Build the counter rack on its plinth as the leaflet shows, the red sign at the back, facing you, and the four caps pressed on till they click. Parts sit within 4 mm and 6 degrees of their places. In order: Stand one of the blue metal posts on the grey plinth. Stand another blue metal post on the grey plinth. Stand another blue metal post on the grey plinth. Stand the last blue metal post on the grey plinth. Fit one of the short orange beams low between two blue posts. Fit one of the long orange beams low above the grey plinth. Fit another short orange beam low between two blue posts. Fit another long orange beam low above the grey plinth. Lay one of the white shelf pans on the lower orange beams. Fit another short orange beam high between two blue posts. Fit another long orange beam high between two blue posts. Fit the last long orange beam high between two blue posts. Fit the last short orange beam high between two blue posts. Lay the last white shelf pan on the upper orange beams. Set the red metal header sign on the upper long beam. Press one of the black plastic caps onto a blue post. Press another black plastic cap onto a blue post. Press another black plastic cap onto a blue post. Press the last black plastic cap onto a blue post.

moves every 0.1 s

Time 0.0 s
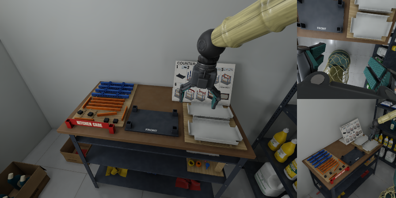C536 R547586367500600500594500465112e587466272 E520536

hold
R500497500
R500491500e500491500
R499483500e500482501
R499477500e500477500
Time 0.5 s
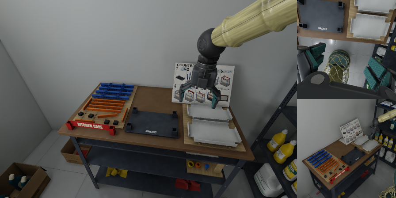C536 R547586368499600500594501465112e587467272 E520536

R499473500e500477498
R500474500e500478498
R500477500e500479499
R500481500e500480500
R500481500e500480500
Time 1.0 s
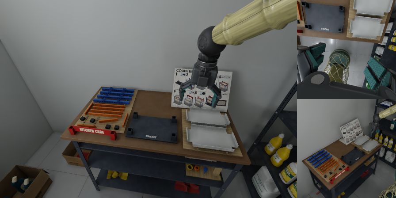C536 R547584368500600500594501465112e587467272 E520536

R500482500e500480501
R499485500e500481503
Re500488503
hold
R500500500
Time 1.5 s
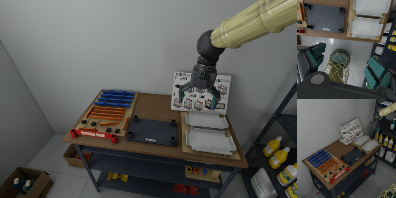C536 R547587367500600500594500465112e587466273 E520536

hold
hold
hold
B500500503
B500500509
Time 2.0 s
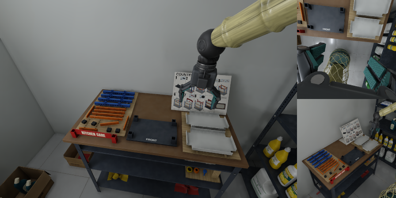C536 R547586368499600500594501465112e587466272 E520536

B500500517
B500500525
B500500531
B500500538
R499500500 B500500545
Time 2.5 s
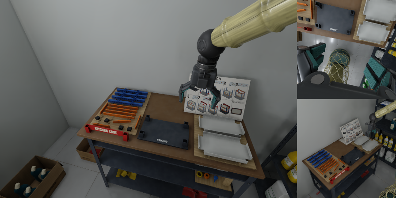C536 R547586368499600500594501465112e588466271 E520536

B500500552
R498500501 B500500557
B500500562
B500500567
B500500571
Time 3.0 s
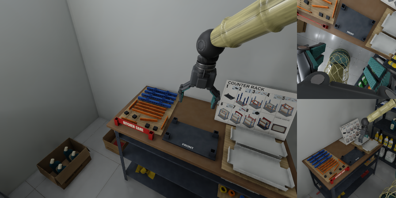C536 R546586368500600500594500465112e588466270 E520536

B500500574
B500500578
R499499500 B500500581
B500500584
B500500584
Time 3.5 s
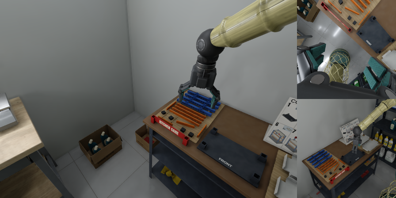C536 R546586368500600500594500465112e588466270 E520536

B500500584
R499500499 B500500586
B500500584
B500500583
B500500582
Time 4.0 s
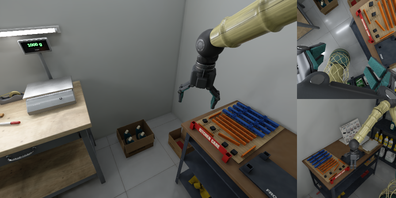C536 R546586368500600500594500465112e588466270 E520536

B500500580
B500500577
B500500571
B500500567
R501499499 B500500563
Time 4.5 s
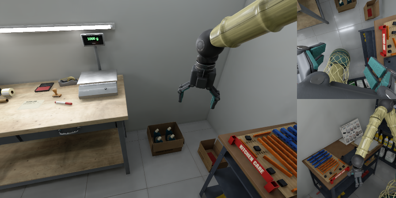C536 R546586368500600500594500465112e587466271 E520536

B500500558
B500500553
B500500547
B500500540
B500500532
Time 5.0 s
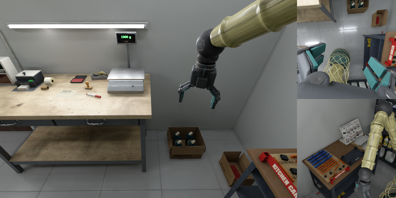C536 R546586368500600500594500465112e587466271 E520536

R501500499 B500500525
B500500519
B500500512
R501500500 B501500504
B507500500
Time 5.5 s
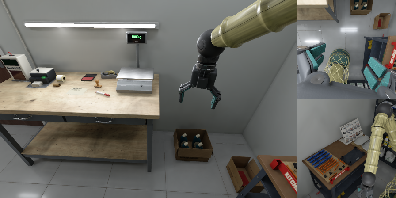C536 R547586368500600500594500465112e587466273 E520536

B517500499
B529500499
B540500499
B549500499
B556500498
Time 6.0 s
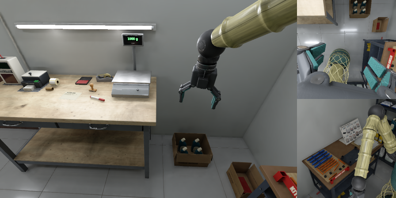C536 R547586368500600500594500465112e586466270 E520536

R500500501 B560500498
B562500498
B562500499
R500500500 B559500499
B555500499
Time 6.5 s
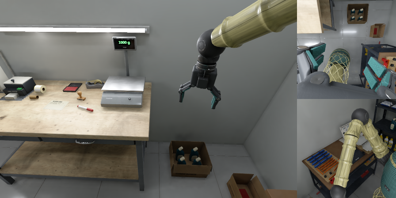C536 R547586367500600500594500465112e586466269 E520536

B547500499
B538500499
B526500499
B514500500
B505500498
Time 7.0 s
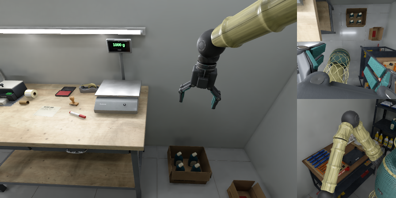C536 R547586367499600500594501465112e587466272 E520536

B502500493
B503500484
B506500475
R502501501 B508500467
B509500459
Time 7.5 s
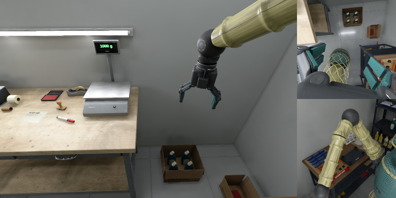C536 R547586367500600500594500465112e586466273 E520536

B511499451
R500499498 B513499443
B515499438
B516499434
R500500500 B518499429
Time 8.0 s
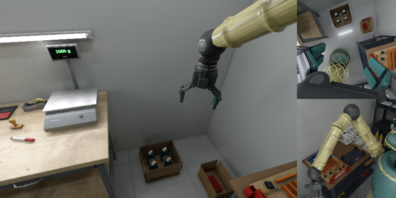C536 R547586367500600500594501465112e585466274 E520536

B519499424
B519498420
R501500500 B519498419
B521498417
B521498417
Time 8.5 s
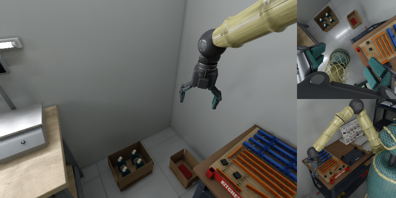C536 R547586367499600500594501465112e585466274 E520536

B520498418
B520498420
B519498421
B518498424
B517498429
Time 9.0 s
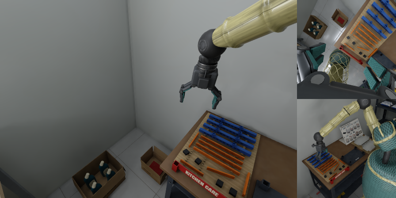C536 R547586367499600500594501465112e585466274 E520536

B517499434
B515499440
B513499445
B512499449
R499499499 B510499458
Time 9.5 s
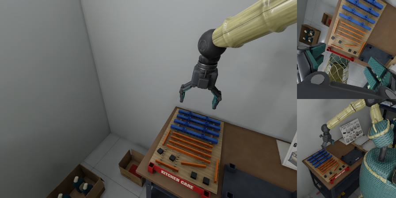C536 R547586367499600500594501465112e586466273 E520536

B508499466
R498500501 B506499475
B504499483
R498500500
hold
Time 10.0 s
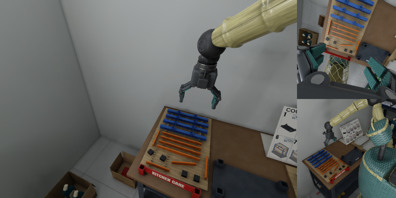C536 R547586367499600500594501465112e587466272 E520536

hold
R499499500
hold
hold
hold
hold
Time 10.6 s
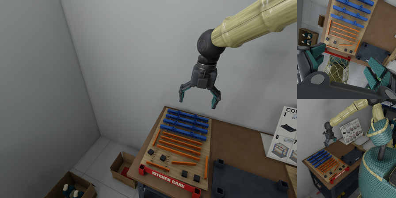C536 R547586367500600500594500465112e587466272 E520536

B500500500 E496502
E476509
E445522
E412535
E391543
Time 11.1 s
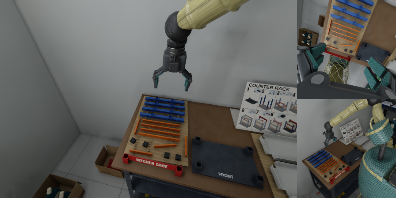C542 R512584376500600500599500489112e574464294 E506542

E389544
E407536
E441523
hold
hold
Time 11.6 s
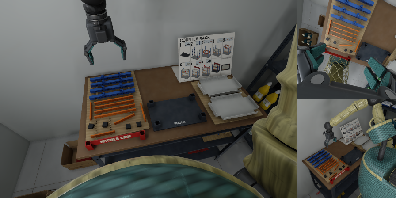C550 R456581374500600500596500527112e544461320 E484550

hold
hold
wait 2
R498504502498497499460
R496510504496494499460
R492520509492489497460
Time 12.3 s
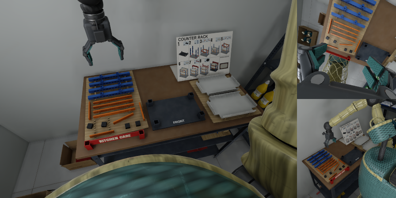C550 R454583374500600497595500532099e543463324 E484550

R490530514489483495460
R486539518487478493460
R484545520486474491476e466553553
R483551521486472489500e455559549
R483555522486472487500e445562541
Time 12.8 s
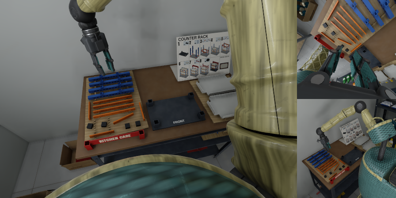C550 R447604384521595477574500568036e527488349 E484550

R483557522488472485500e439563531
R483557522490471484500
R483556523492471483500
R483554524494471482500
R483550524497470482500e436562495
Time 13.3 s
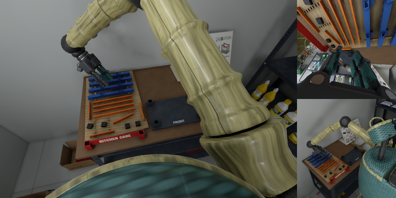C551 R439634396559578481530501596036e493523360 E484550

R483546524499470482500
R485539522501473483500
R485531520502475484500
R488522516503480488500e473534489
R492514512503486492500e490525498
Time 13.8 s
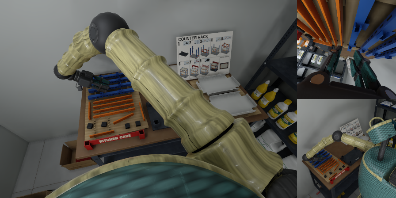C550 R431654407581557512484501599036e469550353 E484550

R497507508502491496500e498514502
R499503504502495498500e498504499
R499501501
hold
hold
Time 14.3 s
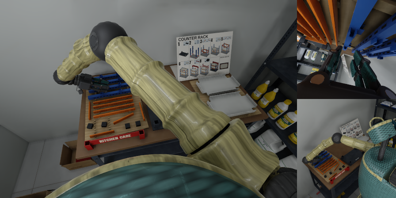C550 R430657409582553520476500597036e468554353 E484550

R501499501
hold
hold
R505505500500500500497
R510511500
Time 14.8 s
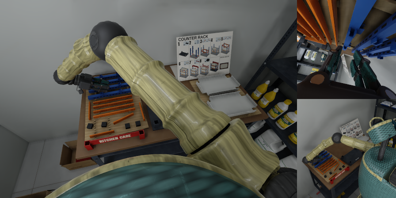C550 R430657409582553521476500597033e468554354 E484550

R513519499
R512523499500500501500
R507524499
R502521500e501517503
R500514499
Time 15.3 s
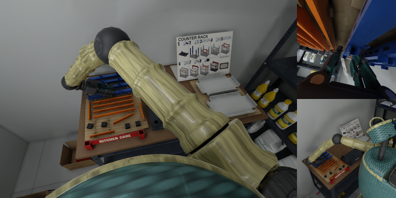C550 R435668409582553520476500597033e469560355 E484550

R500506500
hold
R500501499
R500500500500500500467
hold
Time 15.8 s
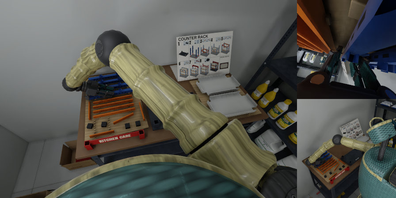C550 R435670409582554520476500597028e469561355 E484550

hold
hold
hold
hold
R500492499
R501482499
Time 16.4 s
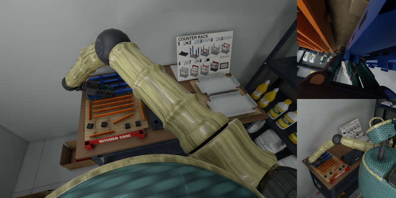C551 R435668409582553521476500597020e469560355 E484550

R502469499500502503500
R504460497499504507500e519459507
R510459493497508513500e536451514
R516464490496512519500
R524466486497515524500
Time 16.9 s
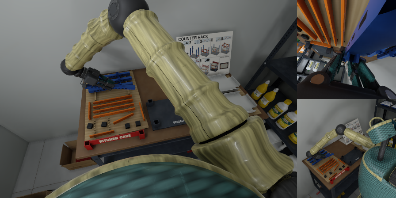C551 R440650406570571509488499599020e484538360 E484550

R530467481498517527500e570434511
R535469477499519527500e576435505
R538472476500520525500
R542474476502521524500
R547475476504522524500
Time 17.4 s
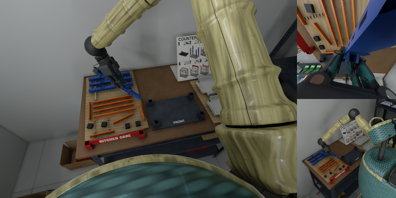C551 R460635394530595494524498597020e525507362 E484550

R551476476506524523500e596459484
R553476478508526521500e591462476
R553479482510527519500e579462466
R552481485511528517500
R545484488511528515500
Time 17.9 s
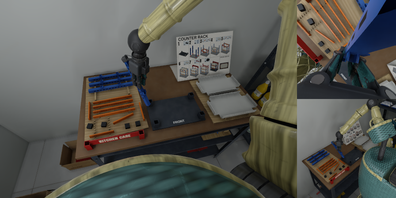C551 R487624384492599508568500574020e568485347 E484550

R535486493512527512500
R525490497512523509500e472454454
R513494499509515505500e465468467
R506497500506509502500e467481479
R504499502504507501500e467486484
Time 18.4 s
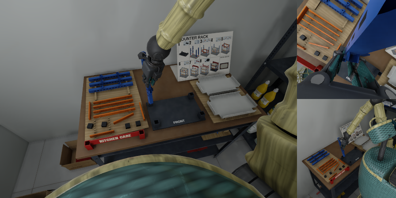C550 R498621383485595528587500549020e560466327 E484550

R504498502504506502500e464486483
R502497502505506502500e458487481
R502497500505506502500
R503500498504506501500e490497494
R504500499504506501500
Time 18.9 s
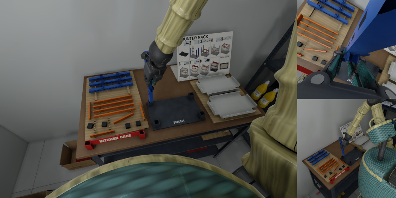C550 R500620383486592537592499539020e545461320 E484550

R505499503506509503500e561517524
R505500505510514505500e565526531
R501505505510513504500e549530533
R498512503507508503500e527528530
R498514501504504501500e511521522
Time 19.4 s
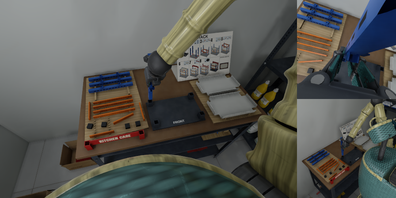C550 R500624385488585551598500522020e569473334 E484550

R499509500
R500503499
R500500499
hold
hold
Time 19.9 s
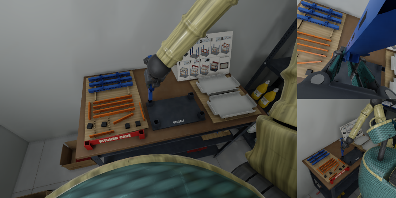C550 R500626385489585552598500521020e570476338 E484550

hold
hold
hold
hold
R500501499
R500503499
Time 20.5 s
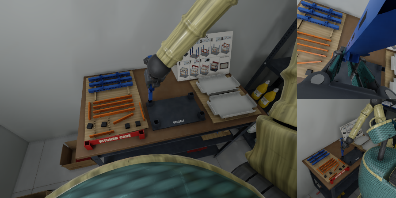C550 R500626385489585552598500521020e570476338 E484550

R500504499
R500504498
R500504498
R500504498
R500504499500500501500
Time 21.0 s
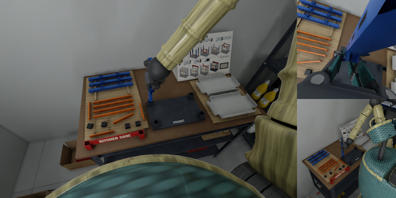C550 R500629385489585552598500521020e571479341 E484550

R500505499
R500505500
R499504500
R499504499
R500504499
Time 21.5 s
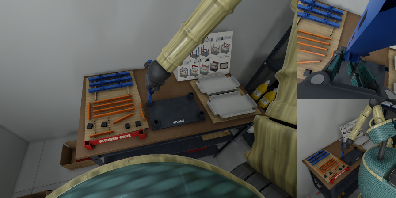C550 R500632384489585552598500521020e572482343 E484550

R500505500
R500505500
R499504500
R499504499
R499504499
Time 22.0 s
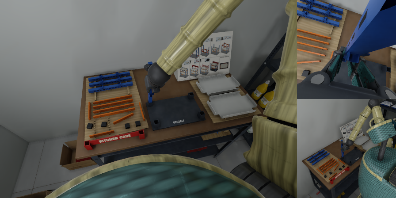C550 R500634384488585552598501521020e572484346 E484550

R500505500
R500505500e497503504
R500504499e496503503
R499504499e498504504
R499504499e500505504
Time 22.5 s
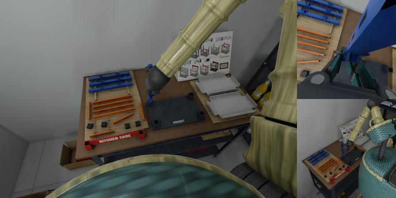C550 R501637384489585552598500521020e571487348 E484550

R500505500e501505504
R500505500e501506504
R500504500e501506504
R499499500
hold
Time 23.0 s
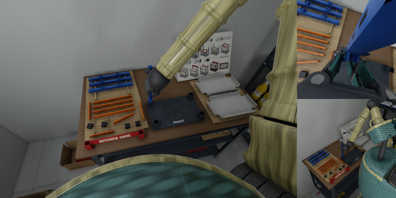C550 R500639385488584552598501521020e571488350 E484550

hold
R500499499
hold
hold
Re495497498
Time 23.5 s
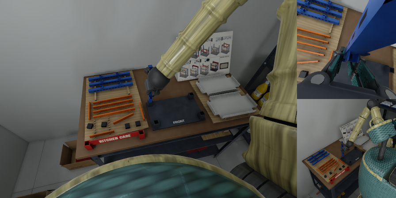C551 R500639385488585552598501521020e571488349 E484550

Re487492496
R499499499e481489494
Re479489493
R499500499500500500516e480490494
Re492495497
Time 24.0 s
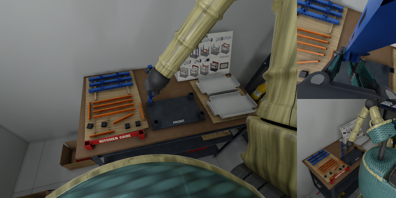C550 R500639384488585552598501521023e562483347 E484550

R501499499e505501500
R501499499e508502501
R501499498e504501500
R501497493e502497497
R502493487e504493493
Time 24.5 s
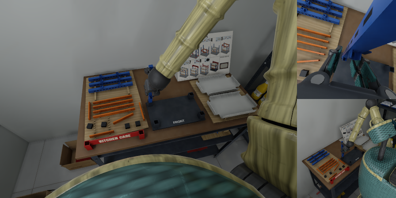C551 R501638383488585552598501521036e564483346 E484550

R504488478500501499500e505488488
R506485470499502499500e504484483
R502488475497506500500e491483484
R497494485495512499500e475484488
R491501494492520499500e458486490
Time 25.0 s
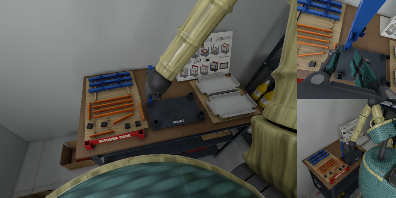C550 R502632372494587550599501511036e561476340 E484550

R487505497489527500500e450489491
R484505498487530501500e456495495
R482505497486532503500
R483506498487533505500e484507507
R483507498488533506500e500513515
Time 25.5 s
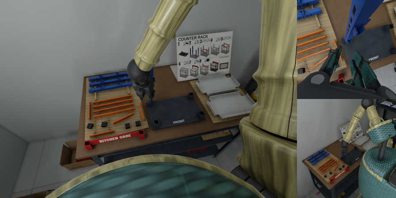C550 R494635370512596527590501457036e543474339 E484550

R483506498489532507500e514518520
R483506498489533509500e519520521
R483506499491533510500e518517518
R482505498492533511500e517515514
R482505498494532512500e513511510
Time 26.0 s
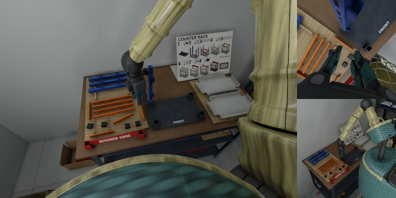C551 R484638369504600503549500413036e550483348 E484550

R482506499495533513500e501502502
R483506499497532513500e479490491
R482505499498532513500e463483483
R481504500500532513500e455482479
R482505500502533513500e453487480
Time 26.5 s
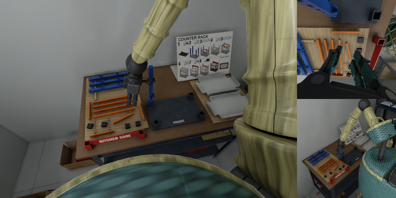C550 R475641369481598502491500400036e538479343 E484550

R484506502504533512500e453491480
R484506502505533512500e456495483
R483506503506533511500e458500487
R483506505508534510500e460504491
R482508508509533509500e462510495
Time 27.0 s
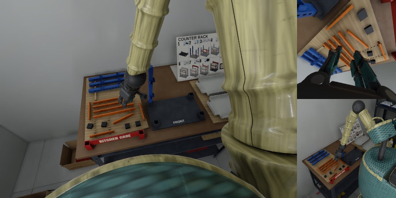C550 R466645371469591527434500425036e514477335 E484550

R481509512510532508500e465515500
R479510518511532507500e466520505
R476511523512533506500e469526511
R472513533512533505500e474535520
R470514542512532503500e484544532
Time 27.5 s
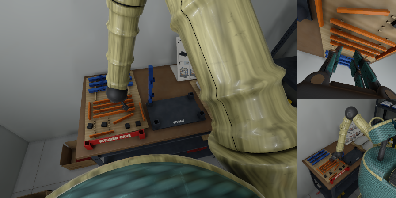C550 R454650383486579559403500476036e498489340 E484550

R470513548511533501500e492551538
R472511549509534500500e497555539
R474508546507535500500e488551528
R476505543505535499500e476546515
R476503542504535499500e471547509
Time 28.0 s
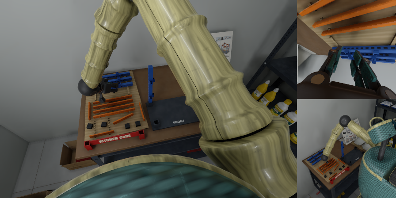C551 R441655408528570566408501539036e491516355 E484550

R477503541504535498500e472552508
R480503538503532498500
R482502535503530499500
R484500530503527499500e487560510
R486500526502523499500e491559508
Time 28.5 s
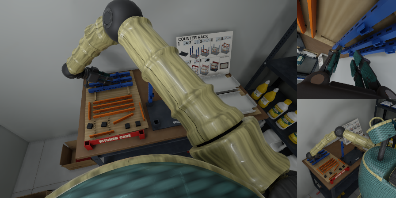C550 R431656427564565540446501584036e479545360 E484550

R489502524501521499500
R490501521501518499500
R491500517502514499500
R495500511502509499500
R499500506501504500500
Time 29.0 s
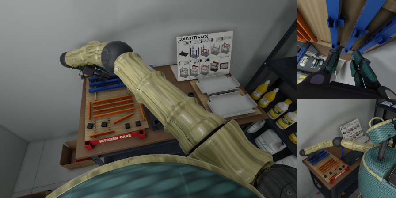C550 R426656436574564519475501597036e471572357 E484550

R500499503501501500500
hold
hold
hold
hold
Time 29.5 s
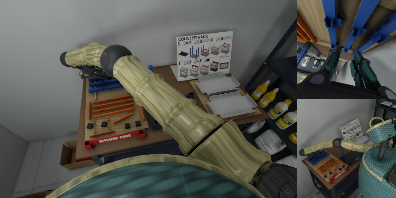C550 R426656437574564519476500597036e470574356 E484550

R503506501
R506512502
R507520503
R507525502
R504525500
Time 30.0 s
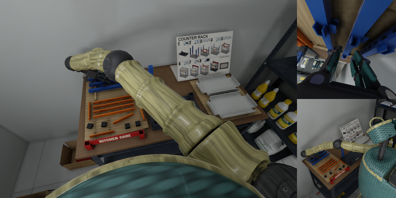C551 R429665438574564519476500597036e471579357 E484550

R501520500
R499513500
R500506500
hold
hold
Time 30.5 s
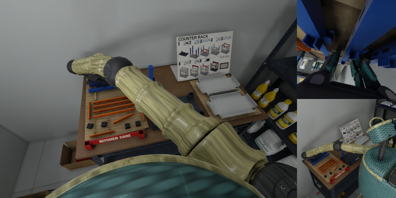C550 R429670438574564519475500597036e470585356 E484550

hold
R500500500500500500464
hold
hold
hold
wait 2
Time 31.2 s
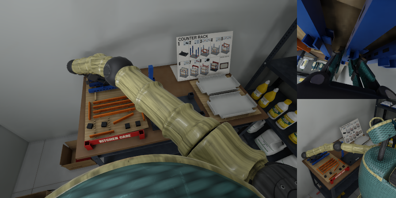C550 R429670438574564519475500597019e470585356 E484550

hold
hold
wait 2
R500492500
R501482499
R504468497500500502500
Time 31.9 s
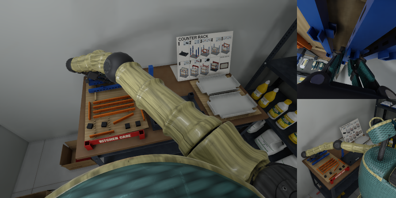C551 R429666438574564519475500597020e471581357 E484550

R508459492499500505500
R515459486497500509500
R521465480496501512500
R527466474495502514500e556427517
R529464469495502517500
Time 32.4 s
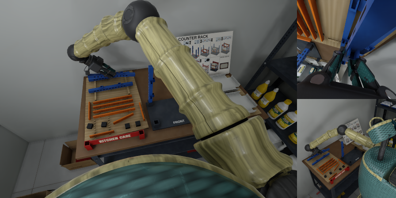C551 R439647428560578516475499597020e491545366 E484550

R531463464494501519500
R531463459494501520500
R531463456493501521500
R529465453493501521500
R529468452493501521500
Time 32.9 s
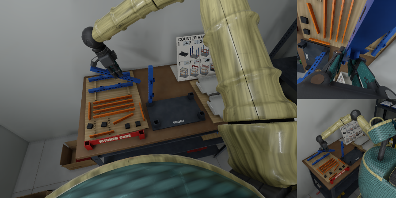C551 R455628406527596508476499597020e534515369 E484550

R529471452493501522500e583469486
R531474452493501523500e572460473
R534478451493501523500e567454463
R536481451493501524500e566459459
R540485452493501525500e572469458
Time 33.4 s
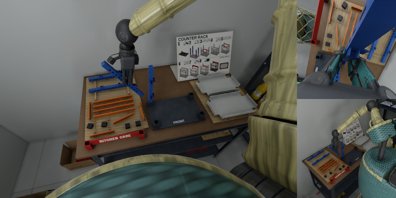C550 R473617380483599497477499597020e573493354 E484550

R541489457493501523500e575488464
R538495465494500519500e577510474
R534499471495500516500e577527481
R533501475496500514500
R536503476496500513500
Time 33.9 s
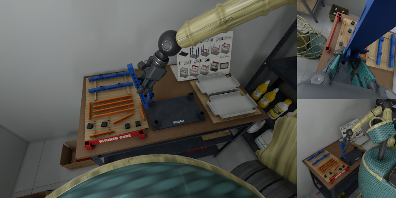C551 R492615363452587490478500598020e613499339 E484550

R539506477497501512500e569540472
R538509479497501511500e560536469
R535512482497500509500e556541469
R528516486498500507500e544541476
R518520492499500504500e524529489
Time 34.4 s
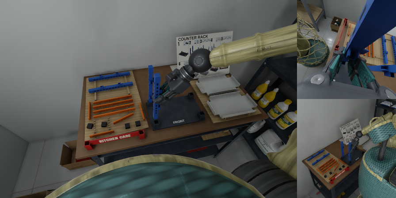C550 R510622353437577487480500598020e645521324 E484550

R508518497e508514499
R501511500e500505503
R498504499
hold
hold
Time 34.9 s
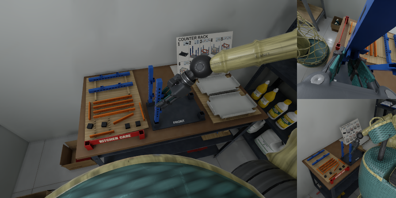C550 R511626353438577487479500598020e646524324 E484550

hold
hold
R499499500
hold
hold
hold
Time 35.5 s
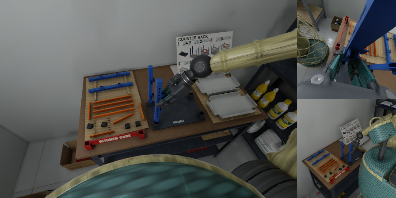C551 R511626353438577487479500598020e646524324 E484550

R500501499
R500503498
R499505498
R499505499
R500505499
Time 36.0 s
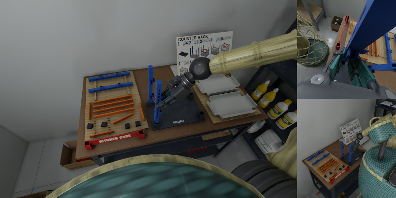C551 R511629352437577487479500598020e646525325 E484550

R500504499
R500504499
R499505500
R499505500
R500504500
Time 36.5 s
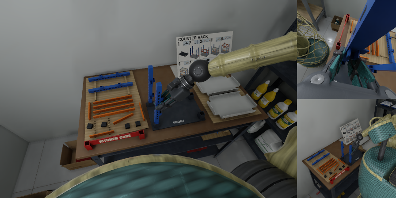C551 R511632352438577486479500598020e645525327 E484550

R500504500
R500505500
R500505500
R499504500
R499504500
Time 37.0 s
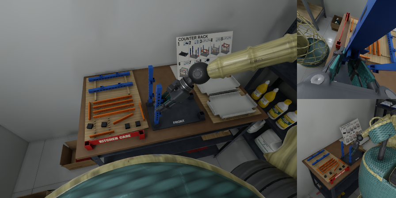C550 R511634352437577486479500598020e644526328 E484550

R500504499
R500505499
R500505500
R500505500
R499504500
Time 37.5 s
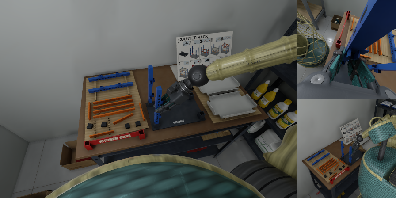C551 R511637352437577487479500598020e643527329 E484550

R499504499
R500504499
R500505500
R500506500
R500499500
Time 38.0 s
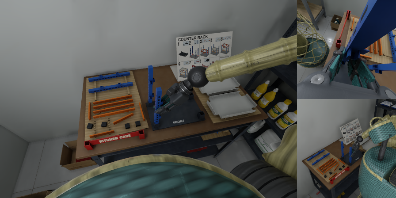C550 R512639353437577487479500598020e643528331 E484550

hold
hold
hold
hold
hold
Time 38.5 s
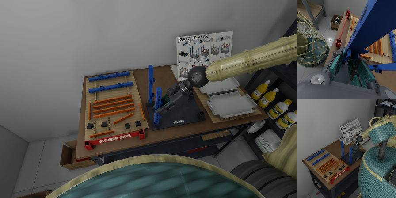C550 R512638352437577487479500598020e643527330 E484550

R500500500500499500516
R500499500
hold
R502498500
R507496501
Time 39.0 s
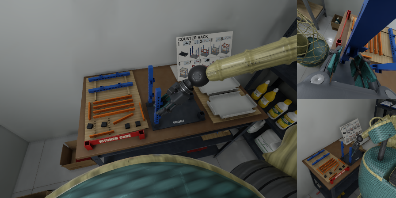C551 R513638352438577486478500598036e644528330 E484550

R513493503
R523488507
R529485511500500499500
R522488519500500497500
R510494529501500494500
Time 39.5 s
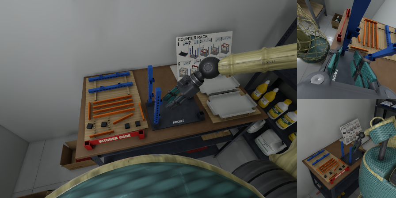C550 R523632360439578486479500598036e654534318 E484550

R498500544502500490500
R491503555503500488500
R487505561503500486500
R486505563504500485500
R485506562504500484500
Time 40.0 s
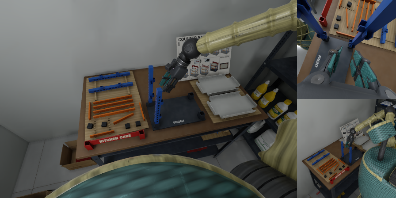C550 R520634390460591490478501598036e630516338 E484550

R483507560504501484500
R476508555505501484500e428483538
R471509548505500483500
R466510537505500483500
R461511523505500484500
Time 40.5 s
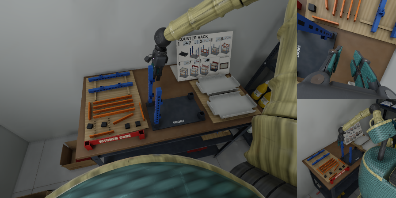C551 R505640415489599496478501598036e589507358 E484550

R458512512505500484500
R456512505504500484500
R454511503504500484500
R449512503505500481500e418513510
R442513504506499477500e425533515
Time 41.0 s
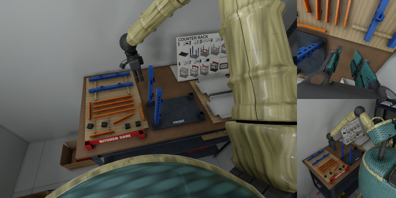C550 R480646418521598503478501598036e544506365 E484550

R439515506507499476500e430550518
R437514507507499476500e433561516
R437512506506499477500e435570513
R438512505506499478500e435574506
R442512505506499479500e427567493
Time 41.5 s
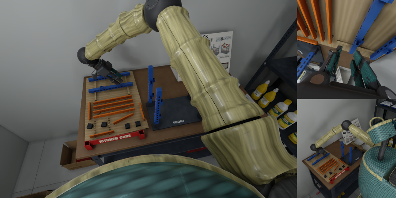C551 R446653421560579513477501597036e508539372 E484550

R447512505506499481500e425556480
R457508503505499485500e436543476
R470505502503499490500
R484503502502499494500
R493502502
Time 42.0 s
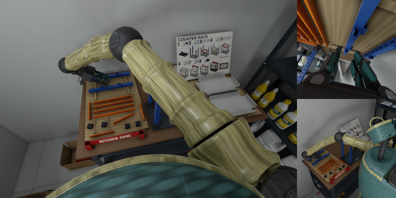C550 R428657422574565517477501597036e479561362 E484550

R498500502501499499500
hold
hold
hold
R504505501
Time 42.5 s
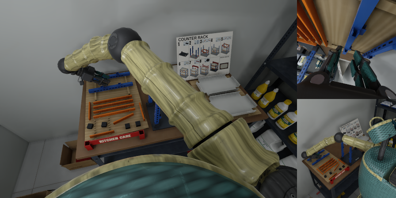C550 R428657423575564518476500597036e478562362 E484550

R507512502
R509520503
R508524503500499500500
R505524502
R502520500
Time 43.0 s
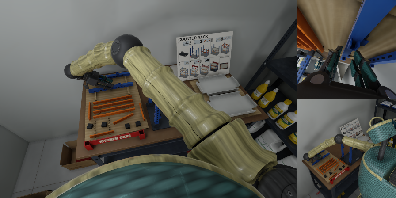C550 R432668424575564519475500597036e479568363 E484550

R501513499
R500506500
hold
hold
R500500500501500500464
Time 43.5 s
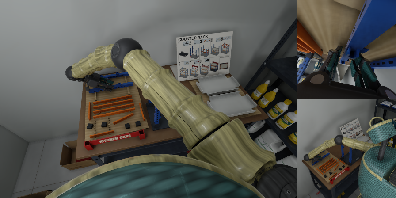C550 R432671424575564519475500597036e478571362 E484550

hold
R500500499500500500500
hold
hold
hold
R500491500
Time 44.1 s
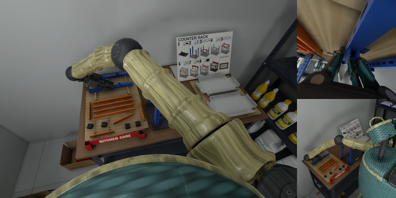C550 R432671424575564519475500597020e478571362 E484550

R501482500
R505470500499498502500
R512463500499496504500
R524464501498493507500
R535471500496489511500
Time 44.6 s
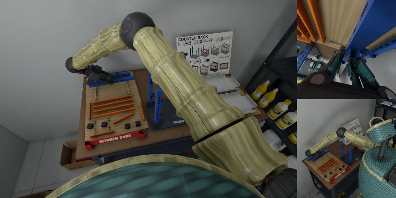C550 R439655424567570524467499594020e489552367 E484550

R544475500493487514500e571440517
R548476499491486516500e578442512
R553477499489486518500e582441504
R557477498487485521500e582438494
R559477496484486523500e583442487
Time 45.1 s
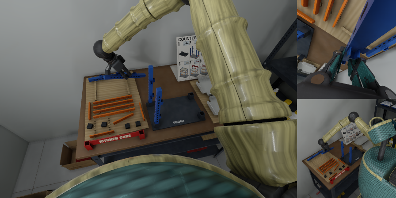C551 R466643423533591523442500582020e529520370 E484550

R561479495481487524500e588457485
R562480494479488523500e592474486
R561483493479487522500e590491487
R558484491480485519500e580501487
R553486487481484515500e566507487
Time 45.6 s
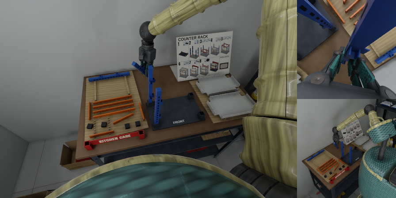C551 R497634419492599491423500564020e575508363 E484550

R551485484482483513500e564517489
R553485479482479511500e565526490
R558487473483476509500e554521488
R558488468485477506500e544513485
R555488465487479503500e539509483
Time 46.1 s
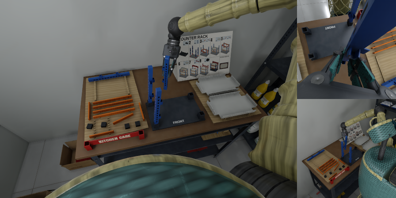C551 R526628405486590458405499530020e606516355 E484550

R553489462488480502500e537507481
R554490461489481501500e536506479
R555491461491482500500
R553491461492482499500
R552491460492483499500
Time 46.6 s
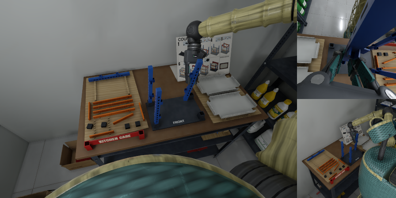C551 R555623384501582442400499497020e627520342 E484550

R549492461493485499500
R542495467494487498500
R533499474495490498500
R520508485497494499500
R510514492498496499500
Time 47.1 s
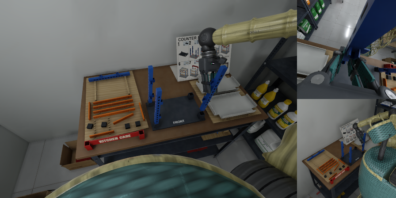C550 R572624370512577438402499480020e641524331 E484550

R504512497
R501506499
hold
hold
R499499500
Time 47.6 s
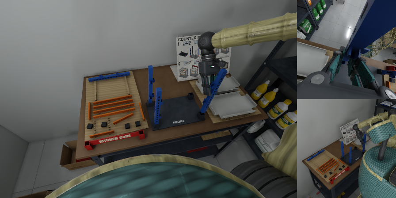C550 R573626370514577437402500479020e640525332 E484550

hold
hold
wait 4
R499498499
hold
hold
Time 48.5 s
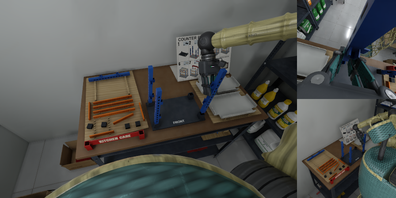C550 R573626370514577437402500479020e640524332 E484550

hold
R499501500
R499503500
R499504499
R499504499
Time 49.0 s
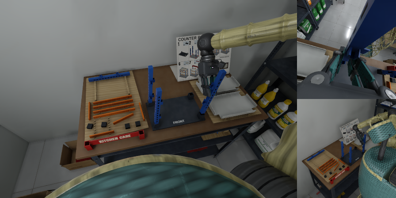C551 R573628369514577437402500479020e640525332 E484550

R499504499
R499504500500501500500
R500505500
R500505500
R499505499
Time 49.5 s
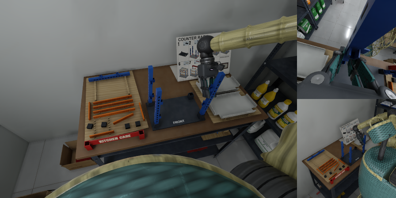C551 R573631370513577437402500480020e640526333 E484550

R499504499
R499504500
R500504500
R499504500
R499504499
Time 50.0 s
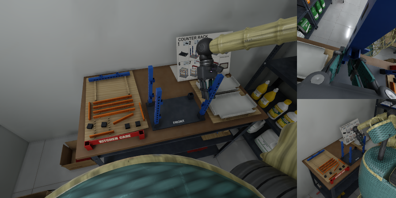C551 R573634369513577437402500480020e639527334 E484550

R499505499
R499505500
R499504500
R500504500
R500504499
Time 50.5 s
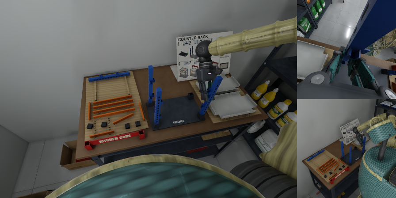C551 R573637370513577437402500479020e638528336 E484550

R499504499
R499504499
R499505500
R499505500
R499504500
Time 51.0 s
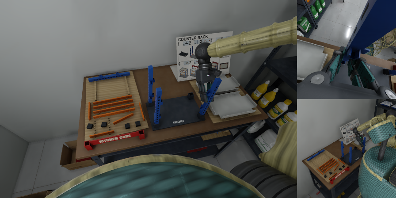C550 R573639370513576437402500479020e638528337 E484550

R499499499
hold
hold
hold
hold
hold
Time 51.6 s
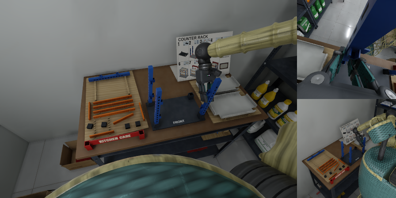C551 R573639369513577437402500479020e638528337 E484550

R500499500499500500516
R499499501
hold
R499498502
R498496506
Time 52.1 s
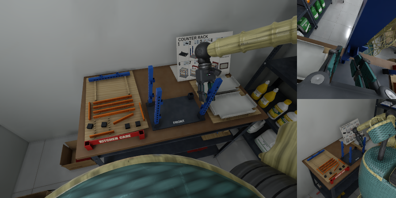C550 R573639370513576437402500480036e637528337 E484550

R497493513
R493487525501500500500
R490483535502501500500
R485489538505506501500
R481497538509511501500
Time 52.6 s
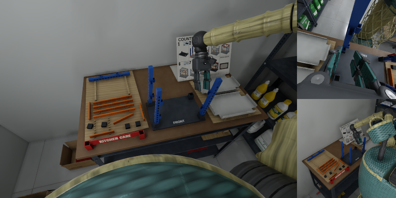C551 R568633386509579440401500485036e630525342 E484550

R475504540514516501500
R467508545518521501500
R461511546521525499500
R458513544523526497500
R458513540523526495500
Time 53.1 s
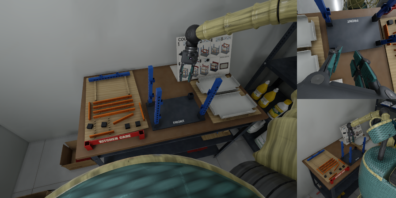C551 R549639410494595470404502526036e621522348 E484550

R459514537523526493500
R464514530522525492500
R471513522519523491500
R480510514514518493500
R488507508510512495500
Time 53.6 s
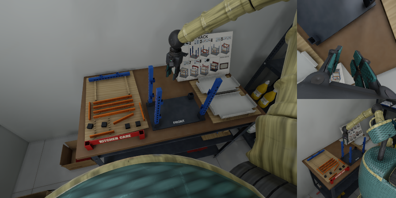C550 R534645423503600502421501562036e597509356 E484550

R494505503506507496500
R498502501503504498500
hold
hold
R500500499
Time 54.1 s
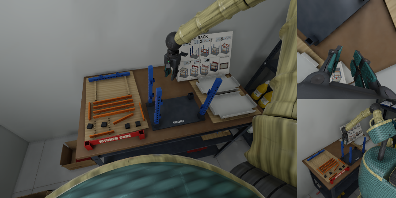C550 R533646424506600506425500566036e590506357 E484550

hold
B500500501
B500500510
B500500525
R497500501 B500500542
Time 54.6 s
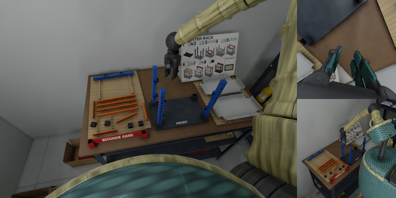C550 R533646424505600506425500566036e592506356 E484550

R496500501 B500500556
R496500500 B500500564
B500500565
B500500559
B500500548
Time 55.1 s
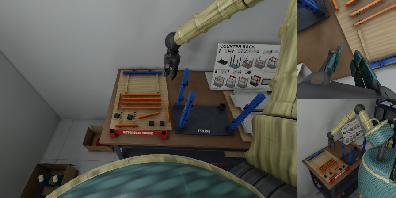C551 R532647424506600506425500566036e592506355 E484550

R501499499 B500500534
R502499499 B500500516
R503499499
hold
hold
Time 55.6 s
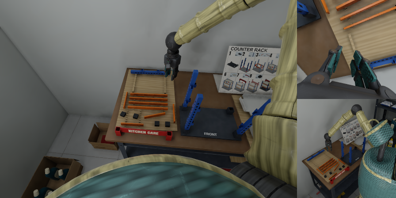C550 R533646424506600506425500566036e589506357 E484550

hold
hold
hold
hold
hold
hold
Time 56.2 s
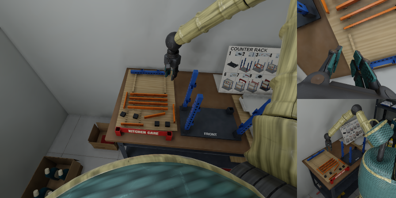C551 R533646424506600506425500566036e590506357 E484550

R497500503502502499500
R495502507504505497500
R490504514506510493500
R484505521509515490500
R475506528510519487500e432504517
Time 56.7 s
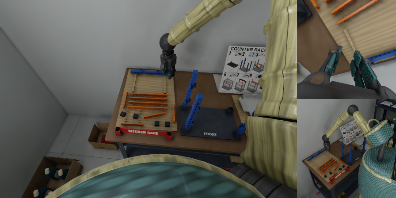C551 R529648430516598513435500576036e573503360 E484550

R470507532510522485500e433519521
R467509535510523483500e422527521
R464510537509523482500
R461509536508522481500
R463508534507521481500
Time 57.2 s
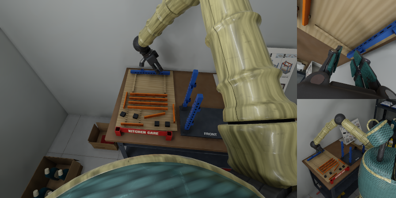C551 R512652448551585514471501596036e533519370 E484550

R467507532505520482500
R472507528503518484500
R477507524502516486500
R482505517501512489500
R488503511500508492500
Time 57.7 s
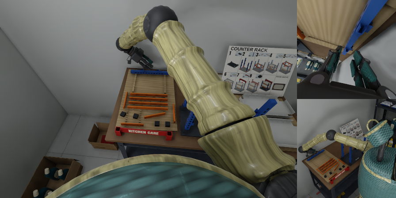C551 R498656462574567497503501600036e506553374 E484550

R494501506500504495500
R498501503
R500500501501500499500
R500499500
R500499500500500500500
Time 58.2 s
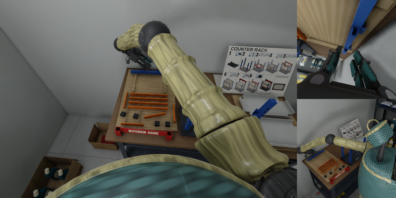C550 R496656464577564495507500600036e502562374 E484550

hold
hold
hold
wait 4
R503505499
R506512498
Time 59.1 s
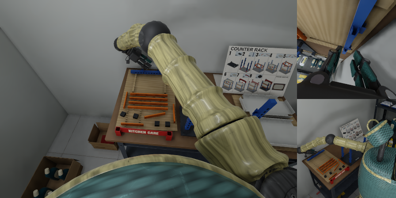C550 R497657464577564494507500600036e503562374 E484550

R508521498
R508526499
R505526499
R501521500
R499513499
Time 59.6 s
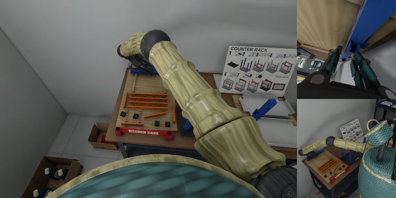C551 R500669464577564494507500600036e504571375 E484550

R500506499
hold
hold
R499500500500500500464
hold
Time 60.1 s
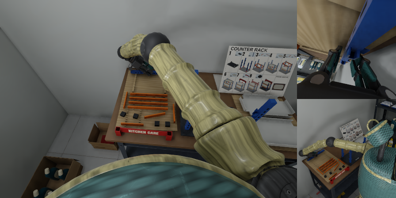C550 R500671464577564494507500600033e503572375 E484550

hold
hold
hold
hold
R500491500
R501482499
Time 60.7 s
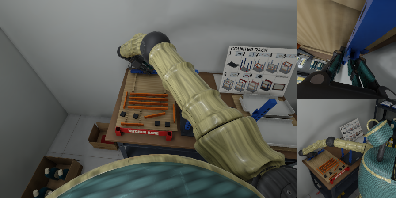C551 R500669463577564494507500600020e504571375 E484550

R504470498501498502500
R508464496500494504500
R517466493500490508500e523429498
R525473489499485511500
R533476485498481514500
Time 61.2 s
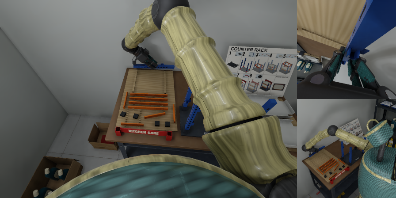C551 R508654460567573508488500599020e514540374 E484550

R535477482496478516500
R539477479494475517500
R541476476492473517500e584442481
R541477474491471516500e583451476
R541478473490470514500e574459472
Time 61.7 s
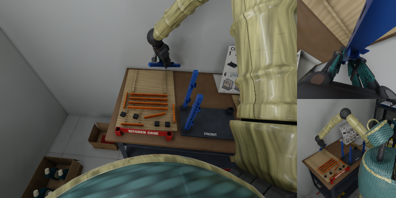C550 R529642448533591524441500581020e553506365 E484550

R541480471489469511500e564466470
R541481470489468509500e562472469
R539483468490468506500e568484470
R537487467491468504500e577498471
R537489465491468502500e583510470
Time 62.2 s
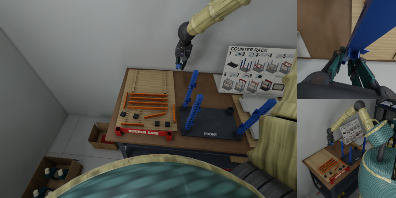C550 R550633431506598519405500533020e590494348 E484550

R536490462490468501500e580517469
R535490458487468500500e573521469
R534490455485468499500e560521471
R532491452483469497500
R531492450482470495500
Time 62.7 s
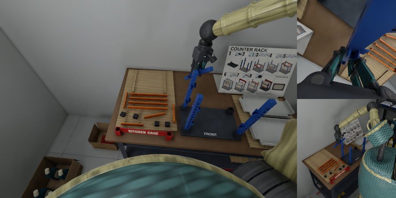C551 R567629407501600496403500474020e626503331 E484550

R531492449481471492500
R532492451481472490500
R535491454481471488500
R539491460483470487500
R543491467486470486500
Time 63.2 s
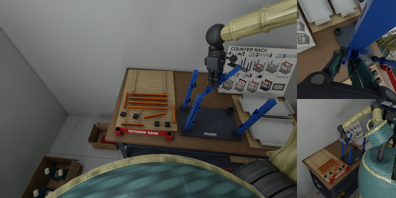C551 R585625383527593474432500427020e633502323 E484550

R547492474489470485500
R549491480491469485500
R550491485493470485500
R546492489495474487500
R537495493497479489500
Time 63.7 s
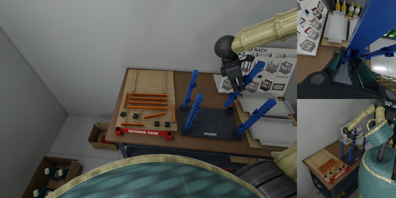C550 R609622374558581487478500402020e634495314 E484550

R526501497498486492500
R516510500499492495500
R509513501500496497500
R504509500
R501503499
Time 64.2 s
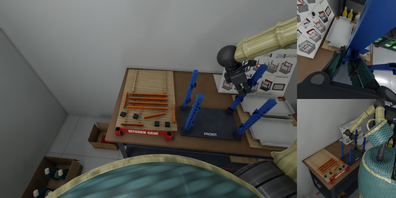C551 R615627373564577493490500401020e633495314 E484550

hold
hold
hold
hold
hold
hold
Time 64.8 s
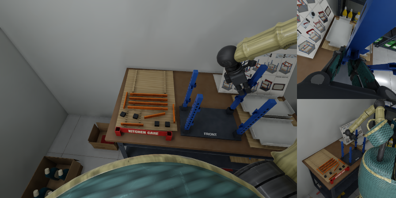C550 R615627373564577493489500401020e634495314 E484550

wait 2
R500500500
R500502500
R499504500
R499505500
R500505500
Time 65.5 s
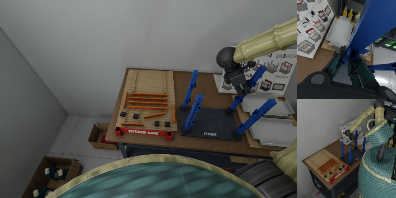C551 R615628373564577493489500401020e634496315 E484550

R500504500
R499504500
R499504500
R499504500
R499505499
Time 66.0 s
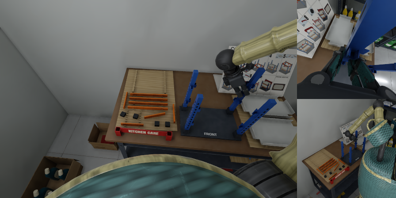C550 R616631374564577493489500401020e634498317 E484550

R499505499
R499505499
R499504500
R499504500
R499504500
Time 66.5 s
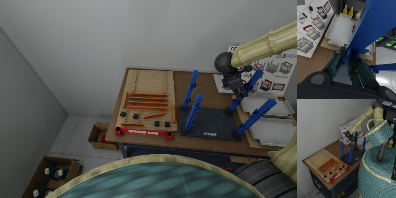C550 R615634373564577493489500401020e633500319 E484550

R499504500
R499504500
R499504499
R500504499
R500504500
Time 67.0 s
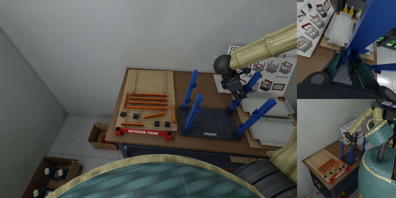C551 R616637373564577493489500401020e633501321 E484550

R499504500
R499505500
R499505499
R499504499
R500499500
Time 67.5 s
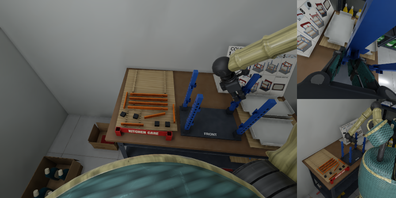C550 R615639374565576493489500401020e633503324 E484550

hold
hold
hold
hold
hold
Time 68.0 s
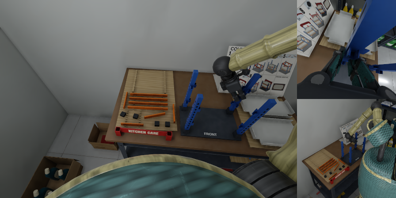C550 R616639374564577493489500401020e633502323 E484550

R499499500500500500516
hold
R498499499
R497498499
R492496500
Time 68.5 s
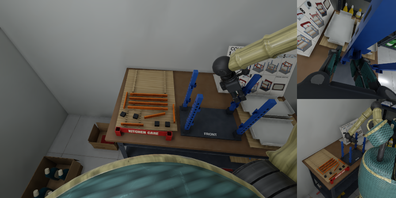C550 R615639373564577493489500401036e633502323 E484550

R486493501
R476488503
R468484507500500501486
R470487515500500504500
R477492526501499507500e499505505
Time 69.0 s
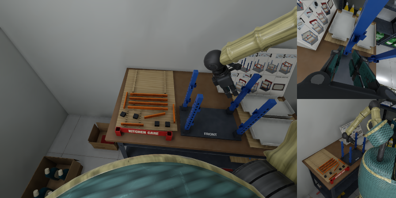C550 R603633377562578493490500401023e627499326 E484550

R481499539501499510500e506513506
R479503550501499514500
R473507554501498516500
R468509551502497517500
R465513535502496515500
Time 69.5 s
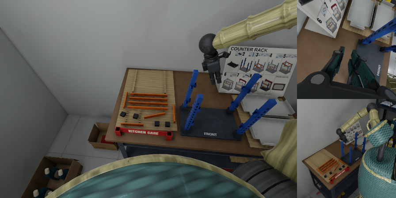C551 R589635402541591496492499400022e628508333 E484550

R464516519502496513500
R459520503502495511500
R454523492501495509500
R449521490500495508500
R447517495500495509500
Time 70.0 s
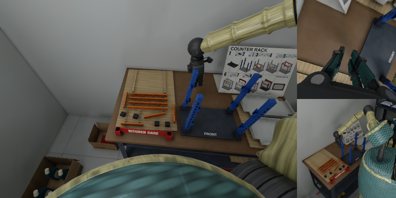C550 R567645404524597500500500400022e623515342 E484550

R451512498500495508500
R458508497500496506500
R457509487500496506500
R453513475500495506500
R450516467500495506500
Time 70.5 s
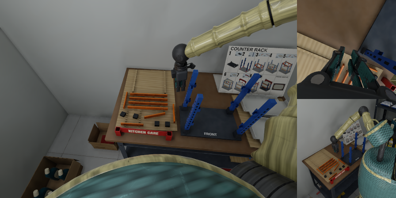C550 R542651399513599501509500400022e613517351 E484550

R450518462499495506500
R453518459499495506500
R455518458499495505500
R457518458499496505500
R460516460499496505500
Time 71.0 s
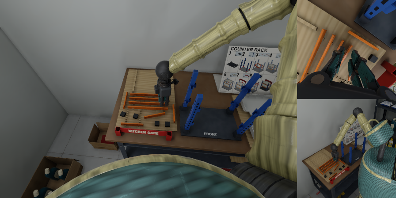C550 R517661379505600501517500402022e598519361 E484550

R469513467499497504500
R479510476499498503500
R488505487500498502500
R495503494
R498501498
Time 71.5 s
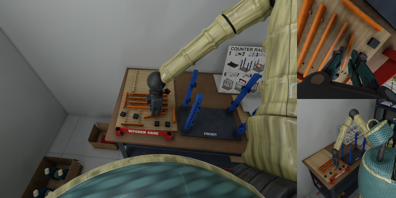C550 R507665368501600500522500402022e589521365 E484550

hold
hold
R499505498
R498511497
R499516498
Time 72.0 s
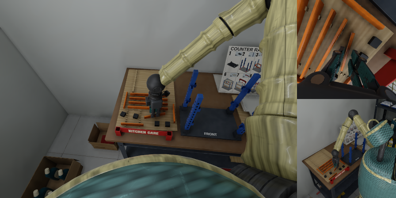C550 R506668367500600500521500402022e588522366 E484550

R500517499
R500512499
R500505500
hold
R499500499
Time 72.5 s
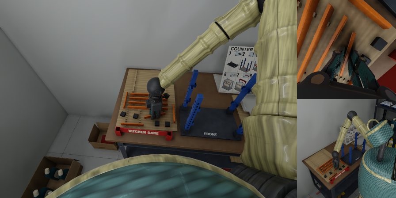C550 R506673367500600500521500402022e586525368 E484550

R499500499500500500478
hold
hold
hold
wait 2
R500492500
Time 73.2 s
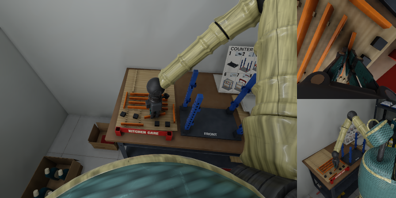C550 R506673367500600500521500402007e586526368 E484550

R500481500
R500465501500497500500
R501451504500494500500e522474480
R501442508500487500500e528473475
R501438512499481500500e528475474
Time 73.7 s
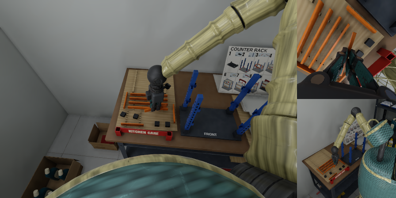C550 R506653369500600501531501405007e595515360 E484550

R501438515499476499500e527479475
R499438517500473499500e524484477
R499438516500471499500
R500437514500471499500
R502436510500471500500
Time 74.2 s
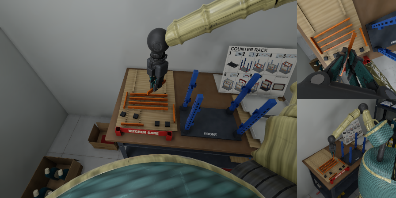C550 R507619377500600500573500431007e609506347 E484550

R503438508500474500500
R504439508500480499500
R505443508499486499500
R504455508499492499500
R503468506500496499500
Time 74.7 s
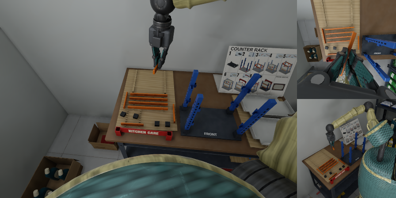C550 R509589381500600500591500458007e617502338 E484550

R501482504
R500491502500499500500
hold
hold
hold
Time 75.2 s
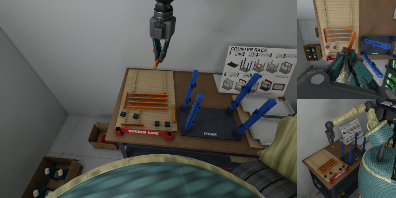C550 R510584382500600500592500460007e618501337 E484550

hold
hold
R498500500
hold
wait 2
R500499499
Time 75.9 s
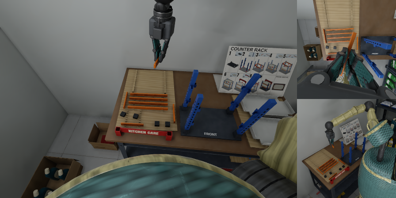C550 R509584382500600500592500460007e618501337 E484550

B500500499
B500500493
B500500482
B500500469
R502499499 B500500457
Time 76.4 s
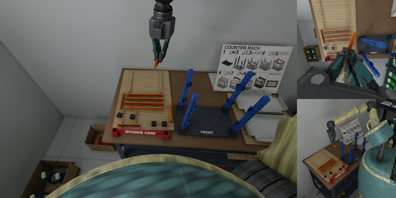C551 R510584382500600500592499460007e618501337 E484550

R502500499 B500500445
B500500437
R500499499 B500500430
R501499499 B500500426
B500500423
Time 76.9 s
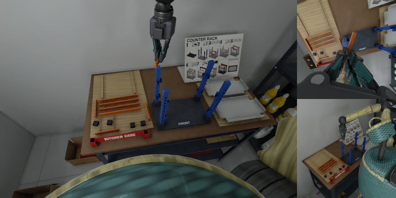C551 R510584382500600500592500460007e618501336 E484550

B500500423
B500500426
B500500430
B500500438
R498499500 B500500447
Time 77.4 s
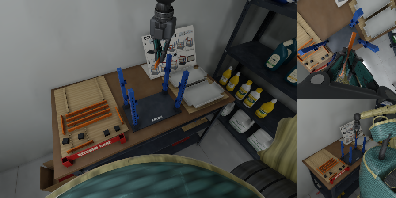C550 R510584382500600500592500460007e618501337 E484550

B500500458
B500500470
R497500500 B500500483
R497500500
R497500500
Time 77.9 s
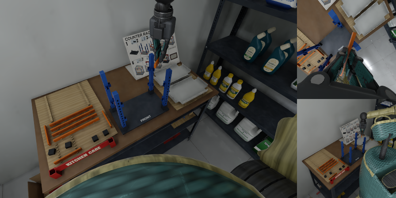C550 R510584382500600500592500460007e617501337 E484550

hold
hold
hold
hold
hold
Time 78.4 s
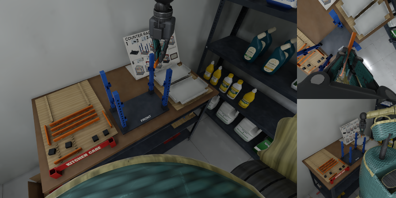C550 R509584382500600500592500460007e617501337 E484550

R503500503500497500500
R509500506501492501500
R516502513501484501500
R521504520500478501500
R523507526499472502500
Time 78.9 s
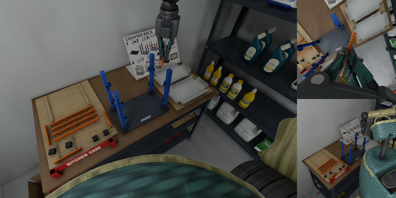C550 R516585387499600500598501481007e623507337 E484550

R524509528500469502500
R521513526500471501500
R515519522500475501500
R509535518500478501500
R506552515500479501500
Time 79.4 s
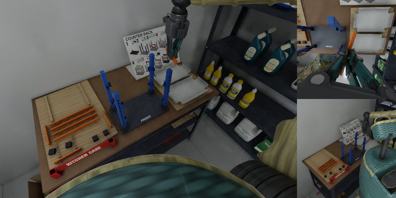C550 R525595400496600497595505530007e629520340 E484550

R504561511500481501500
R502564508500484501500
R499564505501487501500
R496562502501489501500
R494554499500491501500
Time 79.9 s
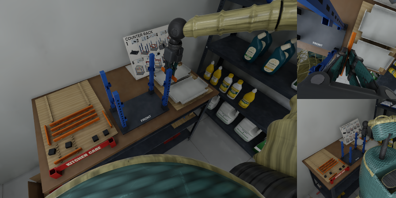C550 R526629405495600496583506556007e627533349 E484550

R491544497500493501500
R485531493
R481518490
R485508491501499500500
R492503495
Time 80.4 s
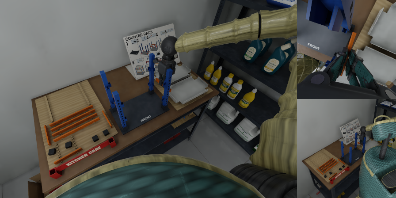C551 R520644401495600496578506562007e620537355 E484550

R498500499500500501500
hold
hold
R499499499
hold
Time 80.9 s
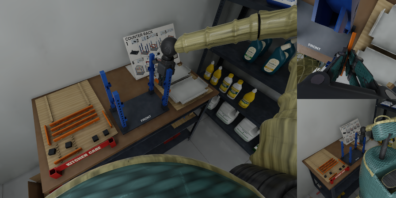C551 R519645401494600495578507562007e620537355 E484550

hold
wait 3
R500499500
hold
hold
hold
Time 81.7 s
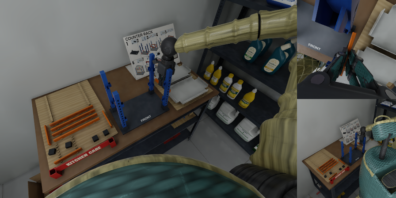C551 R519645401494600496578507562007e620537355 E484550

R499499498
R497500497
R495500497
R495501496
R495501496499500499500
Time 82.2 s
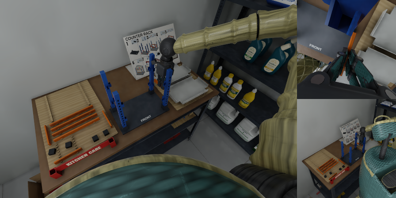C551 R518645400495600495578507562007e620537356 E484550

R495500497
R494500499
R494500499500501500500
R494500498500503500500
R495499497500504500500
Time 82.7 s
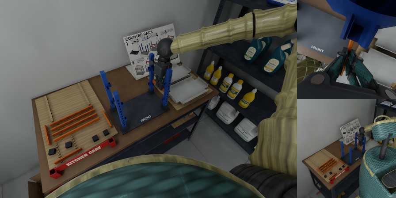C550 R515645399495600495580507560007e617536358 E484550

R495500497500505500500
R495500496500506501500
R496501496500506500500
R498503497501504500500
R498504498500502500500
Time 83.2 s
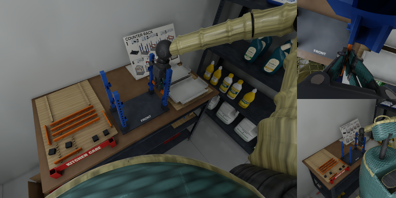C550 R513646397494600496585507552007e616536358 E484550

R499505499500501500500
R500505500
R500505500
R500505500
R500505499
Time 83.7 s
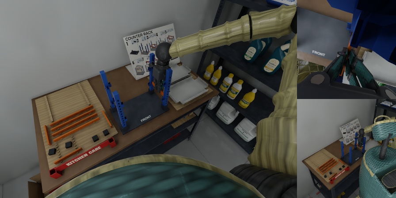C550 R513649398495600496585507552007e615537359 E484550

R499505499
R499505500
R499505500
R500505500
R500506499
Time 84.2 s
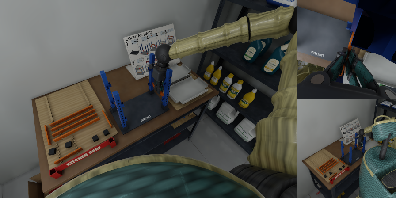C550 R513651398494600496585507552007e614538360 E484550

R500500500
hold
hold
hold
hold
hold
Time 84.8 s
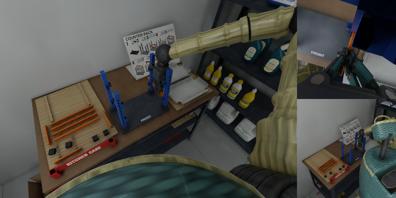C550 R513651398494600496585507552007e615538359 E484550

hold
R500499499500500500514
hold
R500498500
R500497500
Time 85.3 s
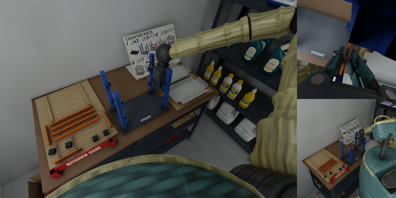C550 R513650398494600496585507552021e615537359 E484550

R500492500
R501487501
R507485505
R515486509
R524485514499501500500
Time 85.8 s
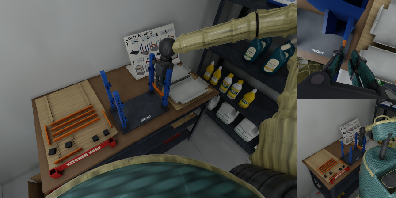C550 R518644400494600496585507552021e619536356 E484550

R526482515500503500500
R517476510500506499500
R504467502500509499500
R490456494500514499500
R480448488501518499500
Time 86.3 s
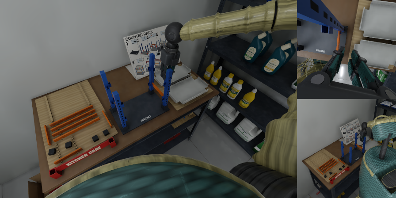C551 R521626402494600497593507536021e625531350 E484550

R473445484500519499500
R468447482500520499500
R461452480500520499500
R457458478500520498500
R451463476500519498500
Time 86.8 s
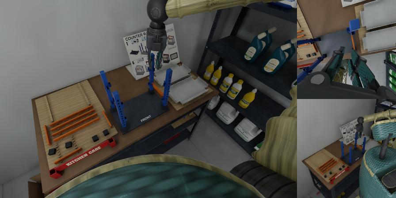C550 R502600392496600500600504499021e613513349 E484550

R448470475500518499500
R445477473499517499500
R445483473499516499500
R443488472500515500500
R442492471500515500500
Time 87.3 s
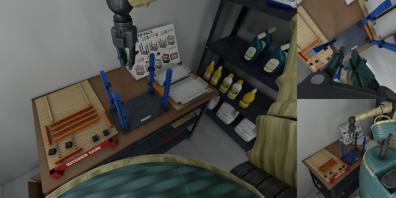C550 R472590378498600501595502469022e587496351 E484550

R442499471499515500500e440477501
R442505471499515500500e437480500
R443513470500514500500
R446519470500513500500
R449526471499513500500
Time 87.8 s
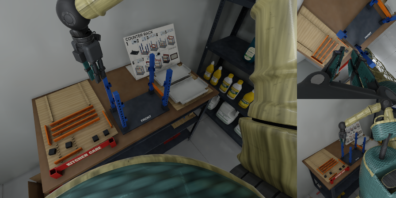C550 R442596362500600500584500445021e554487351 E484550

R450532473499512500500e438502499
R453539476500511501500e438506498
R456544479500510501500e441511500
R461547483500509501500e444517501
R463551485500509501500e444521501
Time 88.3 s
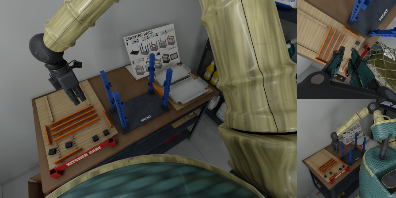C550 R418618350501600500571499430021e520491351 E484550

R466555486500509501500e446525500
R468555488500508501500e448527499
R469557489500507501500e449531499
R471558491500507501500e451534498
R473558492501507501500
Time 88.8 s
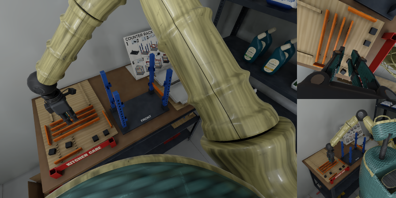C550 R402648344501600499560499420021e492507350 E484550

R476555494501506501500
R481542495500504501500e475535504
R487530497500503501500e488531509
R494517500e496520508
R498509500
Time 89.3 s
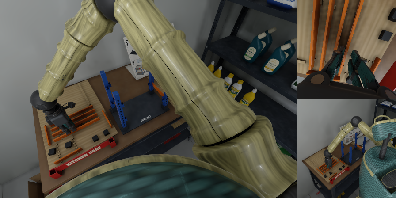C551 R394665341501600499555499416021e480524352 E484550

R499503500
hold
hold
hold
hold
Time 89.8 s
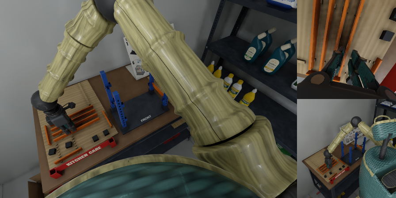C550 R394666342500600500555499416021e479524352 E484550

R500505500e500506503
R500511501e501514507
R500516501e503520511
R500515501e501518508
R500511500e499510503
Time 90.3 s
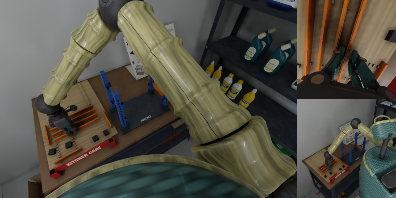C551 R394672342501600499555499416021e480531355 E484550

R500505500e498504500
Re499501500
hold
R500500500500500500478
hold
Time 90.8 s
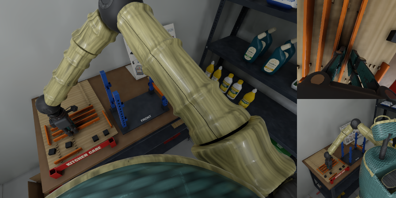C550 R394673342500600500555499416010e480532356 E484550

hold
hold
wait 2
R500491500
R501482501
R503472507
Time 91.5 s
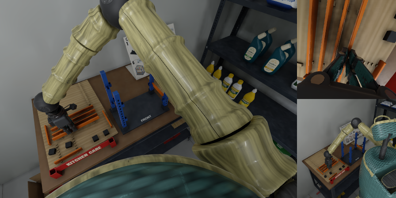C550 R394668343501600500555500416008e481530356 E484550

R505468515500501500500
R511473530
R517483544500501500500e529494514
R521487554500502500500
R525488558500503500500
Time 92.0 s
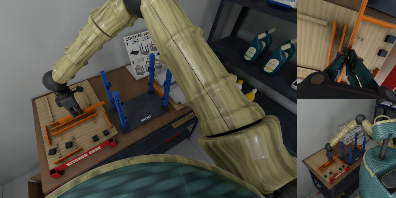C550 R402656363500600499553499415008e495525362 E484550

R529489558
R532488557501502500500
R537487553e537497512
R541486549501502500500e539494510
R545486546500502500500e542495509
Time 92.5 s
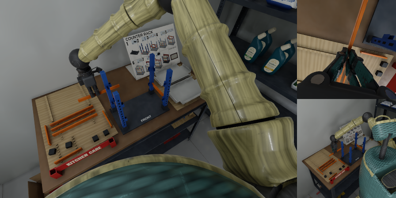C550 R422650392500600500549500413008e517525370 E484550

R547487544500502499500
R548488542500502499500
R549488540500502499500
R546490527500502500500
R543491513e535489498
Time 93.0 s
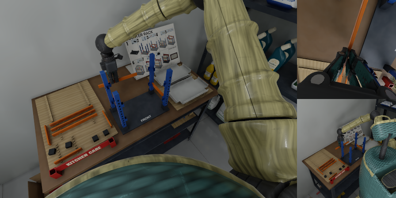C551 R448644411500600499546500411008e541524373 E484550

R537493492
R531494477
R525499472
R519504476
R512506485
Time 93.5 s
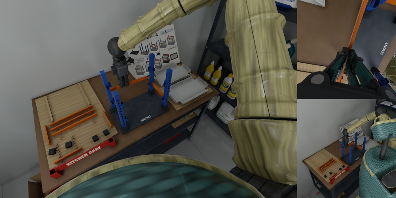C550 R462644401500600500546500411008e554516370 E484550

R505503493
hold
hold
hold
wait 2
R500500498
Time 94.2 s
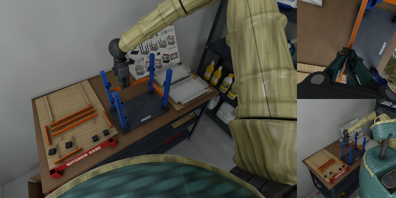C550 R463644400500600499546500411008e555516370 E484550

R501500496
R503500495
R503500495500501499500
R503500496
R503500496
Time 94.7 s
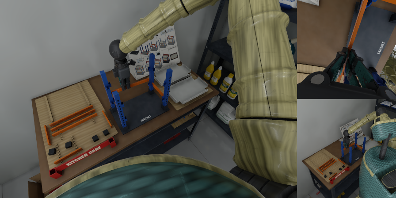C550 R464645397501600500546499411008e556515369 E484550

R503500496
R504500496
R504500496500499500500
R504500496
R504500496500498500500
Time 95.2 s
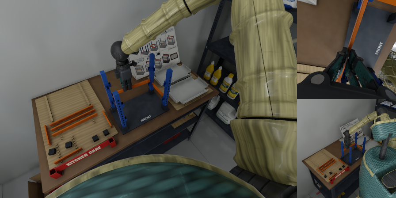C550 R466645395501600500547499412008e558514369 E484550

R503500495500498500500
R502500495500497500500
R501500495500497500500
R501501495500497500500
R501503497
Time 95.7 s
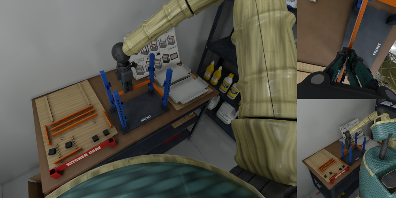C550 R467645393500600500551499414008e559514369 E484550

R501504498
R500505499
R500505499
R500505500
R500505500e494500500
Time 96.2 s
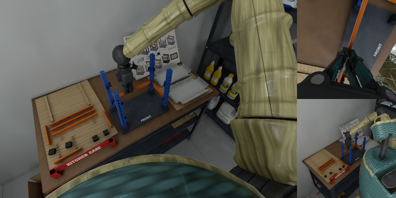C550 R468648393500600499551499414008e558515369 E484550

R500505500e495500500
R499505500e496501501
R499505499e498503502
R500505499
R500505500
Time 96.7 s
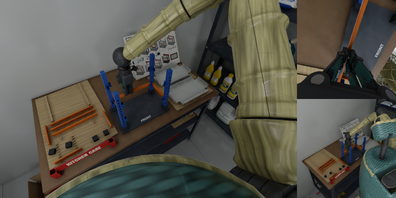C550 R467651393500600500552500414008e557516370 E484550

R500507500
R500500500
hold
hold
hold
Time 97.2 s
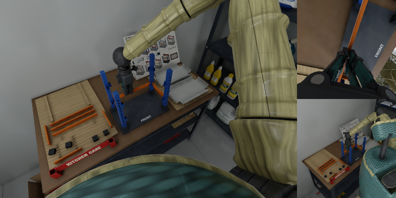C550 R467651393500600500551499414008e557516370 E484550

hold
hold
R500499500500500500514
hold
R500498500
R500497500
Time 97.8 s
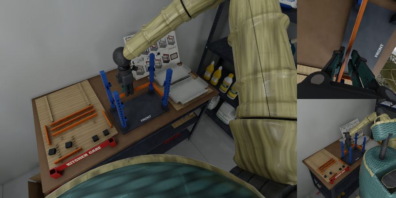C550 R468650393500600500551499414022e557516370 E484550

R500491500
R499483500
R496467505
R491454511500499500500
R481448518499499501500
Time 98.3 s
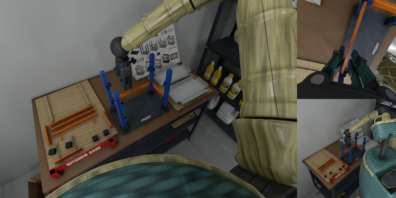C550 R466637395500600500552500414022e560511367 E484550

R471450520e491489495
R459453513499500501500e476487495
R450459499
R444469484501500500500
R442481474501501499500
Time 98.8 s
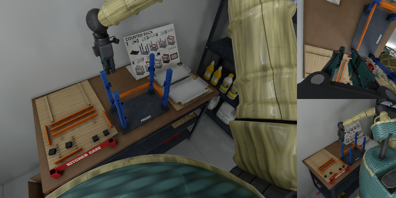C550 R443614398499600499552499415022e547505364 E484550

R445498467501500499500e450494492
R450512461e451498493
R457524457500499500500e455503495
R463531455500498500500
R470537452
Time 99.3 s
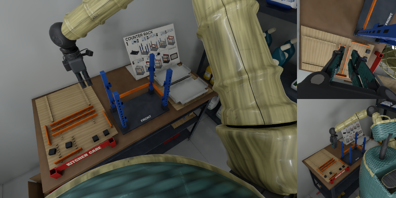C550 R418621377501600499553499415022e521505361 E484550

R476538450500499501500
R480537447500499501500e463505490
R483536445
R485535445
R487536445
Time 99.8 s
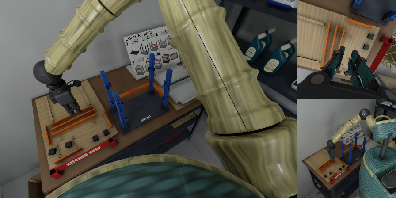C550 R407640349500600500554500416022e501508356 E484550

R488537444500499500500e457506481
R489535444e455506477
R489534444e459512481
R491532447e472529498
R493526457e486538512
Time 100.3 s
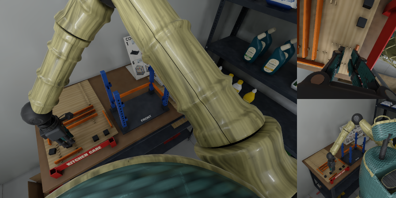C550 R401659320501600500555500416022e480516348 E484550

R496519470e494537516
R497510482e499526513
R498504490e502517509
hold
hold
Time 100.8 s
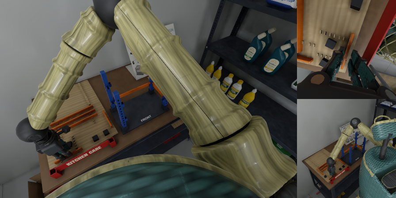C550 R399665310500600500555500416022e478528353 E484550

R500500501
hold
hold
hold
R500505499e500508504
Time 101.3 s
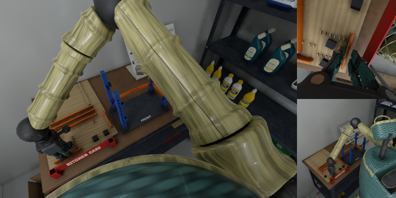C550 R399665310500600500555500416022e478528353 E484550

R500511498e500517507
R500516499e501524510
R500516500e499521507
R500511500e498512503
R500506499
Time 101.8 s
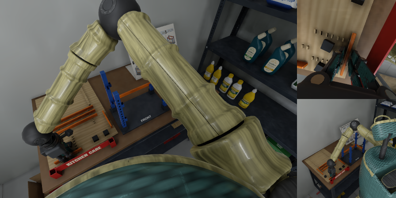C550 R399673310500600500555500416022e478537356 E484550

hold
hold
R500500500500500500478
hold
hold
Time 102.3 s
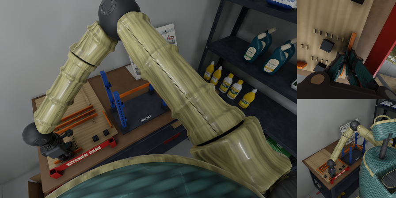C550 R399673309500600500555500416007e478538356 E484550

hold
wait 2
R500491500
R500481500500501500500
R503471503500504500500
R507467507501508500500
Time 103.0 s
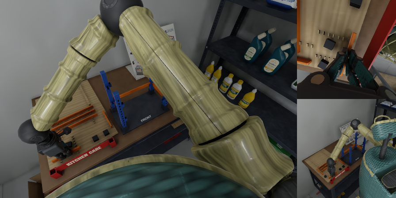C550 R399666310500600500553500415007e481533357 E484550

R512471513501515500500
R517479520501522500500
R525483532501529500500
R531483543501534500500e536472506
R537483547502535500500
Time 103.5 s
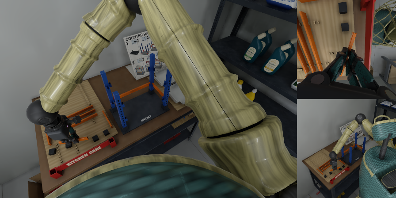C550 R410654324500600502511502401007e495519359 E484550

R541483547502536499500
R544483543502535499500
R544483541502535499500
R538484537502535499500
R531486534502534498500
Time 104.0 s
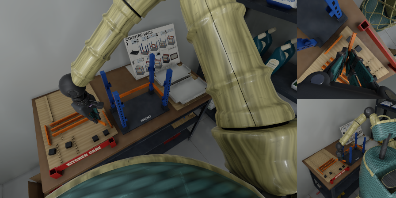C550 R432645347502600504447505415007e518506360 E484550

R523491528501528498500
R519496523501521499500
R520502518501512499500
R521505514500506499500e512497501
R515504509e509499501
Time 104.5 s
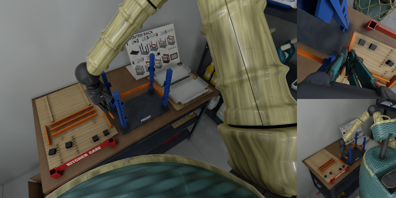C550 R445644359506600504422507438007e527502360 E484550

R507502504
hold
R500500500
hold
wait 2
R501500500
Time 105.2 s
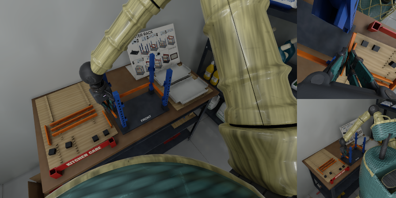C550 R447644360506600504422507438007e528502360 E484550

R503500501501500501500
R504500502
R504500502
R504501502
R505501503
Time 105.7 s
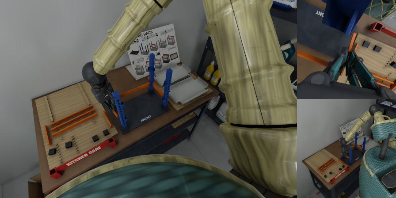C550 R449645361505600505422507438007e530501360 E484550

R505500502
R506500501
R505500501500501500500
R505500501500502500500
R505500501500503500500
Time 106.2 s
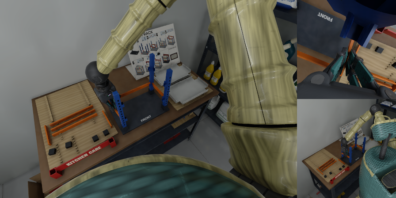C550 R451645362505600504421507439007e532501361 E484550

R505500502500504500500
R504500503500506500500
R503501503500507500500
R502502502500505500500
R501503502501503500500
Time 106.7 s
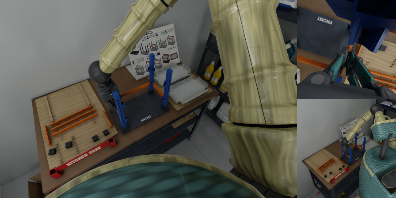C550 R454645363506600504415507447007e533501361 E484550

R501504501
R501505500500501500500
R500505499
R500505500
R500505500
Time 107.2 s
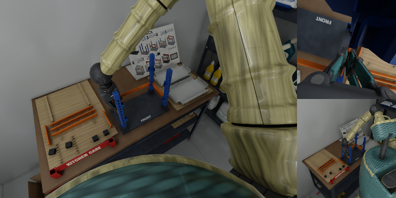C551 R454648363506600504414507449007e532502361 E484550

R500505500
R499505500
R499505500
R500505500
R500505500
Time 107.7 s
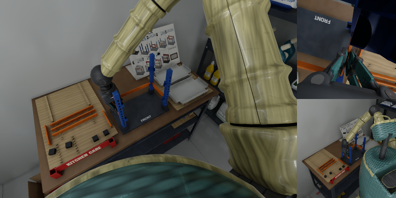C550 R454651363506600504415507448007e531504362 E484550

R500500500500500500500
hold
hold
hold
hold
hold
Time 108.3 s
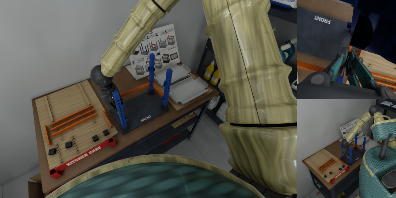C550 R454651363506600504415507448007e531504362 E484550

R500499500501500501514
hold
R500498499500500500500
R500497499
R499492500
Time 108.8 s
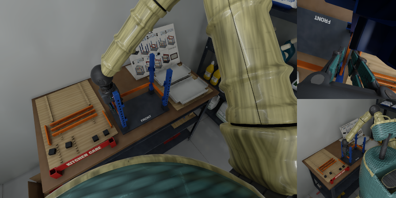C550 R454650363505600504415507448021e531503361 E484550

R497487499
R490485494
R482486488
R473489483
R470493483
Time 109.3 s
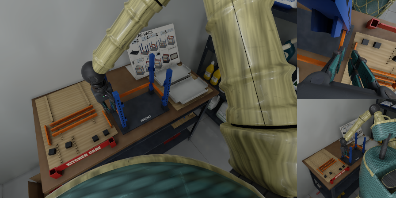C550 R446643359505600504415507448021e528500359 E484550

R477502489500501500500
R484511496499504501500
R482515500499511501500
R475514501500518501500
R471511500500526501500
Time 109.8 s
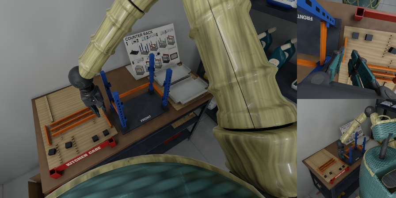C551 R434647356505600503408506462022e515504358 E484550

R472509500500532501500
R479507501500536501500e471498487
R484506502501536502500e473495485
R485505502501537502500
R486506501501536501500
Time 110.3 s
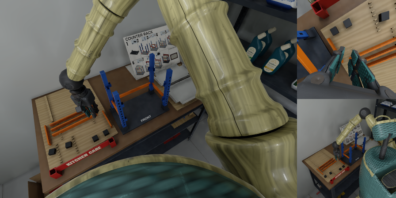C550 R423652357504600500404504526021e500504353 E484550

R482509502501536501500
R476513502501535501500e472509491
R467519500501532501500e471520497
R462524500501528502500e472529501
R465523499501520502500e478530504
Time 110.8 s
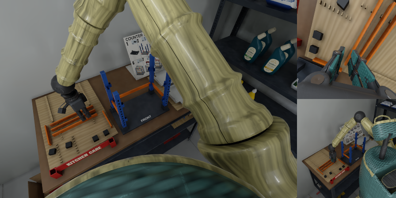C550 R409660358502600499436502577022e486511349 E484550

R473517499501512502500
R485509499
R493504500500502501500
hold
R499501500
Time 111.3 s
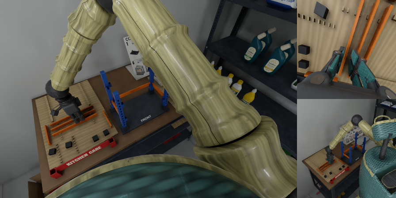C550 R401665358501600499446501584022e480518350 E484550

hold
hold
hold
hold
R501505499
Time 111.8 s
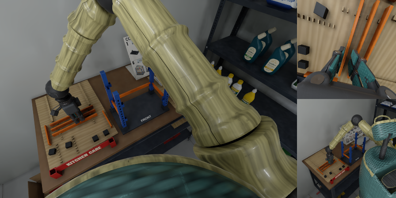C550 R400665358500600500446501584022e480518350 E484550

R501511499501499500500
R501516499
R500516500
R500511500
R500506500
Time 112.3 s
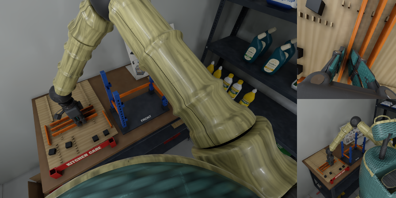C551 R401673357500600500445500583021e478522350 E484550

hold
hold
R500499500500500500478
hold
hold
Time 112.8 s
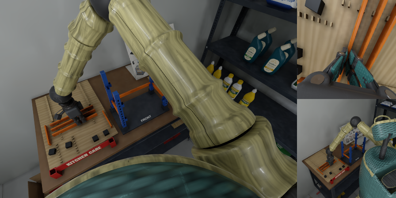C550 R401673357500600500445500583007e477523350 E484550

R500500499
hold
hold
R500500500
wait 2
R500492500
R501481500
R505464499
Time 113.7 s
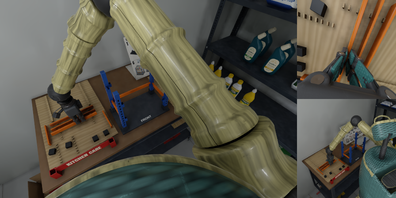C551 R401667357501600500445500583008e479520349 E484550

R511451498
R521444496
R530444494499501500500
R534444493
R536444493
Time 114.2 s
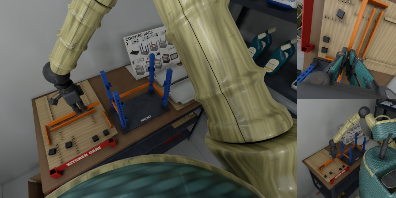C550 R415638354499600501446499584008e497498346 E484550

R536445492499501499500e546458487
R536445493
R536446493
R538446493500501499500
R540447493
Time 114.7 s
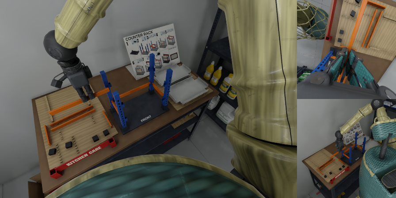C551 R434609350500600501447499585008e523477338 E484550

R540448492499501499500
R541450492
R543452493499501499500
R548461494500502499500
R552472494
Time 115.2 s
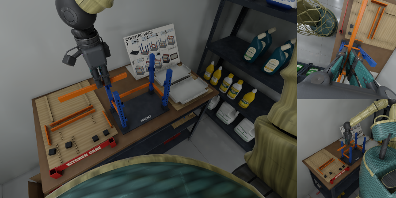C550 R458585347500600501449499586008e555465326 E484550

R553492496499501500500
R552510499499502499500
R550529503
R546541504500501499500
R542549505500501500500
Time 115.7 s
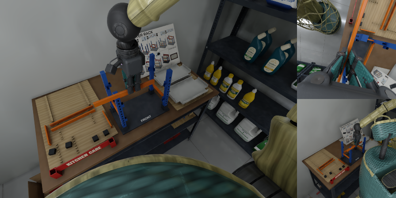C550 R484597347500600500451500587008e577467324 E484550

R537552508
R534555510500502499500e499514520
R531556511e493515522
R529557511e487516524
R527556511501501500500e482516526
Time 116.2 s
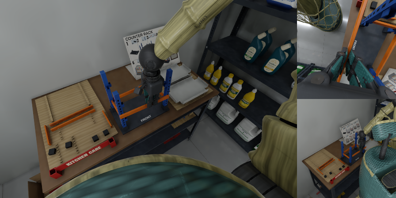C550 R502627352501600499453501588008e576475335 E484550

R520548513
R512540514
R501528517
R493517518
R493508513
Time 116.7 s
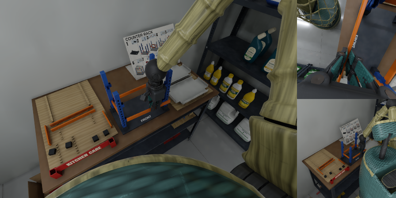C551 R505644361501600500453501588008e567484346 E484550

R496503506
R498500502
hold
hold
hold
hold
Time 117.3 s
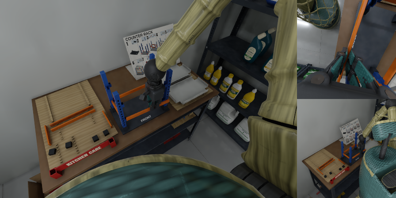C551 R504644362501600500453500588008e566485348 E484550

R499500501
R498500503
R497500504
R497500504
R497501504
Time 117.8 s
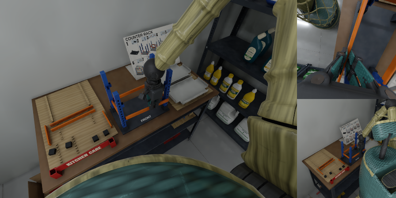C550 R503644363501600500453500588008e566486348 E484550

R496501504
R496500503
R496500503
R496500503
R496500503
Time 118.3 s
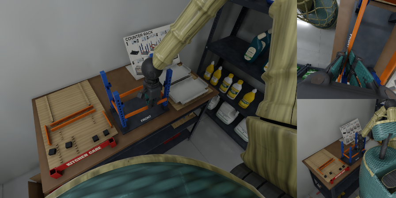C550 R501645365501600500453500588008e565487350 E484550

R496500504500499500500
R497500504500498501500
R497500505500497501500
R498500505500497500500
R498501504500497500500
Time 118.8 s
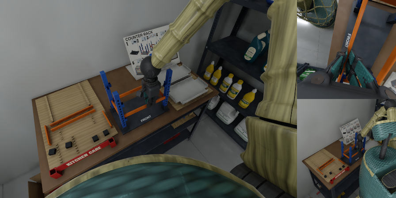C550 R499645368500600500450500587008e566489351 E484550

R498503502500498500500
R499504501
R500505500
R500505500
R500505499
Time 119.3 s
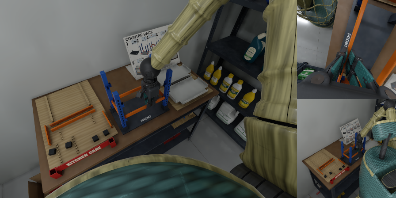C550 R499648368500600500448500586008e564490353 E484550

R500505500
R500505500
R499505500
R499505499
R500504500
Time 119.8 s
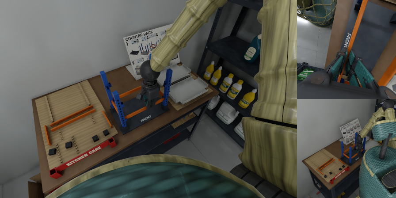C550 R499651368500600500448500586008e562492354 E484550

R500504500
R500507500
R500500500
hold
hold
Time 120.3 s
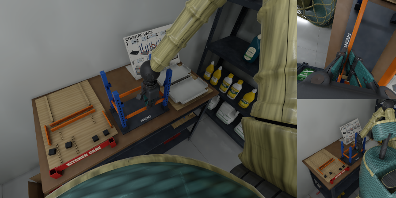C551 R499651368500600500448500586008e562491354 E484550

hold
hold
hold
R500499500500500500514
hold
R500498500
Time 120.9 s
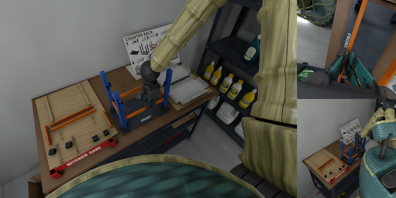C550 R499651368501600500448500586008e562491354 E484550

R500497500
R499492500
R500484499
R501471498500497500500
R503460496500493500500
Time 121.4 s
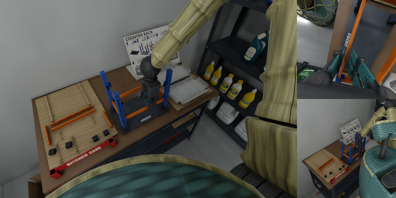C551 R499644368500600500447500585022e568488350 E484550

R507455492500486500500
R512457489500478499500
R520460490500471499500
R527466491499467499500
R534478494499466500500
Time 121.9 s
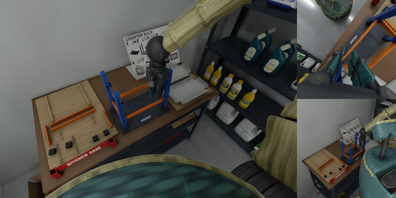C550 R508622364501600501417500555022e594485338 E484550

R539488498500465500500
R542497502500465500500
R543504504500465499500
R542509508500466499500
R542513511500466499500
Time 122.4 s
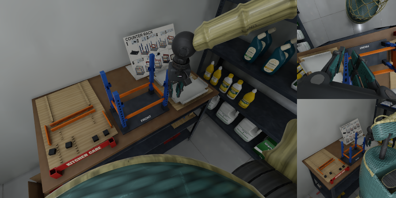C550 R529620365499600501400499494022e625499328 E484550

R541516514500465499500
R540518516500465499500
R537521518500465499500
R535524520500465499500
R531525522500465499500
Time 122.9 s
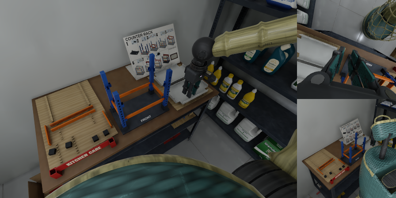C550 R550630373499600500424499435022e645518322 E484550

R527525522500466499500
R524526523501466499500
R523526523501465499500
R521526524501465499500
R519526524500466499500
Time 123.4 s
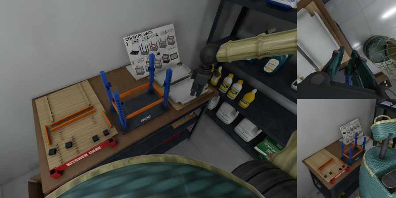C550 R563644386499600500478499402022e649529323 E484550

R518527524500465499500
R517526524501466500500
R515524522501468500500
R514521520501471500500
R510517516501477500500
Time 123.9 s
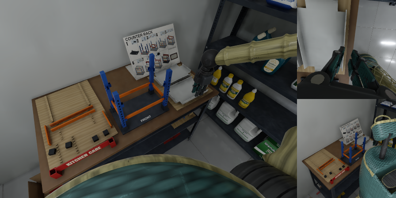C550 R573658398500600499537499407022e647536329 E484550

R506511510501485500500
R503505505501492499500
R501502502500496499500
hold
hold
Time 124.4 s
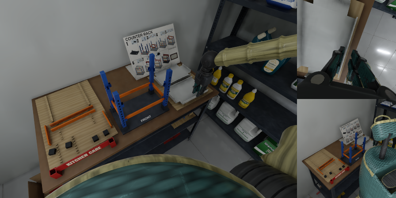C551 R575661401501600499552499414022e646537331 E484550

hold
R499506500
R498514501
R498521501
R499522500
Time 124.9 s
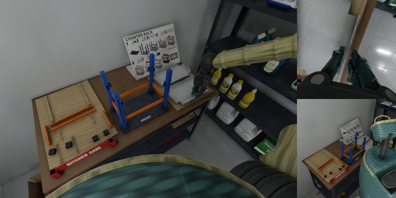C551 R574667402501600499551499414022e644538334 E484550

R500515499
R500506499
R499501500
R499500500
hold
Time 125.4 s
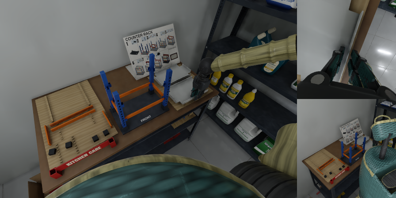C550 R574671402501600499551499414022e643540336 E484550

R500500499500500500478
hold
hold
hold
hold
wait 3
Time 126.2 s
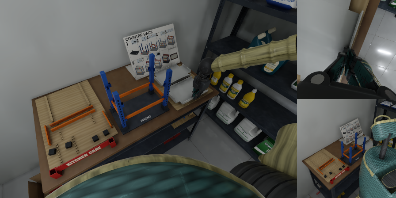C550 R574671401500600499552499414003e643540336 E484550

R499491500
R499480500
R498462499
R497447498
R496436498e516488474
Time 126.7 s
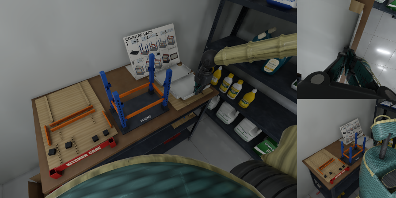C551 R574657401501600499551499414003e646535330 E484550

R494432497
R492431496
R492433496
R490432495501500501500
R488433494
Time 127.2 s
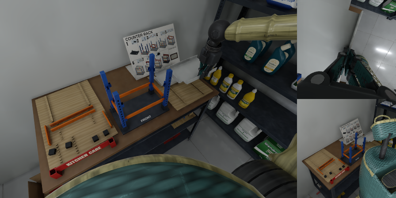C551 R570622399500600499551500414003e652528318 E484550

R486433493
R483433493
R479435491e496488496
R475438488e499502503
R470447485e494496506
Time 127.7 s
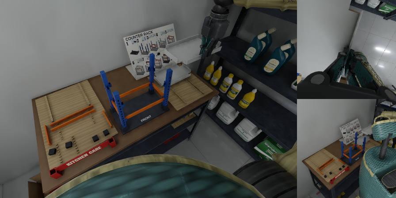C550 R561587395500600500551500414003e651521315 E484550

R463457483
R453468478
R446478474501500500500
R442485472
R440489470501500501500
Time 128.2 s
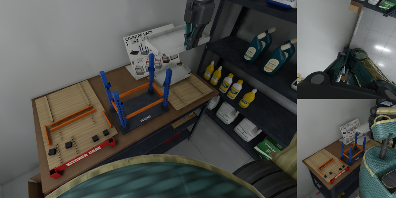C550 R537572383501600500551500414003e638505320 E484550

R442492469
R442495469
R441499469501500502500
R441505470
R451514476
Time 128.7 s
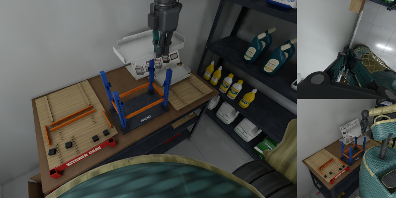C550 R506571367500600501551501414003e616489326 E484550

R463524485
R477538495
R486549500501500502500
R492557501
R496559500
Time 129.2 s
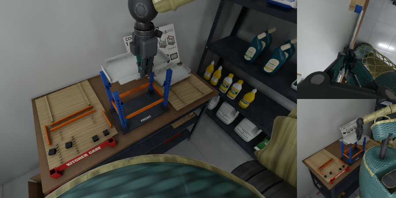C551 R494593364500600501551501414003e602489337 E484550

R499549500e487510518
R500535500
R500519499
R500508499
hold
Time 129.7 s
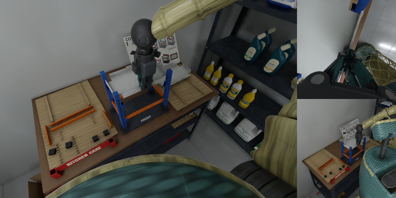C550 R494610364499600501551502414003e597493344 E484550

hold
hold
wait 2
R499506500502500501500
R499515500
R499526499501499500500
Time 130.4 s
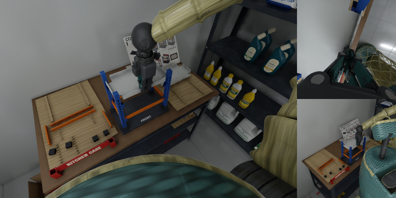C550 R493613364499600503551503414003e596494345 E484550

R499534499
R500538500
R500539500
R500538499
R500535499
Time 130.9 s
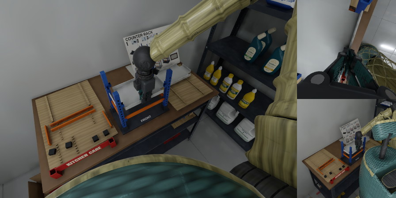C551 R493634364499600502552502415003e587501355 E484550

R500528499
R500520499
R500514499
R500512500
R500509500
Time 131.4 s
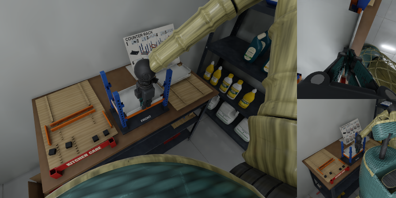C550 R493646364499600502552502415003e582506360 E484550

R499504500
hold
hold
hold
R500500500501500500511
R500500500500500500500
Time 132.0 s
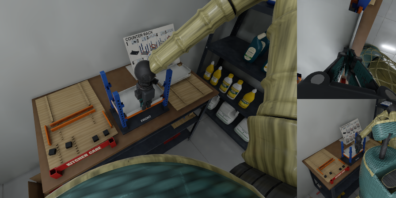C550 R493647364499600503552503415003e582507360 E484550

hold
R500498500
R500492500
R499484499501501500515
R497469497501503500500
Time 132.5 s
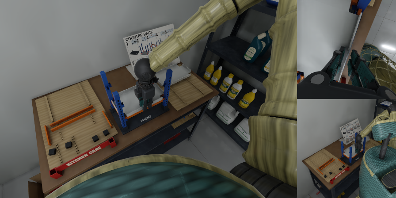C551 R493643364499600503552503414022e583505359 E484550

R495456494500505500500
R490447489500510500500
R485445484499515500500
R480444482499519500500
R478443481499520500500e491465472
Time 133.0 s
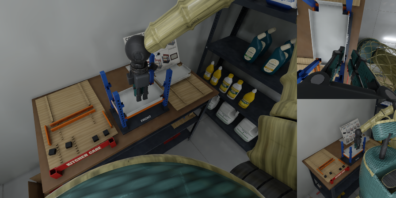C550 R487616358499600503532503405022e586490346 E484550

R477444480499521500500
R475446479499523500500
R471452480499525500500
R468462481499524500500
R466479484499522500500
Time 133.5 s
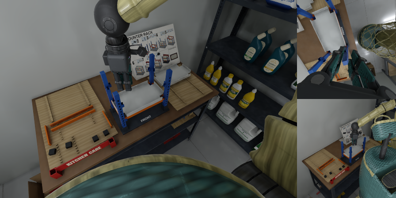C550 R473589347500600502490502401022e577473332 E484550

R465494487499521500500e457482488
R458509489499519500500e444487494
R449518490499518500500e434493499
R447524492499514500500e434500504
R452528496499509501500e440506506
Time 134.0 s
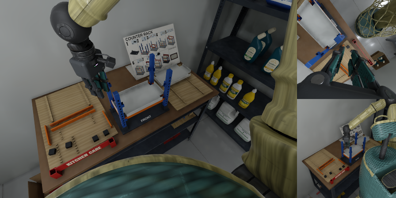C550 R450594341502600501457501410022e547467329 E484550

R462536501500508501500e445511509
R471543506500509501500e450516511
R480553511500511501500e453520513
R488560515500512501500e456523514
R495562516500513501500e459524514
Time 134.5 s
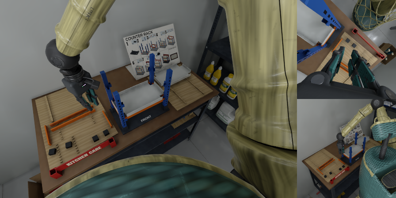C550 R435618345501600500441500419022e519476335 E484550

R500562518501513501500e461526513
R504562519501513501500e463528513
R506562519501513501500e465531513
R507559519501513501500e467531512
R508555517501512501500e471532512
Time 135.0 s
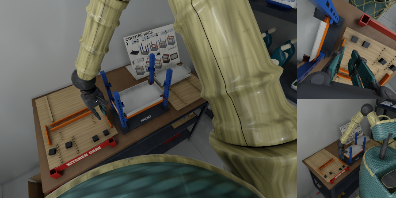C550 R436651354501600500423500436022e500492343 E484550

R507543513501509500500e482528514
R506530510501506500500e493522514
R504517506e498513509
R502508502500501500500e498505503
hold
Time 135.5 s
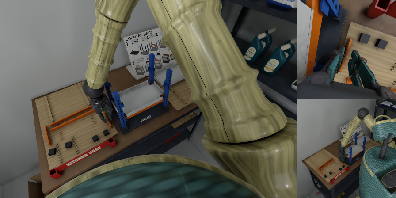C551 R439665359501600500417500445022e495502348 E484550

R500500500
hold
hold
hold
R499505501
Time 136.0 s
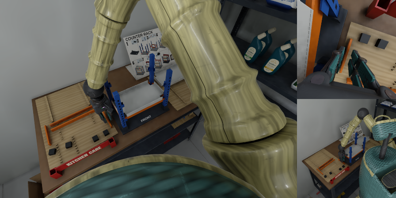C550 R439666359501600500417500445022e495502348 E484550

R499512502
R500516501
R500516500
R500511499
R500505499
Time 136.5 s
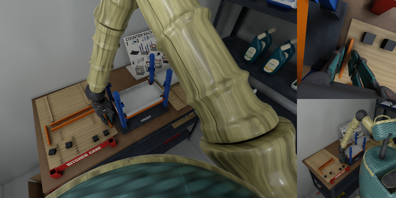C550 R439673359501600500417500445022e491507350 E484550

hold
hold
R500500500500500500478
hold
hold
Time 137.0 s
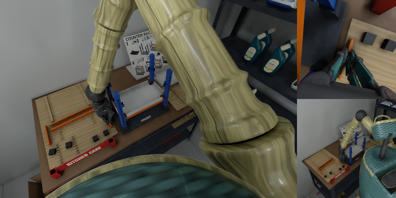C550 R439673359501600500417500445007e491507350 E484550

R500500500
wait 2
R500492500
R499482499
R496468494501500501500
R493458487e510467481
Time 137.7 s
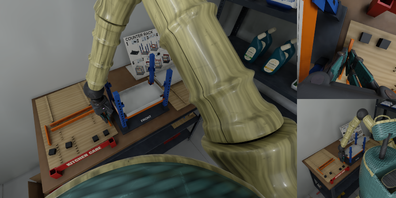C551 R438666358500600500417500445007e494502348 E484550

R486456477502500501500e501464472
R481459469503500502500
R485459473502504501500
R492457481500507500500e523476489
R503460490498506500500e536483502
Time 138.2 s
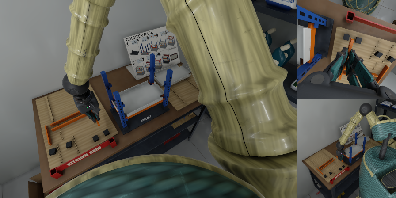C550 R431642346498600505414501449007e498484334 E484550

R512463496498502500500e539483502
R519467497499496500500e540483502
R523470497499490499500e542485503
R521467506499490499500e545490507
R516464517498492498500e548496511
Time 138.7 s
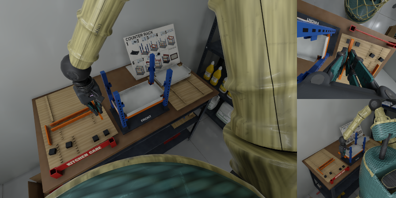C550 R440624345498600503419500442007e520475335 E484550

R511467523498495498500e541500512
R509475524498498498500e531502510
R512487520499499499500e523502508
R516499515e517503506
R513504509500500500500e510502503
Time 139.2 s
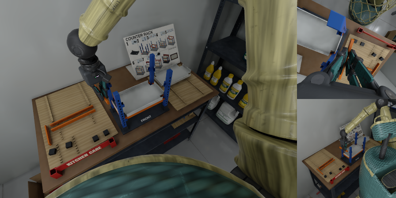C550 R447614356500600500422500438007e536476340 E484550

R507503504e504501501
R502500501e501500500
Re500499500
hold
hold
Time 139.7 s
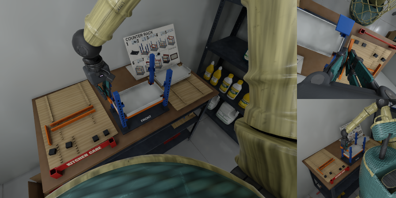C550 R449614357500600500422500438007e537476340 E484550

hold
hold
hold
R502500501
R504501502
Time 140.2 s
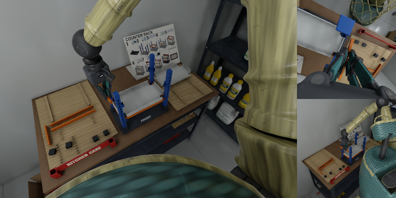C550 R449614357500600500422500438007e537476340 E484550

R505501503
R505501503
R505500502
R505500502
R505500501
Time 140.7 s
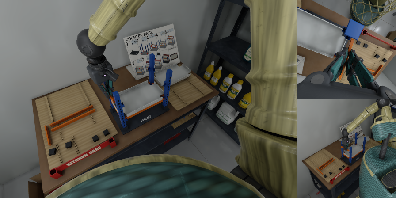C550 R452615358500600500422500438007e540477341 E484550

R505500501
R505500501500502500500
R505500501500504500500
R505500502500505500500
R504501503500506500500
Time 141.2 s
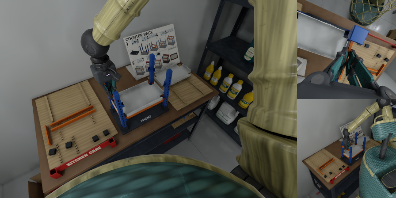C550 R455615359500600500419500442007e541476340 E484550

R503502503500506500500
R502503502500505499500
R501504501
R500505500500501500500
R500505500
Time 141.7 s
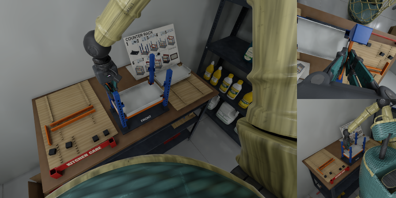C550 R456617360501600499415500448007e540476340 E484550

R500505500
R500506499
R500506499
R500505499
R499505500
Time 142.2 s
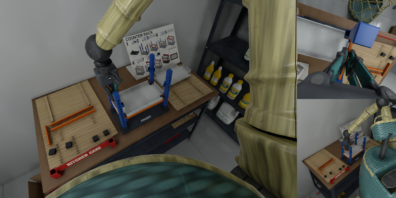C550 R456620360500600499415500448007e539477341 E484550

R499505500
R500506500
R500500500
hold
hold
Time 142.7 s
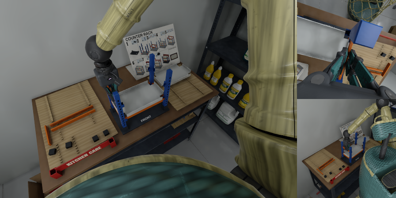C551 R456621360500600499415500448007e538478342 E484550

hold
hold
hold
R500500500500500500514
hold
R500499500
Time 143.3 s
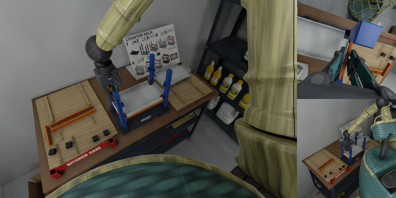C550 R456621360500600499415500448021e538478342 E484550

R500498499
R500497499
R500492500
R499485500
R496476499500498500500
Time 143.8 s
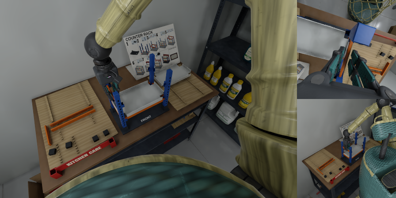C551 R456617360500600499415500448021e540476341 E484550

R490472498500495500500
R479478497500490500500
R468490496500484500500
R458509496500477499500e470519517
R453525498500471500500e460529524
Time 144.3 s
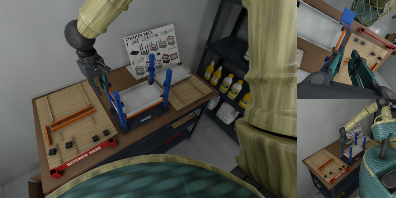C550 R443610359501600500430500429022e536479343 E484550

R451537498499467500500e456538528
R452543499500466500500
R453546498500466501500
R453547496500466501500
R455547497500467501500
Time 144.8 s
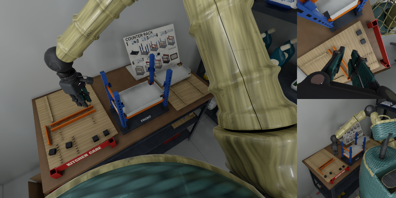C550 R418632358502600499484500401022e513503357 E484550

R454547497500468501500e458549513
R454547498500470502500
R454546498501471502500
R457543499501474502500
R462538499500477501500
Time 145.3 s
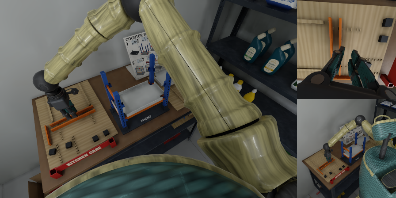C550 R394656357501600500537499407022e492530362 E484550

R471529499500483501500
R481519500501489501500
R490510500501494501500
R496505500501497501500
hold
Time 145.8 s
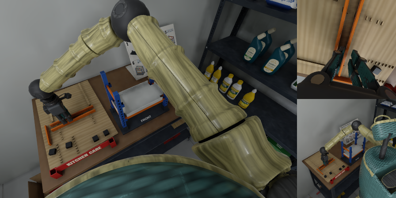C550 R384666357501600500555500416022e484542362 E484550

hold
hold
R500506500e497502499
R500512500e496505499
R499516500e497509500
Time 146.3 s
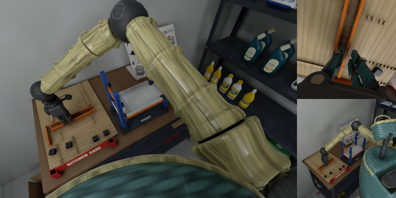C550 R384669357500600500555500416022e483543362 E484550

R499516501e496510500
R500511500
R501505500
hold
hold
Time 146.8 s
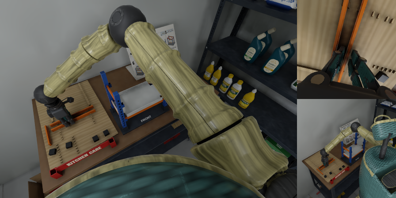C550 R384674357500600500555500416021e482546362 E484550

R500500500500500500478
hold
R500500499
hold
hold
hold
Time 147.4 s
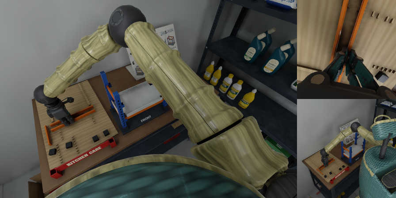C550 R384674357500600500555500416008e482546362 E484550

R500491500
R501480501
R507466505
R514457511500501500500
R526455521e534466507
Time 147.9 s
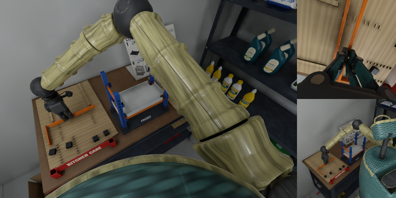C550 R387661359500600501554501416008e488538363 E484550

R537459529500502500500
R543462534499503500500
R544462537499503499500
R544462538500504499500
R544462538500504499500
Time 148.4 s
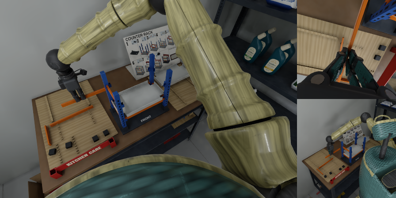C551 R408640377499600500550501413008e513523368 E484550

R545465537500503499500e548480503
R548467539500502499500e548482502
R550470537e549486501
R552472534e550489500
R554473531e552489498
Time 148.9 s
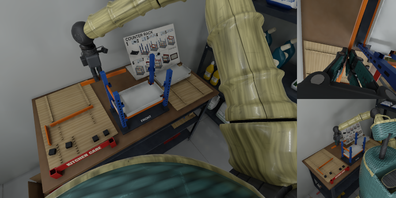C551 R435622396500600500547500412008e541515369 E484550

R554474526500501499500e551489495
R550479517e546490493
R544485507e540491492
R533494496
R522502487
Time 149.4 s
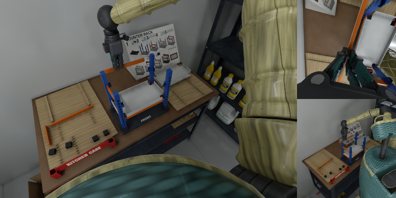C550 R459613403500600500547500411008e564510366 E484550

R512504488
R505502493
R502501497
hold
hold
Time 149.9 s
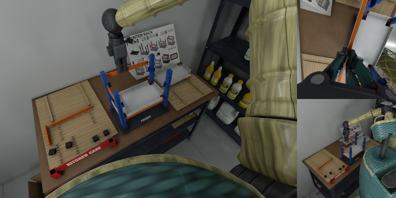C550 R463615399500600500547500411008e568509365 E484550

hold
R499500500
hold
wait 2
R500499498
R501500496
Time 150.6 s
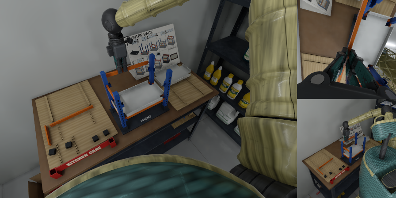C550 R463615399500600500547500411008e568509365 E484550

R502500495
R503500495
R503500496
R503500496
R503500496
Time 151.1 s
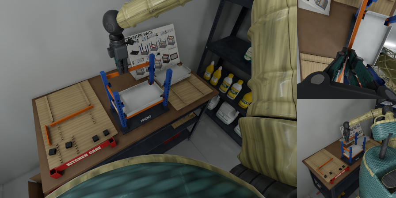C550 R464615397500600500547500412008e569509365 E484550

R504500496
R504500496
R503500496
R503500496500498499500
R502500495
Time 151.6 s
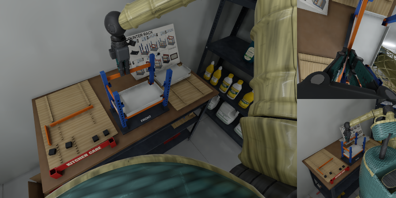C550 R466615395501600500548500412008e571508364 E484550

R502500495500497500500
R502500495500497500500
R501501495500497500500
R500503497
R500504499
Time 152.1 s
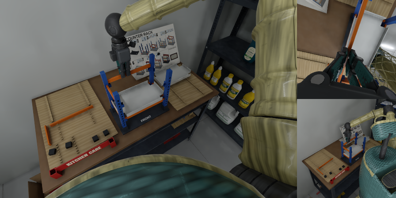C550 R467616393501600500552500414008e572509364 E484550

R500505500
R500505500
R500505499
R499505499
R499505500
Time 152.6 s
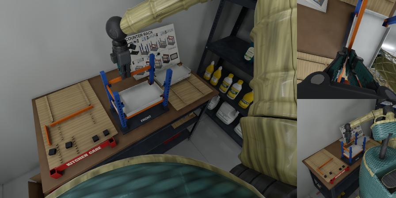C550 R467619393501600500551500414008e572510365 E484550

R500505500
R500505500
R500505499
R500504499
R500506500
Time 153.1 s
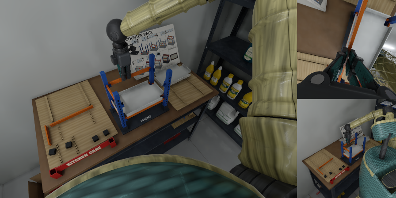C550 R467621393500600500551500414008e571511365 E484550

R500500500
hold
hold
hold
hold
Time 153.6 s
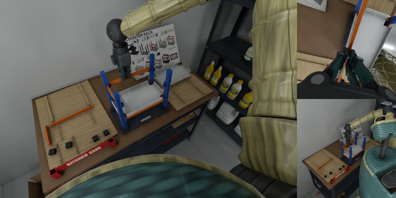C550 R467621393501600500551500414008e571511365 E484550

hold
R500499500500500500514
hold
hold
R499497500
R499491500
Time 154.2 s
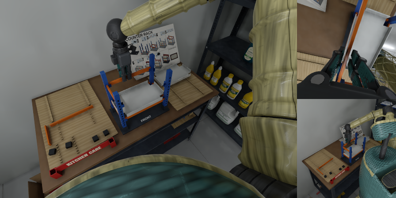C550 R467621393501600500551500414022e571510365 E484550

R499483499
R495467497
R488452495500499500500
R476447491
R463450486500498500500
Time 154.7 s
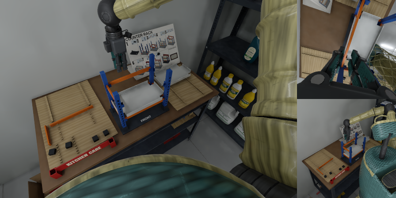C550 R462601391500600500552500415022e570503361 E484550

R452462483
R445474482500499500500
R442493480500499500500e446493499
R442510480500499500500e443500501
R445525480
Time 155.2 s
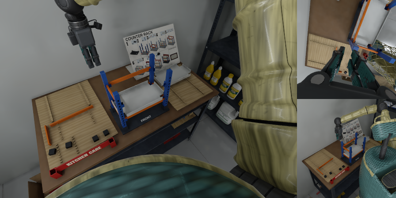C550 R434591381501600500554500416022e546497359 E484550

R449537482
R455546485500499501500
R458551486
R462554487e454526505
R463555488
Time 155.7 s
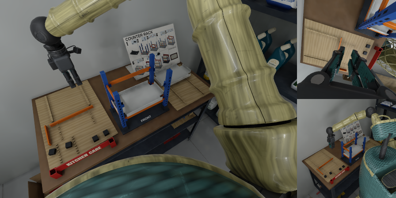C551 R409615373501600500555499417022e518509362 E484550

R465556489
R466557490
R466558491
R466558490e457538497
R468558491e459539495
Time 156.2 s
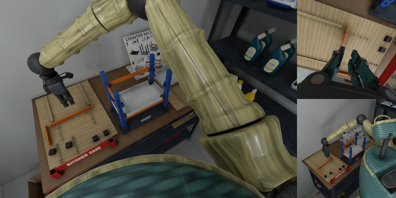C551 R391645367501600499555499416022e495528363 E484550

R470554491e462539494
R476544493
R483532495
R491518498
R497509500
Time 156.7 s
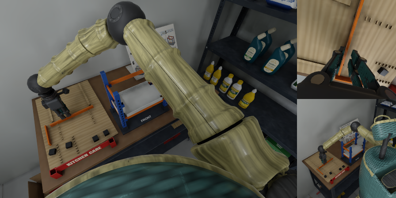C550 R379665364501600500555499417022e481544360 E484550

hold
R500501500
hold
hold
hold
R501506500
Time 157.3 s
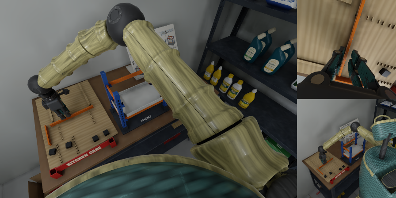C550 R379666364500600500555500417022e481545361 E484550

R501512500
R500516499
R500516499
R500511500
R500505501
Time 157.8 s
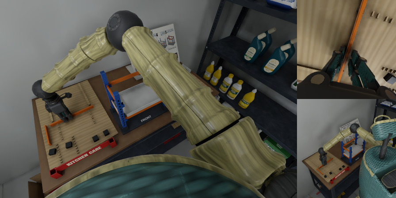C550 R379673364500600500555500417022e480550361 E484550

hold
hold
R500500500500500500478
hold
hold
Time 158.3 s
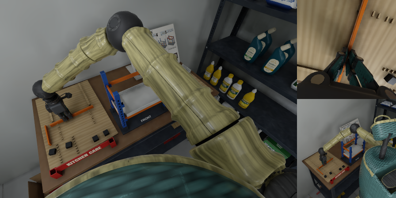C550 R379673364500600500555500417007e479550361 E484550

hold
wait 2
R500491499
R501480499
R506462497e510470499
R512448493e517458499
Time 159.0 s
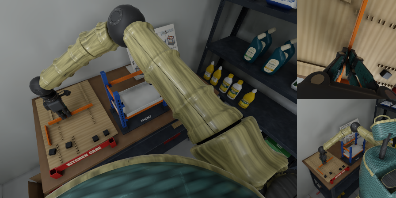C551 R380665364500600500555500417008e482543361 E484550

R521441489e526452500
R528441485e532452500
R533442483e536451498
R535443482e537453496
R536443481e540455495
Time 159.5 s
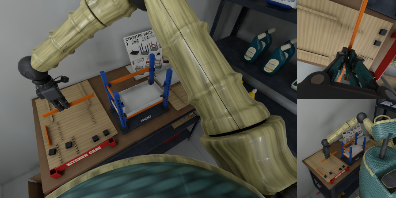C551 R394634356499600501555501417008e499517360 E484550

R537444481e541458493
R538446482e543461492
R540446482e545463491
R542449482e548466490
R546452482e551468488
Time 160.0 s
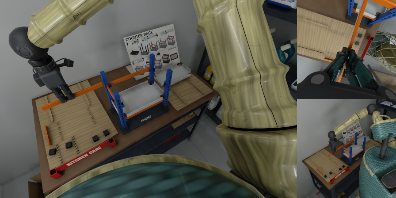C550 R415606346499600501555501417008e523496355 E484550

R551460483
R555467484499499499500
R560476487
R565484490
R567494493e565494490
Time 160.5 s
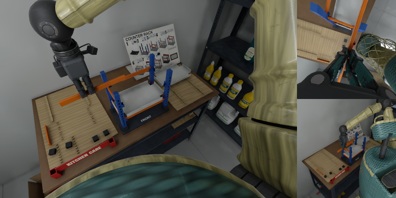C550 R445590339499600500556501417008e556485350 E484550

R567502497
R566512502500499499500
R563522507
R559531513
R552536516
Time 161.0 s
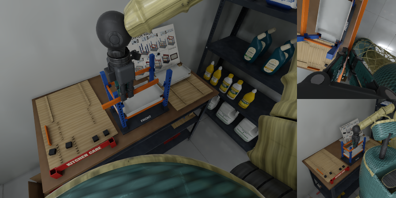C550 R479598341499600500557501418008e588492347 E484550

R542537518
R529533519
R513526521
R500517521
R495509515
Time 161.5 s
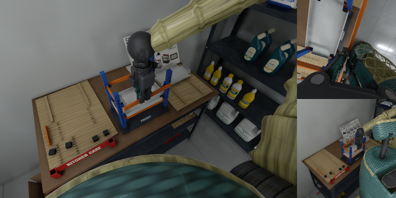C551 R492614351500600500557500418008e599502350 E484550

R496504508
hold
hold
hold
hold
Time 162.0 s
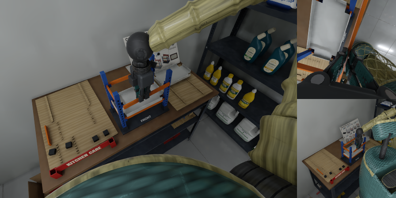C550 R491615353500600500557500418008e598503351 E484550

R499499500
hold
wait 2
R499500501
R498500503
R497500504500499500500
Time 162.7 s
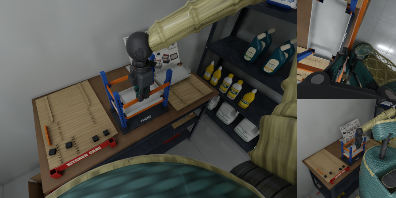C550 R490615354500600500557500418008e597503351 E484550

R497500504
R497500504
R498500504
R498501505
R498501505
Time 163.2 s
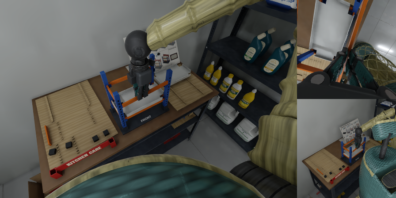C550 R489615356500600500557500418008e596503352 E484550

R498500505
R498499505500501500500
R498499505500502500500
R498500504500502499500
R497500504501503499500
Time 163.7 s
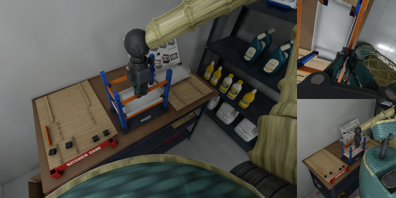C550 R488616359500600499556499417008e595504353 E484550

R496500504501503500500
R496501503500502500500
R498503502500502500500
R498504501
R499505500
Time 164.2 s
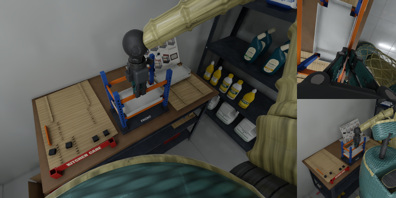C551 R487617361500600500552500415008e593503354 E484550

R500505500
R500505500
R500505500
R499505499
R499505499
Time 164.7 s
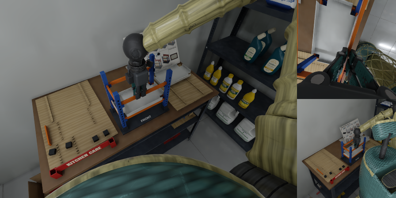C550 R487620361500600500552500415008e592505355 E484550

R500505500
R500505500
R500505500
R500506500
R500500500
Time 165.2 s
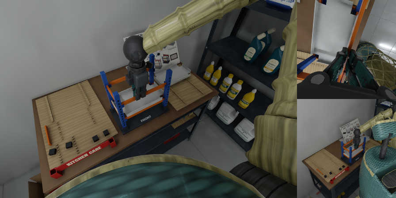C550 R487621361500600500552500415008e591505356 E484550

hold
hold
hold
hold
hold
R500499499500500500514
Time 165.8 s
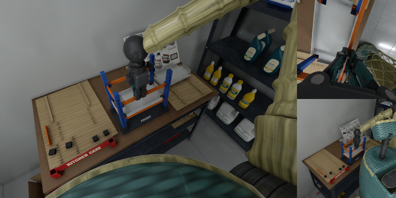C550 R487621361500600500552500415008e592505356 E484550

hold
R499498500
R499497500
R500491500
R499484500
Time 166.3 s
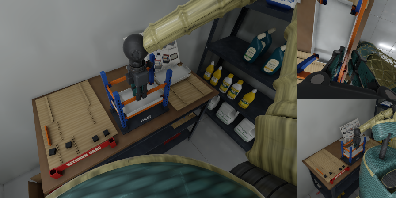C551 R487619361500600500552500415022e592504355 E484550

R495474503500499500500
R488469507500497500500
R476472512500494500500
R464482514500490499500
R450492508500484499500
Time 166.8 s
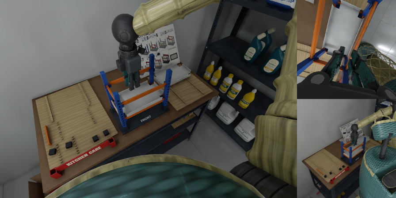C550 R477606366500600500560500420022e586500355 E484550

R440500497500480500500
R436508487500476501500
R437513481500474501500
R439519479500471501500
R440524479500469501500
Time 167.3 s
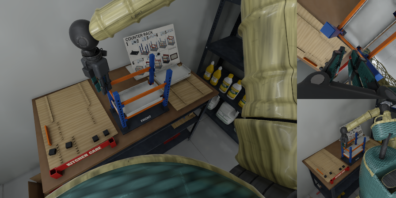C550 R445610360501600500588499453022e555505364 E484550

R442529480500467501500
R443532481500467501500
R445534482500470501500
R446537483500473501500e441531504
R446538484500477501500
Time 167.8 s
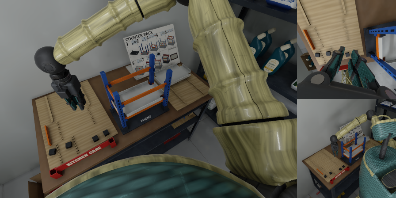C551 R415627350501600499600499508022e522521370 E484550

R446538485500480501500
R447539486500483501500
R448539487501485501500
R448539487501486501500
R447539487501487501500
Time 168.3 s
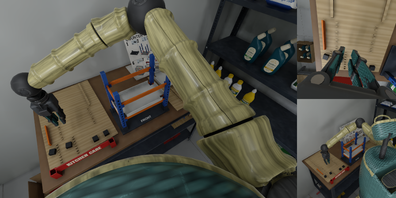C550 R387648342501600499592499538022e493541366 E484550

R448539488501488501500
R452536489500490501500e456535480
R461529490500492502500
R473521493501495502500
R485512497501497501500
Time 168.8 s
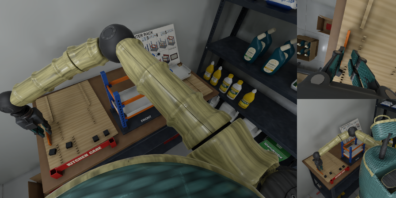C550 R364665337501600499585500553022e472558357 E484550

R493506499
hold
hold
hold
hold
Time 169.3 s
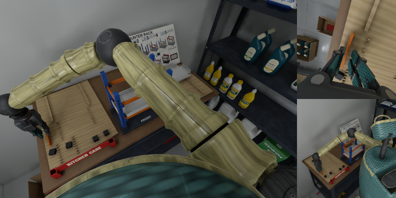C550 R362666337501600500584500554022e470560356 E484550

hold
R500500501
hold
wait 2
R501506500
R501512500
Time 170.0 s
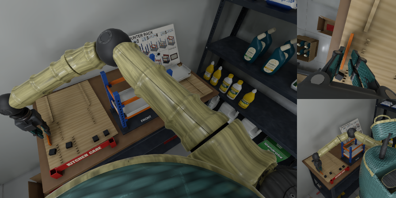C550 R362667337500600500584500554022e470560356 E484550

R501516500
R500515500
R500511499
R500505499
hold
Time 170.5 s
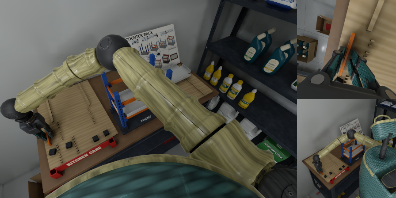C550 R362674337501600500584500554022e469565356 E484550

R500500500500501500478
hold
hold
hold
hold
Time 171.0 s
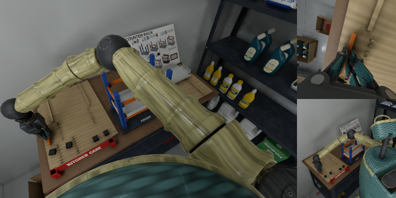C550 R362674337501600500584500554007e469565356 E484550

hold
R500492500
R501481500
R506466502
R514454505500499500500e519466509
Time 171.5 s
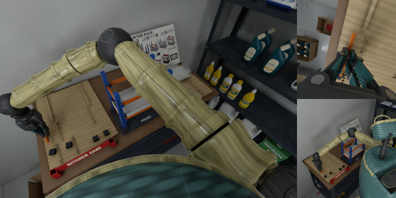C550 R364663338500600500584500554007e471560357 E484550

R525450512e530461514
R535450516
R541452518
R542453518
R542454519500499499500
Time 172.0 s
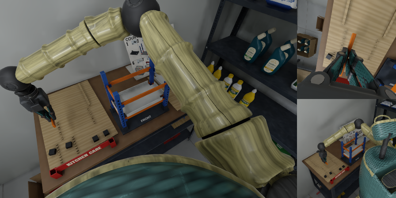C550 R383637346500600500584500555007e492540365 E484550

R543454519
R545455520
R546456520e551471507
R546458520499499499500e552474505
R547458521e554477504
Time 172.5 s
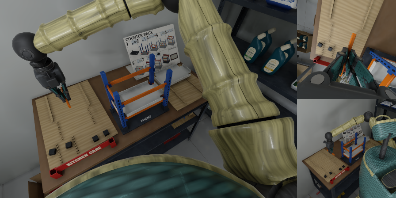C550 R407614356500600500583500556007e519524370 E484550

R548461522e554480502
R549463522
R551465522500499499500
R553468523
R556473524
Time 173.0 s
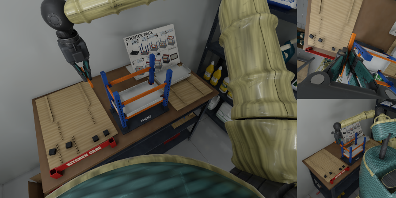C550 R434596368500600500582500557007e549516370 E484550

R557478524
R558483525
R560488526
R561490526500499499500
R561491526
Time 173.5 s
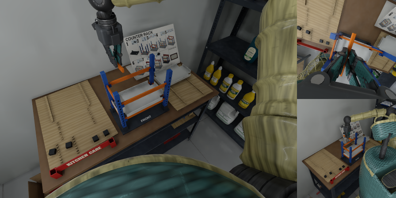C551 R466588381500600500582500557007e581516366 E484550

R560493526
R560495525
R561497525
R561499525500500500500
R561501526500499500500
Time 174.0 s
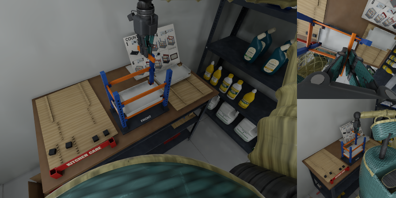C550 R498586394499600500582501558007e609523357 E484550

R560505525
R557513523
R553522521500499499500
R541534515500498499500
R527543509500498499500
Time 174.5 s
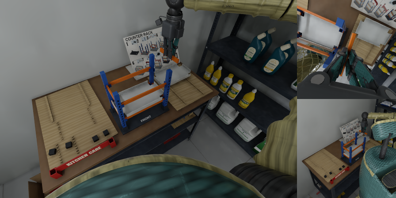C550 R524598405500600499580501560007e628534348 E484550

R509546502500498499500
R496541497500498499500
R486530492
R482519489
R486509492
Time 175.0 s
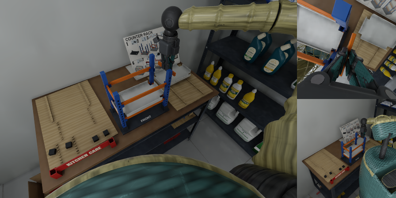C551 R521615402501600499579500562007e628539351 E484550

R492503495
Re501504501
R499500499
hold
hold
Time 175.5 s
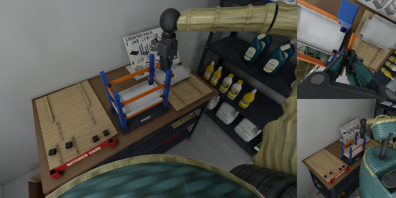C551 R520615401501600499579500562007e627540352 E484550

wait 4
R499499499
hold
hold
hold
R498499499
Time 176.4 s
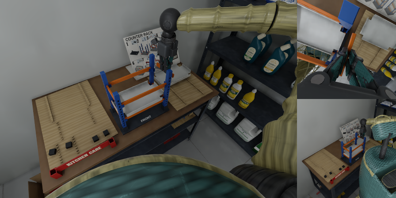C550 R519615401501600499579500562007e627540352 E484550

R496499498
R495500498
R495500497
R495500497
R495500497
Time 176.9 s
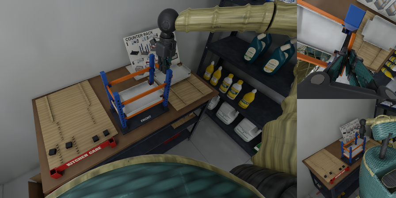C550 R517615400501600499579500562007e625540353 E484550

R495500498500499500500
R494500499
R494500499500501500500
R494500498500502500500
R495500498500503500500
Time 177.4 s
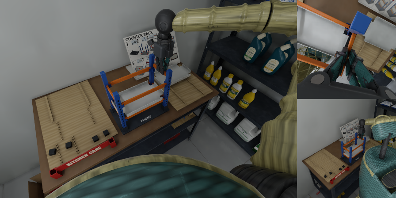C551 R515616399501600499579500561007e623539354 E484550

R495500497500504500500
R495500497500505500500
R495500496500506500500
R496501496500506500500
R498503498500504500500
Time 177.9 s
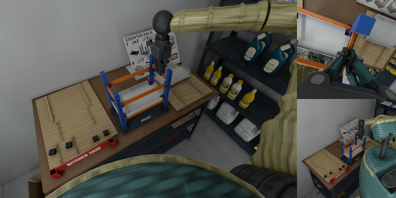C550 R512616398501600499585500553007e622538355 E484550

R499504499
R500505500
R500505500
R499505499
R499505499
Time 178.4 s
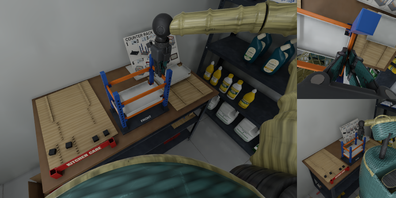C550 R512619398501600499585500552007e622539355 E484550

R500505500
R500505500
R500505499
R499505499
R499504500
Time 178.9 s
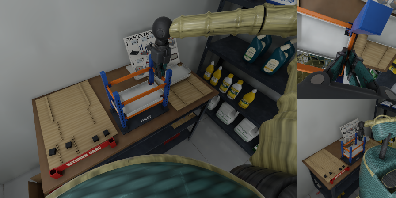C550 R512622398501600499585500552007e621540356 E484550

R499506500
R500508500
R500500500
hold
hold
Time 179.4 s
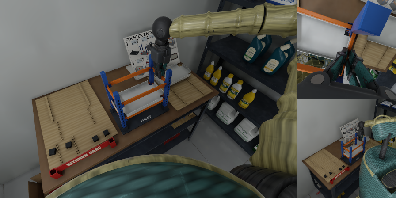C551 R512621398501600499585500552007e621540355 E484550

hold
hold
hold
R500499500500500500514
hold
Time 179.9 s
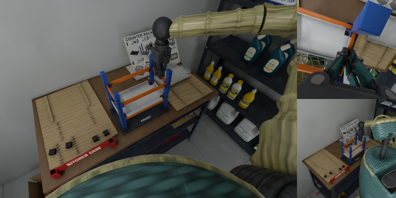C551 R512622398501600499585500552010e621540356 E484550

R499498499
R499497499
R499492499
R500485500
R500474502500501500500
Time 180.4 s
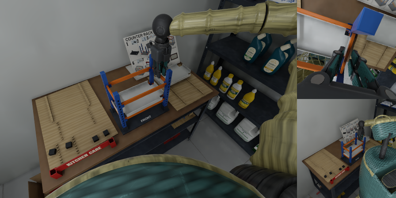C551 R512618398501600499585500552022e622539355 E484550

R501466505500503500500
R506472511500507500500
R513486517500511500500
R523500524500517500500
R532510529500522500500
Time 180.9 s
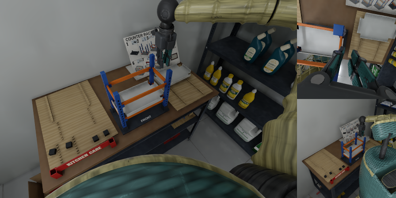C550 R518608405500600499593500537022e625536352 E484550

R537518532501528500500
R539525533501532500500
R537533533501534500500e511518497
R534540532501534499500
R529547530501535499500
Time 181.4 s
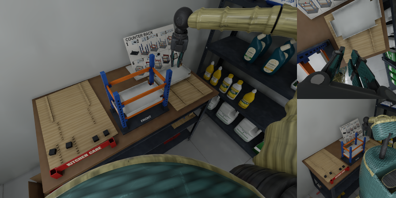C550 R538623423500600499598500479022e630543350 E484550

R525550528501534500500
R522553526501533500500
R519554524501532500500
R515550521501528500500
R512543517500524500500
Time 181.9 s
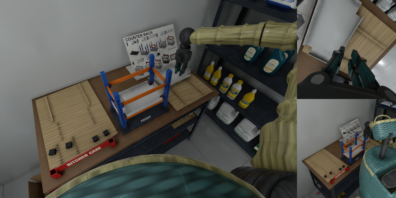C551 R550651436500600499570499428021e627552354 E484550

R508532512501518500500
R504522507501512500500
R502512504501507500500
R500505502
hold
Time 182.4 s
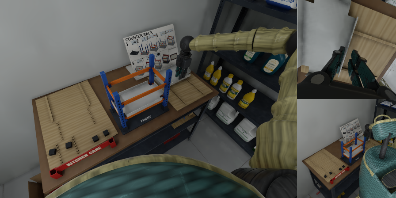C551 R553662440500600500553500415021e625556357 E484550

R499499499500500500500
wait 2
R500500500
hold
R500501500
R500507500
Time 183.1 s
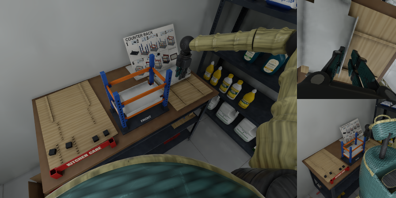C551 R553662440500600499553500415022e625557357 E484550

R500514500e498510503
R499520500
R499521500
R499515500
R500507499
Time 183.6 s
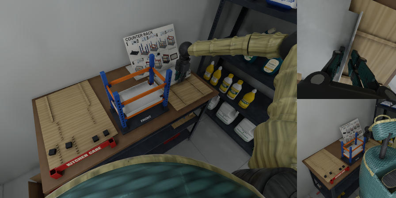C551 R553671440500600499553499415022e623561358 E484550

R500501499
hold
R499500500500501500478
R499500500
hold
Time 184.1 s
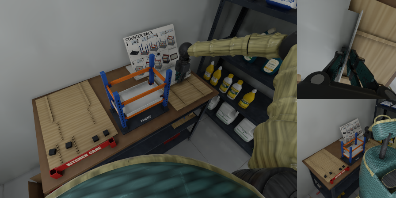C551 R553672441500600499552500415003e623561359 E484550

hold
hold
hold
R500492500
R500481499
R499464499
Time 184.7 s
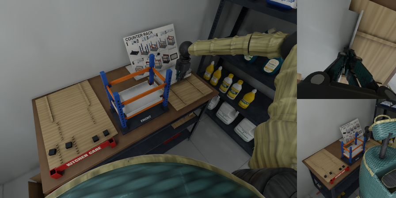C551 R553669440500600499552499415003e624560358 E484550

R498449498
R497438497501500500500
R496435496
R495433495
R494433494
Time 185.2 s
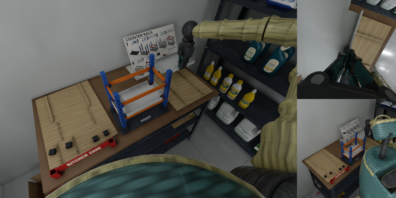C551 R552638439500600499552499415003e628548352 E484550

R493434492
R491434490e505481490
R489436487
R487437484
R483439479
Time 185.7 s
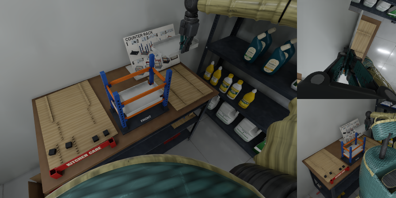C551 R548605433500600499552499415003e630537347 E484550

R478444474
R474459468501500500500
R470472463501500501500
R466484457
R463491453
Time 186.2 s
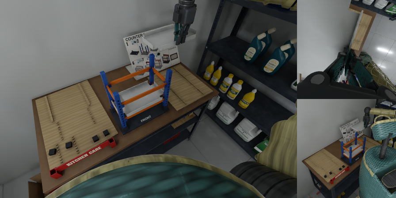C551 R534586416500600500552500415003e630528344 E484550

R459495450e495492501
R457496449
R457496450
R457497450501500501500
R456497450
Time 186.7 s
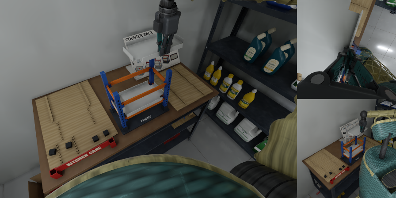C551 R512584390500600501552501415003e624521346 E484550

R457498450
R462500455500500502500
R469504459
R481510468e488497506
R490519477
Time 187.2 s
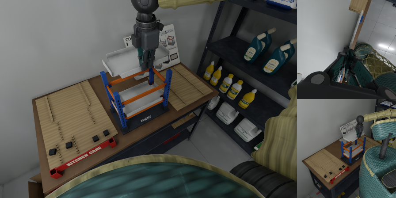C550 R495586367499600501552502415003e613513350 E484550

R495535487
R497546494
R499542498
R500530499
R500516499
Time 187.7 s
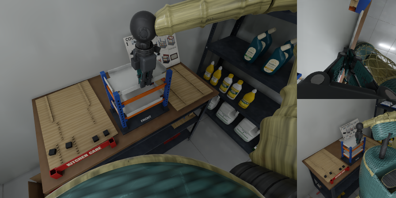C551 R493606364499600501552501415003e610519354 E484550

R500507499
R499501500
hold
hold
hold
R500498500501500501500
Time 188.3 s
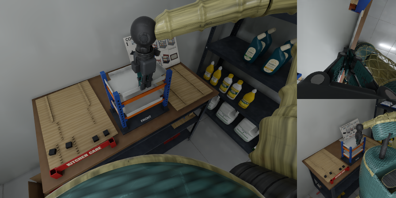C550 R493608364499600501552501415003e610520355 E484550

hold
R500499499
hold
hold
hold
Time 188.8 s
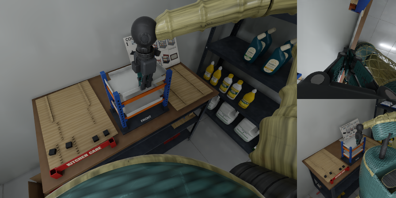C550 R493608364498600501552502415003e610520355 E484550

R499504500502500500500
R499510500
R500513500
R500513500
R500512499
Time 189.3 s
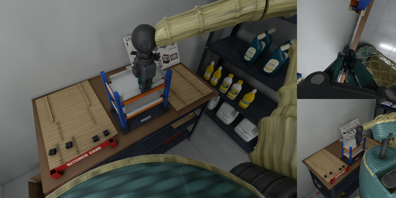C551 R493614364499600502552502415003e609522356 E484550

R500510499e498506503
R499506499e499506503
R499503500
hold
hold
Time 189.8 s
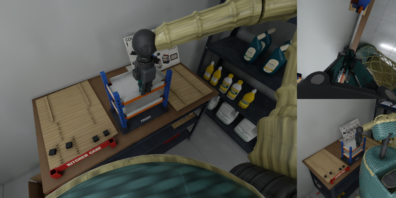C550 R493617364498600502552503415003e609524358 E484550

hold
R500500499500500499511
hold
R500499500
R499497500501500500500
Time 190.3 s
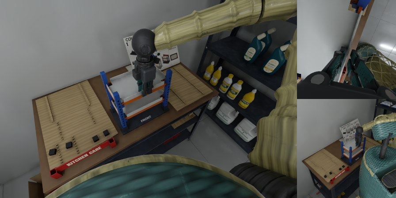C550 R493617364499600502552502415017e609524358 E484550

R499492500
R499484499500500500509
R495471496
R489459492
R477456483
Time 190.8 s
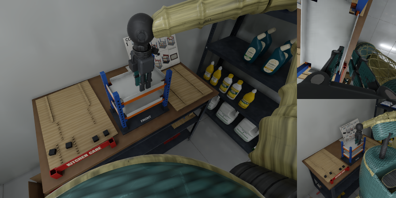C551 R490603361499600502552503415026e608518355 E484550

R466460473
R457467466499500499500
R454474463e452473505
R452486462e446478507
R451500462499500500500e441483508
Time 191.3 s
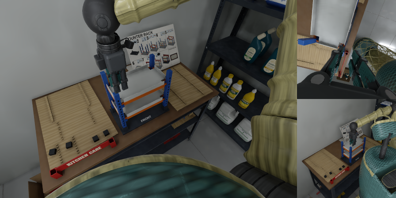C550 R467589343500600502552502415026e586503357 E484550

R450516464e436489510
R452528467e436497512
R456537470
R461544472499500501500
R464548474
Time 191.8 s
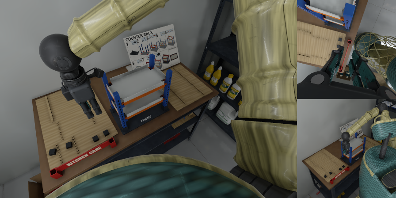C550 R444606327501600501552501414026e551501362 E484550

R465550473499500501500
R466551474
R467551474
R468552474
R469551475
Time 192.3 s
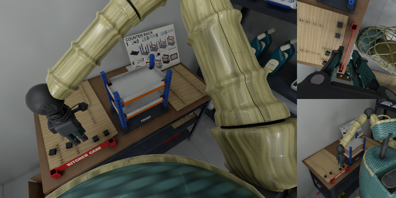C550 R426633313501600501552500414026e517511364 E484550

R470551475
R472548477
R478539481499500501500
R485528487
R492516493
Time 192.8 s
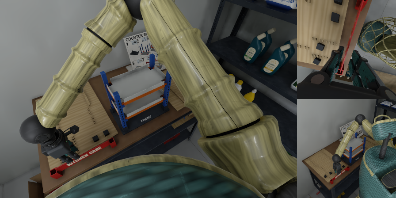C550 R414653303500600500552500414026e493525361 E484550

R496507497
R499503499
hold
hold
hold
R500505499
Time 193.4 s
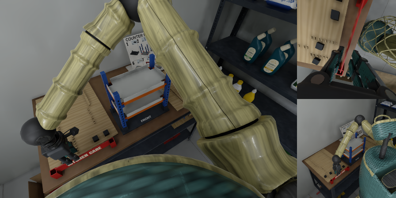C550 R414655303500600500552500414026e492527361 E484550

R500511499
R500519499
R500523500
R500522500
R499516500
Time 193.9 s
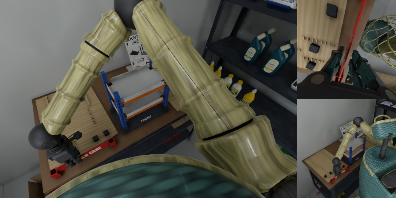C550 R414664302500600500552500414026e488532361 E484550

R500510500
R500505500
R500502500
hold
hold
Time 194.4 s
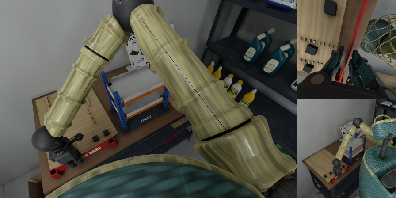C550 R414667302500600500552500414026e487534361 E484550

R500499500500500500474
hold
hold
hold
hold
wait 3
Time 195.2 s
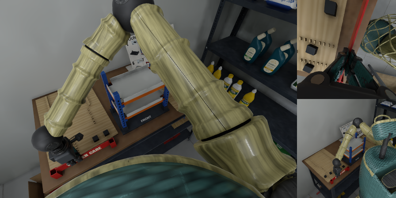C550 R414667303500600500552500414004e487534361 E484550

R500491499
R501481500
R506464502
R512450504
R522444509
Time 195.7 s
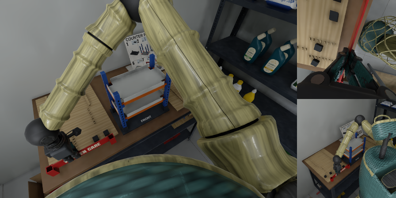C550 R416653303500600500552500414004e494525361 E484550

R530443512
R533445514
R533445516
R532444517
R530443518
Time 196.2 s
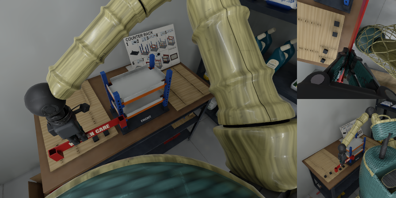C550 R433623311499600500552500414004e525507363 E484550

R528443520
R524443524
R519444531
R515448537
R515457546
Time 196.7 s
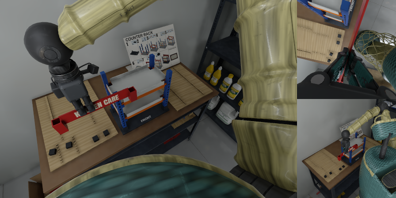C550 R445593325499600499552500414004e554499360 E484550

R516468554
R518481561
R519490563
R519494564
R518494565
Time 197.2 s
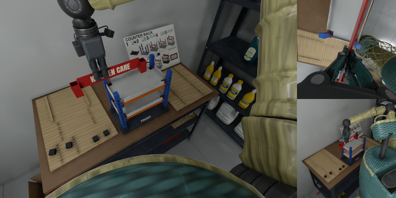C551 R454583356499600499552499415004e573505361 E484550

R519494565
R519494563
R517496556
R513499546
R508507530
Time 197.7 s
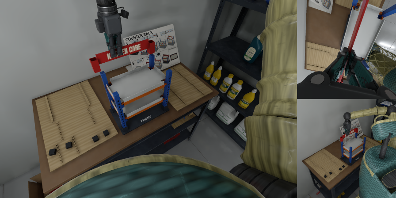C551 R464581387499600498552499414004e581511363 E484550

R504514516
R502513506
R500508502
hold
hold
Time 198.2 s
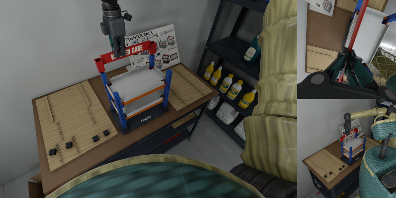C550 R465586391500600499552500414004e581514365 E484550

hold
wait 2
R500501499
R500503500
R500504500
R500504500
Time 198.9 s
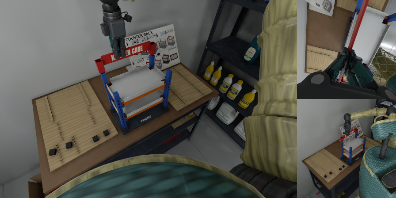C550 R465587391500600499552500414004e581514365 E484550

R500504499
R500504499
R500504500
R500504500
R500504500
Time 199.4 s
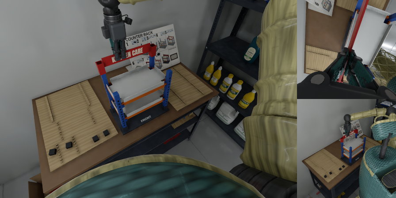C550 R465590391500600499552499414004e581515365 E484550

R500504500
R499503499
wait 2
R500499500
hold
R500502500
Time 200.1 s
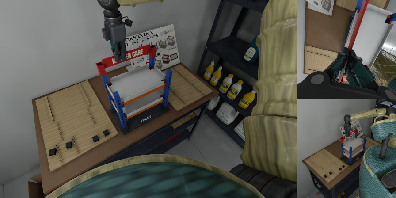C550 R465591391500600499552500414004e581516366 E484550

R500509500
R500516500
R499522499
R499523499
R500522499
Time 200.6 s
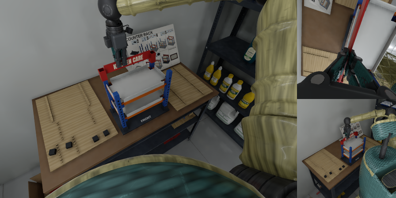C551 R465600391500600499552499414004e580519367 E484550

R500518499
R500514499
R499509500
R500505500
R500502500
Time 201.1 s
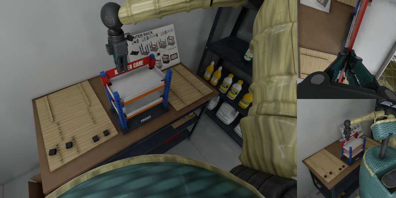C551 R465608391500600499552499414004e580522369 E484550

hold
hold
R500500499500500500512
R500499499
R499498500
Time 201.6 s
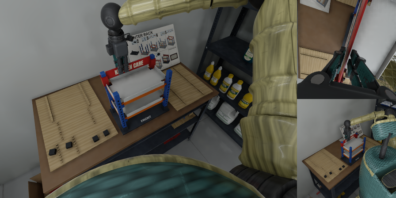C550 R465608391500600499552500414018e580522369 E484550

R499497500
R500492500
R500484499500500500526
R498471498500499500500
R494463495
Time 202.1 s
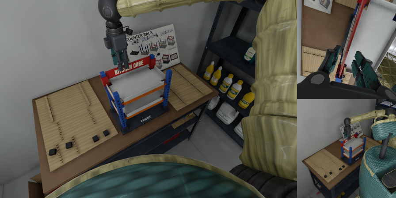C551 R465598391500600499552500415044e580519367 E484550

R485468486500496500500e491488496
R475477476500493500500e481490499
R466490465500490499500e471491502
R458499456500486499500
R457511452500482500500
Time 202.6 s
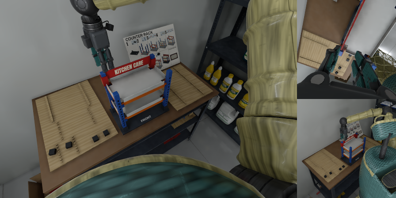C550 R448590374501600500567500426044e568513367 E484550

R458520453500479500500
R459530456500476500500
R459534461499473501500
R459538463499470501500
R459541465500470501500
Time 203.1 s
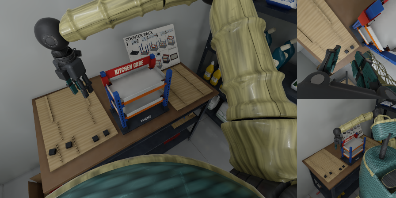C550 R426608352501600500594499466044e543519372 E484550

R460542467500474500500
R460543469500478500500
R461545470500482501500
R461546470500485501500
R461547471500487501500
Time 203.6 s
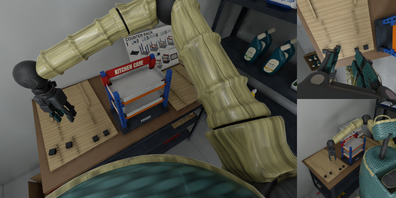C550 R405631335501600500600499502044e515533372 E484550

R462547472500488501500
R462547472500490501500
R463547473500491501500
R463547473500492501500
R465544475500494501500
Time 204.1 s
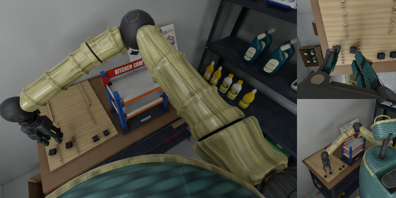C550 R385656320501600500598499520044e488551366 E484550

R472536480500495501500
R480525487
R489514493501498501500
R496507497
hold
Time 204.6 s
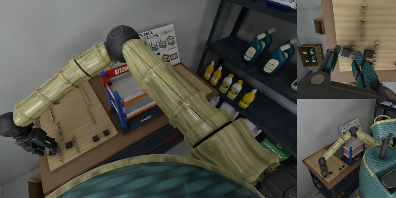C550 R377666315500600500597500524044e477560361 E484550

R499501500
hold
R500500500
hold
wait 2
R500505500
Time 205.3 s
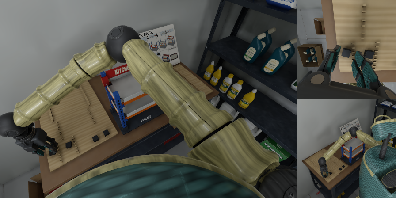C550 R377666315500600500597500524044e477560361 E484550

R500511500
R500516500
R500516500
R500511500
R500505500
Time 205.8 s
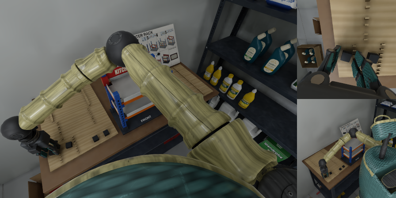C550 R377673315500600500597500524044e476564360 E484550

R500502500
hold
R500501499500501500460
R500501499500501500460
R500501499500500500460
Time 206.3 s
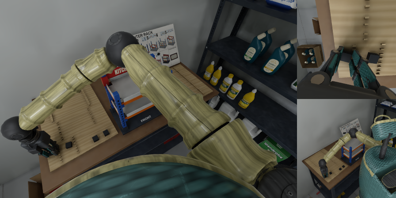C550 R377673315501600500597499523026e475564360 E484550

R500501500500500500471
hold
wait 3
R500493500
R500483500
R504467503500501500500
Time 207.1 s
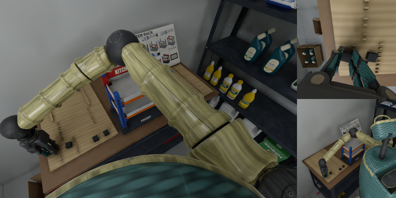C551 R377670315501600500597499523026e476562360 E484550

R509455508500503500500
R516449517500507500500
R524449524499510500500
R528450529499513500500
R531452529500516499500
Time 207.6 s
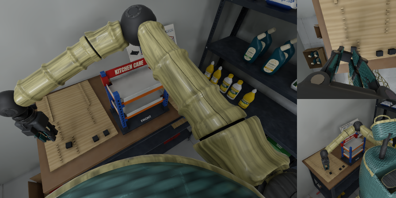C550 R387645325499600500600501509026e492546367 E484550

R534454529500519499500
R536456529500521499500
R539460531499525499500
R541462532499528499500
R541462533500528500500
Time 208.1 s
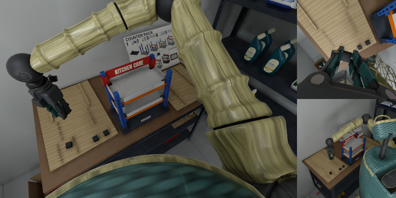C551 R406622341500600499595500468026e517529372 E484550

R540461534500525499500
R537461535500520499500
R534461536500516499500
R534462538500515499500
R535463539500516500500
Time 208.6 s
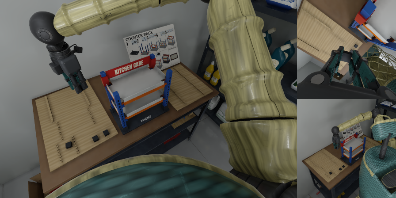C550 R426601359500600499577500436026e543517371 E484550

R537469539500517500500
R537476538500518499500
R531484533500516499500
R523494524500512499500
R515506515501508499500
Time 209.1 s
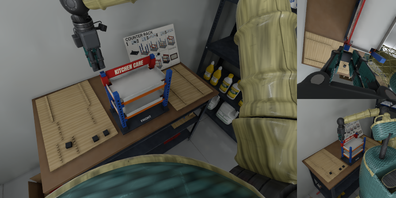C550 R444590377500600499555499417026e562513368 E484550

R508514507501505500500
R503513502
R500507500
hold
hold
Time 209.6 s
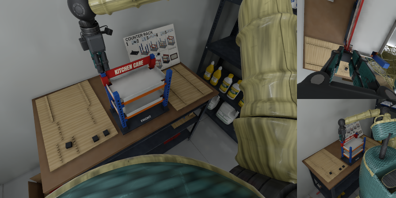C550 R446595379500600500552500414026e564515369 E484550

hold
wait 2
R499501500
R497502499
R496504498500500499500
R497504498
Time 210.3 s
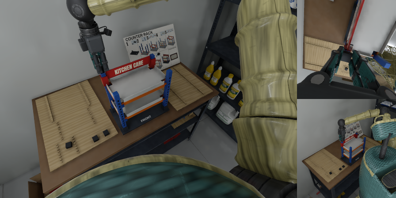C550 R445596379500600500552500414026e562515369 E484550

R498504499
R500504499
R500504499
R499503499
R498501499
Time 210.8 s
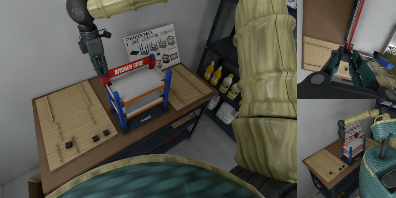C550 R445598379500600500552500414026e561516369 E484550

R498501499
hold
R500503500
R501504500
R501505500
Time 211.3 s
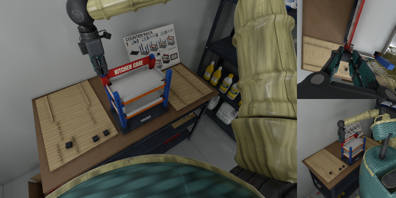C550 R445599379501600500552500414026e561516370 E484550

R501505501
R501505500
R500505500
R500504500
hold
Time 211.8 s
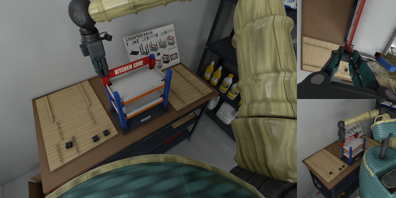C550 R445600379500600500552500414026e561517370 E484550

hold
R500504500500500500516
R500503500
R499501500
R499496500
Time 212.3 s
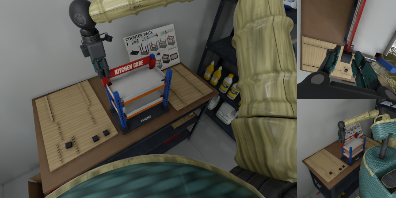C551 R445601379500600500552500414043e561517370 E484550

R500491499
R499484499
R496476497500502500500
R491471493500505500500
R481477486500510500500
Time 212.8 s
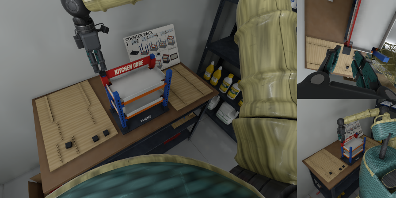C551 R442590377500600500547500412043e561513368 E484550

R471489477500516500500
R464509469500523499500
R462523464500528500500
R465536463500531500500
R469544464500532501500
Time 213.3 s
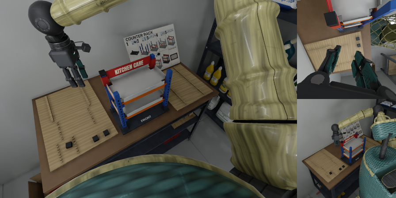C550 R424600360501600500501500400043e540506365 E484550

R472550467500531501500
R474552470500531501500
R475554470500531501500
R476555470500530500500
R477556470500529500500
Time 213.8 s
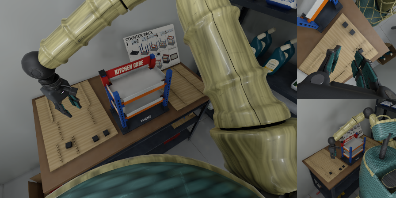C550 R410629343501600500446500416043e514508361 E484550

R477554472500528501500
R477554472500527501500
R478555471500527501500
R480552472500525501500
R482546475500522501500
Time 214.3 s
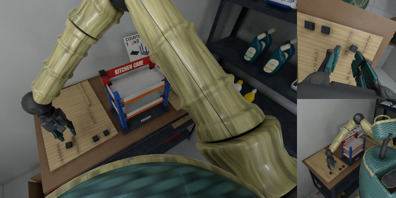C550 R398657328500600499413500450043e486518353 E484550

R486534482501517501500e471520492
R490524487501512500500e485523502
R495512494500507500500e497519507
R498506496e502513507
Re503505504
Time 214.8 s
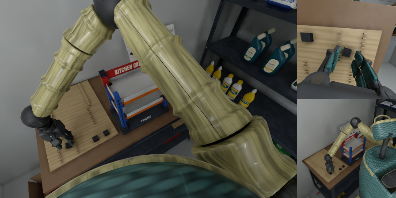C551 R394666323500600500406500465043e478528353 E484550

hold
R500500500
hold
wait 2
R500506500
R499512500
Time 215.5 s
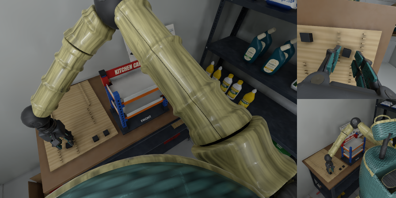C550 R394667324500600500406500465043e478529353 E484550

R499516500e500517507
R499516501500500501500e505524513
R500512500e504519510
R500505500
R500501500
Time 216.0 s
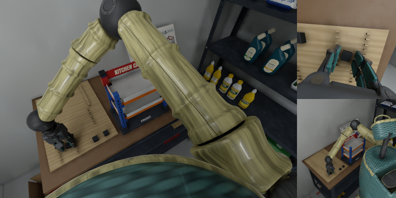C551 R394674323500600500406500465043e478537357 E484550

hold
R500501500500500500460
R500501500500500500460
R500501499500500500461
hold
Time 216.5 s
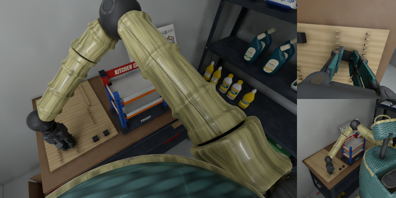C550 R394674324500600500406500465026e478537357 E484550

hold
R500502500
hold
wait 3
R500494500
R501483500
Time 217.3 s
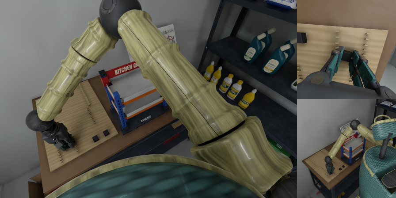C551 R394672324500600500406500465026e479537357 E484550

R505467503500502500500
R511455507500503500500
R522450513500505500500
R531452519499508500500
R536453523499510500500
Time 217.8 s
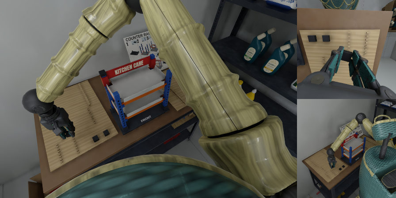C550 R405648330499600500403499474026e494521359 E484550

R538453524500510499500
R538454524500511499500
R538454524500511499500
R539456525499511499500
R540457526500512499500
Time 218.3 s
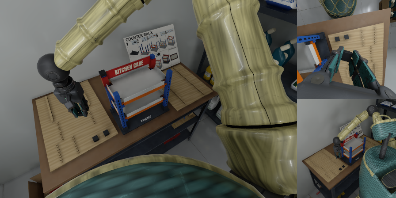C550 R425623343499600500400499494026e523503360 E484550

R540458527500514499500
R541459527500515499500
R542460529500516499500
R544463530500517499500
R545466533500520499500
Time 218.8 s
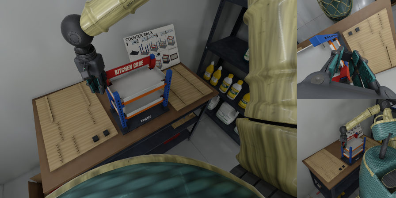C550 R448602358499600500403499523026e553492355 E484550

R545470535500521499500
R545474538500524499500
R545479541500526499500
R544484545500527499500
R543488547500527499500
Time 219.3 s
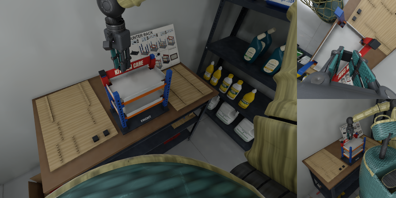C550 R472591380500600500423500564026e576487348 E484550

R543491549500525499500
R543494550501521499500
R543497550501516499500
R541499549500512499500e522514502
R536503543500507500500e518515505
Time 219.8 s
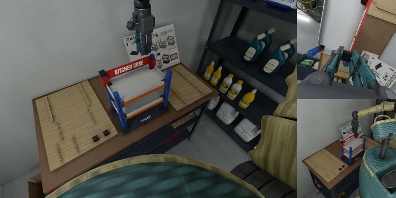C550 R494588405500600499446501584026e590491346 E484550

R529506535500504500500e513513505
R518512523
R509517512501501499500
R503514505
R500507501
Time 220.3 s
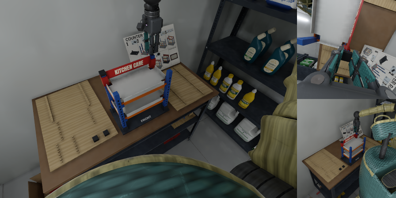C551 R501594413500600500448500586026e594496348 E484550

R500503499
hold
hold
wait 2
R501500501
R502502502
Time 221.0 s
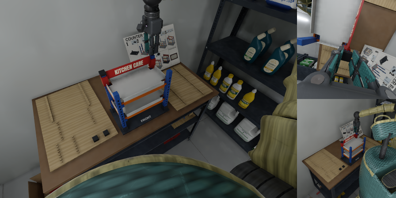C550 R501595414500600500448500586026e594496349 E484550

R503504502
R503504502
R502503501
R501503500
R500503499
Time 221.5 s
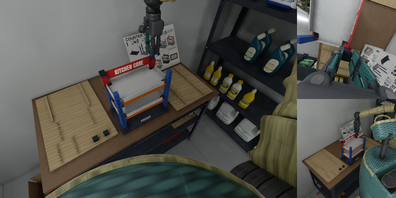C550 R503597414500600500448500586026e594497349 E484550

R500503500
R500502501
R501501501
R501501500
R500502500
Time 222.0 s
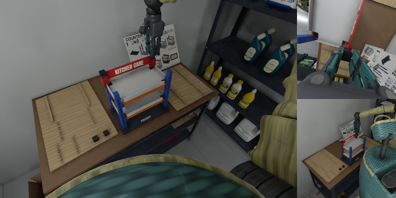C550 R503598415500600500448500586026e595498349 E484550

R499504499
R498505499
R498505499
R498504499
R499505499
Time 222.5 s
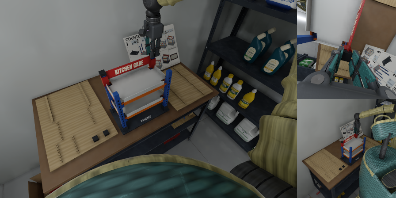C550 R503600414500600500448500586026e594498350 E484550

R500505499
hold
R500505500
hold
hold
R500504500500500500516
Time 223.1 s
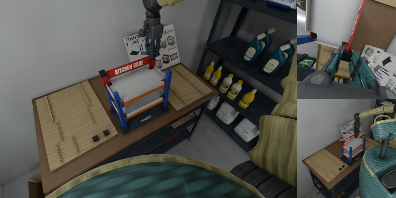C550 R502601414500600500448500586026e594499350 E484550

hold
R500503500
R500497500
R499490499
R499484498
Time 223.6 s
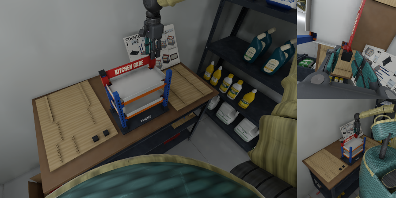C550 R503600414500600500448500586043e594498350 E484550

R496476496500499500500
R491472491500498500500
R481476481500495500500
R471483470500492500500
R461490461500489500500
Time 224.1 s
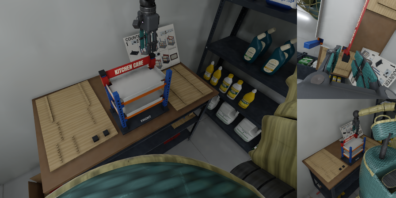C550 R495588407500600500442500582043e592493346 E484550

R455493457500487499500
R454495456500486499500
R453498455499485500500e473493504
R454502454499482501500e472497506
R455505455500479500500e470498507
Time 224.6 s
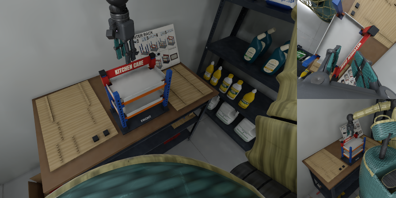C550 R471586383501600500422500562043e577487347 E484550

R456509455500475500500e468500509
R456513454499472500500
R460518456499471500500
R464524460500471501500
R468534464500473501500
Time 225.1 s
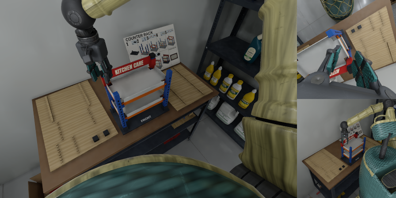C550 R449594359501600501401501517043e558488352 E484550

R471545467499475501500
R475552472499478501500
R479556476499480501500
R483558478499482501500
R485559480500483501500
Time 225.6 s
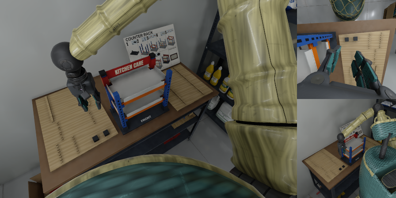C550 R436622344500600500403500477043e536501361 E484550

R485562481500484500500
R486561483500486500500
R488561484500487501500
R490558485500488501500e467539510
R492551488499490500500e472536508
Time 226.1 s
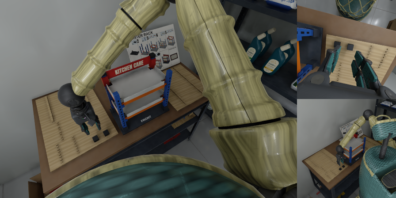C550 R429654335500600500412501452043e515519367 E484550

R494539492500493500500e477526504
R496525495500495501500
R498513496
hold
R500501500
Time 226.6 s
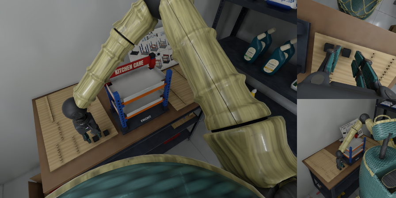C550 R427666332500600500416500445043e508528368 E484550

hold
hold
hold
R500505500
R500512500
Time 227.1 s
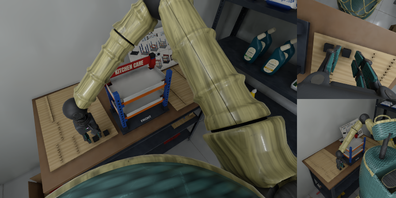C550 R427668332500600500416500445043e508528368 E484550

R500516499
R500516499
R500511500
R500505501
hold
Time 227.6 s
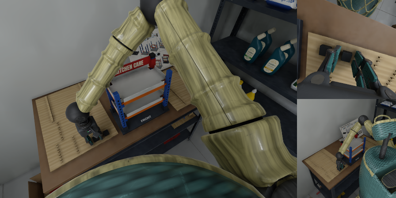C550 R427674332500600500416500445043e505533369 E484550

hold
R500500499500500500460
R500500499500500500460
R500500500500500500460
R500500500500500500473
hold
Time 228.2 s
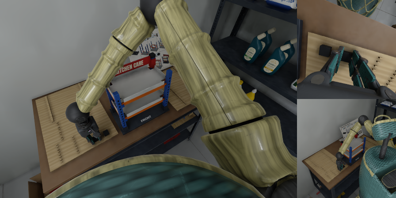C550 R427674332500600500416500445026e505533369 E484550

hold
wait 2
R500492500
R501482500500501500500
R503466500500503500500
R505453500500507500500
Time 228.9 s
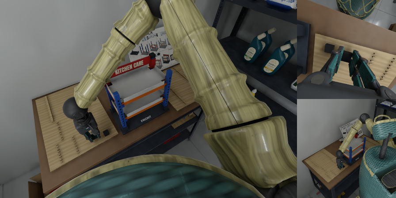C551 R427663332500600500415500448026e509527368 E484550

R511445500500514499500
R516443501500521499500
R520441501500525499500
R521440499499528500500
R523440498499530500500
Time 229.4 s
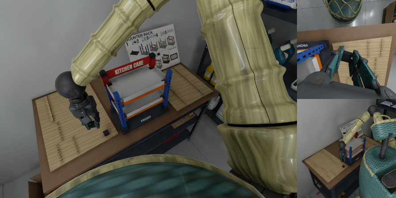C550 R437632332499600500401499488026e527504362 E484550

R523440498500532499500
R524440499500533499500
R524441501499534499500
R525442507499535499500
R525446515499535499500
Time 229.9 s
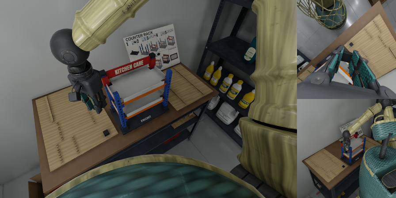C550 R450601334499600500412500548026e550482347 E484550

R526457522500534499500
R526471525500532499500
R523485524500527500500
R519496520500520500500
R512508513500512499500
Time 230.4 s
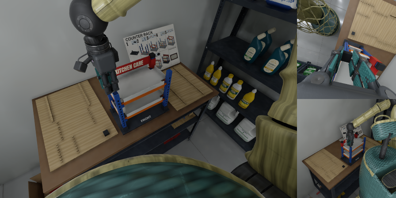C550 R462590345499600499445500583026e566474336 E484550

R506514507501507499500
R501513503
R499507500
R500503500
hold
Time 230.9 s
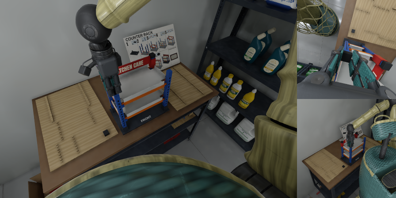C550 R463595346500600500448500586026e564474337 E484550

hold
hold
hold
R501500500
R502502501
R503504502499500500500
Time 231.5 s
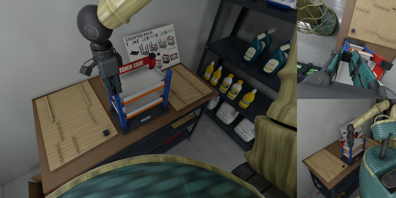C550 R464596347500600500448500585026e565474337 E484550

R503505502
R501505501
R500505500
R499505499
R499505499
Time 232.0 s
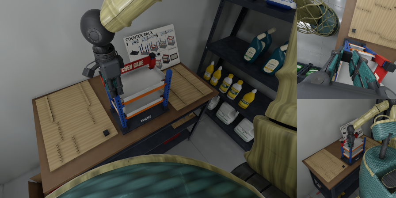C550 R464598347500600499448501585026e565475338 E484550

R500505500
R500505500
R500505500
R500505500
R500504500
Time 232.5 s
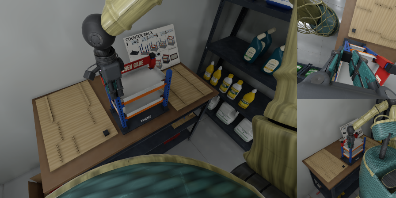C550 R464601347500600499448500586026e563476339 E484550

R500505499
R500505500500500500500
R500500500
hold
hold
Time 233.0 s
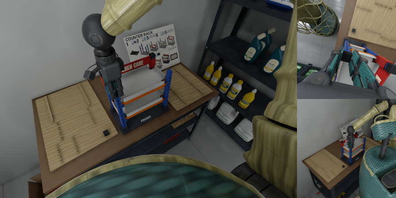C550 R464601347500600499448500586026e563476339 E484550

hold
hold
hold
R500500500500500500516
R500499500
R500498500
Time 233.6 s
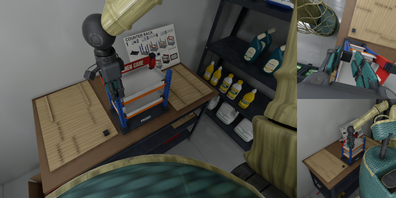C550 R464600347500600499448500586042e564476339 E484550

R500497500
R500493499
R499487499
R496480498
R491477495500501500500
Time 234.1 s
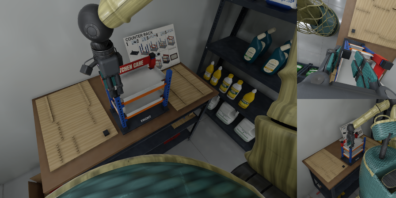C550 R463594347499600499448500586043e565474337 E484550

R481486490500503499500
R471500484500505499500
R460515478501507499500
R456523473501510499500
R460531469500512500500
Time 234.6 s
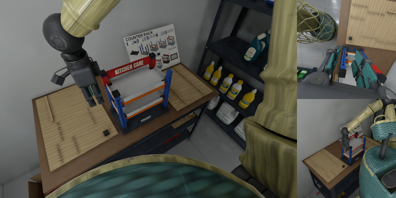C550 R445598336502600500460500592043e545470333 E484550

R465538468500513501500
R469545473500509502500
R471549479
R473551485499499501500e439515494
R477551492499496501500e443518495
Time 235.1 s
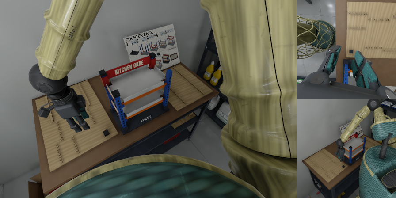C551 R429623324501600500468501595043e510474329 E484550

R487553501500493502500
R498556510500491502500
R509556520500490501500
R516554525500490500500
R521549526500490500500
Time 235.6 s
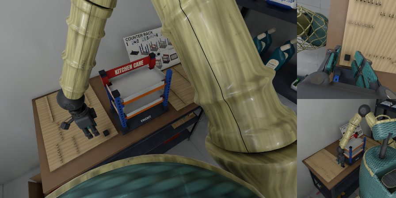C551 R431652332500600499453501588043e493490337 E484550

R522544525501491500500
R519534521501493500500
R514523515501495500500
R508512509
R503505504
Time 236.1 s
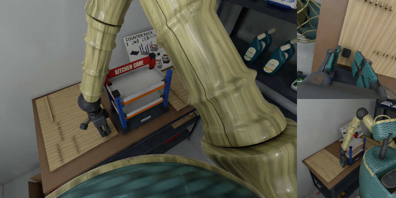C550 R439666341500600500445500584043e491500344 E484550

R501501501
hold
hold
R500500500
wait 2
R500506499
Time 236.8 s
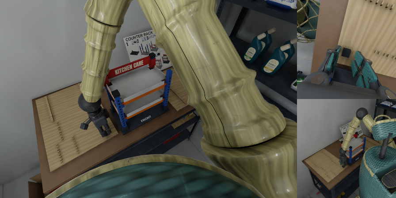C550 R439667341500600500445500584043e490500344 E484550

R500512499
R500516499
R499516500
R500511500
R500505500
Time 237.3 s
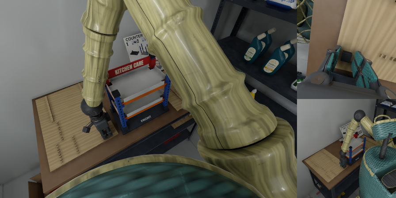C550 R439674341500600500445500584043e485505344 E484550

R500501500
hold
R500500500500500500460
R500500499500500500460
R500500499500500500460
R500500500500500500473
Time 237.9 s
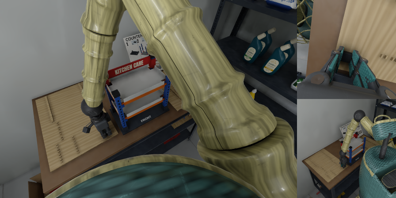C550 R439674340500600500445500584026e484505344 E484550

hold
hold
hold
R500492500
R499482500
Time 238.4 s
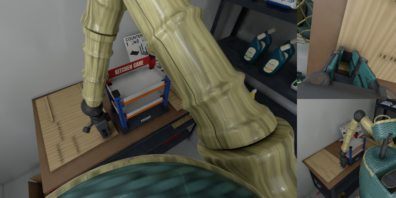C550 R439673341500600500445500584026e486504344 E484550

R499466500500498500500
R499452501500495500500
R496442503500489499500
R494438504501483499500
R494437504501481499500
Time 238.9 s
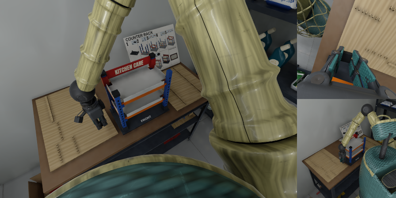C550 R437647342501600501433499574026e505491345 E484550

R496437504501480499500
R500437503501480498500
R504436503501479498500
R509438500500479499500
R514439499500480500500
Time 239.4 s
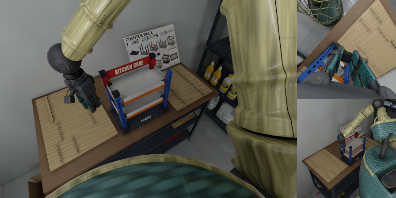C550 R438613343501600504410500544026e531481344 E484550

R524442497500481500500
R533446494499482499500
R543454493498484499500
R549463494498485499500
R555471501498484499500
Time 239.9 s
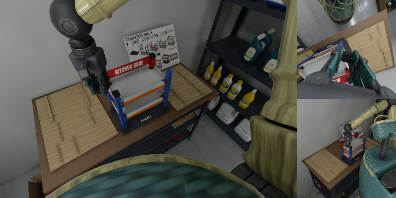C550 R457587340500600503401499514026e565477340 E484550

R556479509498481499500
R554490522498478499500
R551500533498477499500
R547509540499478499500
R545513543500479499500
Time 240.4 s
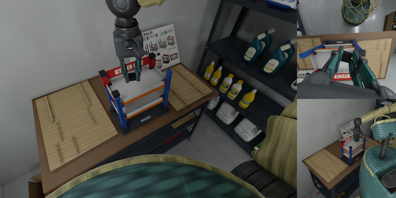C551 R485583353499600500403499476026e600491341 E484550

R546513543500482499500
R547511540500485499500
R550509538500488499500e544534493
R551508536501491499500e543533490
R546508529501494499500
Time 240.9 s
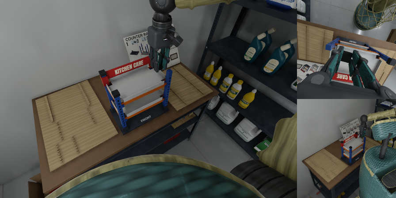C551 R510588374499600499412499452026e624510339 E484550

R538509523500496499500
R523513514
R511517507501499499500
R504515503
R501508501
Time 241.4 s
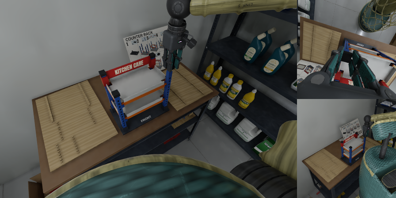C551 R522595381500600500415500448026e632517336 E484550

hold
hold
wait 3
R499501500
R498503501
R497504502
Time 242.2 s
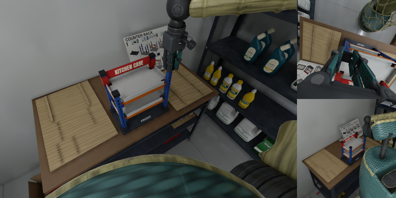C550 R522596381500600500415500448026e632518337 E484550

R498504502
R499505501
R499505500
R499505500
R499505500
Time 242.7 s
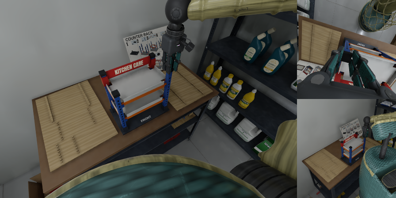C550 R522599382500600500414500448026e631518338 E484550

R500505500
R500505499
R500504499
R499504500
R499504500
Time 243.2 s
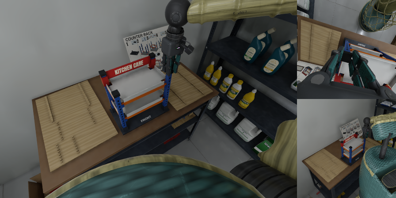C550 R522601382500600500414500448026e631519338 E484550

R499504500
hold
hold
R500504500499500500517
hold
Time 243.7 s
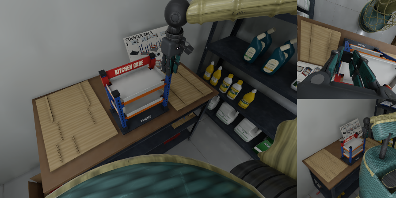C550 R522602382501600499414500448034e630519339 E484550

R499502500
R499497500
R499492499
R499487499500500500517
R498475498
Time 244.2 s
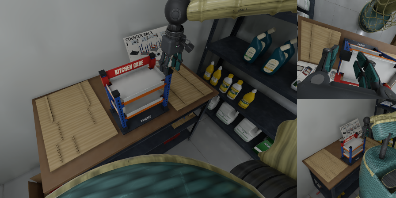C550 R522598382500600499414500448060e630518338 E484550

R495465494
R488462486e496485494
R482464479e492483496
R478468474500500500500e489480496
R476471472e487479497
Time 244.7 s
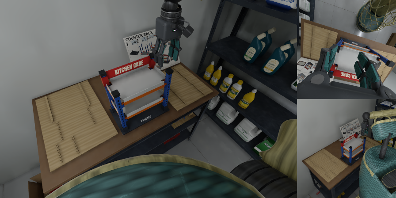C551 R514579372500600500414500448060e627509335 E484550

R481480475
R487489482
R493497489
R496499495
hold
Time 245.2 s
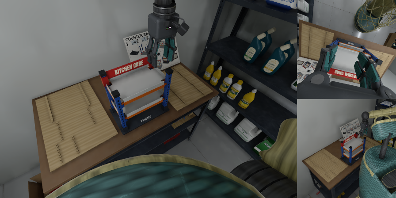C551 R508575365500600500414500448060e623504334 E484550

hold
hold
hold
hold
hold
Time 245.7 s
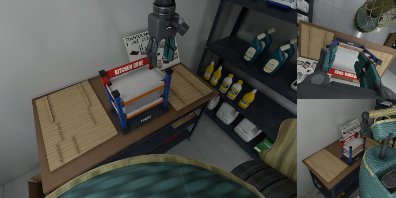C550 R508575365500600499414500448060e623504334 E484550

hold
hold
hold
hold
hold
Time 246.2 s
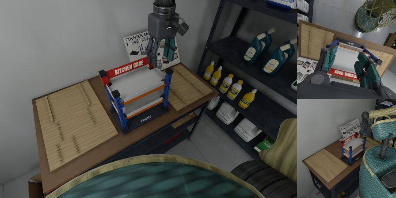C550 R508575365500600499414500448060e624504334 E484550

done
